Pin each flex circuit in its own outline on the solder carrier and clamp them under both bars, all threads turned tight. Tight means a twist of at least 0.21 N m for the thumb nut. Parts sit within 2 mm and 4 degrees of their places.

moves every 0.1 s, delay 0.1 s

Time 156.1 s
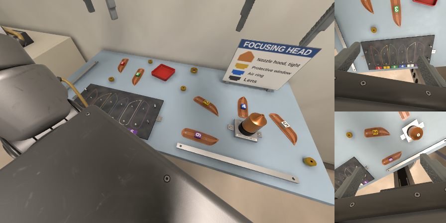C555 R555530319500600500581500442110e558467243 L447536374500600500581500442110e419473317

hold
R500499500 L500498500
R500495500e500496500 L500495500e500495500
R500491500e500490500 L500491500e499491500
R500486499e500485500 L500486499e499486500
R500482499e500481500 L500481499e499482500
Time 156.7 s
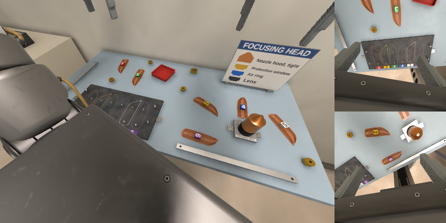C555 R555529319500600500581500442110e558467243 L447536374500600500581500442110e419473317

R500477499e500478500 L500477499e501478500
R501473500e499477500 L501473500e503475499
R500473500e498477500 L500473500e504475498
R500474500e499478500 L500474500e503476499
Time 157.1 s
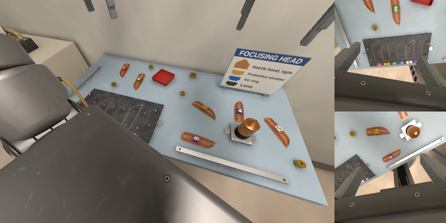C555 R555529319500600500581500442110e558467243 L447535374500600500581500442110e420472317

R500476500e500477500 L500476500e501477500
R500477500e500477500 L500477500e500477500
R500478500e500477500 L500478500e500477500
R500477500e500477500 L500477500e500478500
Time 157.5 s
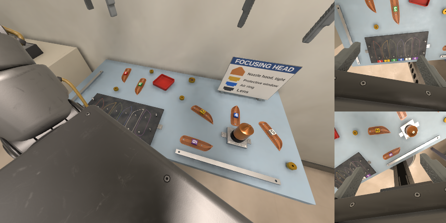C555 R555528319500600500581500442110e557467243 L447534374500600500581500442110e421472316

R500478499e500477500 L500478500e499478500
R501477499e500477500 L500477499e500478500
R500478500e500478500 L500478499e499478500
R500478500e501478500 L501478500e499478500
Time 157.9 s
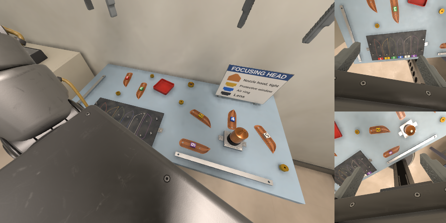C555 R555528319500600500581500442110e557467243 L447534374500600500581500442110e420472316

R500478500e500478500 L501478500e500478500
R500478500e500478500 L500478500e500478500
R500477500e500478500 L500477500e500477500
R500478499e501477500 L500478500e499478500
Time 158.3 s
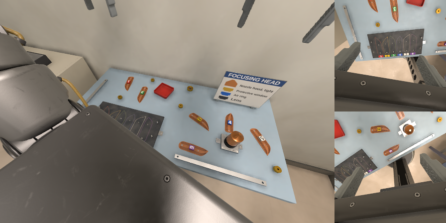C555 R555528319500600500581500442110e557466243 L447534374500600500581500442110e420471316

R500478499e501477500 L500478500e499478500
R501478500e500477500 L500478499e499478500
R501476500e500477500 L500476499e501477500
R500477500e500477500 L500476500e500477500
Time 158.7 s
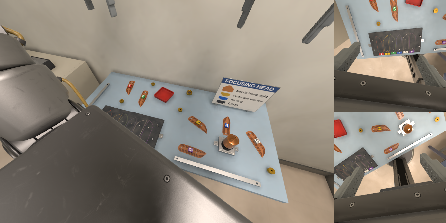C555 R555528319500600500581500442110e557467243 L447534374500600500581500442110e420472317

R500477500e500477500 L500477500e500477500
R500478500e500478500 L500478500e499478500
R500478499e500478500 L500478500e500478500
R500478499e500478500 L500478500e500478500
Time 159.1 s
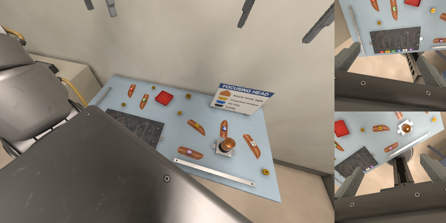C555 R555528319500600500581500442110e557466243 L447534374500600500581500442110e420471317

R500479500e500478500 L500479499e500478500
R500481500e501478500 L501481499e498479501
R500485500e502479501 L501484500e495482502
R500489500e502485501 L500489500e496487502
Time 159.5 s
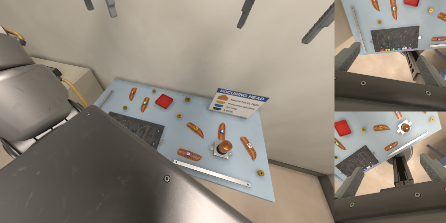C555 R555528319500600500581500442110e557467243 L447534374500600500581500442110e420472317

R500495500
L500498500
hold
hold
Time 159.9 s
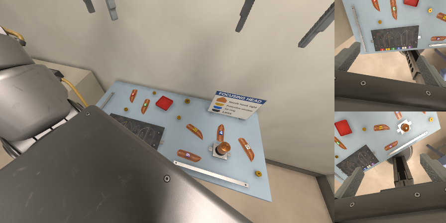C555 R555530319500600500581500442110e558467243 L447536374500600500581500442110e419473317

R501499499
hold
hold
L498500500500501500500
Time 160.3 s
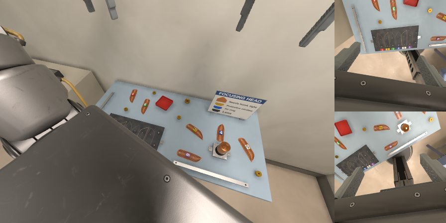C555 R555530319500600500581500442110e558467243 L447536374500600500581500442110e419473317

L494501501501502499500
L489502501501504498500
L484503502502506497500
L478505502502508497500e480504491
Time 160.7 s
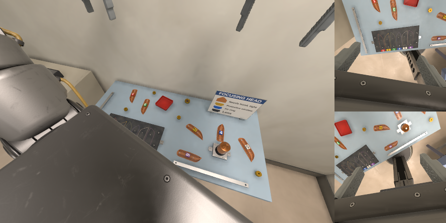C555 R555530319500600500581500442110e558467243 L445536374502600501580499440110e416473316

L474507502503510496500e476506488
L472511502504512495500e471509487
L470515502505515494500e466514487
L469519502506517493500e463518486
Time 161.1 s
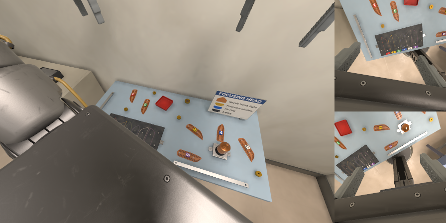C555 R555530319500600500581500442110e558467243 L436539375508600504571498429110e407476313

L470524502506519492500e461523486
L472529502507522491500e460527487
L477534501509524490500e459531488
L484539501510526490500e459536489
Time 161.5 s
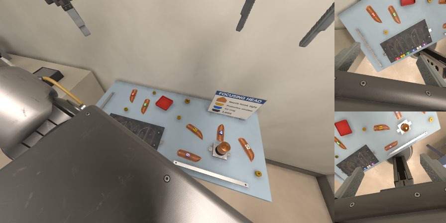C555 R555530319500600500581500442110e558467243 L423550376523597509546498411110e388488306

L492543501512528489500e461541491
L502545501514529488500e464546494
L513546501516530487500e468549497
L523548501518532487500e472552503
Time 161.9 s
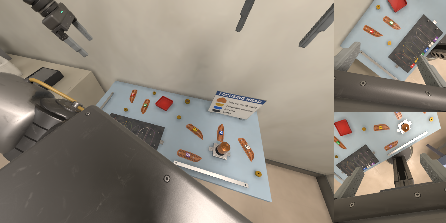C555 R555530319500600500581500442110e558467243 L421568376543590513509510401110e373506304

L528557497514530489500e478557513
L525579488504524495500e488560527
L521600476493521502500e497561538
L522602470490522506500e505561544
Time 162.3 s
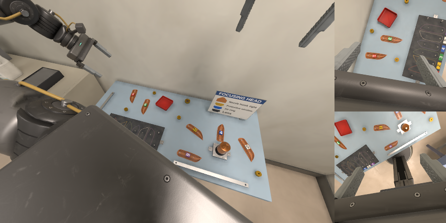C555 R555530319500600500581500442110e558467243 L430590375557582508477525406110e367524309

L529586476496524505500e512557543
L536563488503526502500e518547541
L540550494508528501500
L540541498510528502500
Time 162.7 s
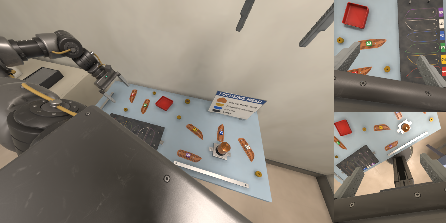C555 R555529319500600500581500442110e558467243 L441624366552584485446518418110e372546326

Re500499500 L538535500511529503500e533522539
L535529503511530504500e537513539
L532524507514533506500e541504540
L528519511515534508500e544497539
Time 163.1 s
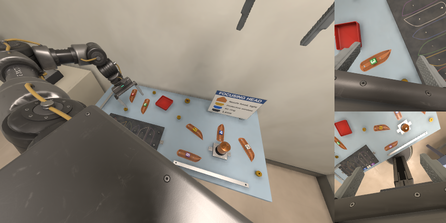C555 R555529319500600500581500442110e558467243 L455638366543588478420525446110e383556340

L519513512514529508500e538493532
L513507515513526508500e534488525
L508502516512524508500e532484521
L505498518512522509500e530483518
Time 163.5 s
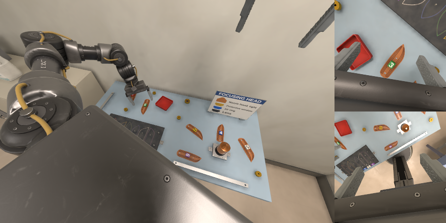C555 R555530319500600500581500442110e558467243 L464645371524595482403522490110e399554354

L502496519511519509500e528484514
L501495519510517508500e523484511
L499493517508514507500e519484508
L499493514507512506500e515486506
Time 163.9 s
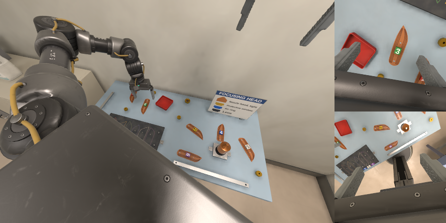C555 R555529319500600500581500442110e558467243 L465643378508599492402510520110e410547360

L498495511505509505500e511490504
L498495508504506504500e509492503
L499497505
L500498502501501501500
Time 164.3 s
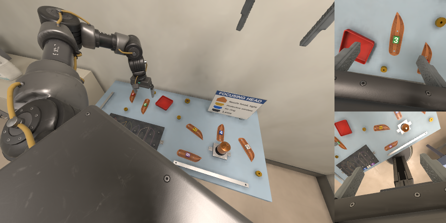C555 R555529319500600500581500442110e558467243 L464641383500600500406500534110e416542362

hold
hold
L500501500500500500460
L499503501500499500460e498506500
L497511503500497500460e496513500
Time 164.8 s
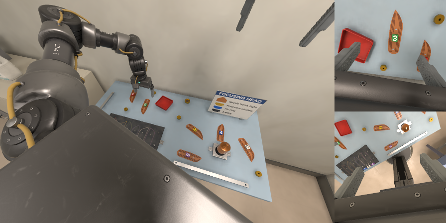C555 R555530319500600500581500442110e558467243 L464641384500600500406500534110e416542362

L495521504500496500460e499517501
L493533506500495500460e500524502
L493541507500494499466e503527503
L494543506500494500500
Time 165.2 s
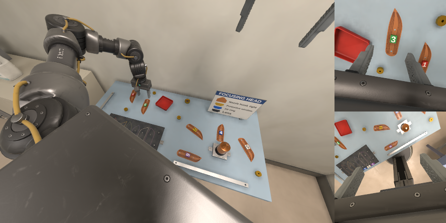C555 R555530319500600500581500442110e558467243 L463649386500600500404500530055e416549363

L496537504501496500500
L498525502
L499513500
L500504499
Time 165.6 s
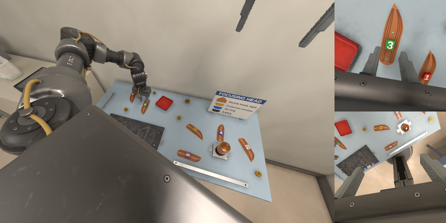C555 R555530319500600500581500442110e558467243 L461664387500600500403500524036e418557363

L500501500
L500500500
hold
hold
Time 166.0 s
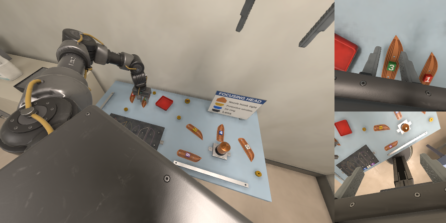C555 R555530319500600500581500442110e558467243 L461665387500600500403500524036e419558363

L500500503
L500499508
L500499518
L499500527
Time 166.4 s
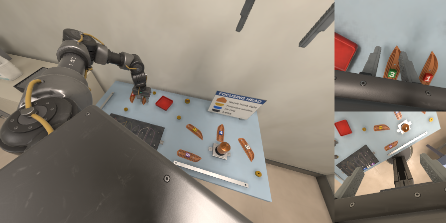C555 R555530319500600500581500442110e558467243 L461665390500600500403500524036e420558364

L499500530500501500500
L499501528
L499503519
L499508509
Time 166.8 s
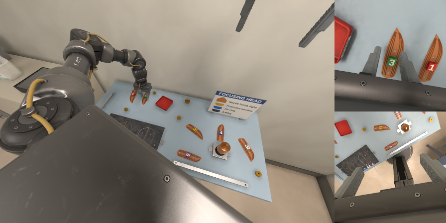C555 R555530319500600500581500442110e558467243 L460665400500600500403500525036e425559365

L499517502
L500523500
L501521500
L500514500
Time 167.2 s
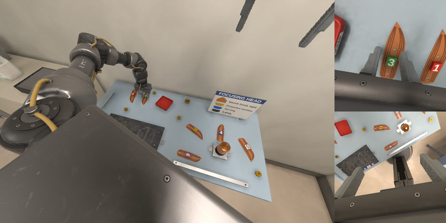C555 R555530319500600500581500442110e558467243 L460671402500600500403500525036e428563366

hold
L500502499
hold
hold
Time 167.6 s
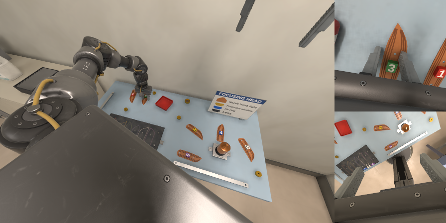C555 R555530319500600500581500442110e558467243 L460675402500600500403500525036e429565366

hold
L500495500
L500489500500499500500
L500480501500493500500
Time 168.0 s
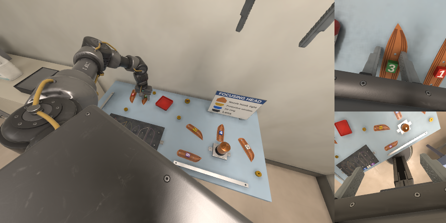C555 R555530319500600500581500442110e558467243 L460675402500600500403500525036e429565366

L500475501500484500500
L500478502500471500500
L500487502499460500500e496497499
L500494503499452500500e499500499
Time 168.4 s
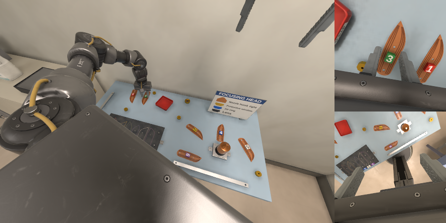C555 R555530319500600500581500442110e558467243 L460666403500600501400500504036e426561365

L500498504500449500500
L499500504500448500500
L499500504500448500500
L499499504500448500500
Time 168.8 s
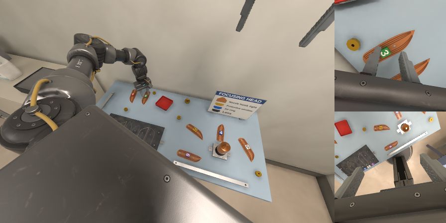C555 R555530319500600500581500442110e558467243 L460665404500600500420500440036e425563365

L500500503500448500500
L500500503500448500500
L500500504499447500500
L500500504499448500500
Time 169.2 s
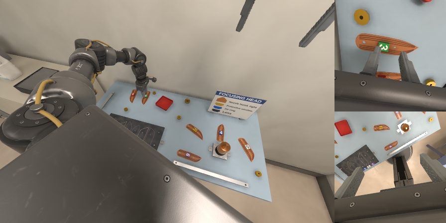C555 R555530319500600500581500442110e558467243 L460665406500600500480500402036e425566364

L500500504500448500500e503505500
L500500504500448500500e502504500
L500500504500447500500e503506500
L500500503500449500500e501506499
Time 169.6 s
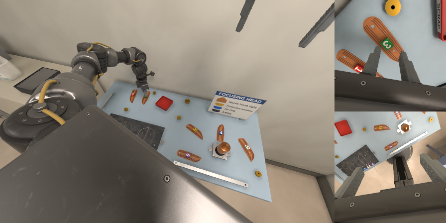C555 R555530319500600500581500442110e558467243 L460665407500600500550500413036e426569364

L500499503500452500500
L500500503500461500500
L500500502500472500500
L501500501500485500500
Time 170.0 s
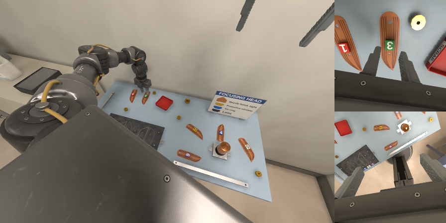C555 R555530319500600500581500442110e558467243 L460665409500600500594500465036e427571364

hold
L500499500500499500500
hold
hold
hold
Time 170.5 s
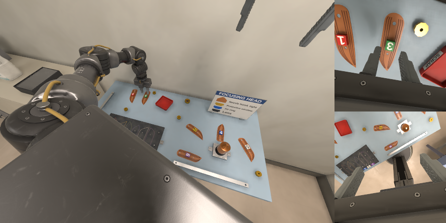C555 R555530319500600500581500442110e558467243 L460665409500600500596500474036e427572364

L500504500
L500509500
L500514500
L500517501
L501517501
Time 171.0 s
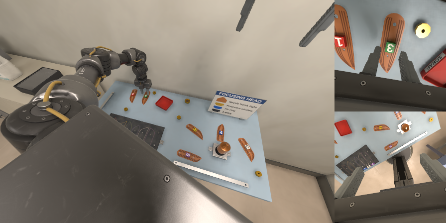C555 R555530319500600500581500442110e558467243 L459668409500600500596500474036e429574364

L501516500
L500511499
L500507500
L500504499
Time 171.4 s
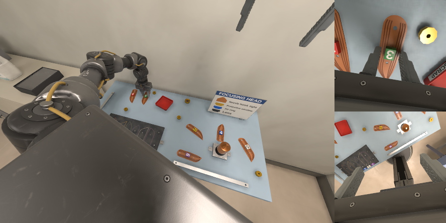C555 R555530319500600500581500442110e558467243 L460674409500600500596500474036e431577363

hold
L500500500
hold
hold
hold
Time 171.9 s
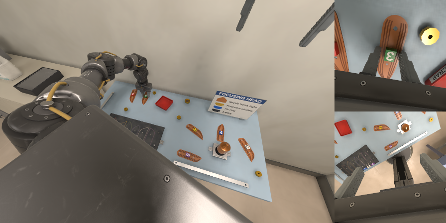C555 R555530319500600500581500442110e558467243 L460675409500600500596500474036e431578363

L500499500500500500464
hold
hold
hold
hold
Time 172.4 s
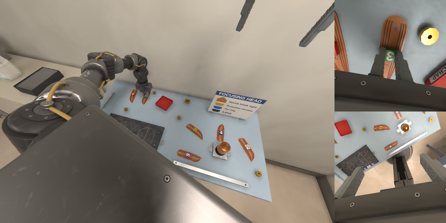C555 R555530319500600500581500442110e558467243 L460675409500600500596500474019e431577363

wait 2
L500496499
L500491498500502500500
L498480493500507500500
L496471486500515500500
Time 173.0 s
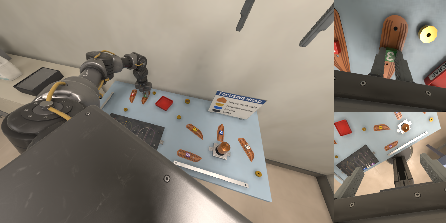C555 R555530319500600500581500442110e558467243 L459671408500600500595500470019e428575363

L492471475500528500500
L489480465500540500500
L486490458500548500500e463484489
L486496455499552500500
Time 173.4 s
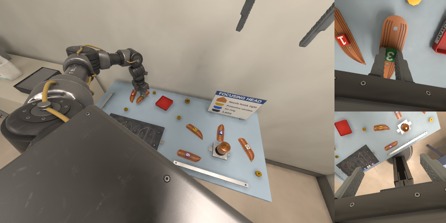C555 R555530319500600500581500442110e558467243 L456663398500600501576501435019e418570361

L486499454499553500500
L486500453499553500500
L486500454500552500500
L487500454500553500500
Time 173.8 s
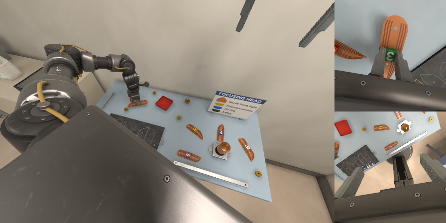C555 R555530319500600500581500442110e558467243 L450663380500600500512500401019e404566355

L486500454500553500500
L486500454499553500500
L486500454499553500500
L487500455500553500500
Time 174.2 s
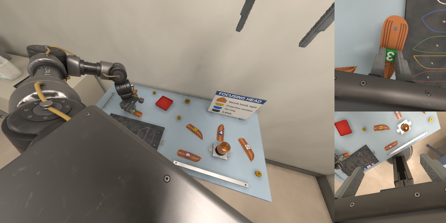C555 R555530319500600500581500442110e558467243 L445663362500600500442500418019e394564349

L486500454500553500500
L486500455500552500500
L486502455500551500500
L487506458500549500500
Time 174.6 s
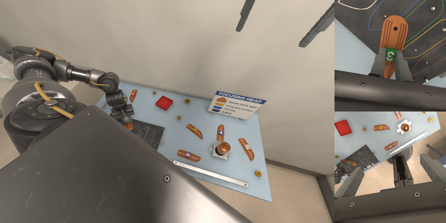C555 R555530319500600500581500442110e558467243 L439663344500600500403500477019e387562343

L490512466500539500500
L493516476500528500500
L496514487499516500500
L498510495
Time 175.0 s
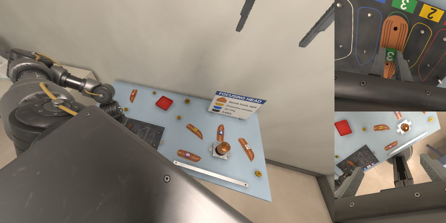C555 R555530319500600500581500442110e558467243 L435668331500600500404500526019e384563340

L500504500500501500500
L501501500
hold
hold
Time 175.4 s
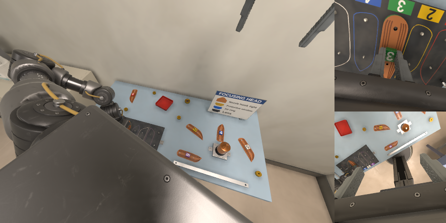C555 R555530319500600500581500442110e558467243 L435669331500600500404500529019e384564340

hold
L500502500
L500504500e502499503
L500505500
L500505501
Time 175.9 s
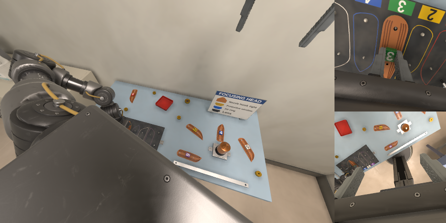C555 R555530319500600500581500442110e558467243 L435670330500600500404500529019e385564341

L500505500
L500505500
L500504499
L500503499
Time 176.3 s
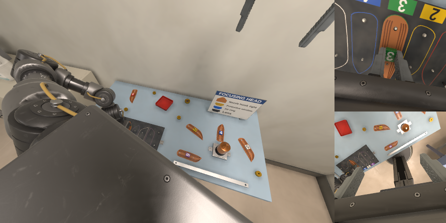C555 R555530319500600500581500442110e558467243 L435673331500600500404500529019e386565342

L500502500
hold
hold
hold
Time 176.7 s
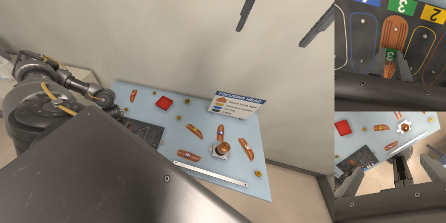C555 R555530319500600500581500442110e558467243 L435673331500600500404500529019e386566342

L500501500500501500511
hold
hold
hold
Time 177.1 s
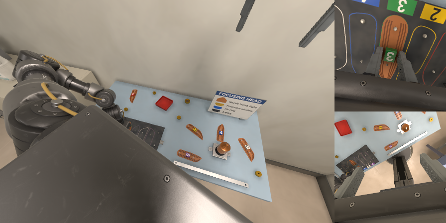C555 R555530319500600500581500442110e558467243 L435673331500600500404500530030e386566342

hold
L500496500
L500490501500499500506
L500480506
L500473513
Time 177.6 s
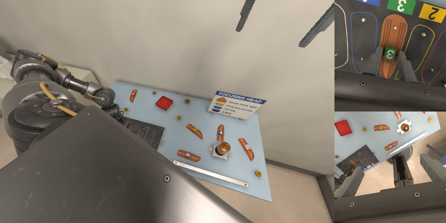C555 R555530319500600500581500442110e558467243 L435671331500600500404500529030e385565341

L500476532500499500500
L499484550500497500500
L498493566500496500500
L498498574500496500500
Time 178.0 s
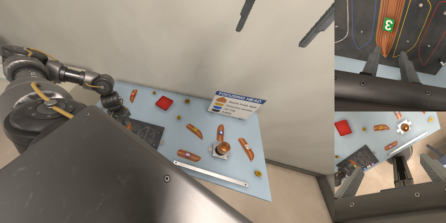C555 R555530319500600500581500442110e558467243 L435662350500600500403500526036e384560341

L499500578500496500500
L499500577500496500500
L498500577501496500500e529504524
L498500577501496501500e537505528
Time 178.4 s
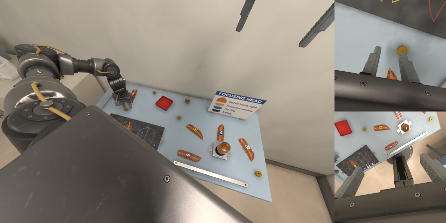C555 R555530319500600500581500442110e558467243 L434662376501600499402501521036e390561346

L498500576501497501500
L498502571501497501500
L499505557501497501500
L499507540501498501500
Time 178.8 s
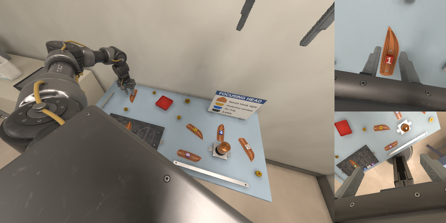C555 R555529319500600500581500442110e558467243 L433662406501600499401501516036e406564357

L499507522
L499505509
hold
hold
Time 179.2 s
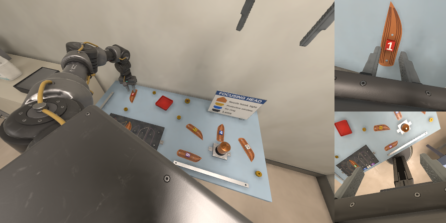C555 R555529319500600500581500442110e558467243 L433665414500600500401500515036e417567362

hold
hold
L500504500
L501508499
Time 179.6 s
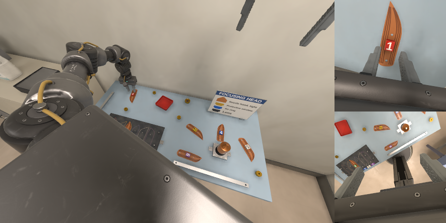C555 R555529319500600500581500442110e558467243 L433665414500600500401500515036e418567362

L501513499
L502515499
L501516499
L500515499
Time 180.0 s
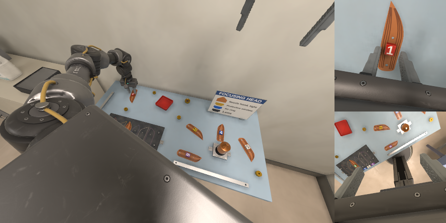C555 R555529319500600500581500442110e558467243 L434670414500600500401500515036e419570362

L500511500
L500507500
hold
hold
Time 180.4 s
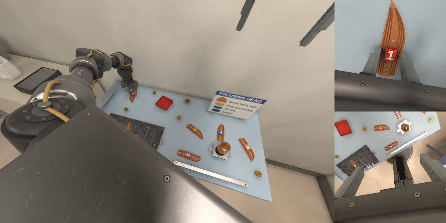C555 R555529319500600500581500442110e558467243 L434674414500600500401500515036e422573362

hold
L500500500500500500464
hold
hold
hold
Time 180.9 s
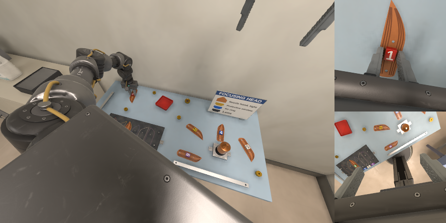C555 R555529319500600500581500442110e558467243 L434674414500600500401500515020e422573362

hold
hold
L500497499
L500493499
L499485497500496500500
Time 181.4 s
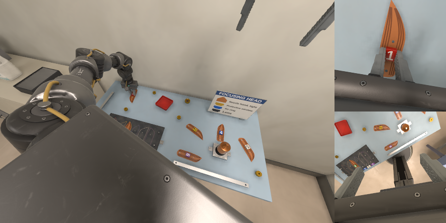C555 R555529319500600500581500442110e558467243 L434673413500600500401500515019e421573362

L498474492500490500500
L495471481500479500500
L491475470500467499500
L488484462500457499500
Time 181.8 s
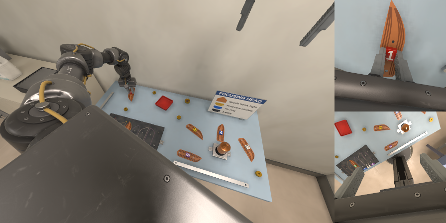C555 R555529319500600500581500442110e558467243 L432665409500600501400500495019e413568360

L487492458499452499500
L487498456499450500500
L487500456499450500500
L487501456499450500500
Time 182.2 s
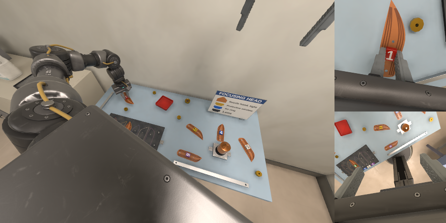C555 R555529319500600500581500442110e558467243 L426662390500600501430500429019e393564348

L487500456499450499500
L486500455500449499500
L486500456500449500500
L487500456499450500500
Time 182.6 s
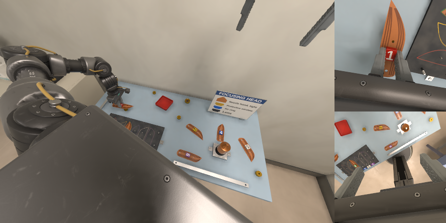C555 R555529319500600500581500442110e558467243 L421662375500600501483501401019e384560341

L488500456499450500500
L487500456500449500500
L487499456500449499500
L487500457500450499500
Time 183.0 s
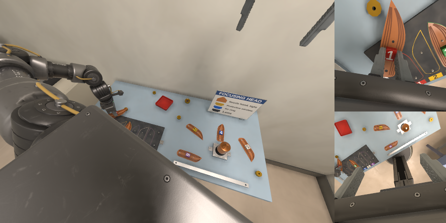C555 R555529319500600500581500442110e558467243 L416662357500600501550501413019e377554333

L487503458499451499500
L489509463499458500500e491493488
L492515472500468500500
L496516483500480500500
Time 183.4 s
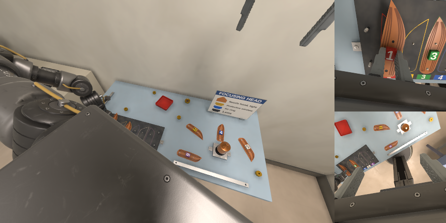C555 R555529319500600500581500442110e558467243 L411664342500600500591500459019e372549327

L497512492500490500500
L499506498
hold
hold
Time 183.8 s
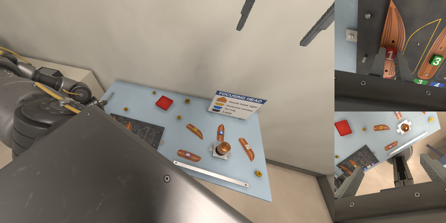C555 R555529319500600500581500442110e558467243 L410668338500600500596500471019e372550327

L500500500
hold
hold
L500502500
L500504500
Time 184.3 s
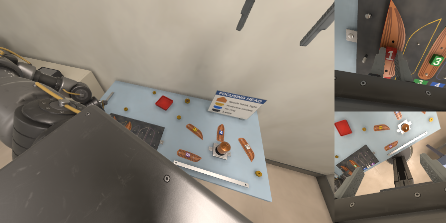C555 R555529319500600500581500442110e558467243 L410669338500600500596500471019e372550327

L500506500
L501506500
L501506500
L500505500
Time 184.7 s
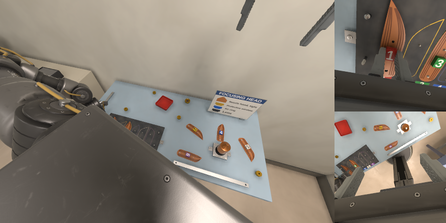C555 R555529319500600500581500442110e558467243 L410671339500600500596500471019e373552328

L500505500
L500504500
hold
hold
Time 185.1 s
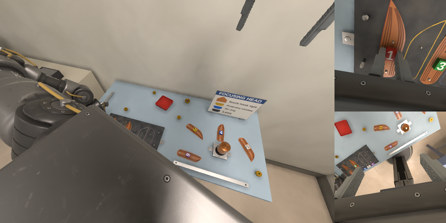C555 R555529319500600500581500442110e558467243 L410672339500600500596500471019e373553329

hold
L500500500
hold
hold
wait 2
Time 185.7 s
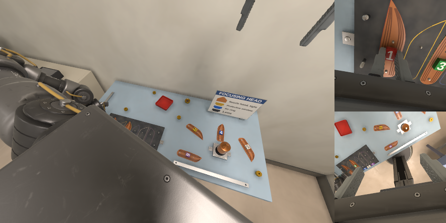C555 R555529319500600500581500442110e558467243 L410672339500600500596500471019e373553329

hold
hold
hold
L500500500500500500511
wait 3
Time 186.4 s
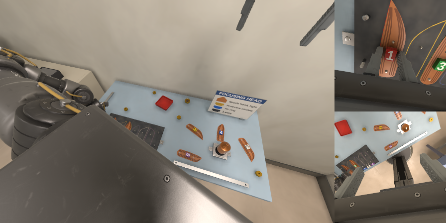C555 R555529319500600500581500442110e558467243 L410672339500600500596500471030e373553329

hold
L500497499
L501494499500500500506
L504486500500502500500
L509476500500504500500
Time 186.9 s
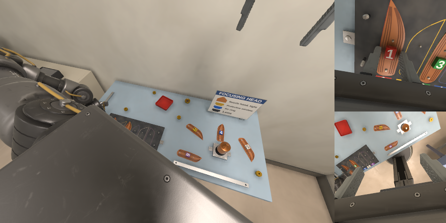C555 R555529319500600500581500442110e558467243 L411671338500600500596500471036e373552328

L523474500500510500500
L541480499500517500500
L557490499500524500500
L567497500500528500500
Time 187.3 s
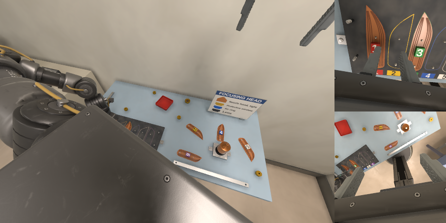C555 R555529319500600500581500442110e558467243 L422662338500600500589500455036e374552329

L572500500500531500500
L574500499500532500500
L574500498500531501500e572537549
L574500498500531501500e583521549
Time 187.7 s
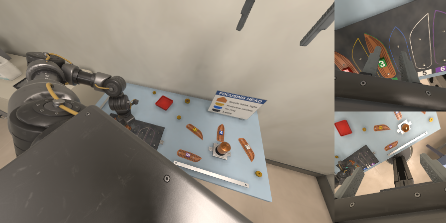C555 R555529319500600500581500442110e558467243 L450662338501600500563500422036e391568346

L574500499500531500500e588502545
L573499499500531500500e592490537
L573499499500531500500e593484528
L573499499500532500500e587488517
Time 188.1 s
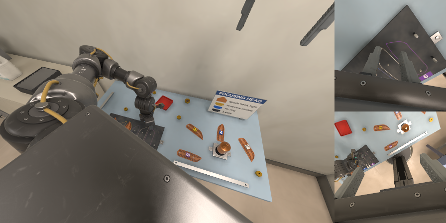C555 R555529319500600500581500442110e558467243 L479662337500600500524500403036e425572363

L573500498500532500500e581496506
L572500497500531500500e578490500
L572500498500531500500e574488495
L572499499500531500500e569491489
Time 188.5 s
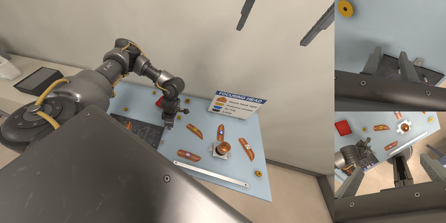C555 R555529319500600500581500442110e558467243 L509662337500600500480500402036e460568367

L571500498500530500500e563496484
L570501498500529499500e560497480
L560503499500526499500
L544506499500520499500
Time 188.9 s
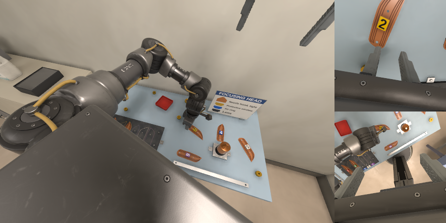C555 R555529319500600500581500442110e558467243 L537662336500600500442499418036e486565361

L526506500501512499500
L511505499
L503503500500501500500
hold
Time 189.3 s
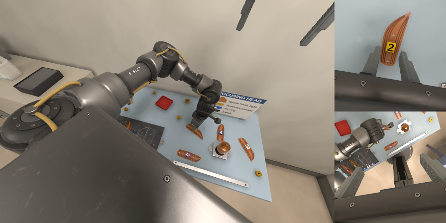C555 R555529319500600500581500442110e558467243 L547664336500600500431500428036e497566356

L500500500500500500500
L500500500
hold
hold
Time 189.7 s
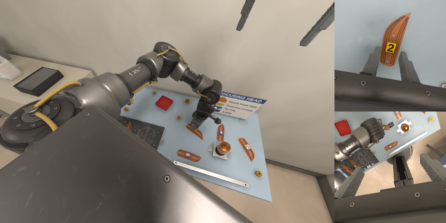C555 R555529319500600500581500442110e558467243 L547665336500600500431500428036e497566356

L499504500
L499509500
L498514500
L499516500
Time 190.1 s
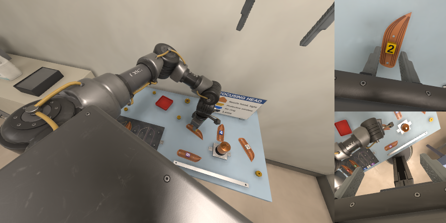C555 R555529319500600500581500442110e558467243 L546667336500600500431500428036e497567356

L499517500
L500515500
L499511500
L500507500
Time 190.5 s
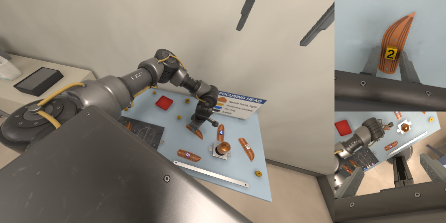C555 R555529319500600500581500442110e558467243 L546673336500600500431500428036e497572355

hold
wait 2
L500500499500500500464
hold
hold
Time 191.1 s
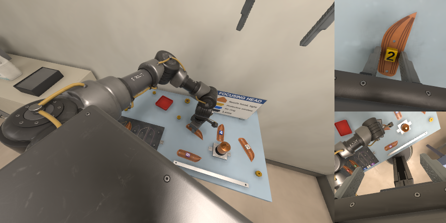C555 R555529319500600500581500442110e558467243 L546674336500600500431500428036e498573354

L500499500
hold
hold
L500499500
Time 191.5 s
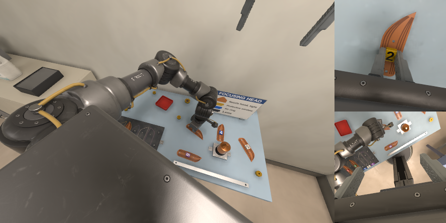C555 R555529319500600500581500442110e558467243 L546674336500600500431500428019e498573354

L500496500
L497490500500499500500
L489479500500495500500
L477471500500489500500e478479516
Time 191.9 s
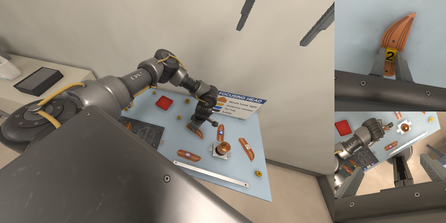C555 R555529319500600500581500442110e558467243 L544670336500600500433500426019e495570356

L459473499500481500500
L443480499500474500500
L433490499499468500500
L429496499499466500500
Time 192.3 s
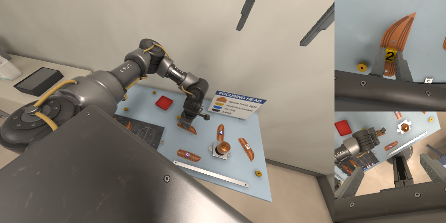C555 R555529319500600500581500442110e558467243 L528662336501600501455501411019e484566362

L428500499499466501500e437503512
L428501499500466501500e436501508
L429501498500466501500e433500504
L429500498500466500500e428500498
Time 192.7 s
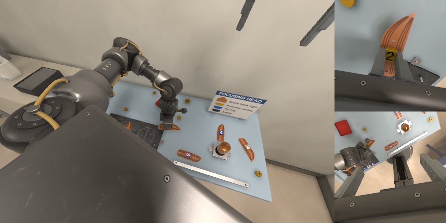C555 R555529319500600500581500442110e558467243 L499662336500600500501500400019e458567368

L428500498500466500500e423498493
L428500498499466500500
L429500499499466501500
L428500499500466501500
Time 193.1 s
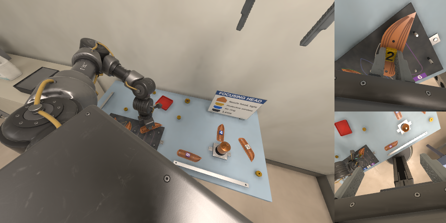C555 R555529319500600500581500442110e558467243 L471662335501600500547500412019e428566365

L429500499500467500500
L429500498500467500500
L431502499500467500500
L435506499500469501500
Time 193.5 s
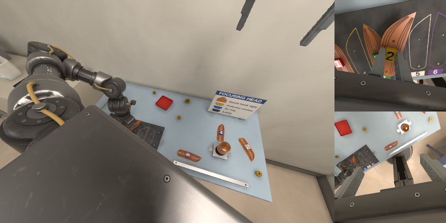C555 R555529319500600500581500442110e558467243 L439662335500600500585500447019e387560344

L448512499500475500500
L465516500501483500500
L482514500501491500500
L493509500
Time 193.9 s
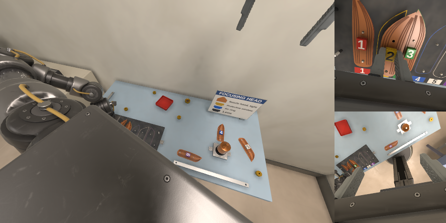C555 R555529319500600500581500442110e558467243 L424667335500600500595500470019e377557333

hold
hold
hold
L501502500
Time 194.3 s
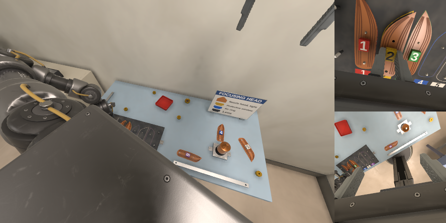C555 R555529319500600500581500442110e558467243 L423668335500600500596500471019e376557332

L501504501
L501506501
L500506500
L500506499499501500500
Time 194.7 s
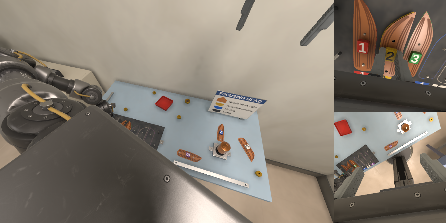C555 R555529319500600500581500442110e558467243 L423671335500600500596500471019e377557333

L500505499
L500504500500500500500
L500503500
L501502500
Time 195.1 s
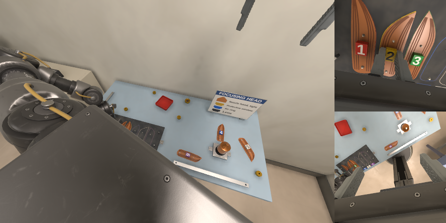C555 R555529319500600500581500442110e558467243 L423672335500600500596500471019e378558334

hold
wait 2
L500501500500500500511
hold
hold
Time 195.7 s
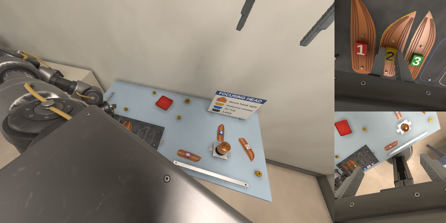C555 R555529319500600500581500442110e558467243 L423673335500600500596500471024e378558335

hold
hold
hold
L501497500
L501493500
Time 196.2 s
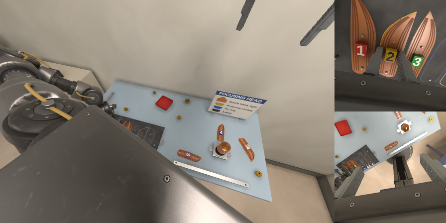C555 R555529319500600500581500442110e558467243 L423673335500600500596500471030e378558335

L502485500
L506476501
L514474503
L525480505
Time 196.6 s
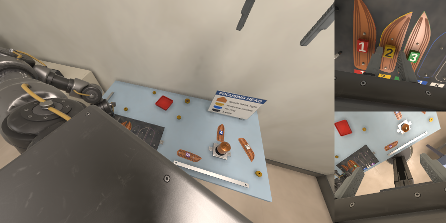C555 R555529319500600500581500442110e558467243 L425666335500600500596500471030e377556333

L529489505
L529496506
L520499504
L511500502
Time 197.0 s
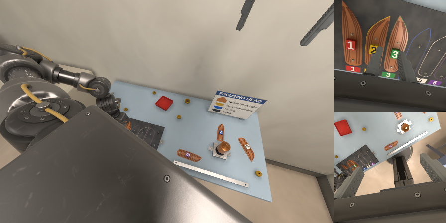C555 R555529319500600500581500442110e558467243 L434662337500600500596500471030e382558339

hold
hold
hold
hold
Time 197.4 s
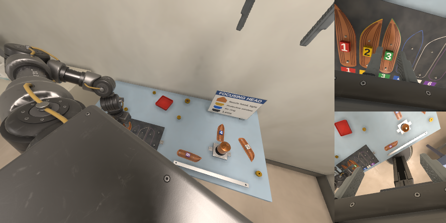C555 R555529319500600500581500442110e558467243 L437662338500600500596500471030e384559341

hold
B499500502
B497500509
B494500520
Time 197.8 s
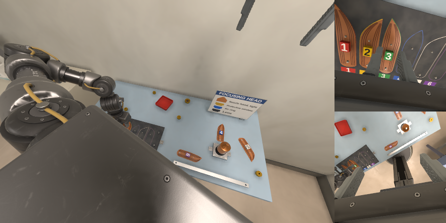C555 R555529319500600500581500442110e558467243 L436662337500600500596500471030e384559341

B491500532
R496499499 L498500499 B487500541
L497500499 B484499549
B482499558
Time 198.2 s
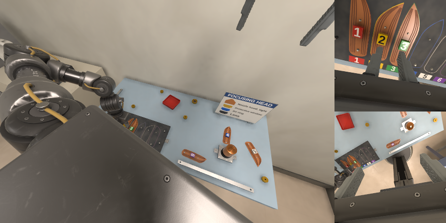C555 R555529319500600500581500442110e557467243 L436662337500600500596500471030e384559341

B480499565
B478499569
B477498574
B476498578
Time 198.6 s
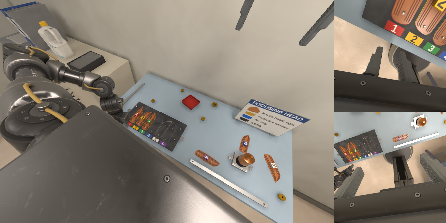C555 R554529319500600500581500442110e558467243 L436662337500600500596500471030e384559341

R499499499 B475498579
B475498578
L500499499 B475498579
B476498576
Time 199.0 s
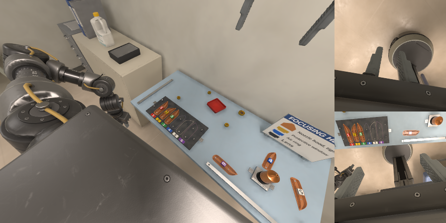C555 R554529319500600500581500442110e558467243 L436662337500600500596500471030e384559341

B477498571
B479498565
B481499560
B484499552
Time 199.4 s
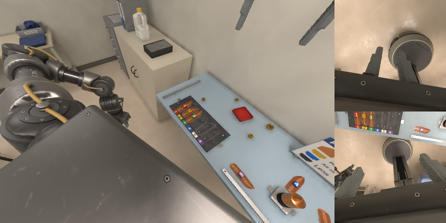C555 R554529319500600500581500442110e558468243 L436662338500600500596500471030e384559341

L502500500 B486499544
R503501500 B489499535
L502500500 B492499525
B495499515
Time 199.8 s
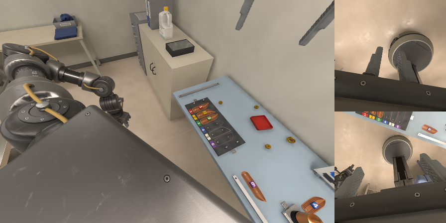C555 R554529319500600500581500442110e558468243 L436662338501600500596500471030e384559341

R503500500 L502500501
hold
hold
hold
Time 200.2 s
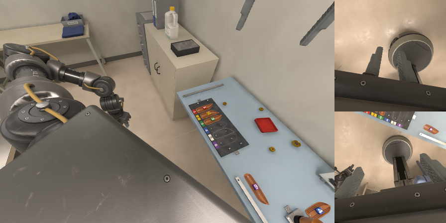C555 R555529319500600500581500442110e558467243 L436662338500600500596500471030e384559341

hold
hold
hold
L501499500
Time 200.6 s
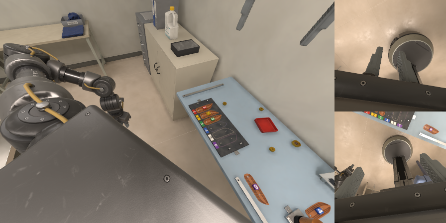C555 R555529319500600500581500442110e558467243 L436662338500600500596500471030e384559341

hold
hold
hold
R501501498500501500460 B500500500
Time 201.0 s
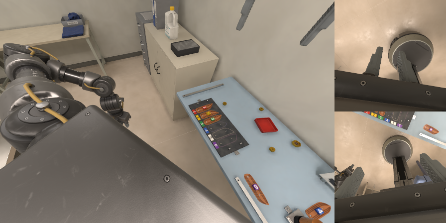C555 R555529319500600500581500442110e558467243 L436662338500600500596500471030e384559341

R503504496500504500460
R508514491500509500460
R513525486500514500460
R518537481500519500460
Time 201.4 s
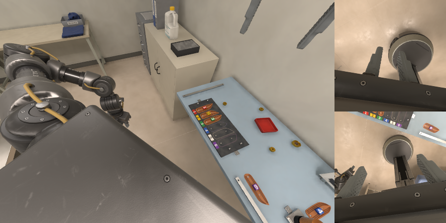C555 R556531317500600500578500437091e560467242 L437662338500600500596500471030e384559341

R521544478500523500460
R522549476500524500473e549507498
R521549476500524500500e556515503
R521549477500524500500e553518504
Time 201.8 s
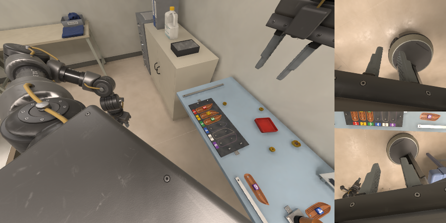C555 R564551308500600500553500415036e580469240 L437662338500600500596500471030e384559341

R522550477500524500500
R521549477500524500500
R520548477500523500500
R520549476500524500500
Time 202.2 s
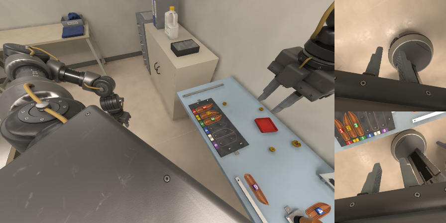C555 R572568300500600500526500403036e593475241 L436662338500600500596500471030e384559341

R521550476500524500500
R521550477500524500500
R521549477500524500500e535532507
R521548477500524500500e537537506
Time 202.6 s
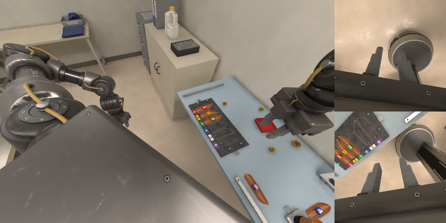C555 R580588291500600500493500400036e607484243 L437662338500600500596500471030e384559341

R521549477500524500500e540544505
R521550477500524500500e538547503
R521549477500524500500e537551499
R521549477500524500500e534552496
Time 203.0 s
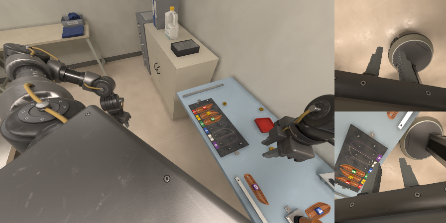C555 R588608282500600500460500408036e623501245 L437662338500600500596500471030e384559341

R520550476500524500500e533555492
R521550476500524499500e533561487
R521550476500524499500e530561482
R521549477500523500500e524553479
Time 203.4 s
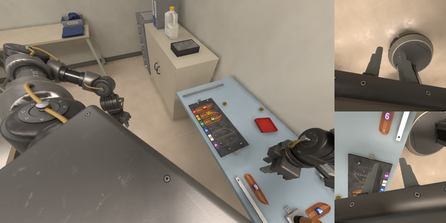C555 R596628272500600500432500426036e637524242 L437662338500600500596500471030e384559341

R521549478500523500500e521553474
R520549478500523500500e517552473
R519549479500522499500e513546474
R515543483501518499500e508538478 Le500500500
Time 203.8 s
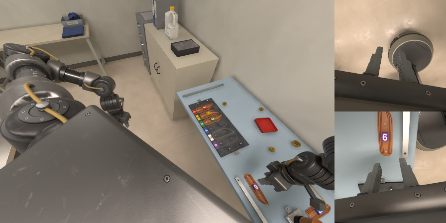C555 R605648263499600500412499452036e645546232 L436662338500600500596500471030e384559341

R511537487501513500500e505535479
R506525493500507500500e503527486
R502512498
R500505501
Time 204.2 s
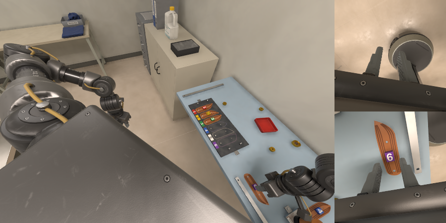C555 R609663258500600500405500470036e648560224 L436662338500600500596500471030e384559341

hold
hold
hold
R500504500
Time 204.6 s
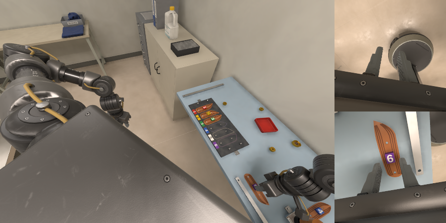C555 R610664258500600500405500470036e648561224 L436661338500600500596500471030e384559341

R500508500
R500513500
R500516500
R500517500
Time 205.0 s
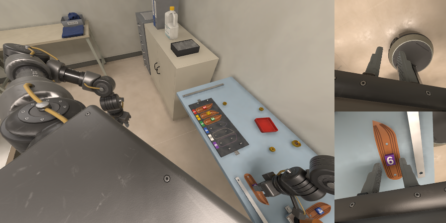C555 R610669258500600500405500470036e647564225 L437661338500600500596500471030e384559341

R500515500
R500511500
R500507500
hold
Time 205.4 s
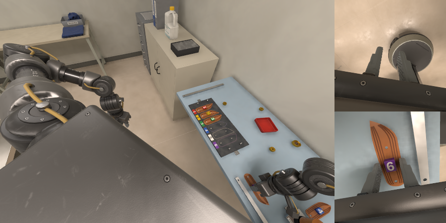C555 R610674258500600500405500470036e646568225 L436661338500600500596500471030e384559341

hold
hold
R500500500501500500464
hold
R500500500500500500500
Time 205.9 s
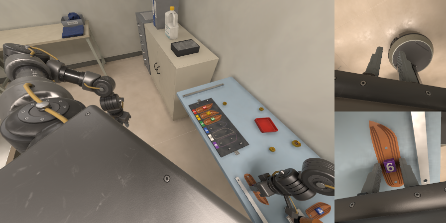C555 R610674258500600500405500470036e646568225 L436661338500600500596500471030e384559341

hold
hold
hold
R500498500
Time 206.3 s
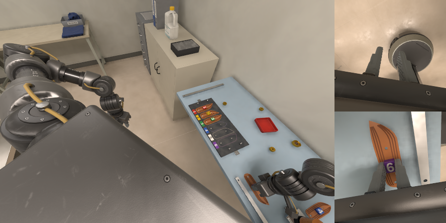C555 R610674258500600500405500470019e646568225 L436661338500600500596500471030e384559341

R500494500
R499485505500496500500
R496475513500490500500
R492471527500479500500
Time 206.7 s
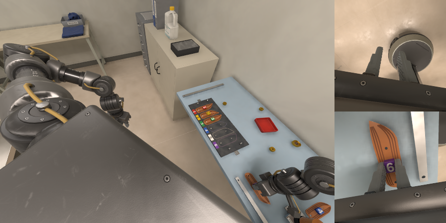C555 R609670259500600500406500467019e646566225 L436661338500600500596500471030e384559341

R487476543500466500500e487479541
R483484556500456500500e479482553
R481493563499452499500e472489558
R481498565500450500500e468493555
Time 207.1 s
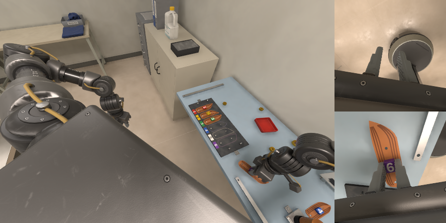C555 R604662277500600500432500426019e642558240 L436661338500600500596500471030e384559341

R481500564500449500500e463493554
R482501563501449500500
R482502562501451500500
R484507555501457500500
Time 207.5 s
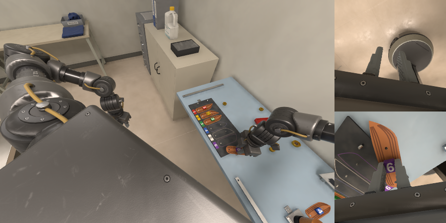C555 R596662306500600500504500400019e623556266 L436662338500600500596500471030e384560341

R487514541501467500500
R492516525501479500500
R497512511501490500500
R500507502
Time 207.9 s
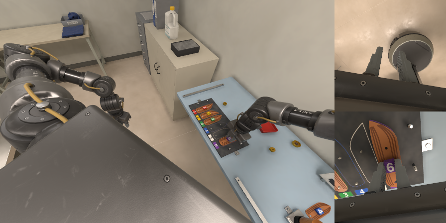C555 R592667318500600500535500406019e614558274 L437662337500600500596500471030e385559341

hold
hold
hold
hold
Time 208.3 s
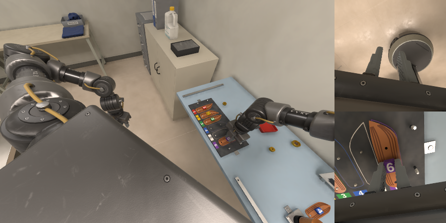C555 R592668318500600501536501407019e613560275 L436662338500600500596500471030e384560341

R501502500
R501504500
R501506499499499500500
R501506499
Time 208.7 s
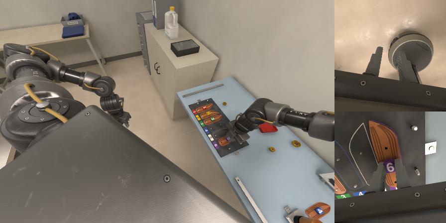C555 R592670318500600500537500407019e612561275 L436662338500600500596500471030e384559341

R500506500
R500505500
R500505499
R500505500
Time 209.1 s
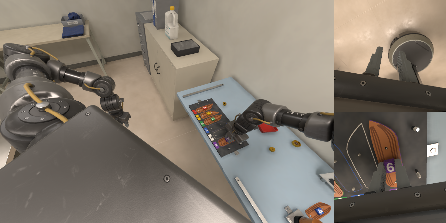C555 R592671318500600500537500407019e612562275 L437662338500600500596500471030e384560341

R500503500
hold
hold
R500500500
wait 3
R500500500500500500511
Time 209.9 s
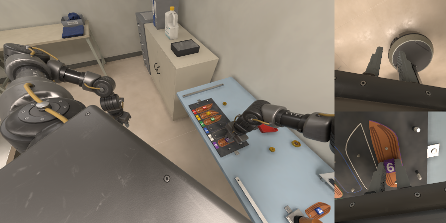C555 R592672318500600500537500407019e611563275 L436662338500600500596500471030e384560341

hold
hold
hold
R500498500
R500495500
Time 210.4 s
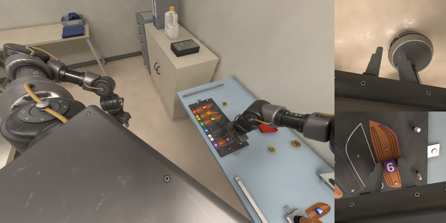C555 R592672318500600500537500407030e611563275 L436662338500600500596500471030e384560341

R502488498500502500506
R505479494500506500500
R512474487500513500500
R523478476500526500500
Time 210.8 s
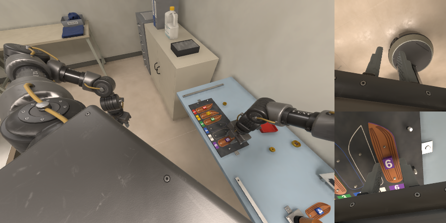C555 R594665316500600500529500404036e616557272 L437662338500600500596500471030e384559341

R535487464500539500500
R543495455500549500500
R547499451500554500500
R548500450500555500500
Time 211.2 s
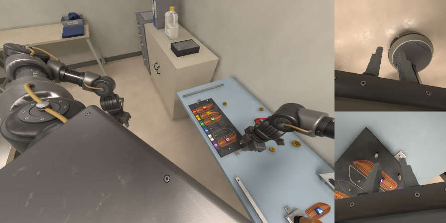C555 R607662302500600500477500403036e628556261 L437662338500600500596500471030e384559341

R548500450500555500500
R546500450500555500500
R547500449500556500500e526501441
R547500451500555500500
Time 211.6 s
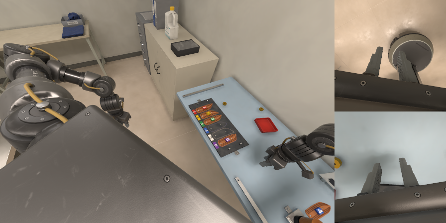C555 R629661279500600500411500454036e646558231 L436662338500600500596500471030e384559341

R547500451500554500500
R547500451500554500500
R547500450500555500500
R547500450500555500500
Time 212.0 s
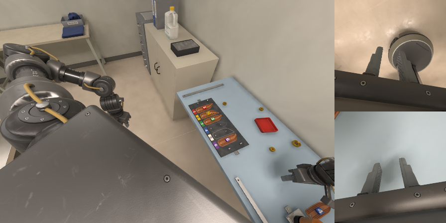C555 R645661262500600500402500519036e650559214 L436662338500600500596500471030e384559341

R547500451500555500500
R545501453500553500500e500499461
R541503457499548500500
R532505467500537500500
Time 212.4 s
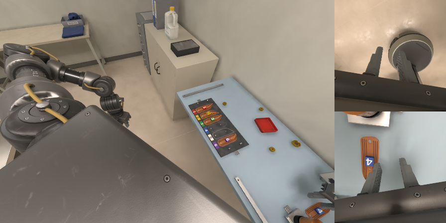C555 R664662243500600500441500581036e651560195 L436662338500600500596500471030e384560341

R521507478500524500500
R510506489500512499500
R504503497
hold
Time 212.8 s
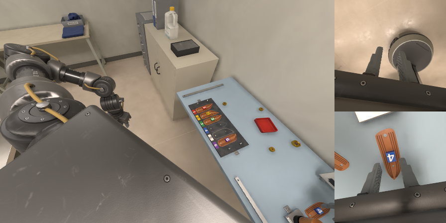C555 R671664235500600500468500595036e650561188 L436662338500600500596500471030e384560341

hold
hold
R499504500
R499509500
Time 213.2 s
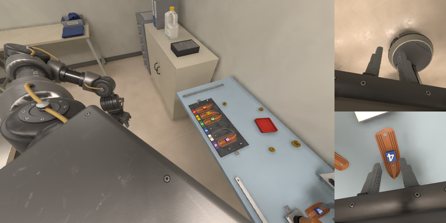C555 R671665235500600500468500595036e651561188 L436662338500600500596500471030e384560341

R499514501
R499516501
R499517501
R499515500
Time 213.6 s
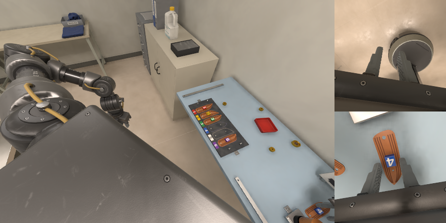C555 R671670235500600500468500595036e650564190 L436662338500600500596500471030e384560341

R499512500
R500507500
R500503500
R500501500
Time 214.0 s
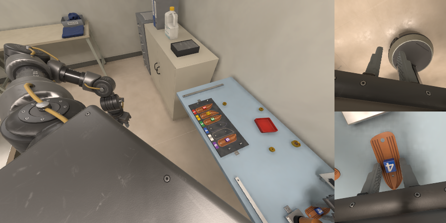C555 R671674235500600500468500595036e650567192 L436662338500600500596500471030e384560341

hold
hold
R500500500500500501464
hold
hold
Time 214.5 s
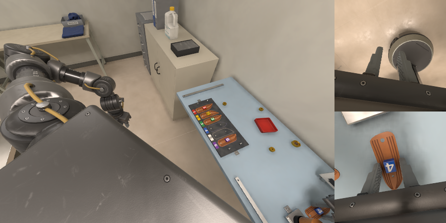C555 R671675235500600500468500595036e650567192 L436662338500600500596500471030e384560341

hold
hold
hold
R500498500
R500495500
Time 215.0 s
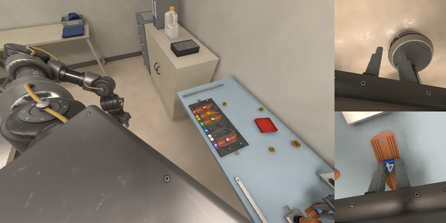C555 R671675235500600500468500595019e650567192 L436662338500600500596500471030e384560341

R497485503
R491473510
R482463522
R470461536
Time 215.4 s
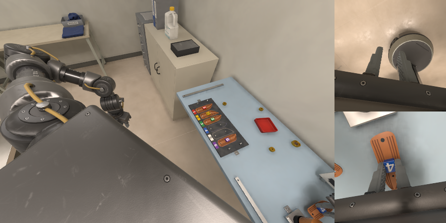C555 R667665240500600501468499595019e650562191 L436662338500600500596500471030e384560342

R461468547499499500500e502486529
R456480554e501492543
R454490556e498499551
R454497556500499500500e495503554
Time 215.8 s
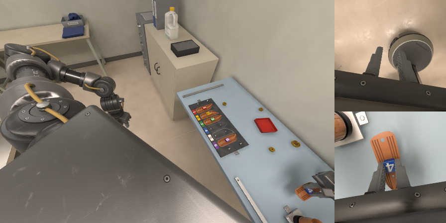C555 R653656257500600500467500595019e651559201 L437662338500600500596500471030e384559342

R454499555
R453501555
R453499555500499501500
R453500557
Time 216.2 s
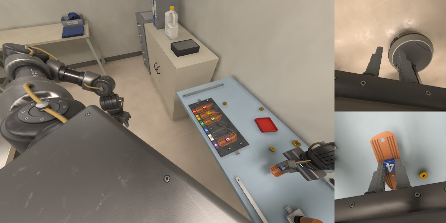C555 R635655279500600500467500594019e648560223 L436661338500600500596500471030e384559341

R453500556
R453500556501499500500
R454500556e464501557
R455500555
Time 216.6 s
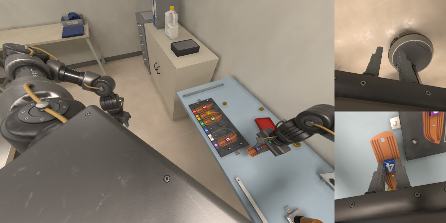C555 R614655304500600500465500594019e634563252 L436662338500600500596500471030e384559341

R454499556500499500500
R453501555e447499553
R454504555e440498552
R456511553501499499500e434505547
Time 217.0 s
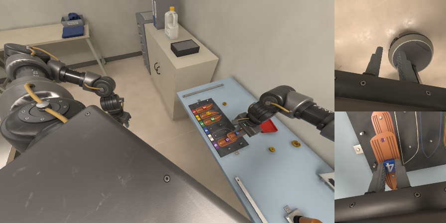C555 R598656324499600499464501593019e619564269 L436662338500600500596500471030e384560341

R462519546
R471528535
R483528521
R493520510
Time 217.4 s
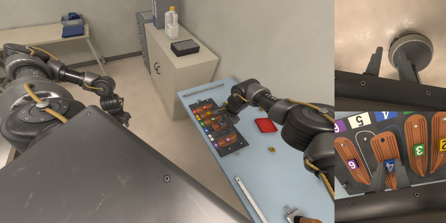C555 R584664341500600499464500593019e593568285 L437662338500600500596500471030e385559341

R499510502
hold
R501501499
hold
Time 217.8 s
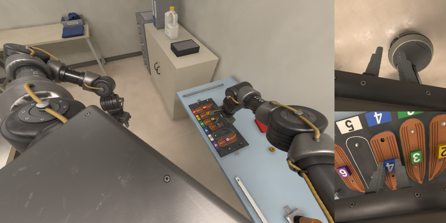C555 R582668342500600500464500593019e585573287 L436662338500600500596500471030e384560341

hold
R500502500
R501504500
R501506500
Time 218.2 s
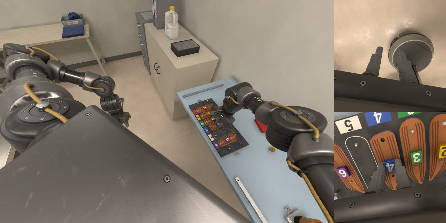C555 R583669342500600500464500593019e585573286 L437662338500600500596500471030e384559341

R501507500
R500507499
R500506499
R500504500
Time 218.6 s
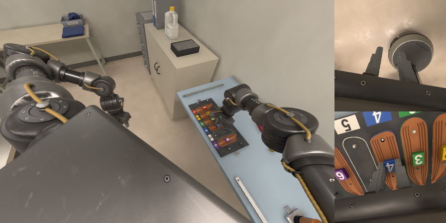C555 R583671342500600500464500593019e583575287 L437662338500600500596500471030e384559341

R500503500
R500502500
hold
hold
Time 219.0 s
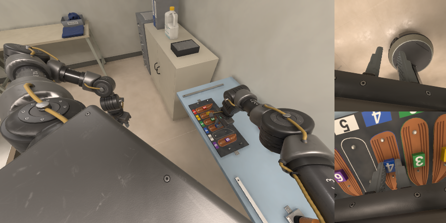C555 R583672342500600500464500593019e582576287 L437662338500600500596500471030e384560341

R500501500500500500511
hold
hold
hold
R501499500
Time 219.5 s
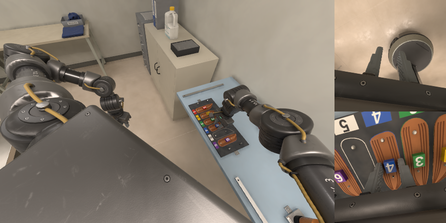C555 R583673342500600500463500593030e581576287 L436662338500600500596500471030e384559341

R501495500
R501490499500500500506
R504481496500502500500
R510474492500505500500
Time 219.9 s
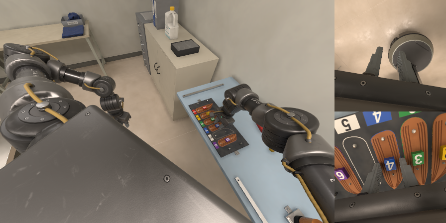C555 R583669342500600500464500593036e586573286 L437662338500600500596500471030e384559341

R524476481500513500500
R537484470500520500500
R547493460500525501500
R552498454500528501500
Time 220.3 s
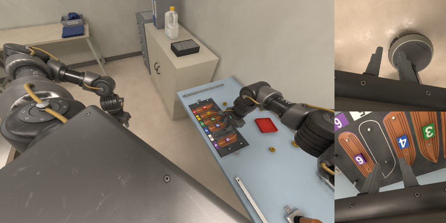C555 R594662333501600500483500599036e601569280 L437662338500600500596500471030e384559341

R552500450499530501500e557501454
R551500449499531500500e551500452
R549500447499531500500
R547500446500530500500
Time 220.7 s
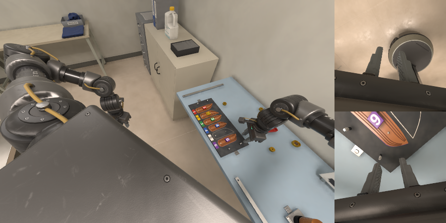C555 R614662314500600500525500597036e625569262 L436662338500600500596500471030e384559341

R547500445500530500500e538498443
R545500444500530500500e532493447
R542500443499530500500e528491444
R540500442500530500500
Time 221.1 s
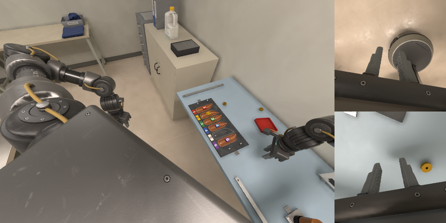C555 R632662292500600500562500578036e640569240 L436662338500600500596500471030e384560341

R538500440500531501500
R537500439500531501500
R536500436499531500500
R534500436499530500500
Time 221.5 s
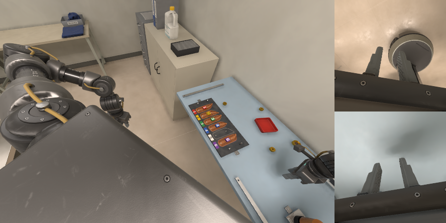C555 R648661267500600500589500545036e649567215 L436662338500600500596500471030e384559341

R531500436500530500500e503493440
R529500435500530500500e500491442
R527500434500530500500
R525500433500530500500
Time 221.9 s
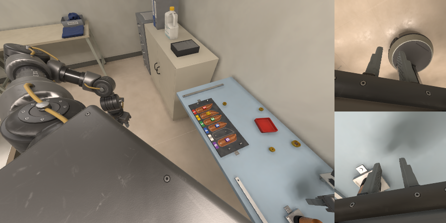C555 R660662241500600500600500505036e650565191 L436662338500600500596500471030e384559341

R524499431500530500500
R522500432500530500500
R520501433500530500500
R517502437500528500500
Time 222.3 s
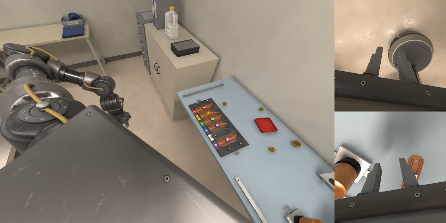C555 R669662214500600500593500463036e646562170 L436662338500600500596500471030e384559341

R512504448499522500500
R508506463499516500500
R504506481500509500500
R502504493
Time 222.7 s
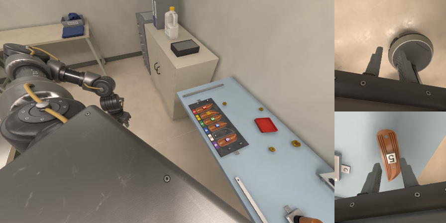C555 R674664196499600500579500438036e642559158 L436662338500600500596500471030e384559342

R501502499
hold
hold
hold
R499504501
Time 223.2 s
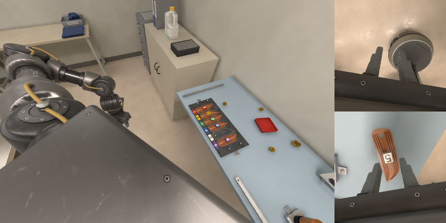C555 R674664194500600500578500437036e642559157 L436662338500600500596500471030e384559341

R498508502
R498513502
R499516502
R499517502
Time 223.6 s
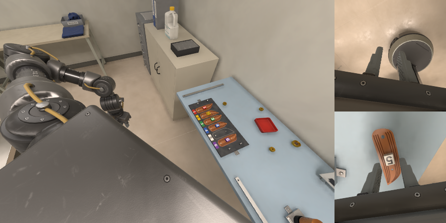C555 R673668195500600500578500437036e642561158 L436662338500600500596500471030e384559341

R499516501
R500512500
R500507500
hold
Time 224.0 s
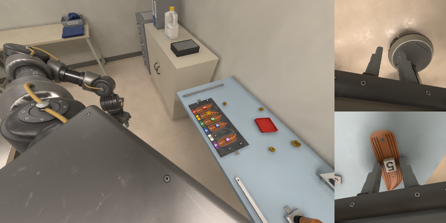C555 R673674195500600500578500437036e643564161 L436662338500600500596500471030e384559341

R500501500
R500500500
hold
hold
R500500500500500500464
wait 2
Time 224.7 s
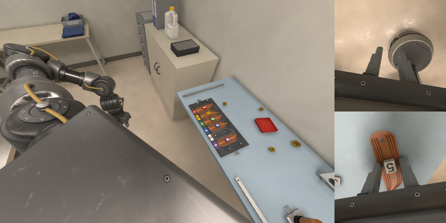C555 R673674195500600500578500437033e643564161 L436662338500600500596500471030e384559341

hold
hold
hold
R500498500
R500494500
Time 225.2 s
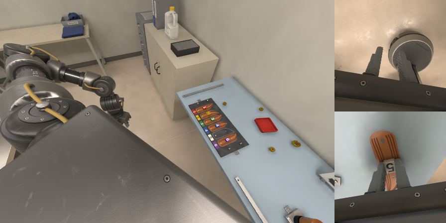C555 R673674195500600500578500437019e643564161 L436662338500600500596500471030e384559341

R499485505500497499500
R497474514500493499500
R493471529500486500500
R489475546500479501500
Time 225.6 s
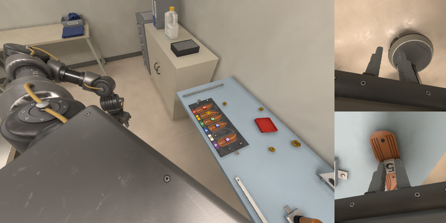C555 R672667199501600500582500442019e642562160 L436662338500600500596500471030e384559342

R485484559499473501500
R483493566499469500500e514506543
R480499567500468500500
R477500566500468500500
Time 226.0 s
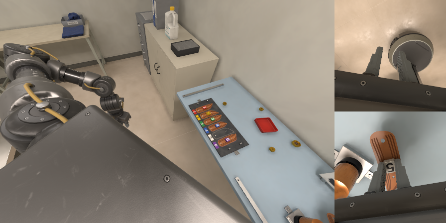C555 R667662222500600500597500477019e647563171 L436662338500600500596500471030e384559341

R474500566500468500500
R472500565500468500500
R471500564500468500500
R468500564500467500500e499503560
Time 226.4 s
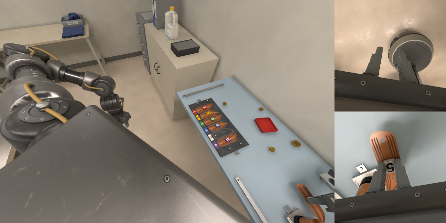C555 R656662248500600500598500521019e650566192 L436662338500600500596500471030e384559341

R466500563500467500500
R464499561500468500500
R461500559500468500500
R459500557501468500500
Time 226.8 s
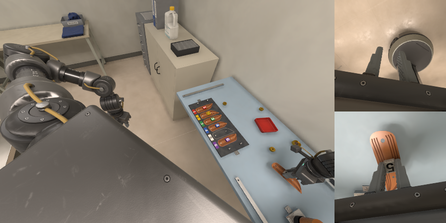C555 R643661273500600499578500562019e648568216 L436662338500600500596500471030e384559341

R457500556501468500500
R456500554500468500500
R454500553500468500500e471497557
R452499552500468500500
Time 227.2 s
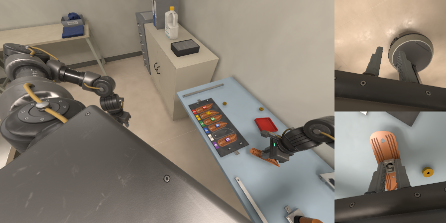C555 R623662298500600500538500592019e637569245 L436662338500600500596500471030e384559341

R450499550500468500500
R449500547500468500500
R448501545501468500500
R448503543501469500500
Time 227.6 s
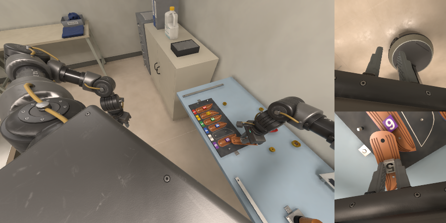C555 R603662318500600499494501600019e621569266 L437662338500600500596500471030e384560341

R454508536501473500500
R464514527500480500500
R478516516500488500500
R490512507501494500500
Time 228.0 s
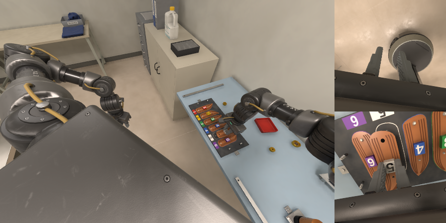C555 R588667329500600499465501594019e605571278 L437662338500600500596500471030e385560341

R498507501501498500500
hold
hold
hold
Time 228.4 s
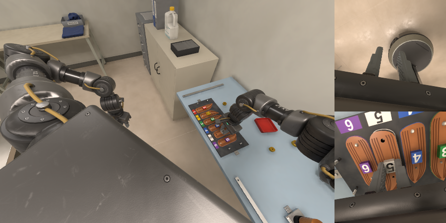C555 R587669330500600500463500593019e603572278 L436662338500600500596500471030e384560341

hold
R500502500
R500504500
R500505500
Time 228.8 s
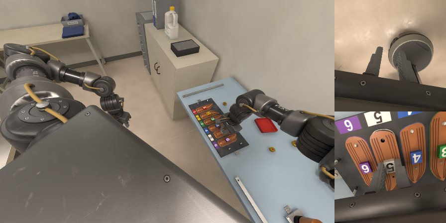C555 R587669330500600500464500593019e604572278 L437662338500600500596500471030e384560341

R500505500
R500506500
R500506500
R500505500
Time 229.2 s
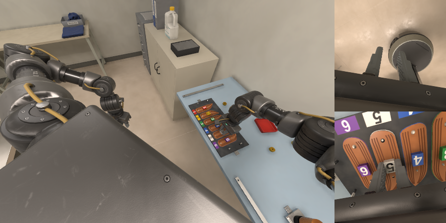C555 R587671330500600500464500593019e603574278 L437662338500600500596500471030e384560341

R500503500
R500502500
hold
hold
R500500500500500500511
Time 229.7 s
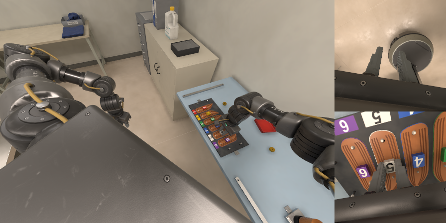C555 R587673330500600500464500593019e602575279 L437662338500600500596500471030e384560341

hold
hold
hold
R500498499
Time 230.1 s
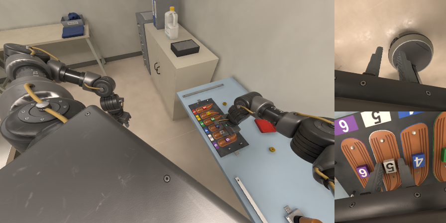C555 R587673330500600500464500593030e602575279 L436662338500600500596500471030e384560341

R500494499
R501486497500498500504
R501476492500495500500e516479496
R502474479500488500500e527476489
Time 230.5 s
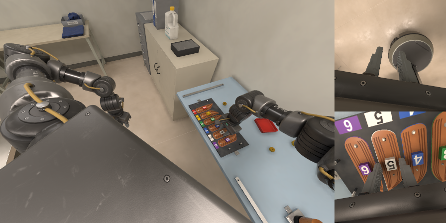C555 R587669329500600500462500593034e603573278 L437662338500600500596500471030e384560341

R504480462500478500500
R506489446499468500500
R508495436499462500500
R507499431499459501500
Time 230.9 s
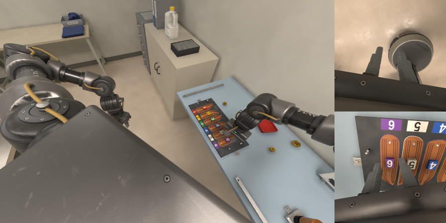C555 R589662310501600500429501570034e621564268 L436662338500600500596500471030e384559341

R507501429499457501500
R506500430500457501500
R507500429500458500500
R507500430499459500500
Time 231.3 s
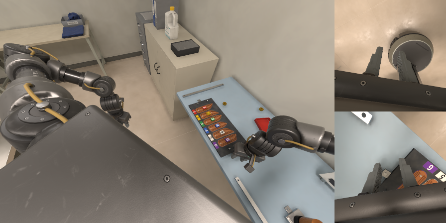C555 R592662282500600501402500519034e635561252 L437662338500600500596500471030e384559341

R507501432499459500500e522498463
R506502441499464500500
R504502456499474500500
R502503472499484500500
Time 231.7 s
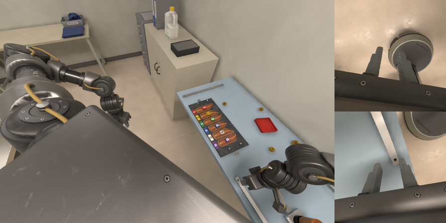C555 R594662261500600500403500474034e641561241 L436662338500600500596500471030e384560342

R501502487500492500500
hold
hold
hold
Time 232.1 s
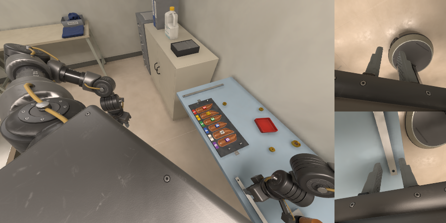C555 R594663255500600500407500464034e643563236 L436662338500600500596500471030e384560341

R502500496
R504500490
R510500476
R515500462e515506453
R521500448e519506430
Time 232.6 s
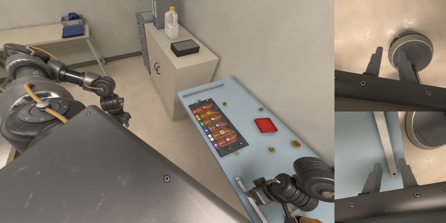C555 R596663251500600500407500464034e645563231 L437662338500600500596500471030e384560341

R523500443e514505420
R521501448e509499425
R516502459
R510507476499499500500
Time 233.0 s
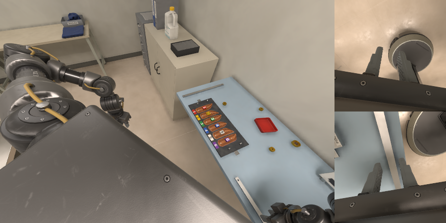C555 R605663229500600500407500464034e650564197 L436662338500600500596500471030e384559342

R505514489
R502523498
R500528500
R500523500
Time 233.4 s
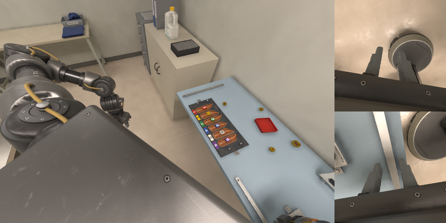C555 R607668224500600499407500463034e650567192 L437662338500600500596500471030e384560341

R500515499
hold
hold
hold
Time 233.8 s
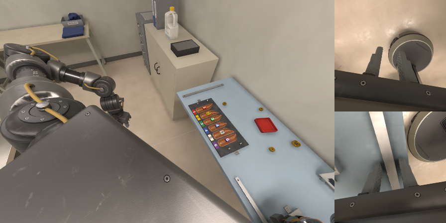C555 R607675224500600499407500463034e649571193 L436662338500600500596500471030e384560341

hold
hold
R500500500500500500466
R500500500
hold
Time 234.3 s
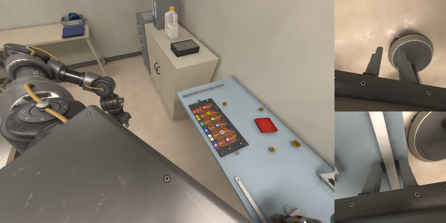C555 R607675224500600500407500463029e649571193 L436662338500600500596500471030e384560341

hold
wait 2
R500498500
R500494500
R499485504500503500500
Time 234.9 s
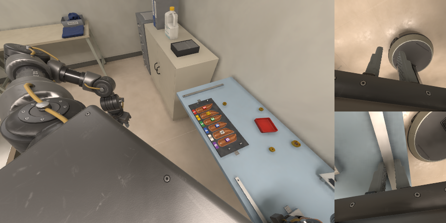C555 R607675224500600500407500463017e649571192 L436662338500600500596500471030e384560341

R496474510500506500500
R492469521500511500500
R487473533500518500500e502485549
R484482543500523500500e497489563
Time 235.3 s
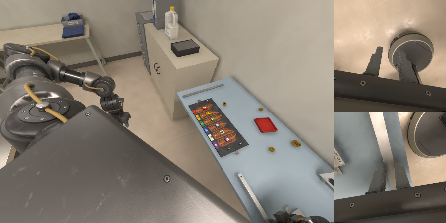C555 R605665229500600500403500474017e650566203 L436662338500600500596500471030e384560342

R482492546500524500500e492494565
R484497541500522500500
R487499531500517500500
R492499518500511500500
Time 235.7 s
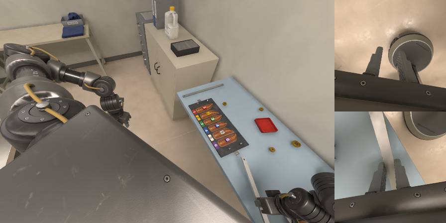C555 R599662244500600499400500502017e648564221 L437662338500600500596500471030e384560341

R497500508501505500500
R499500502
hold
hold
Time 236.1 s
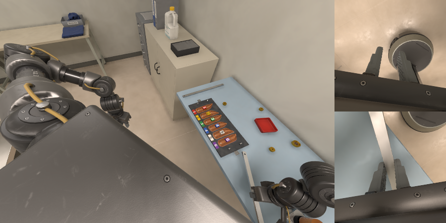C555 R597662250500600500401500512017e646564227 L436662338500600500596500471030e384560341

hold
R500499500 B503500499
B511500497
B522500495
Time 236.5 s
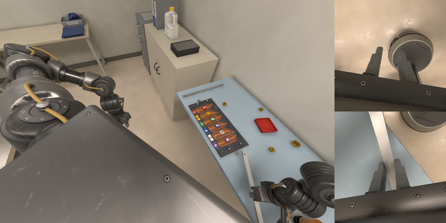C555 R597662250500600500401500512017e647564228 L437662338500600500596500471030e385560342

B534500492
R503501504499501501500 B545500489
R502501503 B554499487
B559499485
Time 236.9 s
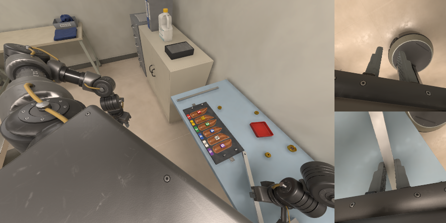C555 R597662250500600500401500513017e645564226 L437662338500600500596500471030e382560339

B562499485
B565499486
B564499486
B562499486
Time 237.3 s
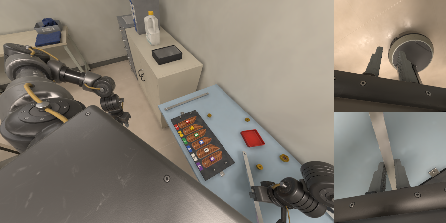C555 R597662250500600500401500513017e644564225 L437662338500600500596500471030e382560338

B555499487
B548499489
B539500491
B529500494
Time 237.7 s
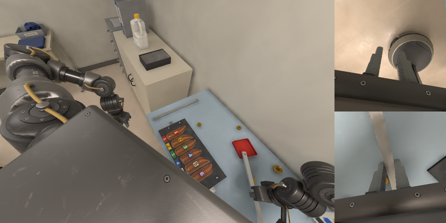C555 R597662249499600499401499513017e646564226 L436662337500600500596500471030e384559341

B517500496
hold
hold
hold
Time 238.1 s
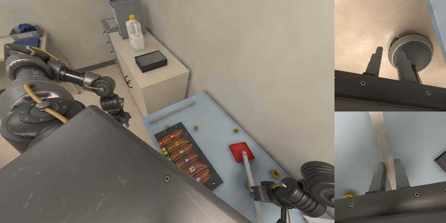C555 R597662249499600499401499513017e646564226 L436662337500600500596500471030e384559341

hold
hold
hold
hold
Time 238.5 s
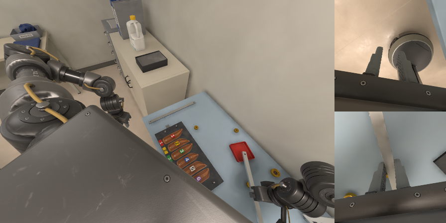C555 R597662249500600500401500513017e646564227 L436662338500600500596500471030e384560341

hold
R496499502500499500500 L503499500500502500504
R491499507500497500500 L510499504500505500500
R479499519500494500500 L527500511500513500500
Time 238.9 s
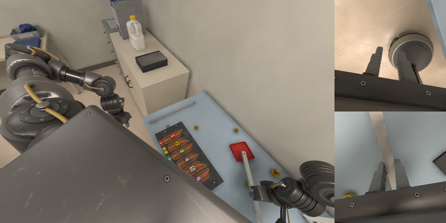C555 R596662251500600500401500511017e646564230 L438662339500600500595500468034e386560343

R466500531500490500500 L542501518500521500500
R453500541500486500500 L557501524500528500500
R446500547500484500500e453503573 L564501527500531500500
R442499549500483500500 L567500527500533500500
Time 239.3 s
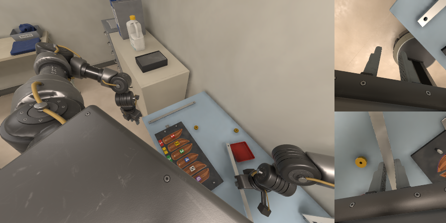C555 R579662265500600499400500494017e632567253 L458662346500600500578500438034e405565356

R442498549501483500500 L563500525500532500500e565504528
R441498548501483500500 L552500520501526500500e553501520
R443499548501483500500 L536501513501517500500
R444500547501483500500 L519502507500509500500
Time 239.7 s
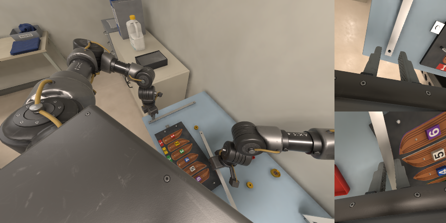C555 R556662285500600499404500471017e609567276 L479662355500600500551500414034e426566365

R447501544501485500500
R457503536501488500500
R470505525501491500500
R485505513 L501500499501500500500
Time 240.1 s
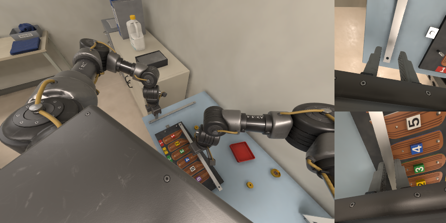C555 R540663299501600500411500455017e594568284 L482663355500600500548500412034e429566365

R495504505
R501502500500500501500
R501500500
hold
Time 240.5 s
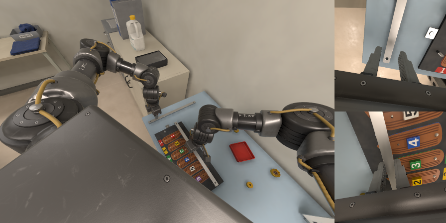C555 R537664301500600500412500453017e589569286 L481663356500600500548501412034e428566365

R500499500
hold
R501500499
R501501500
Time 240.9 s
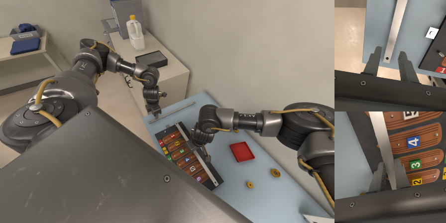C555 R537664301500600500412500453017e589569286 L482663355500600500548500412034e429566365

R501503500
R500503500
R500504499
R500504500
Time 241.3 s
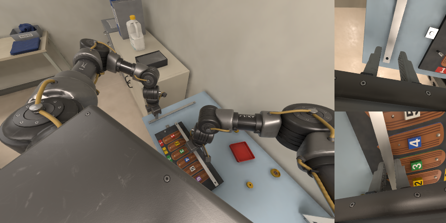C555 R537666301500600500412500453017e589570286 L482663355500600500548500412034e428566365

R500505500
R500505500
R500506499
R500506499
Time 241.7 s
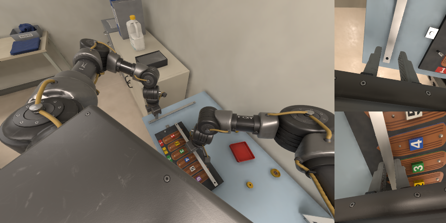C555 R537668301500600500412500453017e589572285 L482663355500600500548500412034e428566365

R500506500
R500507500
R500506500
R500505500
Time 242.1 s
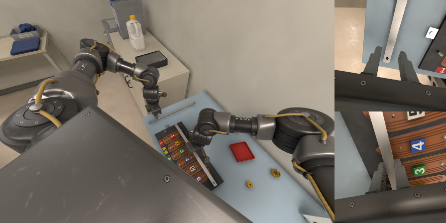C555 R537671301500600500412500453017e588573285 L482663355500600500548500412034e428566365

R500503500
R500503499
hold
hold
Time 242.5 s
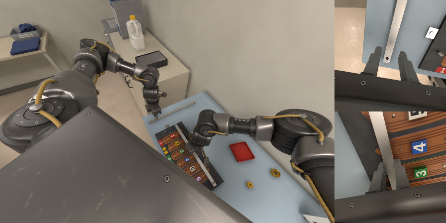C555 R537672301500600500412500453017e588575285 L482663355500600500548500412034e428566365

hold
R500500500501499500511
hold
hold
hold
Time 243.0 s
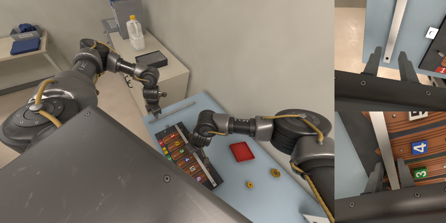C555 R537673301500600500412500452028e588575285 L482663355500600500548500412034e428566365

R500498500 L502499501
R500494500 L505499503
R503486501500501500540 L516500508
R508476502500500500540 L530500516
R521474506500500500540e516475499 L545500523
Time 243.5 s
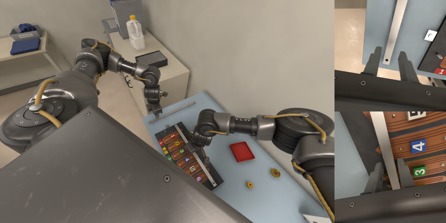C555 R538670301500600501412500452028e589573285 L484663357500600500548500412034e431566366

R538480511499500500536 L555499529
R554489515 L555499529500501500500
R564495518 L547499524
R568499520 L532504516e532500499
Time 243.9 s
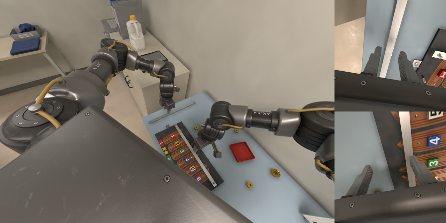C555 R551662305500600500412500452074e599564282 L504663367500600500548500412034e449567368

R569500521 L516510509
R568500520 L505518504
R568499520 L500527501
R568500521 L500527500
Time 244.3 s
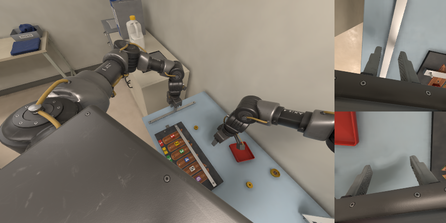C555 R578662313500600499412500452074e612561275 L512667372500600500547500412034e459569367

R567502520 L500519499
R558504517 L500509500
R544505513
R526506508 L499501500
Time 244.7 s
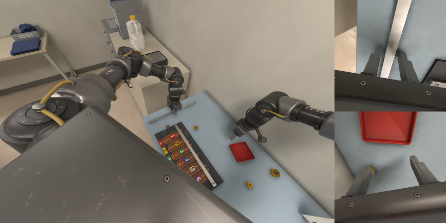C555 R604663321500600499412499452074e617560271 L512675372500600500547500412034e460574366

R512505503
hold
hold
hold
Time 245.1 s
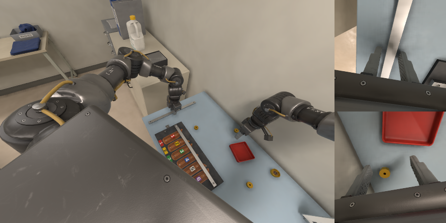C555 R611665323500600500412500452074e617562271 L512675372500600500547500412034e460575366

hold
L500499500500500500466
hold
hold
R500500500
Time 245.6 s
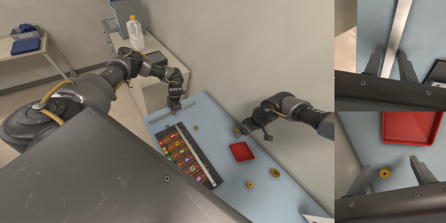C555 R611665323500600500412500452074e617562271 L512675372500600500547500412025e460575366

hold
hold
hold
L500496499
L500490498500501500500
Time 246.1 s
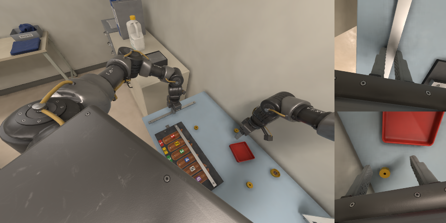C555 R611665323500600500412500452074e616562271 L512675372500600500547500412017e460575366

L501479490500505500500
L502470479500511500500
L504470460500522500500e500481504
L505476445500531500500e508486502
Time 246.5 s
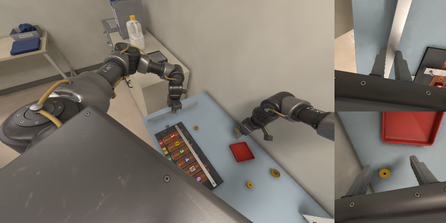C555 R611665323500600500412500452074e616562271 L513666366500600501538500407017e459571367

L506487433500537500500e518495499
L506495430499539501500e527503496
L507499428499540500500e538502493
L506499428500540500500e550495490
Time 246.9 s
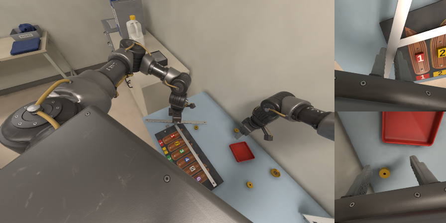C555 R611665323500600500412500452074e617562271 L515662341500600500488500401017e465568367

R500500500 L506499428500540500500e556499485
L506500428499540501500e561504478
L506501430499539501500e567502470
L505502435500536500500e566502465
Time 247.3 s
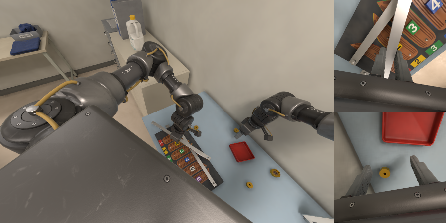C555 R611665323500600500412500452074e616562272 L517662312500600500437500422017e486568361

L504504447500529500500e552508467
L503506462500521500500e534512474
L501506479499511500500e517509485
L500503493499504500500
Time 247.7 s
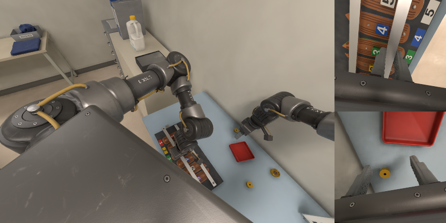C555 R611665323500600500412500452074e616562272 L519664292500600500412500452017e509571347

hold
L500500501500500500500
hold
hold
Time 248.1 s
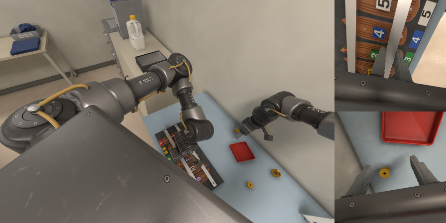C555 R611664323500600500412500452074e617562271 L519664292500600500412500452017e509571347

hold
L500500500
L500502500
L500503500
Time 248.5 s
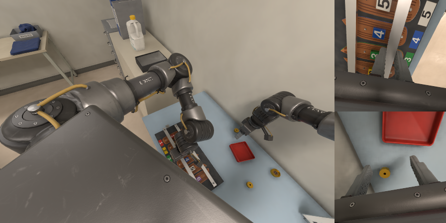C555 R611664323500600500412500452074e617562271 L519665292500600500412500452017e509572347

L500504500
L500504500
L500504500
L500505500
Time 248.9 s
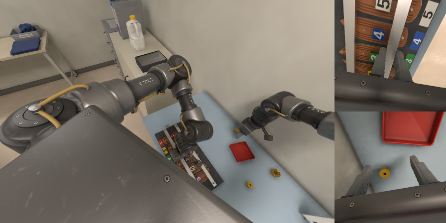C555 R611664323500600500412500452074e616562272 L519666292500600500412500453017e508573347

L500505500
L499506499
L499507499
L500507499
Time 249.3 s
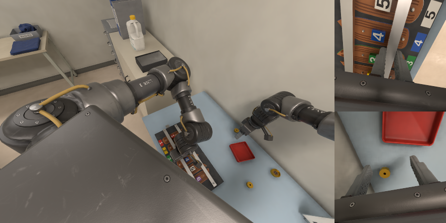C555 R611664323500600500412500452074e616562271 L519669292500600500412500453017e508575347

L500507500
L500506500
L500504500
L500502500
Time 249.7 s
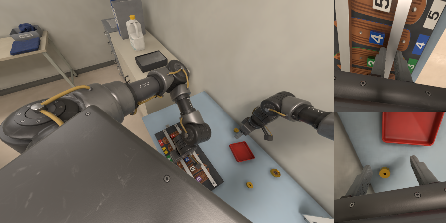C555 R611664323500600500412500452074e616562271 L519672292500600500412500452017e507578346

L500502500
hold
hold
L500501500500500500511
hold
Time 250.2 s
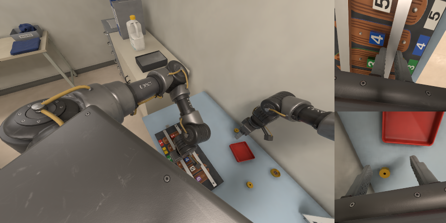C555 R611664323500600500412500452074e617562272 L519672292500600500412500452017e507578346

hold
hold
R500500501 L500499500
R498501504 L500495499
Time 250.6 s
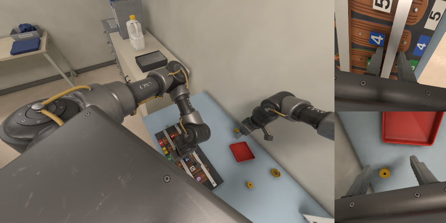C555 R611664323500600500412500452074e616562272 L519672292500600500412500452028e506579346

R496503509 L500490499
R494506514 L499481500
R494510518 L499474500
R494514517 L500476500
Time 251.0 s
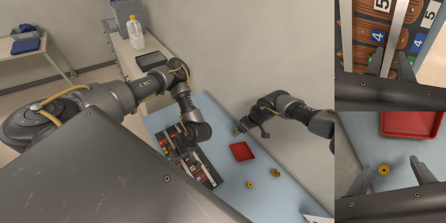C555 R610666327500600500412500452074e613564274 L519667292500600500412500452028e507576347

R496516513501501500500 L500484500
R498516507 L500493500
R499514503
R500510501
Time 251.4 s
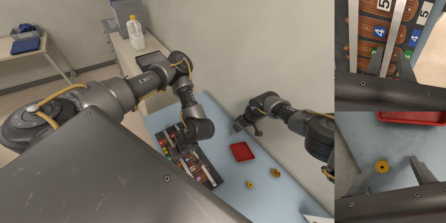C555 R608673332500600500412500453074e604571279 L519662292500600500412500452028e509569347

R500506500 L500500500
R500503500
hold
hold
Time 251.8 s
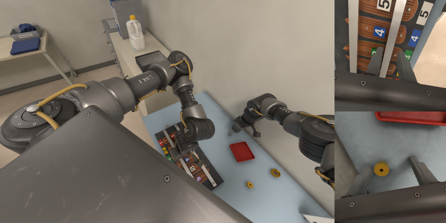C555 R608675332500600500412500453074e603572279 L519662292500600500412500452028e509569347

hold
R500500500500500500460
R500500500500500500460
R500500500500500500460
R500500500500500500460
R499500500500500500460
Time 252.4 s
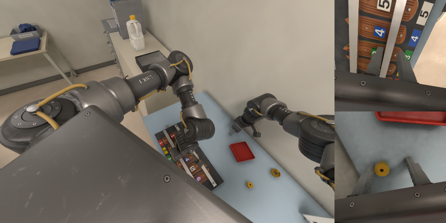C555 R608675332500600500412500453053e603573279 L519662292500600500412500452028e509569347

R499499500500500500462
hold
hold
R500498500
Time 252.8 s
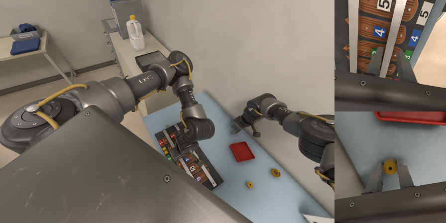C555 R608675332500600500412500453026e603572279 L519662292500600500412500452028e509569347

R500494499
R497485495
R492474487
R482470474
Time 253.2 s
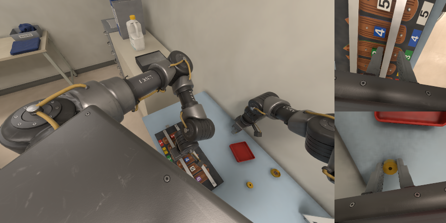C555 R607669330500600500412500453026e608567276 L519662292500600500412500452028e509569347

R471474459
R462482446e534481475
R457491439e525490480
R454498437
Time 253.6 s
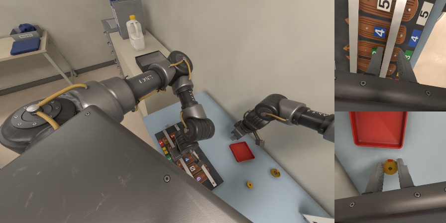C555 R595662314500600501412501453026e619560270 L519662292500600500412500452028e509570347

R454501436
R454501436
R455501436
R456502438
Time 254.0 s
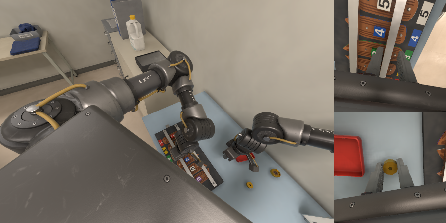C555 R577662289500600501412501453026e624561264 L519662292500600500412500452028e509570347

R456503439e479516516
R462505448
R470507460
R482507475499500500500
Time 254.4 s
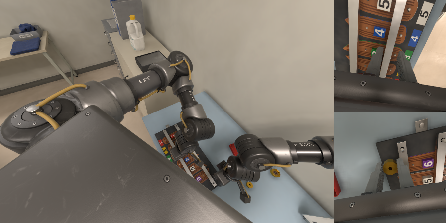C555 R560663265500600501412500453026e616570271 L519662292500600500412500452028e509570347

R492506487
R498503496
hold
hold
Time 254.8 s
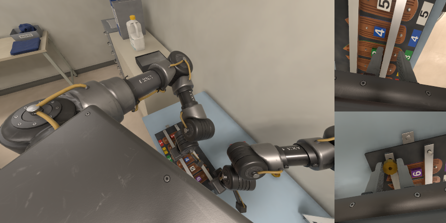C555 R558665262500600500412500453026e613572272 L519662292500600500412500452028e509570347

hold
R499501500
R500502501
R500504501
R500504501
R500505500
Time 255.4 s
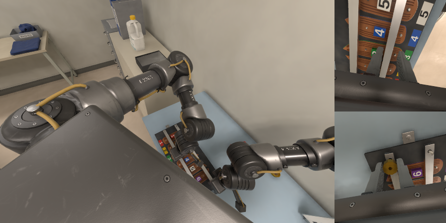C555 R558666262500600500412500453026e613574271 L519662292500600500412500452028e509570347

R500505500
R500505500
R500506500
R500505500
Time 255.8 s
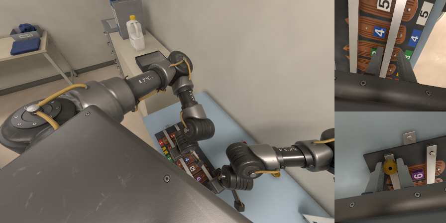C555 R558668263500600500412500453026e613576271 L519662292500600500412500452028e509570347

R499504500
hold
hold
R500500500
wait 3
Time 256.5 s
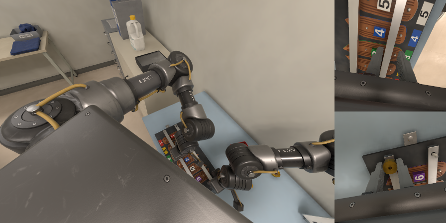C555 R558669262500600500412500453025e614576270 L519662292500600500412500452028e509570347

R500500500500500500511
hold
hold
hold
hold
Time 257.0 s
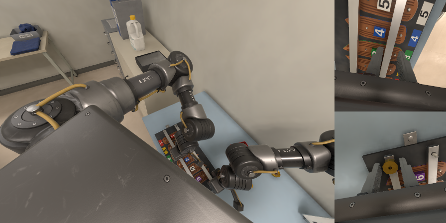C555 R558669263500600500412500453036e614576270 L519662292500600500412500452028e509570347

R500497499
R500492499
R499485500
R499480500
R500484500
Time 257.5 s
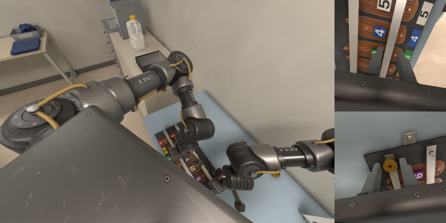C555 R558665262500600500412500453036e613572272 L519662292500600500412500452028e509570347

R500491500
hold
hold
hold
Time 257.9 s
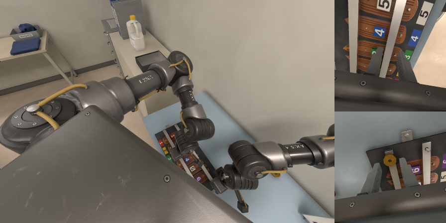C555 R558662262500600500412500453036e613570273 L519662292500600500412500452028e509570347

B499500498
B496500488
B490500474
B485501458
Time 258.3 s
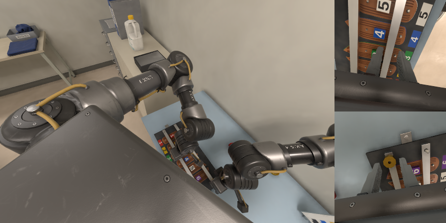C555 R558662262500600500412500453036e613570271 L519662291500600499412500452028e509570346

B480501446
L501499497 B476501437
R500500498 B474502432
B473502428
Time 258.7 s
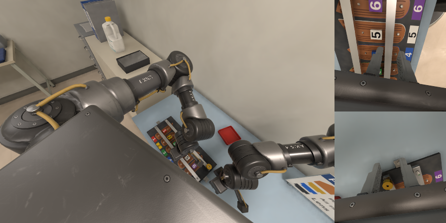C555 R558662262500600500412500453036e613570273 L519662292500600500412500452028e509570347

B475502432
B476501437
B479501444
B483501454
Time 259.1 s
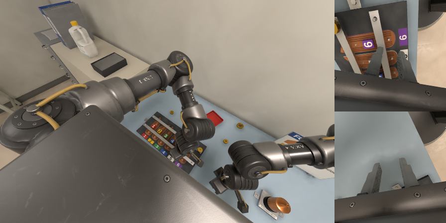C555 R558662262500600500412500453036e613570273 L519662292500600500412500452028e509570347

B489501468
B494500484
R500500503 L499501502
hold
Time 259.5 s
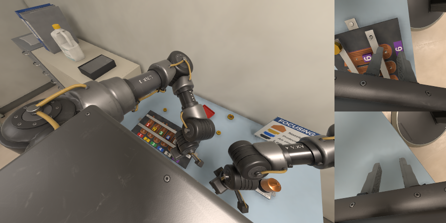C555 R558662263500600500412500453036e613570273 L519662292500600500412500452028e509570347

hold
hold
L500499499
hold
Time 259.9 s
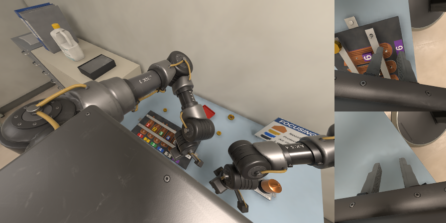C555 R558662262500600500412500453036e613570272 L519662292500600500412500452028e509570347

hold
R500499501 L500500501500500500514
R504497501 L503500502500501500500
R511492502 L509500504500502500500
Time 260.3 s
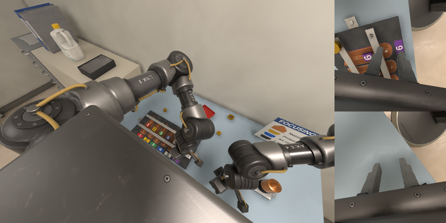C555 R558662262500600500412500453036e613570272 L519662292500600500412500453031e509570347

R529480504 L523500509500506500500
R547467508 L537500516500509500500
R561456511 L549500522500512500500
R565451512 L556500525500514500500
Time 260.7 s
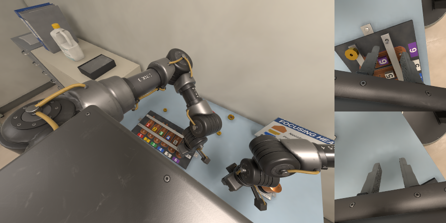C555 R575650265500600500412500453036e630555259 L532662298500600500407499463042e509567348

R555454509 L560499526500516499500e514487491
R539462507 L559499527500516499500
R520475504 L559499528500516499500
R507487503 L559500529500515499500
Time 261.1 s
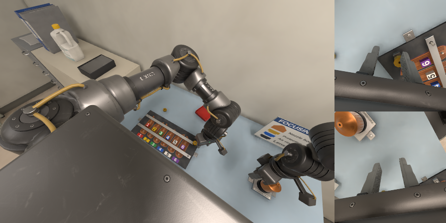C555 R591635269500600501412500453036e639542244 L553662308499600499402499481042e513563345

R501496501 L558501528501515499500
L556503526501514500500
L545506519501512500500
L532507513501509499500
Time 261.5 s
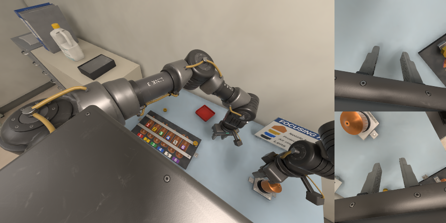C555 R592633269500600500412500453036e640539241 L576662318499600499400499501042e524562334

L517507507
hold
R499500501 L500502502500500500500
hold
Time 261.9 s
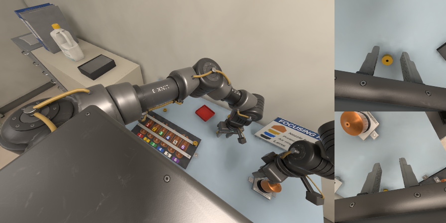C555 R592633269500600500412500453036e640539242 L582664321500600500400500507042e529564327

hold
hold
hold
L499502504
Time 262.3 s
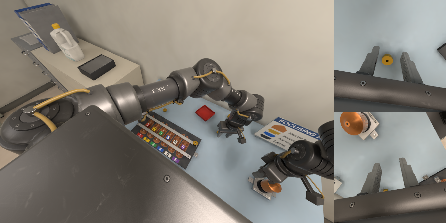C555 R592633269500600500412500453036e640539242 L582665321500600500400500507042e529565327

L500504510
L501507516
L501510518
L500513517
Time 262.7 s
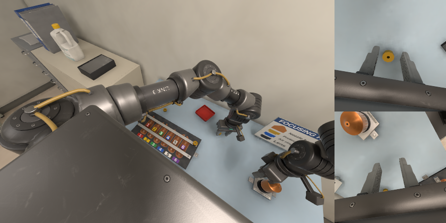C555 R593633269500600500412500453036e640539242 L582667325500600500400500507042e529566327

L500515513
L500515508e499517493
L500514503e499517493
L500510501e500513494
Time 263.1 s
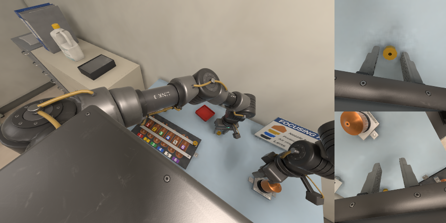C555 R592633269500600500412500453036e640539242 L582672330500600500400500507042e529571324

L500507500e499508496
hold
hold
hold
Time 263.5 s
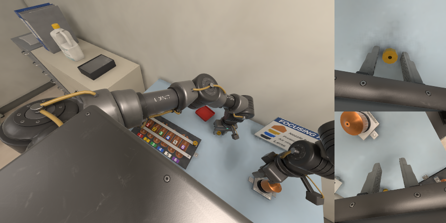C555 R592633269500600500412500453036e640539242 L582675330500600500400500507042e529575323

L500500500500500500460
L500500500500500500460
L500500500500500500460
hold
L500499500
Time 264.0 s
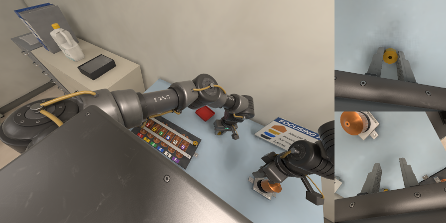C555 R592633269500600500412500453036e640539242 L582675330500600500400500507025e529575323

L500495500
L498490501500499500500
L490480503500494500500
L480472505500486500500
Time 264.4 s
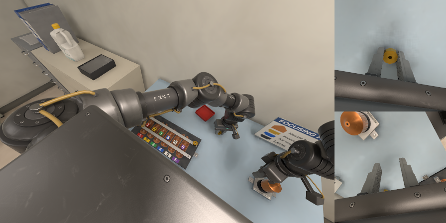C555 R592633269500600500412500453036e640539242 L582673330500600500400500507025e529574324

L463471510500474500500
L448477514500463500500
L438487518499455500500
L434495519499452500500e439501546
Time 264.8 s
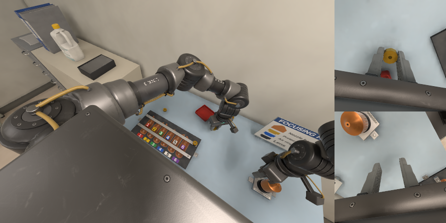C555 R592633269500600500412500453036e640539242 L569663333500600501403500475025e515568342

L432500518499450501500e439499539
L432500517500450501500e438500533
L432501517499450501500e439498528
L433501518499451500500e437495524
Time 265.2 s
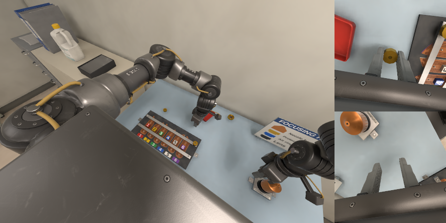C555 R592633269500600500412500453036e640539242 L540662342500600501447501415025e485568361

L432500519499450500500
L433500518500451501500
L433500518500451501500
L433500518500451500500
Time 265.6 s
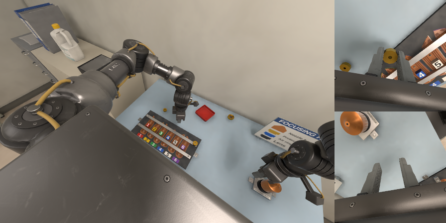C555 R593633269500600500412500453036e640539242 L517662348500600500504500400025e465568367

L433500517499450500500e428496499
L434500518500451500500
L435501518500452500500
L439503516500455500500
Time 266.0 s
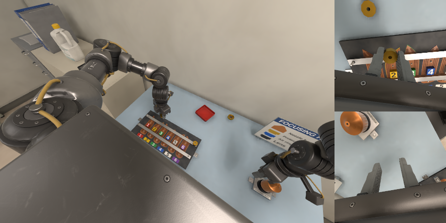C555 R593633269500600500412500453036e640539242 L490662355500600500566500425025e436567367

L450506513500463500500
L466508509500475501500
L482507505500486501500
L494505503
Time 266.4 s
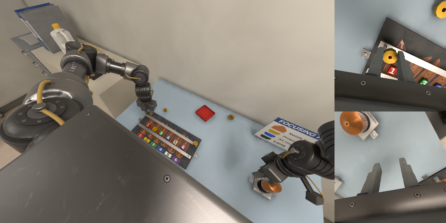C555 R593633269500600500412500453036e641539242 L469665361500600500595500470025e415567361

L500502501500499500500
hold
hold
L500501499500498500500
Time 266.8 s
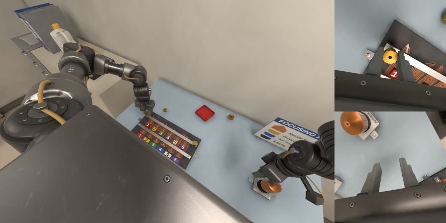C555 R592633269500600500412500453036e640539242 L468665362500600500596500473025e415567361

L500502499500496500500
L500503499500496500500
L500503499
L500504499500499500500
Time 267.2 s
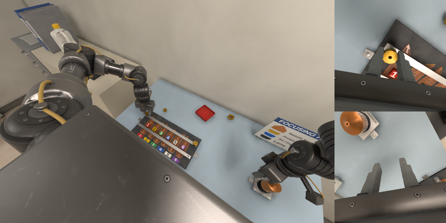C555 R592633269500600500412500453036e640539242 L468666361500600500597500477025e415568360

L500505500
L500506500
L500506500
L500505500
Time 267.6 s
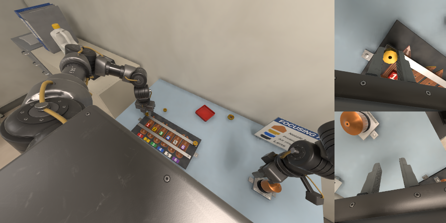C555 R593633269500600500412500453036e640539242 L468669361500600500597500477025e415569360

L500504500
hold
hold
hold
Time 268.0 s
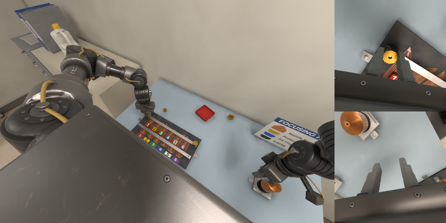C555 R593633269500600500412500453036e640539242 L468670362500600500597500477025e416570361

R497500503500497500503
R493500506500492500500e493496511
R482500515500481500500
R470500525500469500500
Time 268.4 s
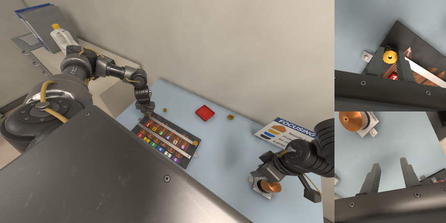C555 R589633272500600500418500443039e638538246 L468670362500600500597500477025e415570361

R459500533500458500500
R454500538500452500500
R452504540500450500500e455502549
R451511541500449500500e452506547
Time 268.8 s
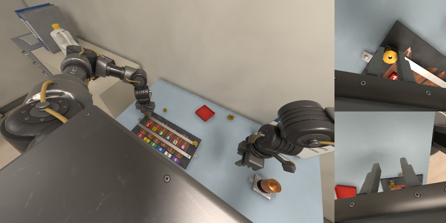C555 R572634286500600500467500405039e623539266 L468670362500600500597500477025e416570361

R452523540500449500500e451516543
R452534540500449500500e447525540
R453543539501450500500e447531535
R456547537501452500500e445531530
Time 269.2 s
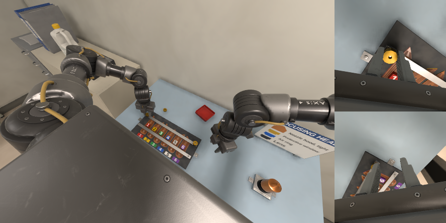C555 R555643300500600499528499404039e607544279 L468669362500600500597500477025e416570361

R464545530501461500500
R475538522501472500500
R487526512501485501500
R496515504500494501500
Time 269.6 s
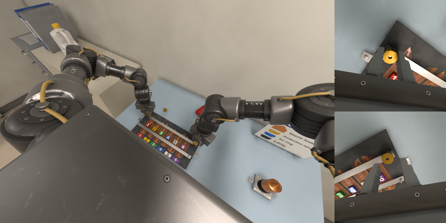C555 R542660311501600500570499429039e588555288 L468669361500600500597500477025e416570360

hold
R501502500
hold
hold
hold
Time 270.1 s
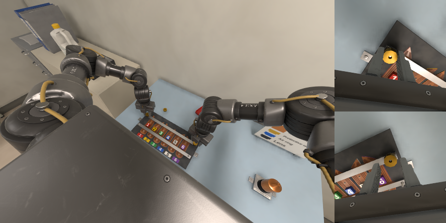C555 R542662311500600500572500430039e586558289 L468669362500600500597500477025e415570361

R501503500501498500500
R501508500501496500500
R500512500500495500500
R500514500500496500500
R500512500
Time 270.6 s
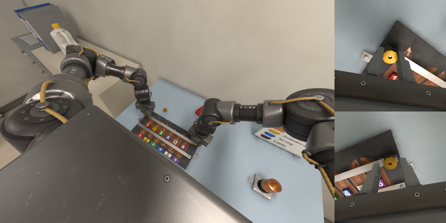C555 R542665311500600500575500433039e586560289 L468669362500600500597500477025e415570361

R500509499
R500504500
hold
hold
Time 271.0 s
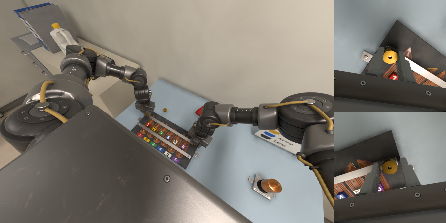C555 R542669311500600500576500435039e585563288 L468669362500600500597500477025e415570361

R500500500500500500461
hold
hold
hold
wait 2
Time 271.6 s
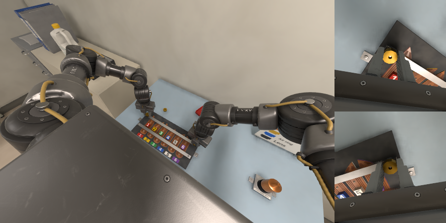C555 R542669311500600500576500435025e586563288 L468669361500600500597500477025e415570361

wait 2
R501500500500516500500 L500502500500516500500
R501500500500533500500 L500502500500533500500
R501500500500548500500 L500502500500547500500
R501500500500555500500 L500502500500555500500
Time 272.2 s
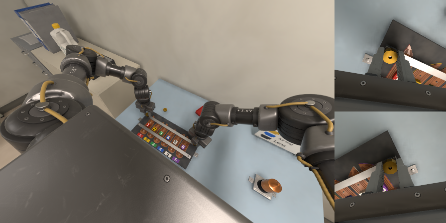C555 R542669311500600500561501421025e587564288 L468669361500600500591500458025e416569361

R500500500500559500500 L500502500500559500500e503495502
R500500500500560500500 L500502500500560500500
R500500500500560500500 L499502500500560500500
R500500500500559500500 L499502500500560500500
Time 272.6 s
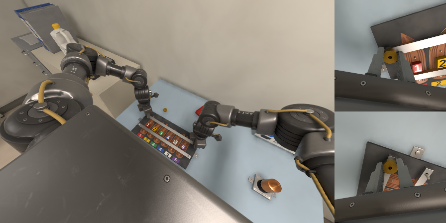C555 R542669311500600500486501401025e589571286 L468670361500600500535500406025e416568361

R501500500500560501500e503508497 L499502500500560500500e502496502
R501500500500561501500 L499502500500560500500
R501500500500560500500e500500500 L499502500500560500500
R501500500500559500500e500499500 L500502500500560500500
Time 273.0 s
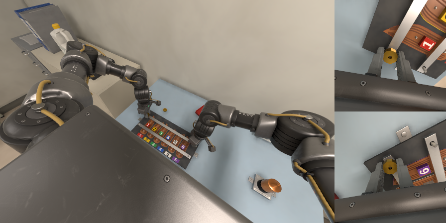C555 R542669311500600500418500443025e590576284 L468669361500600500456500410025e417567362

R501500500500560500500e500496501 L500502501500560500500
R501500500500561500500e500500500 L500502501500560500500
R501500500500560500500e500500500 L500502501500560500500
R500500500500559501500e501498500 L500502501500560500500
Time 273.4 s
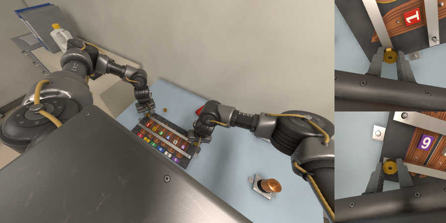C555 R542669311500600500402500522025e590576285 L468670361500600500404500471025e418565362

R500500500500560500500e501499500 L500502501500560500500
R500500500500559500500e502500499 L500502501500559500500
R500500500500560500500e501502499 L500502501500560500500
R500500500501560500500e501498500 L500502501500561500500
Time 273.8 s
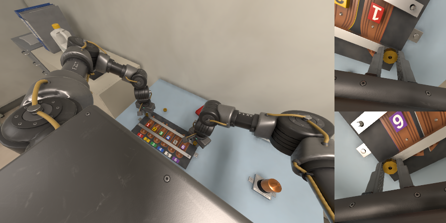C555 R542669311500600500449500586025e589575285 L468670361500600500413500549025e419564363

R500500500501561500500e502501499 L501502501500561500500
R500500500501560500500e501499500 L501502501500560500500
R500500500500559500500e501500499 L501502500500559500500
R500500500501559500500e501498500 L501502500500560500500e500501500
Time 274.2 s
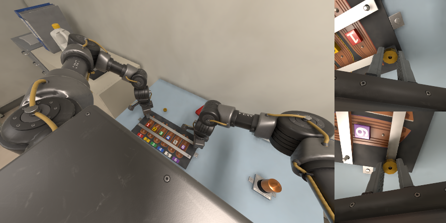C555 R542669311500600500530500595025e590576284 L468670361500600500478500597025e420562364

R500500500501560500500e501501499 L501502500500560500500
R501500500501559500500e501500500 L501502500500559500500
R501500500500553500500 L501502500500553500500
R501500500500544500510 L501502500500544500510
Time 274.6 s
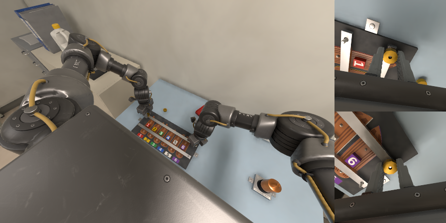C555 R542669311500600500590500543025e590576284 L468670361500600500555500583025e421561364

R501500500500527500500e501505498 L501502500500528500500
R501500500500511500500
hold
R499500500500497500500 L500500499500497500500
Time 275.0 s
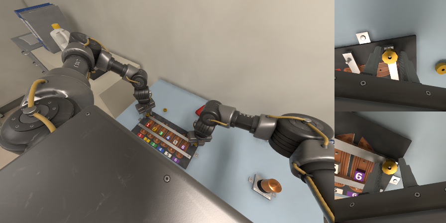C555 R542669311500600500600500503035e590578283 L468670361500600500584500554035e421561364

R499500500501482500500 L499500499500483500500
R499500500501465500500 L499500500500466500500
R500500500500450500500 L500499500500450500500
R500500500499441500500e496482506 L501499500500441500500
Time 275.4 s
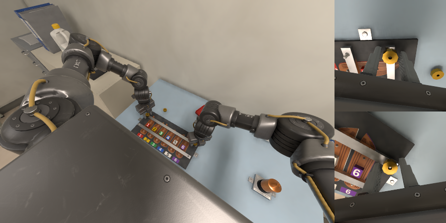C555 R542669311500600500597500526035e590576284 L468670361500600500570500571035e421562364

R501500500500437500500 L500500499500437500500
R500499499500436500500 L500500500500436500500
R499499499500436500500 L500500500500436500500e497502499
R500499500500436500500e497489503 L500499500500436500500
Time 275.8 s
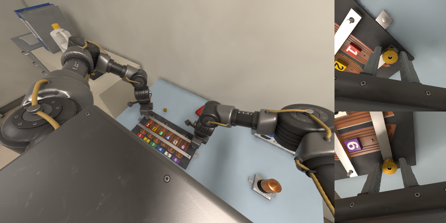C555 R542669311500600500535500594035e587568287 L468670361500600500483500598035e419564363

R501500500500436500500e500500500 L500499499500436500500
R501500500500435500500e501504499 L500499499500435500500
R500500500500435500500e500499500 L500500500500435500500
R500500500500436500500e500500500 L500500500500435500500
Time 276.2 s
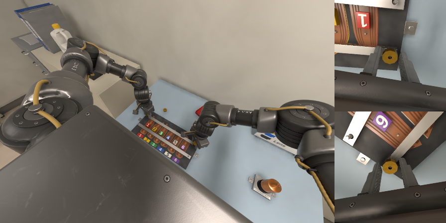C555 R542669311500600500460500592035e587568287 L468670361500600500419500559035e418565362

R500500500501436500500e500501500 L500500500500436500500
R500500500500435500500e500500500 L500500500500436500500
R500500500500435500500e500500500 L501499500500435500500
R500500499500435500500e500500500 L500500499500435500500
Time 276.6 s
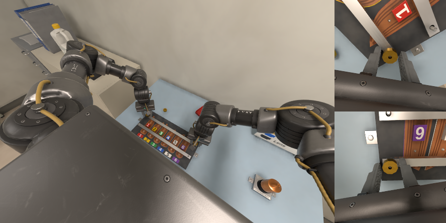C555 R542669311500600500404500527035e587568287 L468670361501600500403501475035e417567361

R500499499500436500500e500500500 L500499500500436500500
R500499500500436500500e500500500 L500500500499436500500
R500500500500436500500e500499500 L500500500499436500500
R500500500500436500500e500499500 L500500500500436500500
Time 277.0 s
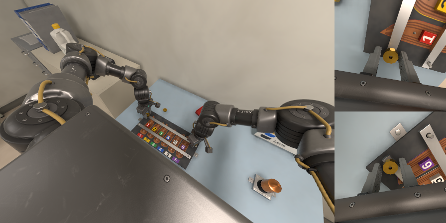C555 R542669311500600500425500434035e587567287 L468670361500600500470500405035e416569361

R500500500500436500500e500499500 L500499500500436500500
R500500500500436500500e500499500 L500499499500435500500
R500500500500436500500e501503499 L500499499500436500500
R500500500500437500500 L500500500500437500500
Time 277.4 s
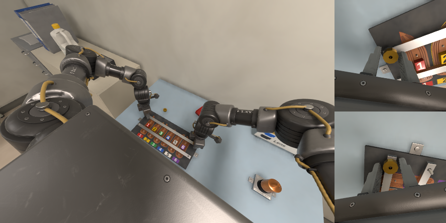C555 R542669311500600500504500400035e587567287 L468670361500600500555500416035e415570360

R501500500500443500500 L500500500499443500500
R501499500500453500465 L501500500500453500465
R500500499500471500500 L500500500500471500500
hold
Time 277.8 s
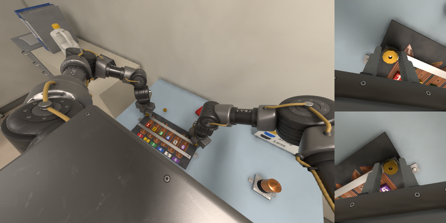C555 R542669311500600500569500428031e585563288 L468670361500600500596500474035e415572359

hold
R500500499500500500500
hold
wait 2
R500500499500517500500 L500499500500517500500
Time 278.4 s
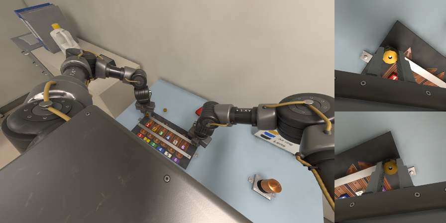C555 R542669311500600500573500432025e585563288 L468670361500600500598500478025e414572359

R500500499500536500500 L500499500500536500500
R500500499500552501500 L500499500500551500500e502495502
R500500499500560501500 L500499500500559500500
R499500500500563501500 L500499500500563500500
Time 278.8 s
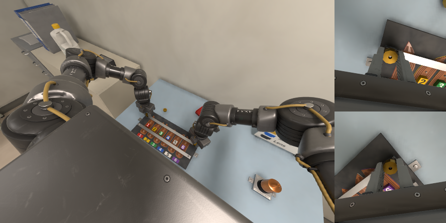C555 R542669311500600500529500404025e588568286 L468670361500600500575500433025e415571360

R499500500500564500500 L500499500500564500500e502495502
R499500500500565500500 L500499500500565500500
R499500500501564500500e503510496 L500499500500564500500
R500500501501565500500e503506497 L500499500500565500500
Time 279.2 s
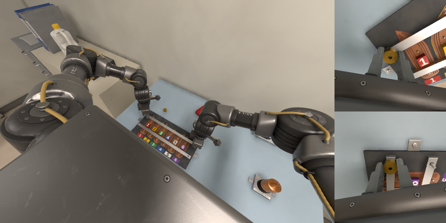C555 R542669311501600500455500411025e589574285 L468670361500600500507500400025e415570361

R500500501501565500500e500501500 L500499500500565500500
R500500501501564500500e501500500 L500499500500564500500
R500500501501564500500e502500499 L500499500500564500500
R500500501501564500500e500499500 L500499501500563500500
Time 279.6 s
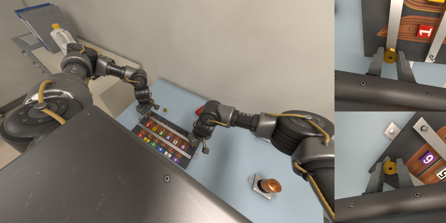C555 R542669311500600499402500480025e590575284 L468670361500600500427500432025e417568361

R501500501501565500500e500500500 L500499501500564500500
R501500501501565500500e500497501 L500500501500565500500
R501500501501565500500e502501499 L500500501500565500500
R501500501501564500500e500501500 L500500501500564500500
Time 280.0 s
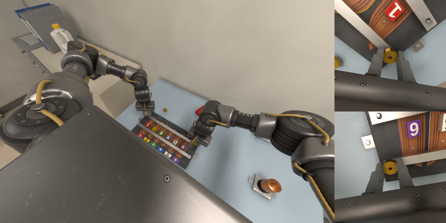C555 R542669311500600500422500563025e590575285 L468670361500600500401500513025e418567362

R501500501500564500500e500500500 L500500501500564500500
R501500501500564500500e501502499 L500500500500564500500
R502500500500565500500e501499500 L500500500500564500500
R502500500500564500500e501500500 L500500500500564500500
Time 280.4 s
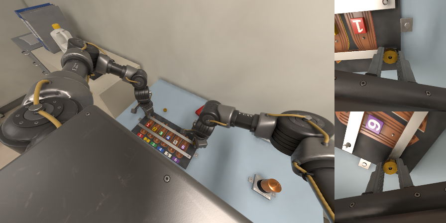C555 R542669311500600500499500600025e590576284 L468670361500600500447500585025e419565363

R502500500500564500500e500498501 L501500500500564500500
R502500500500564500500e500500500 L501500500500564500500
R501500499500563500500e500500500 L501500500500563500500
R501500499500557500500 L501500500500557500500
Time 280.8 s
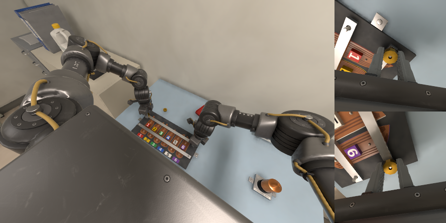C555 R542669311500600500577500564025e590575284 L468670361500600500532500595025e420563363

R501500499500547500510 L500500500500547500510e504494502
R501500499500529500500 L500500500500529500500
R501500499500512500500
hold
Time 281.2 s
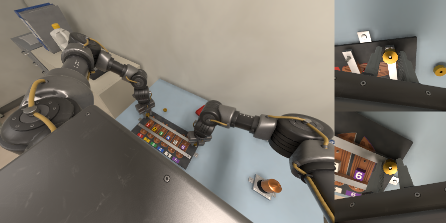C555 R542669311500600500600500504026e590578283 L468670361500600500583500556035e421561364

R499500499500497500500 L500499499500497500500
R499500500500482500500 L500499500500483500500
R499500500500465500500 L500500500500465500500
R499500500500450500500e497483506 L500500500500450500500
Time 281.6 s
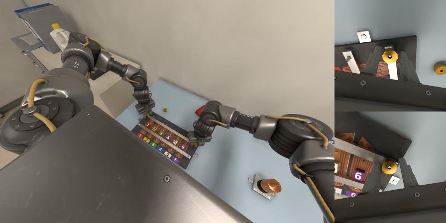C555 R542670311500600500598500517035e590577284 L468670361500600500575500566035e420562364

R500500500500441500500 L500500499500441500500
R501499500500437500500 L500500499500437500500
R500499499500436500500 L500500500500436500500e496505498
R500500499500435500500 L500500500500435500500
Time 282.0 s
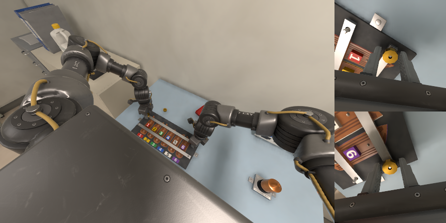C555 R542669311500600500565500576035e589571286 L468670361500600500515500599035e419563363

R500500500500435500500e496491503 L500499500500435500500e497502499
R500500500500437500500e500500500 L500500500500436500500
R500499500500437500500e500501500 L501499500500436500500
R501500500500436499500e499500500 L501500499500436500500
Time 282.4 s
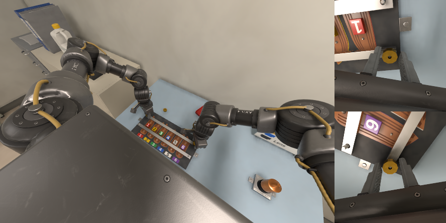C555 R542669311500600500471500596035e588568287 L468670361500600500425500566035e418565362

R501500500500436500500e500501500 L500500499500436500500
R500500500500436500500e500499500 L500500500500436500500
R500500500500436500500e500500500 L500500500500436500500
R500499500501436500500e502501499 L500499500500436500500
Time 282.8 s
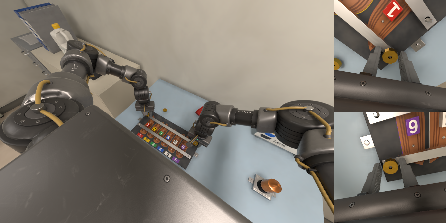C555 R542669311500600500412500548035e587568287 L468670361500600500400500494035e417567362

R500500499500436500500e500499500 L500500500500437500500
R500500500500436500500e500499500 L500500500500436500500
R500500500500435500500e500501500 L500500500500435500500
R500500500500436500500e500500500 L499500499499436500500
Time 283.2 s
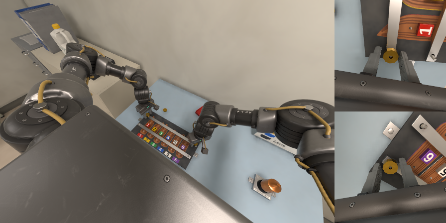C555 R542670311500600500412500452035e587568287 L468670361500600500451500413035e416569361

R500500500500436500500e500500500 L500499500500436500500
R500500500500436500500e500501500 L500500500500436500500
R500500499500435500500e500500500 L501500500500435500500
R500499499500435500500e500500500 L500500500500435500500
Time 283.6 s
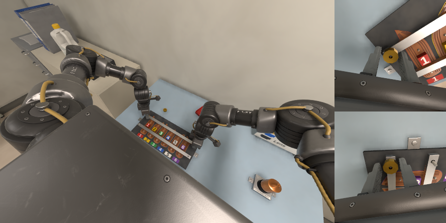C555 R542669311500600500481500402035e587567287 L468670361500600500536500407035e415570360

R500500500500437500500 L500500499500437500500
R500500500500444500500e496492503 L500500499500444500500
R500499500500453500465 L501499500500453500465
R500500499500471500500 L500500500500471500500
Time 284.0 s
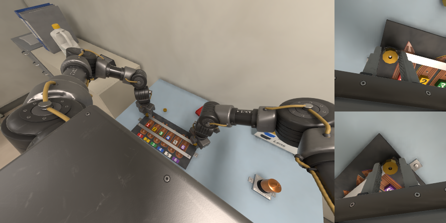C555 R542670311500600500553500415035e586566288 L468670361500600500590500456035e415572360

hold
hold
hold
hold
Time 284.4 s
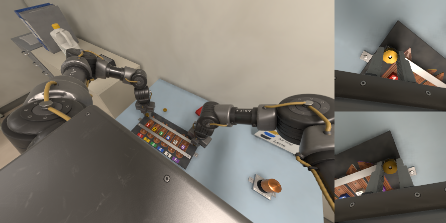C555 R542669311500600500572500431025e586564288 L468670361500600500598500480025e415572359

R500500500500517500500 L500500500500518500500
R500500500500536500500 L500500500500536500500
R500500500500551500500 L500500500500551500500e501494502
R500500500500559500500 L500500500500559500500
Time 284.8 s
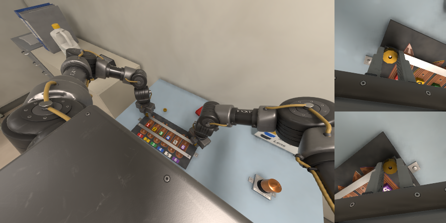C555 R542669311500600500548500412025e586566288 L468670361500600500587500450025e415572359

R500500500500563500500 L500500500500563500500
R500500500500564500500 L500500500500564500500
R500500500500564500500 L500500500500564500500e502495502
R500500500500564501500e503508497 L500500500500563500500
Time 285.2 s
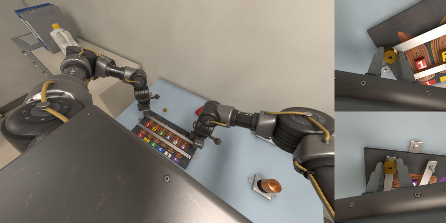C555 R542669311501600500454500411025e589575285 L468670361500600500507500400025e415570360

R500500500500564501500 L500500500500564500500
R500500500500564500500e501501499 L500500500500565500500
R500500500500564500500e500500500 L500500500500565500500
R500500500501565500500e501499500 L500500500501564500500
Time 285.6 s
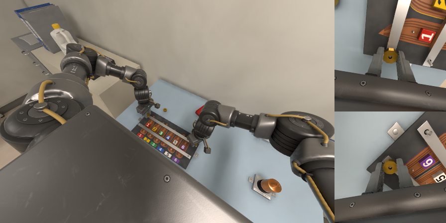C555 R542670311500600500405500469025e589576284 L468670361500600500435500424025e416569361

R500500500501565500500e501499500 L500500500501564500500
R501500500501564500500e501502499 L500500500501564500500
R501500500500564500500e500499500 L500500500501565500500
R501500500500565500500e502500499 L500500501500565500500
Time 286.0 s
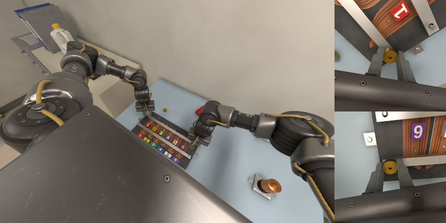C555 R542670311500600500416500554025e590576284 L468670361500600500400500501025e417567362

R501500500501565500500e501499500 L500500500500565500500
R501500500501565500500e500498501 L500500500500565500500
R501500500500565500500e500501500 L500500500500565500500
R501500500500565500500e500500500 L500500500500565500500
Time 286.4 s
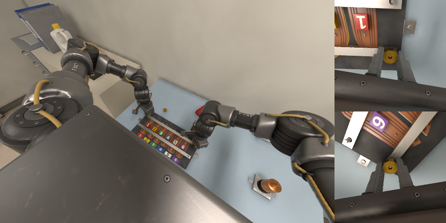C555 R542670311500600500489500599025e590576284 L468670361500600500438500579025e418565362

R501500500500564500500e501502499 L500500500500564500500
R501500500500564500500e499499501 L500500500500564500500
R501500500500565500500e500500500 L500500500500565500500
R501500500500563500500e500500500 L500500500500563500500
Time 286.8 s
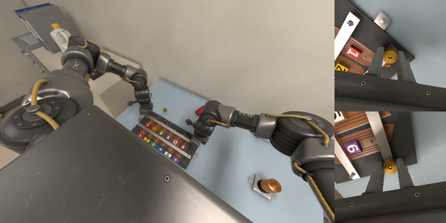C555 R542670311500600500570500571025e590576284 L468670361500600500522500598025e420563363

R501500500500557500500 L501500500500556500500
R501500500500548500510 L501500500500548500510
R501500500500530500500 L500500500500529499500
L500500500500512499500
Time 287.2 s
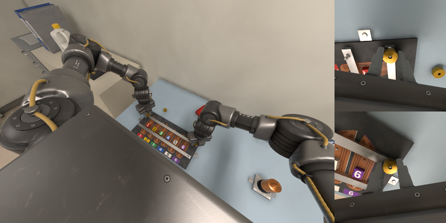C555 R542670311500600500600500506025e590578283 L468670361500600500581500558025e421562364

hold
R499500499500497500500 L500500500500497500500
R499500499500483500500e498493503 L500500500500483500500e502499501
R499500500500468500500 L500500500500468500500
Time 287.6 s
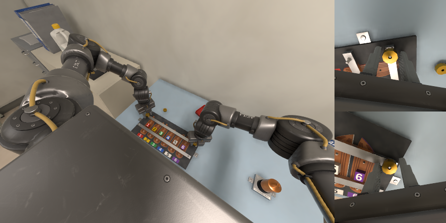C555 R542670311500600500600500504035e590579283 L468670361500600500582500557035e420562363

R500500500500453500500 L501500499500454500500
R500500500500445500500 L500500499500445500500
R500500500500441500500e496482506 L500500500500441500500
R500499500500440500500 L500499500500440500500
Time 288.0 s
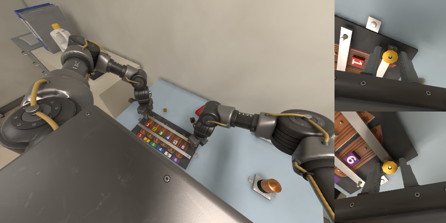C555 R542670311500600500577500564035e589575285 L468670361500600500531500595035e420563363

R500499500500440500500 L500499500500440500500e499503499
R500500499500440500500e497491503 L500500500500439500500
R500500500500440500500e499496501 L500500500500440500500
R500500500500441500500e500500500 L500500500500441500500
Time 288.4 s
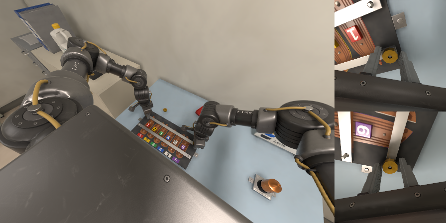C555 R542670311500600500504500600035e587568287 L468670361500600500450500587035e419564363

R500500500500441500500e500499500 L500500500500441500500
R500500500500440500500e500499500 L500500500500440500500
R500500500500440500500e501501499 L500500499500440500500
R501500500500440500500e500500500 L500500499500440500500
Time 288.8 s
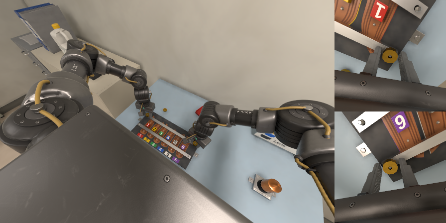C555 R542670311500600500430500571035e587568287 L468670361500600500403500523035e417566362

R501500500500440500500e502500499 L501499500500440500500
R500500500500440500500e500500500 L500500500499440500500
R500499499500440500500e500499500 L500500500500440500500
R500500499500440500500e502500499 L500500500500440500500
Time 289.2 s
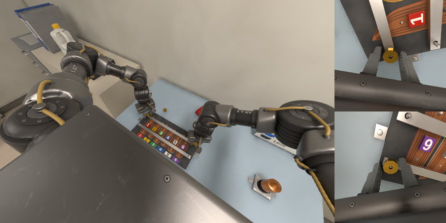C555 R542670311500600500401500486035e587568287 L468670361500600500424500435035e416568361

R500500500500440500500e500500500 L500499499500440500500
R500500500500440500500e500501500 L500500499500440500500
R500499500500440500500e500500500 L500499500500440500500
R500500500500441500500e500499500 L500500500500441500500
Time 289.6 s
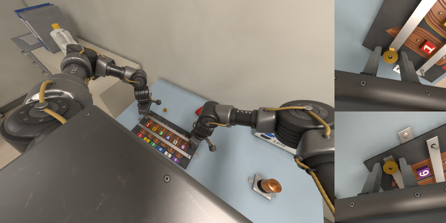C555 R542670311500600500435500424035e587568287 L468670361500600500485500401035e416569361

R500500500500447500500e500498500 L500500500500447500500
R500500500500456500465e502500499 L500500500500456500465
R500500500500473500500 L500500500500473500500
R500500499500489500500 L500500500500489500500
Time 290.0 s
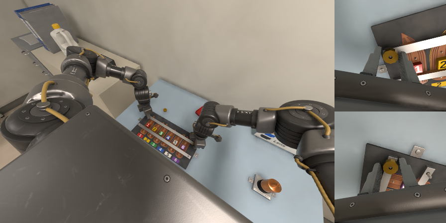C555 R542670311500600500497500400034e587568287 L468670361500600500550500414029e415570360

hold
R500500500500503500500 L500500500500503500500
R500500500500515500500 L500500500500516500500
R500500500500531500500 L500500500500531500500
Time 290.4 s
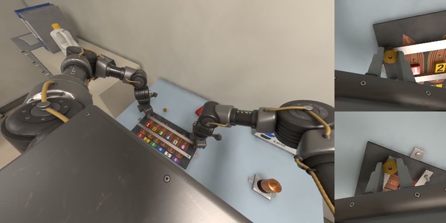C555 R542670311500600500494500400025e587568287 L468670361500600500548500412025e415571360

R500500500500544500500 L500500500500545500500
R500500500500552500500 L500500500500553500500
R500500500500556500500 L500500500500557500500e501494502
R500500500500557500500 L500500500500558500500
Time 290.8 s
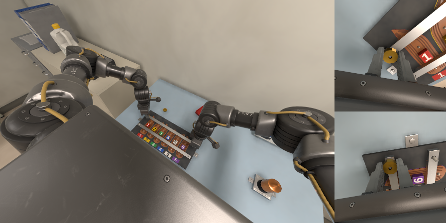C555 R542670311500600500433500426025e589574285 L468670361500600500481500402025e416570361

R500500500500557500500e501506498 L500500500500558500500
R500499500500557500500e501502499 L500500500500559500500
R500499500501557500500e501498500 L500500500500559500500
R500499500501557500500e502501499 L500500500500558500500
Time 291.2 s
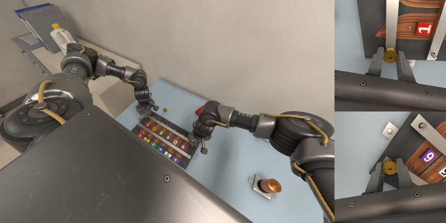C555 R542670311500600500400500494025e590576284 L468670361500600500416500445025e417568361

R501499500500557500500e501499500 L500500500500558500500
R501499500500557500500e500497501 L500500500500558500500
R501499500500556500500e501498500 L500499500500558500500
R501499500500556500500e501498500 L500499500500558500500
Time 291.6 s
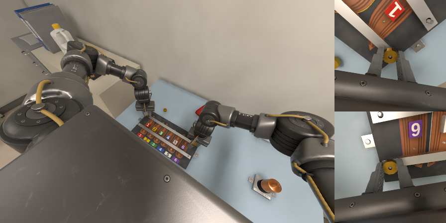C555 R542670311500600500419500559025e590576284 L468670361500600500401500512025e417567362

R501499500500557500500e500500500 L500499500500558500500
R501499500500557500500e499499501 L500499500500558500500
R501499500500551500500e501499500 L500499500500552500500
R501499500500542500500 L500499500500543500500
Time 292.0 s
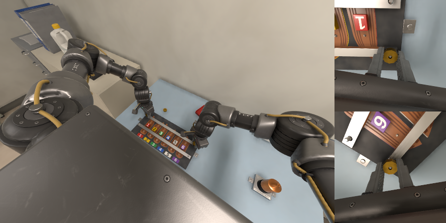C555 R542670311500600500482500598025e590576284 L468670361500600500438500578025e418565362

R501499500500527500500 L500499500500527500500
hold
R500500500500496500500 L500500500500496500500
hold
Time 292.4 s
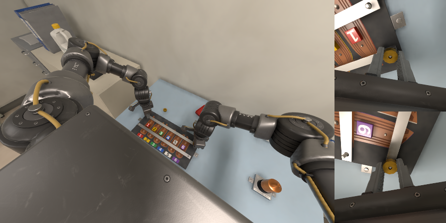C555 R542670311500600500510500599025e590577284 L468670361500600500463500593025e419565363

L500500500500496500500
hold
hold
L500499500500505500500
L501499500500512500500
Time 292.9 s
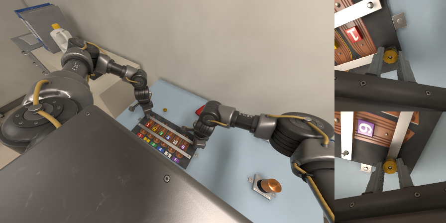C555 R542670311500600500508500600025e590577284 L468670361500600500461500592025e419565363

L501498500500518500500
L500498500500519500500
L500498500500513500500
L500498500500507500500
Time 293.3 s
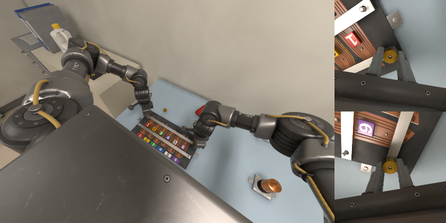C555 R542670311500600500508500600025e590577284 L468670361500600500477500597025e419565363

hold
hold
R499500500500499500511 L500498500500502500511
hold
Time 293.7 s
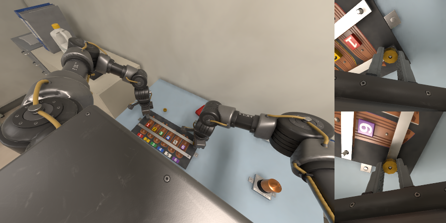C555 R542670311500600500507500600025e590577284 L468670361500600500481500598025e419565363

hold
hold
R500499499 L500500499
R501495499 L500496499
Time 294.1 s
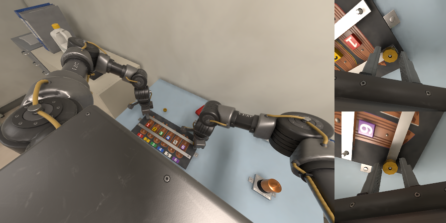C555 R542670311500600500507500600036e590577284 L468670361500600500482500598036e419564363

R501490499501500500506e502487503 L501490499500500500506
R504483497e507482502 L504482501500497500500
R509479492e510476502 L509478502501491500500
R521484480e523478495 L520483505500480500500
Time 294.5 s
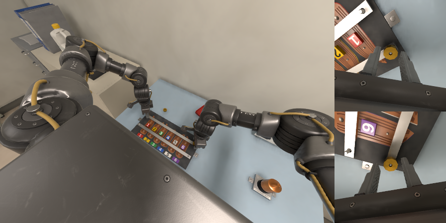C555 R542666311500600501506499600042e591573284 L469666361500600500481500598036e418562363

R533492469e536485486 L533492509500468500500
R543498460e547495476 L542499512500459500500
R549500455e552497469 L545502512500457500500
R551500451 L538504509500463500500
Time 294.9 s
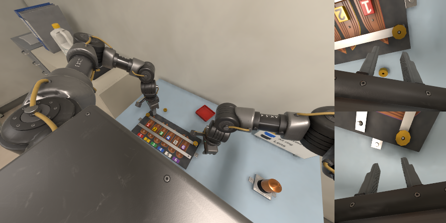C555 R554662300500600501507499600042e604566279 L480662365500600500445500584042e428562366

R550500452499500500500 L527506506500473500500
R549500452499498500500 L513505503500485500500
R549500452499493500500 L504504501500494500500
R550500451500481499500
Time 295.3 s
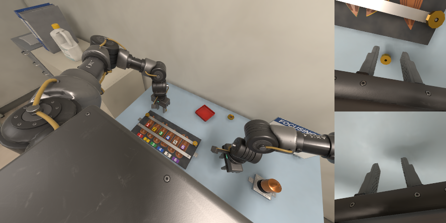C555 R576662278500600500505500600042e630565258 L491664367500600500417500555042e439565367

R551500452500469499500
R550500452500459500500
R550500453499456500500 L500500500
R550500451499462499500 L500500500
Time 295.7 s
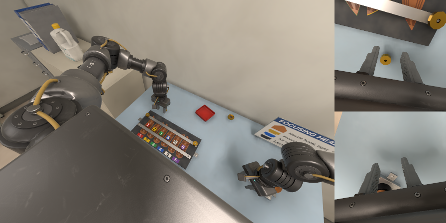C555 R593662262500600501469499595042e642564238 L491664367500600500417500555042e439565367

R550500452500473499500
R550500451500485500500
R551500452e506489417
R551500452e499488421
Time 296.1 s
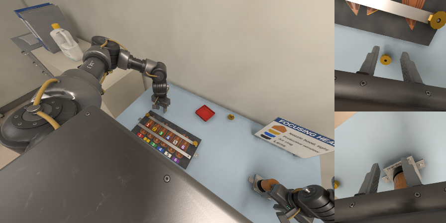C555 R613662242500600500435500576042e651561205 L492665368500600500417500555042e439565367

R550500453e493489427
R548501453
R546503456
R537505465
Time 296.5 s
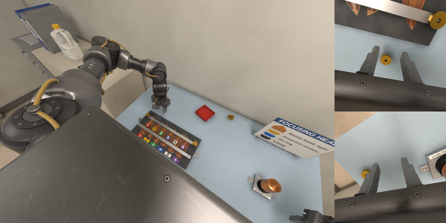C555 R633662223499600500434500575042e649557176 L492665368500600500417500555042e439565368

R527506475
R514505487
R505504496
R501502500
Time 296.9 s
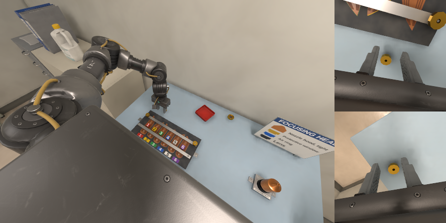C555 R645664212499600500434499575042e645557164 L492665368500600500417500555042e439565368

hold
hold
R502501503 L503501503
R505503506 L506503508
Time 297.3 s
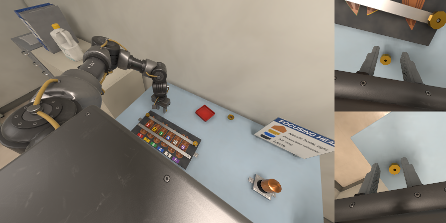C555 R645665212500600500434500575042e645557165 L492665368500600500417500555042e439565368

R508507510 L509507513
R510510512500501499500 L511510516
R509513511 L511514514
R507515508 L509516511
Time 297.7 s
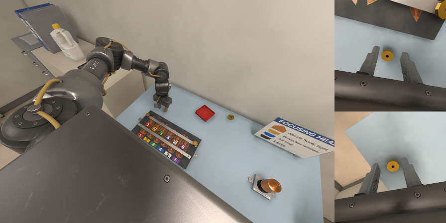C555 R648667215500600500434500575042e646558169 L495667372500600500417500555042e443567368

R504515505 L504516506501501500500
R502514502 L501513503
R500509501 L499510500
R499506499 L500506500
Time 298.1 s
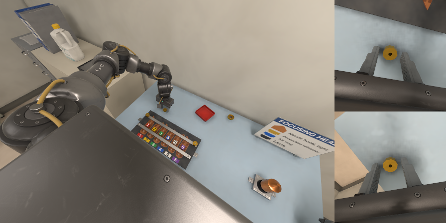C555 R650673218501600500434500575042e648561174 L497673375500600500417500556042e447570367

R500502500
L500501500
hold
hold
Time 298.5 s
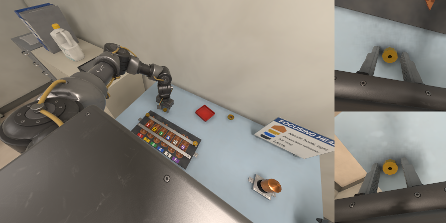C555 R650675218501600500434500575042e648562174 L497675375500600500417500556042e447571367

hold
R500500500500500500460 L500499500500500500460
R500500500500500500460 L500499500500500500460
R500500500500500500460 L500500500500500500460
L500500500500500500465
R500500500500500500472
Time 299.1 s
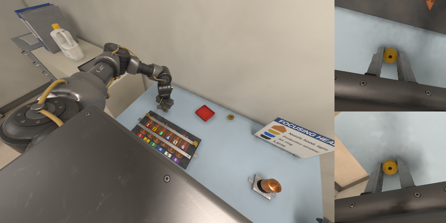C555 R650675218501600500434500576026e648562174 L497675375500600500417500556026e447571367

hold
R500498500 L500498500
R499494500 L500494500e501492502
R494485502500496500500 L498485499500496500500e495489502
R486474505500490500500 L496474496500489500500e489485502
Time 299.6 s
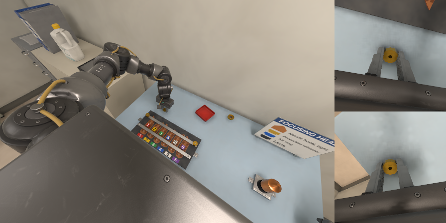C555 R650673218501600500434500575025e648560173 L497673375500600501417500556025e447569367

R471470511500479500500 L491470493500479500500e482485501
R454474518499466500500 L485474489499467500500e479488500
R441483524499456500500 L481484486499457500500
R434492530499451500500 L480493485499451500500
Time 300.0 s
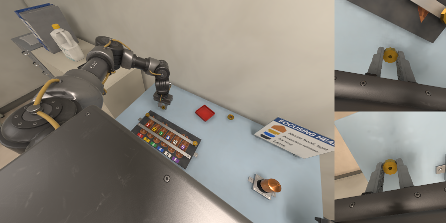C555 R636663224501600500412501548025e649558178 L493663372500600500403500524025e439565368

R432498532499449501500e508510567 L479499485500449500500
R433500533499449501500e505511580 L479500485500449500500
R434500533500449501500e495514589 L479500484500449500500
R435500535500449501500e485515596 L479500484499449500500
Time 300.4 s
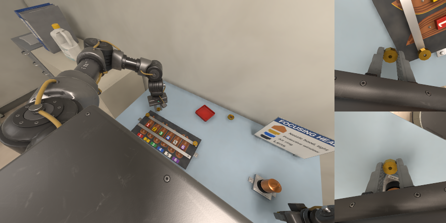C555 R613662234501600500401501488025e651561199 L486662366500600501407501464025e431566366

R435500537500449501500e472516600 L479500483499448500500
R436500538500449500500e460513601 L479500484500448500500
R436500540500448500500 L478500484500448500500
R437500541500448500500 L478500484500449500500
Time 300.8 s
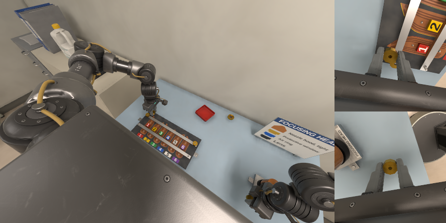C555 R587662249500600500433500426025e641567238 L477662360500600500453500412025e422568363

R438500542500449500500 L479500483499449500500
R439500544500449500500e437497564 L479500483500448500500e481499493
R441500545500449500500e435486557 L479499483500448500500e481497493
R442500546500448501500e438486546 L479500484500449500500
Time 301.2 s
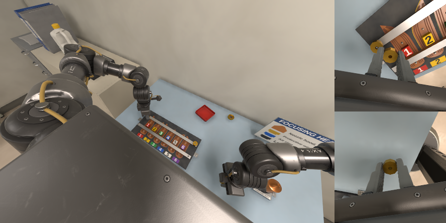C555 R563662266501600500498500400025e618569269 L469662353500600500522500402025e414568360

R444500546500449501500 L479501484499450500500
R446501546500451501500 L480501484499451500500
R454503541501457500500e452502520 L483503486500456500500
R465506532501467500500e463504513 L487507489500467500500
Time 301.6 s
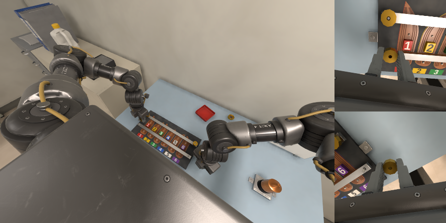C555 R540663284500600499563499423025e594565285 L461662347500600500580500439025e407568356

R479507520500478500500e476505507 L492508493500479500500
R491506510500489500500 L497506496500490500500
hold
R501501500
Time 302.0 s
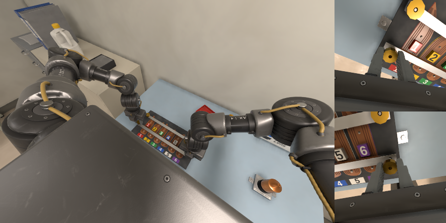C555 R530665294501600500586499449025e583567288 L457665344500600500595500469025e403569354

hold
R500500499 L500500500
hold
hold
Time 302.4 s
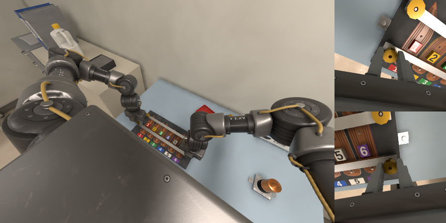C555 R530665294501600500586499448025e582567289 L457665344500600500595500469025e403569354

R501501500500498500500 L500501500
R501502500500496500500 L500502500
R500503500500495500500 L500503500
R500503500 L500503501500501500500
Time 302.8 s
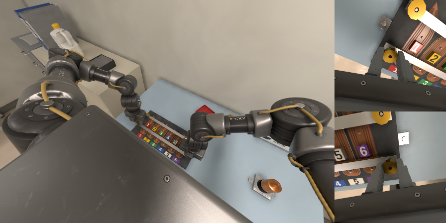C555 R530666294501600500587499451025e582567289 L457666344500600500595500469025e403569354

R500504500 L500504501
R500505500 L500505500
R500506500 L500505499
R500506500 L500505499
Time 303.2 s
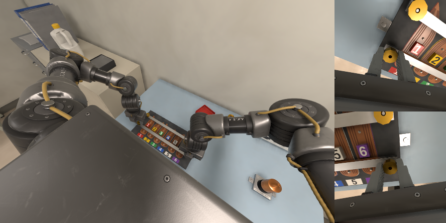C555 R530667294501600500588499453025e582568288 L457667344500600500595500468025e403570354

R500505500 L500505500
R500503500 L500504500
R500502500500499500500
L500502500
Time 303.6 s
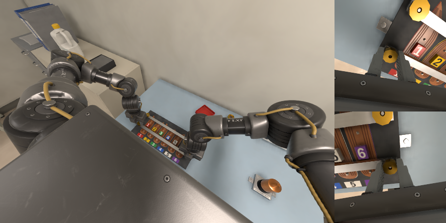C555 R530669294501600500588499453025e582570288 L456669344500600500595500468025e404571354

hold
hold
R500502500500516500500 L500502500500516500500
R500502500500534500500 L500502500500533500500
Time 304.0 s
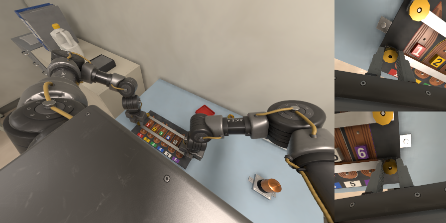C555 R530669294501600500588499452025e582570288 L457669345500600500594500467025e404571355

R500502500500549500500 L500502500500547500500
R500502500501556500500 L500502500500555500500e501499501
R500502500501559500500 L500502500500559500500
R500502500501561500500e503511496 L500502500500560500500
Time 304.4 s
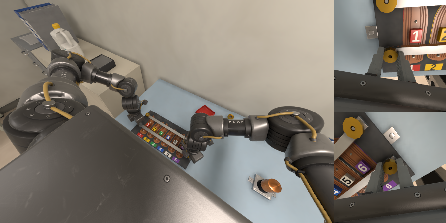C555 R530669294501600500530500405025e584575286 L457669344500600500546500411025e404570355

R500502500501561500500e501505498 L500502500500559500500
R500502500501561500500e501503499 L500502500500560500500
R500502500501561500500e500500500 L500502500500560500500
R500502500501561500500 L500502500500560500500
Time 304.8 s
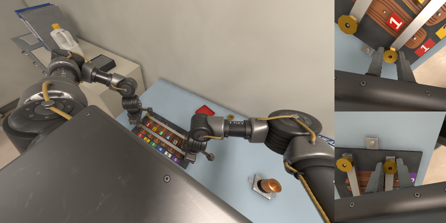C555 R530669294500600500459500409025e585576286 L457669345500600500476500403025e404570355

R500502500501561500500e498498501 L500502500500560500500
R500502500501561500500 L500502500500560500500
R500502500500560500500e499499501 L500502500500559500500e503498501
R500502500500560500500e499501500 L500502500500560500500
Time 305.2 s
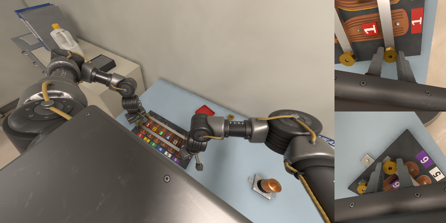C555 R530669294500600500405500469025e585576286 L457669344500600500413500451025e404570355

R500502500500560500500e499501500 L500502500500560500500
R500502500500561500500e499501500 L500502500500560500500
R500502500500561500500 L500502500500560501500
R500502500500561500500e498499501 L500502500500560500500
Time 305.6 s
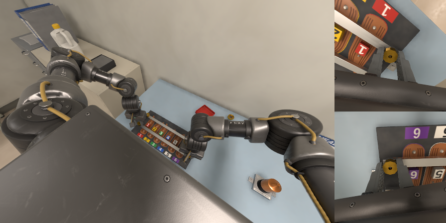C555 R530669294500600500418500557025e585577286 L457669344500600500408500539025e405569355

R500502500500562500500 L500502500500560500500
R500502500500561500500e498499501 L500502500500560500500
R500502500500561500500e498501500 L500502500500560500500
R500502500500561500500e498501500 L500502500500560500500
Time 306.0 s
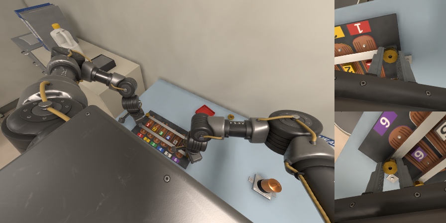C555 R530669294500600500477500597025e585577286 L457669344500600500456500590025e404569355

R500502500500561500500e499501500 L500502500500560500500
R500502500500561500500 L500502500500560500500
R500502500500561500500e499502500 L500502500500560500500e503499501
R500502500500559500500e499501500 L500502500500558500500
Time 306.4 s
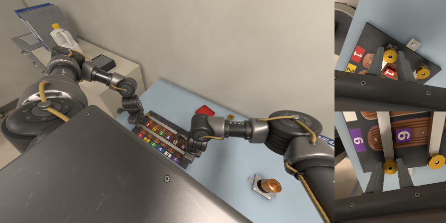C555 R530669294500600500556500583025e585577286 L457669344500600500536500593025e405569356

R500502500500554500500 L500502500500553500500
R500503500500545500510 L500503500500544500510
R500503500500527500500e500506498 L500502500500527500500
R500503500500511500500 L500502500500511500500
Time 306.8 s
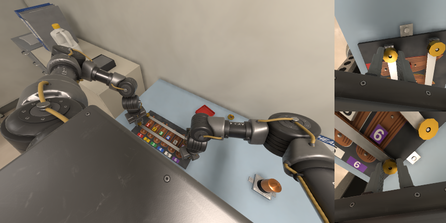C555 R530669294500600500596500529025e585579285 L457669345500600500586500551025e405568356

L500502500
R499500500500498500500 L500501500500498500500
R500499499500483500500 L500500500500483500500
R500499499500466500500 L500499499501466500500
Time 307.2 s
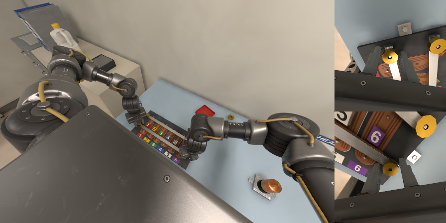C555 R530670294500600500595500532035e585579285 L457670344500600500584500554035e405568356

R500500500500450500500 L500499500500450500500e501499500
R500500500500441500500 L500500500500441500500
R500500500500437500500e495483506 L500500501500437500500
R500500500500436500500 L500500499500436500500
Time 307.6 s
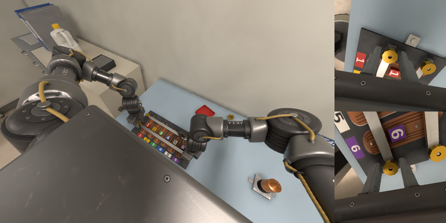C555 R530670294500600500556500583035e584575286 L457670344500600500534500594035e405568356

R500499500500435500500e497492503 L500499499500435500500
R500499500500435500500e500500500 L500499499500435500500
R501500499500436500500e501503499 L500500500500436500500
R500500500500436500500e500500500 L501500500500436500500
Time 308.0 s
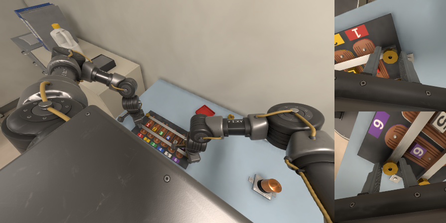C555 R530670294500600500471500596035e583572288 L457670344500600500449500586035e405569355

R500500500500435500500e500501500 L501500500500435500500
R500500500500435500500 L500499500500435500500
R500500499500436500500e500501500 L499500500500436500500e500499500
R500500499500436500500 L500500500500436500500
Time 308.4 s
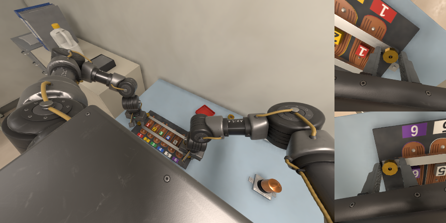C555 R530670294500600500404500527035e583571288 L457669344500600500400500504035e404569355

R500500500500436500500e501503499 L501500500500436500500
R501500500500436500500 L501499500500436500500
R500500500500436500500e502505498 L500499499500435500500
R500499500500436500500 L499500499500436500500
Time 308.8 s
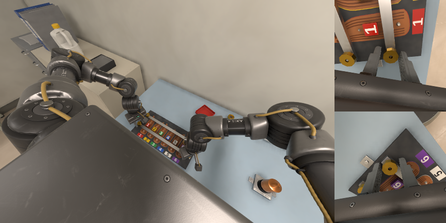C555 R530670294500600500412500452035e582571288 L457669344500600500426500433035e404570355

R500500500500436500500e501503499 L500500500500436500500
R500500500500435500500 L500500500500435500500
R500500499500435500500e501503499 L501500500500436500500
R501499500500435500500 L500499500500436500500
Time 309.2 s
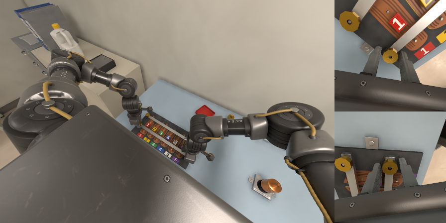C555 R530670294500600500492500400035e582571288 L457670344500600500516500401035e404571354

R501500500500436500500e502503499 L500499500500435500500e501498501
R500500500500438500500e500501500 L500499500500437500500
R500500499500443500500 L501500500500443500500
R500500500500452500465 L500500499500452500465
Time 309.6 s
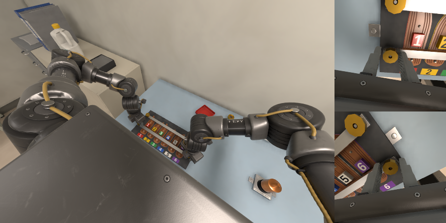C555 R530670294500600500563500422035e583571288 L457669344500600500580501440035e404570355

R500500500500471500500 L500500499500471499500
hold
R500500500500498500500 L500500499500498500500
hold
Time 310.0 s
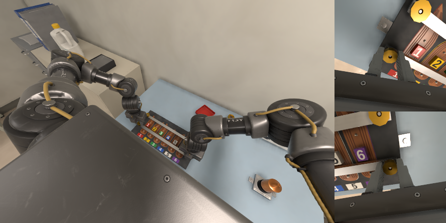C555 R530670294500600500586500448025e582568288 L457669344500600501596500471025e404571354

hold
R500500500500517500500 L500500499500518500500
R500500500500536500500 L500500499500536500500
R500500500500551500500 L500500499500551500500
R500500500500559500500 L500500500500559500500e501497501
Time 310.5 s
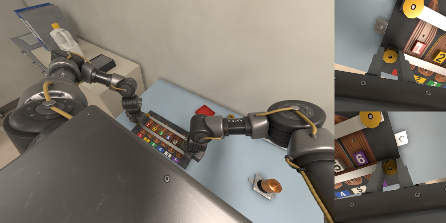C555 R530670294500600500572500431025e582570288 L457669344500600501587500450025e403571354

R500500500500563500500 L500500500500564500500
R500500500500564500500 L500500500500565500500
R500500500500564500500e502505498 L500500500500564501500
R500500500500565500500 L500500500500565501500
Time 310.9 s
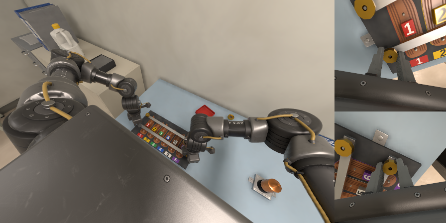C555 R530670294500600500486500401025e584577286 L457669344500600500510500401025e404570354

R499500500500565500500e500497501 L500500500500565501500
R500500500500564500500 L500500500500564500500e502496502
R499500500500564500500e500497501 L500500500500564500500
R500500500500564500500e500500500 L500500500500565500500
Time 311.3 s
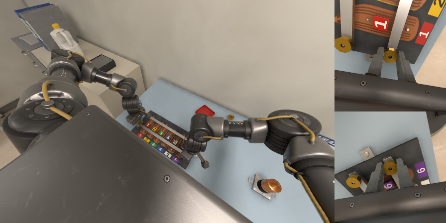C555 R530670294500600500421500439025e585577286 L457670344500600500437500422025e404570355

R500500500500564500500e500497501 L500500500500565500500
R500500500501565500500e500500500 L500500500500565500500
R500500500501564500500e500503499 L500500500500564500500
R500500500500564500500e499500500 L500500500501564500500
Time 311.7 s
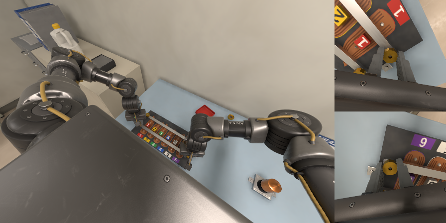C555 R530670294500600500403500523025e585576286 L457670344500600500400500500025e405569355

R500500500500565500500 L500500500501565500500
R500500500500565500500e499498501 L500500500500565500500
R500500500500564500500e500501500 L501500500500564500500
R500500500500564500500e498496502 L501500500500564500500
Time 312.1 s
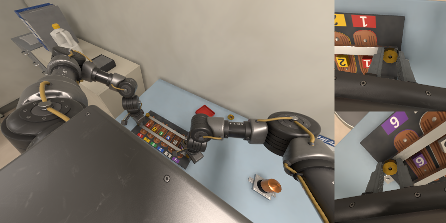C555 R530670294500600500457500590025e585577285 L456670344500600500437500578025e405569355

R500500500500564500500e499500500 L501500500500565500500
R500500500500564500500e498498501 L501500500500564500500
R500500500500565500500e499501500 L501500500500564500500
R500500500500563500500e500503499 L501500500500563500500
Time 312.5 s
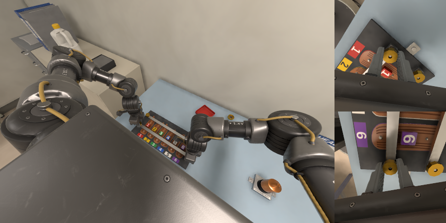C555 R530670294500600500542500591025e585577286 L457670344500600500520500598025e405568356

R500500500500557500500e499498501 L501500500500557500500
R500500500500547500510 L501500500500548500510
R500500500500529500500 L501500500500529500500
L501500499500512500500
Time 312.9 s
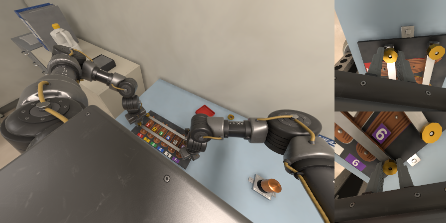C555 R530670294500600500594500535025e585577286 L457670344500600500583500555025e406568356

hold
R500500499500497500500 L499500499500497500500
R500500499500483500500 L499500500500482500500
R500500500500466500500 L499500500500465500500
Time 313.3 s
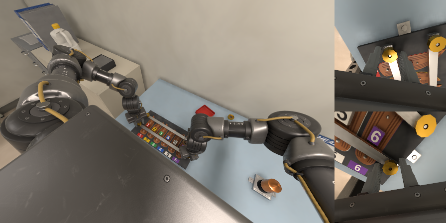C555 R530670294500600500596500528035e585577285 L457670344500600500587500549035e405568356

R500500500500450500500e495484506 L500500500500450500500
R500499500500440500500 L500500500500441500500
R501499500500437500500e495488504 L500500500500437500500e499500500
R500500500500436500500e498497501 L500500500500436500500
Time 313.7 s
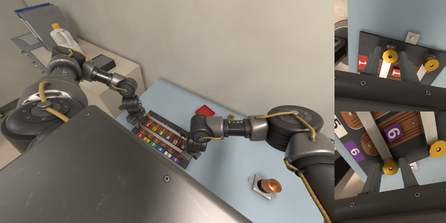C555 R530670294500600500555500583035e583571288 L457670344500600500535500594035e405569355

R500500499500436500500e500500500 L501499500500436500500
R500500499500435500500e500501500 L501499500500435500500
R501500500500436500500e500501500 L500500500500435500500
R500500500500436500500e500500500 L499500499500436500500
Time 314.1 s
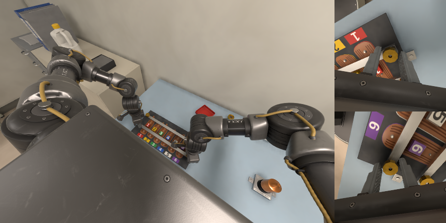C555 R530670294500600500481500598035e583571288 L457669344500600500459500591035e405569355

R500500500500435500500e500500500 L500500499500436500500
R500500500500435500500e499500500 L500500500500436500500
R500500500500435500500e500500500 L501500500500435500500
R500500499500436500500e502502499 L500500500500435500500
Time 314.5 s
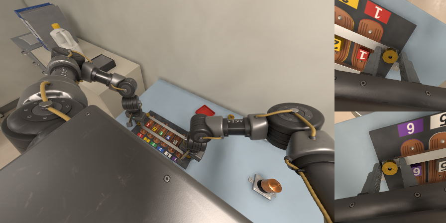C555 R530670294500600500412500547035e583571288 L457670344500600500404500527035e404569355

R500500499500436500500 L500500500500435500500
R500500500500436500500e500500500 L500500500500436500500
R500499500500436500500 L500500500500436500500
R501500500500435500500e502502499 L500499500500436500500
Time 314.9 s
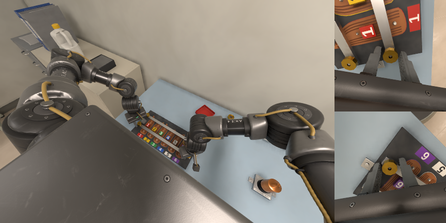C555 R530670294500600500407500462035e582571288 L457670344500600500419500442035e404570355

R501500500500435500500e501499500 L500499499500435500500
R500500500500436500500e503505498 L501500499500436500500
R500500500500436500500 L501500500500436500500
R500500499500436500500e502502499 L500500500500436500500e501499501
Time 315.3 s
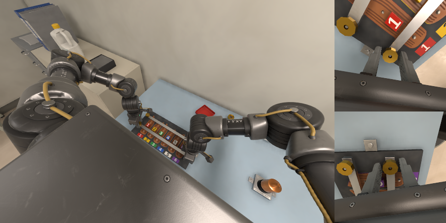C555 R530670294500600500471500404035e582571288 L457670344500600501494501400035e404571354

R500500500500435500500 L499500500500435500500
R500500499500437500500e501503499 L500500500500437500500
R500499500500444500500 L500500500500443500500
R500500500500453500465 L500500500500453500465
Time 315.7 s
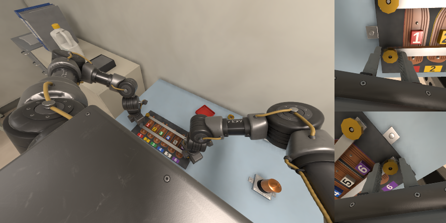C555 R530670294500600500556500417035e582571288 L457670344500600501573501432035e404571354

R501500500500471500500 L500499500500471499500
hold
R500500500500498500500
L500500499
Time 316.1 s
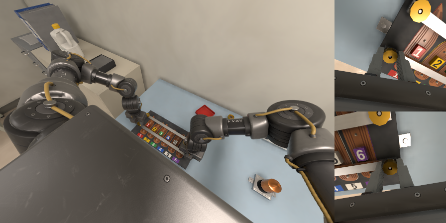C555 R530670294500600500586500449025e582569288 L457670344500600500595500470025e403571354

hold
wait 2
R500499500500517500500 L500500499500517500500
R500499500500536500500 L500500499500536500500
R500500500500552500500 L500500499500551501500e502497503
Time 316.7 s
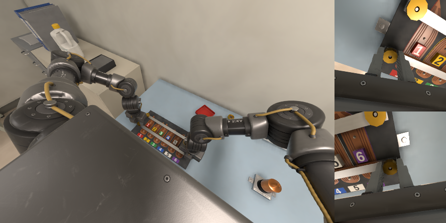C555 R530670294500600500578500438025e582570288 L457670344500600500590500457025e403571354

R500500500500559500500 L500500499500559501500
R500500500500563500500 L500500499500563501500
R500500500500565500500e503508497 L500500499500564501500
R500500500500565500500 L499500500500564501500
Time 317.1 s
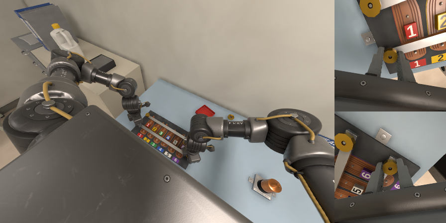C555 R530670294500600500508500400025e584576286 L457670344500600500531500405025e404571354

R500500500500564500500e501502499 L499500500500564500500
R500500500500565500500e500500500 L499500500500565500500
R500500500500564500500e501500500 L499500500500564500500
R500500500500564500500e501499500 L500500500501564500500e503497502
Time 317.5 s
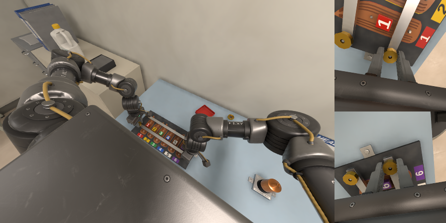C555 R530670294500600500428500431025e584577286 L457670344500600500446500416025e404570354

R500500500501564500500e501499500 L500500500501564500500
R500500500501564500500e500497501 L500500501501564500500
R500500500500564500500 L500500501501564500500
R500500500500564500500e500499500 L500500501501564500500
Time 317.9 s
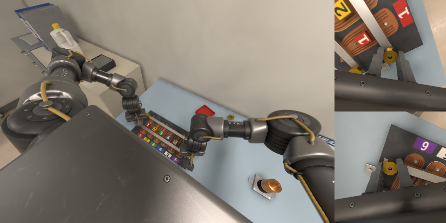C555 R530670294500600500401500512025e584577286 L457670344500600500401500489025e405569355

R499500500500564500500 L500500501500563500500
R499500500500565500500e499497501 L500500501500564500500
R499500500501564500500e500501500 L501500501500564500500
R499500500501564500500e499496502 L501500500500564500500
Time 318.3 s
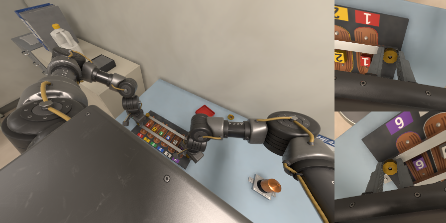C555 R530670294500600500456500590025e584577286 L456670344500600500436500577025e405569355

R499500500500565500500e500500500 L501500500500564500500
R499500500500564500500e500500500 L501500500500564500500
R499500500501564500500e500501500 L501500500500564500500
R499500500501565500500e500503499 L501500500500565500500
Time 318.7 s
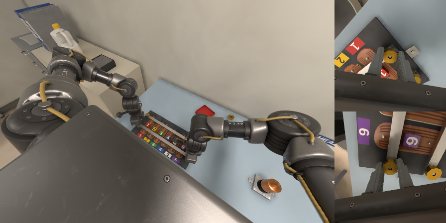C555 R530670294500600500532500595025e585577286 L456670344500600500508500600025e405569356

R499500500501563500500e500500500 L501500500500563500500
R499500500501557500500 L501500500500557500500
R499500500501548500510e500504499 L501500499500547500510
R500500500500529500500 L501500499500529500500
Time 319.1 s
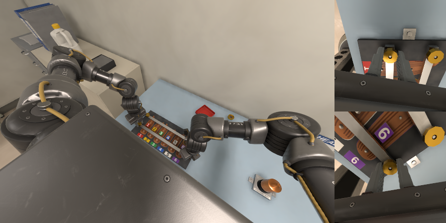C555 R530670294500600500591500541025e585578285 L456670344500600500578500562025e405568356

R500500500500512500500
hold
R500500500501497500500 L500500500500497500500
R500500500500483500500 L500500500500484500500
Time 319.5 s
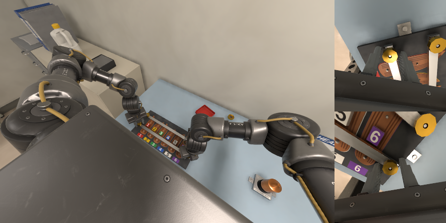C555 R530670294500600500597500525035e585579285 L457670344500600500587500549035e405569356

R500500500500468500500 L500500500500468500500e500498501
R500499500500454500500 L499500500500453500500
R500499500500445500500 L500500500500445500500
R500500499500440500500e494484506 L500500499500441500500
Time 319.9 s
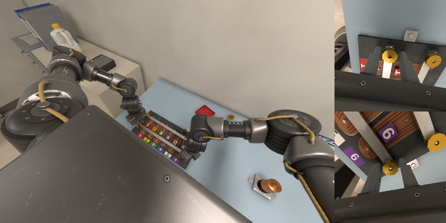C555 R530670294500600500575500566035e584576286 L457670344500600500556500583035e406568356

R500500499500440500500 L500500499500441500500
R500500500500440500500e498495502 L500499500500440500500
R500500500500440500500 L500500500500440500500
R501500500500440500500e501503499 L500500500500440500500e500499500
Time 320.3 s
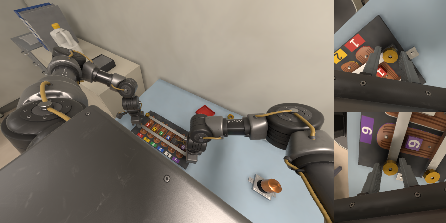C555 R530670294500600500502500600035e583571288 L457670344500600500478500597035e405569355

R501499500500440500500 L500500500500440500500
R500500499500440500500e501503499 L501499500500439500500
R500500500500440500500 L500500499500440500500
R500500500500441500500e501503499 L500500500500440500500
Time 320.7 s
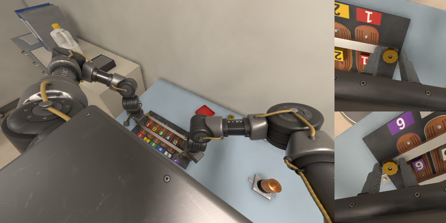C555 R530670294500600500428500569035e582571288 L457670344500600500413500549035e405569355

R500500500500440500500e500500500 L500500500500440500500
R500500499500440500500e501503499 L500500500500440500500
R500500500500440500500e501500500 L500499499500440500500
R500500500500440500500e500500500 L500499500500440500500
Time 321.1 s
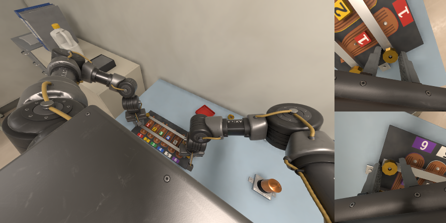C555 R530670294500600500400500494035e582572288 L457670344500600500405500469035e404570355

R500500500500440500500e501500500 L500500500500440500500
R500500500500440500500e501499500 L500500500500441500500
R501500500500440500500e502502499 L500500499500440500500
R500500500500440500500 L501500500500440500500
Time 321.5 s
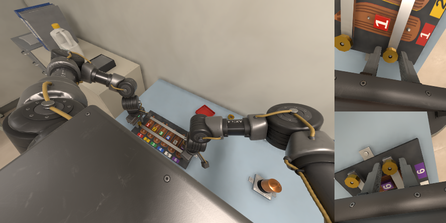C555 R530670294500600500437500422035e583572288 L457670344500600500458500409035e404570354

R500500499500441500500e501502499 L501500500500441500500
R500499500500447500500 L500500500500447500500
R501500500500457500465 L500500500500456500465
R500500500500474500500 L500500500500474500500
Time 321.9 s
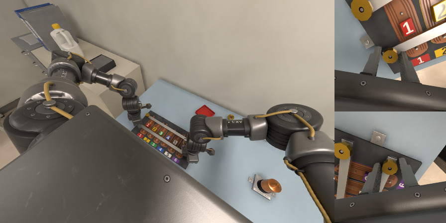C555 R530670294500600500509500400035e583572287 L457670344500600500533500406035e404571354

L500500500500489500500
R500500500500498500500
hold
hold
R500500500500503500500 L500500500500503500500
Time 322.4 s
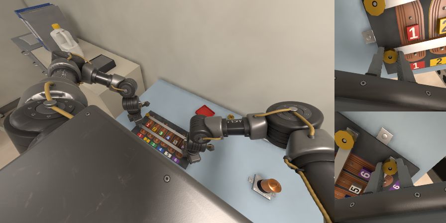C555 R530671294500600500525500403025e582570288 L457670344500600500548500412025e404572354

R500500500500515500500 L500500500500516500500e502497502
R500500500500531500500 L500500500500532500500
R500500500500545500500 L500500500500546500500
R500499500500552500500 L500500500500554500500
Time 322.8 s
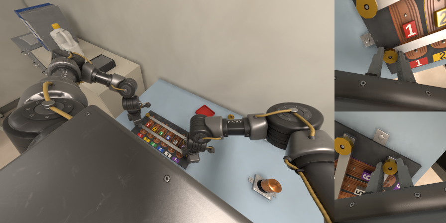C555 R530670294501600500497500400025e583573287 L457670344500600500521500402025e404570354

R500499500500555500500 L500500500500557500500
R500499500500556500500 L500499500500558501500e501498502
R500499500500557500500e502504498 L500499500500558501500
R500499499500557500500e501501499 L500499500500558501500
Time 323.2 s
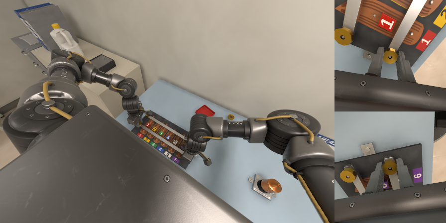C555 R530670294501600500436500423025e584577286 L457670344500600500454500411025e404570354

R500499499501557500500e501496501 L500499500500559500500
R500499499501557500500e500500500 L500499500500559500500
R500499499501557500500e500497501 L500499500500559500500
R500499499500558500500e500497501 L500499501500559500500
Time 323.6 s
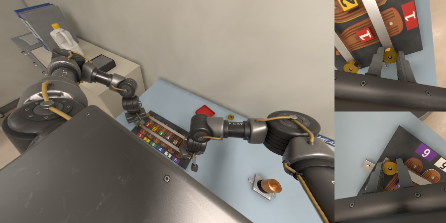C555 R530671294500600500400500501025e585577285 L457670344500600500402500481025e404570355

R500499499500557500500 L500499501500559500500
R499499499500557500500e500500500 L500499501500558500500
R499499499500557500500e500500500 L500499501501558500500
R499499499500555500500e499497501 L501499500501557500500
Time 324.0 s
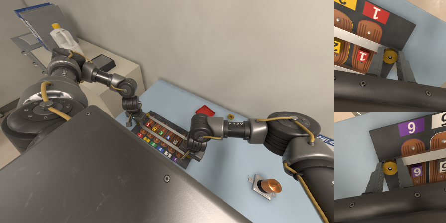C555 R530671294500600500424500565025e585578285 L456670344500600500413500549025e404570355

R499499499500551500500e499498501 L501499500501553500500
R499499500500543500500 L501499500500544500500
R499499500500527500500 L501499500500527500500
L501499500500512500500
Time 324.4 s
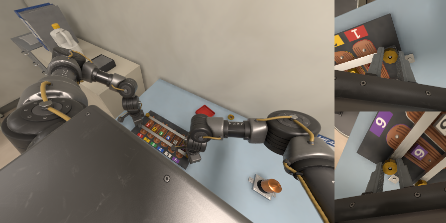C555 R530671294501600500486500599025e585578285 L456670344500600500470500595025e405569355

hold
hold
R499499500501501500511 L501499500500501500511
hold
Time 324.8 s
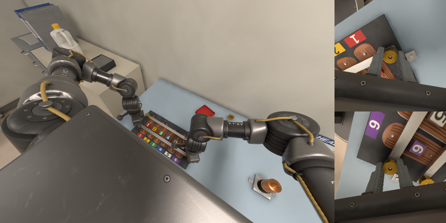C555 R530671294501600500490501600025e585578285 L456670344500600500475500597025e405569355

hold
hold
hold
R501497500 L500497500
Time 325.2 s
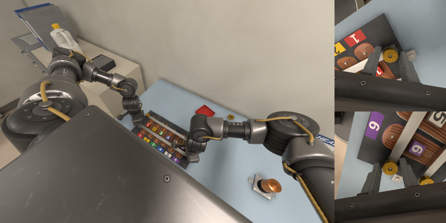C555 R530670294501600500491500600036e584578285 L457670344500600500475500597036e405569355

R500492499500500500540e501492502 L499492500500500500540
R499479496500500500540e500474507 L498479501500500500540
R498467491500500500540e499464509 L496466502500500500540
R496455481500500500535e497452510 L492455505500500500535
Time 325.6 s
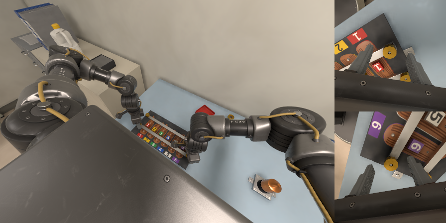C555 R530665293500600501491499600072e584574286 L456664345500600500475500597072e404567355

R494450472e493447509 L487450507
R493452471 L487453509
R494461475499500500500 L488461507
R497474485e494468502 L493474505
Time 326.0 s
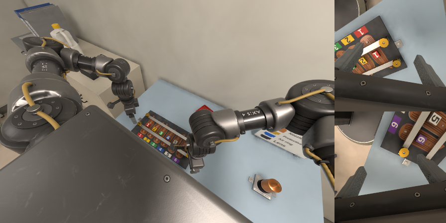C555 R528646284500600501491499600099e583555290 L452646348500600500475500597099e396558352

R499487494e493476501 L498486503
R500496499e497486501 L500496501500500500500
hold
hold
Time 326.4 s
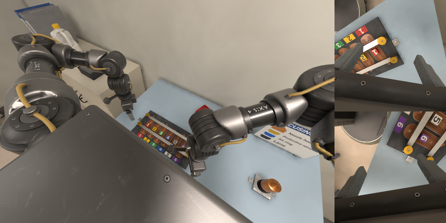C555 R527642281500600500491500600099e580547290 L450641349500600500475500597099e393556349

hold
hold
hold
hold
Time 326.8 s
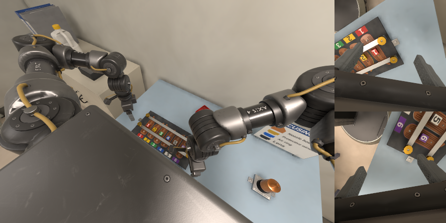C555 R527642281500600500491500600099e580547290 L450642349500600500475500597099e393556350

hold
hold
hold
hold
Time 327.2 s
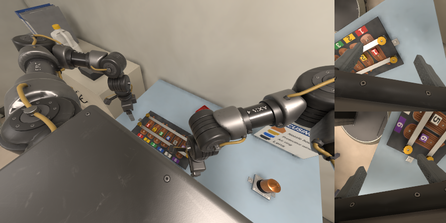C555 R527642281500600500491500600099e580547290 L450642349500600500475500597099e393556350

hold
hold
hold
hold
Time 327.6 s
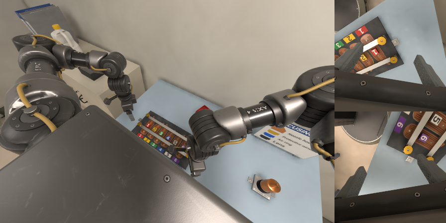C555 R527642281500600500491500600099e580547290 L450642349500600500475500597099e393556350

done
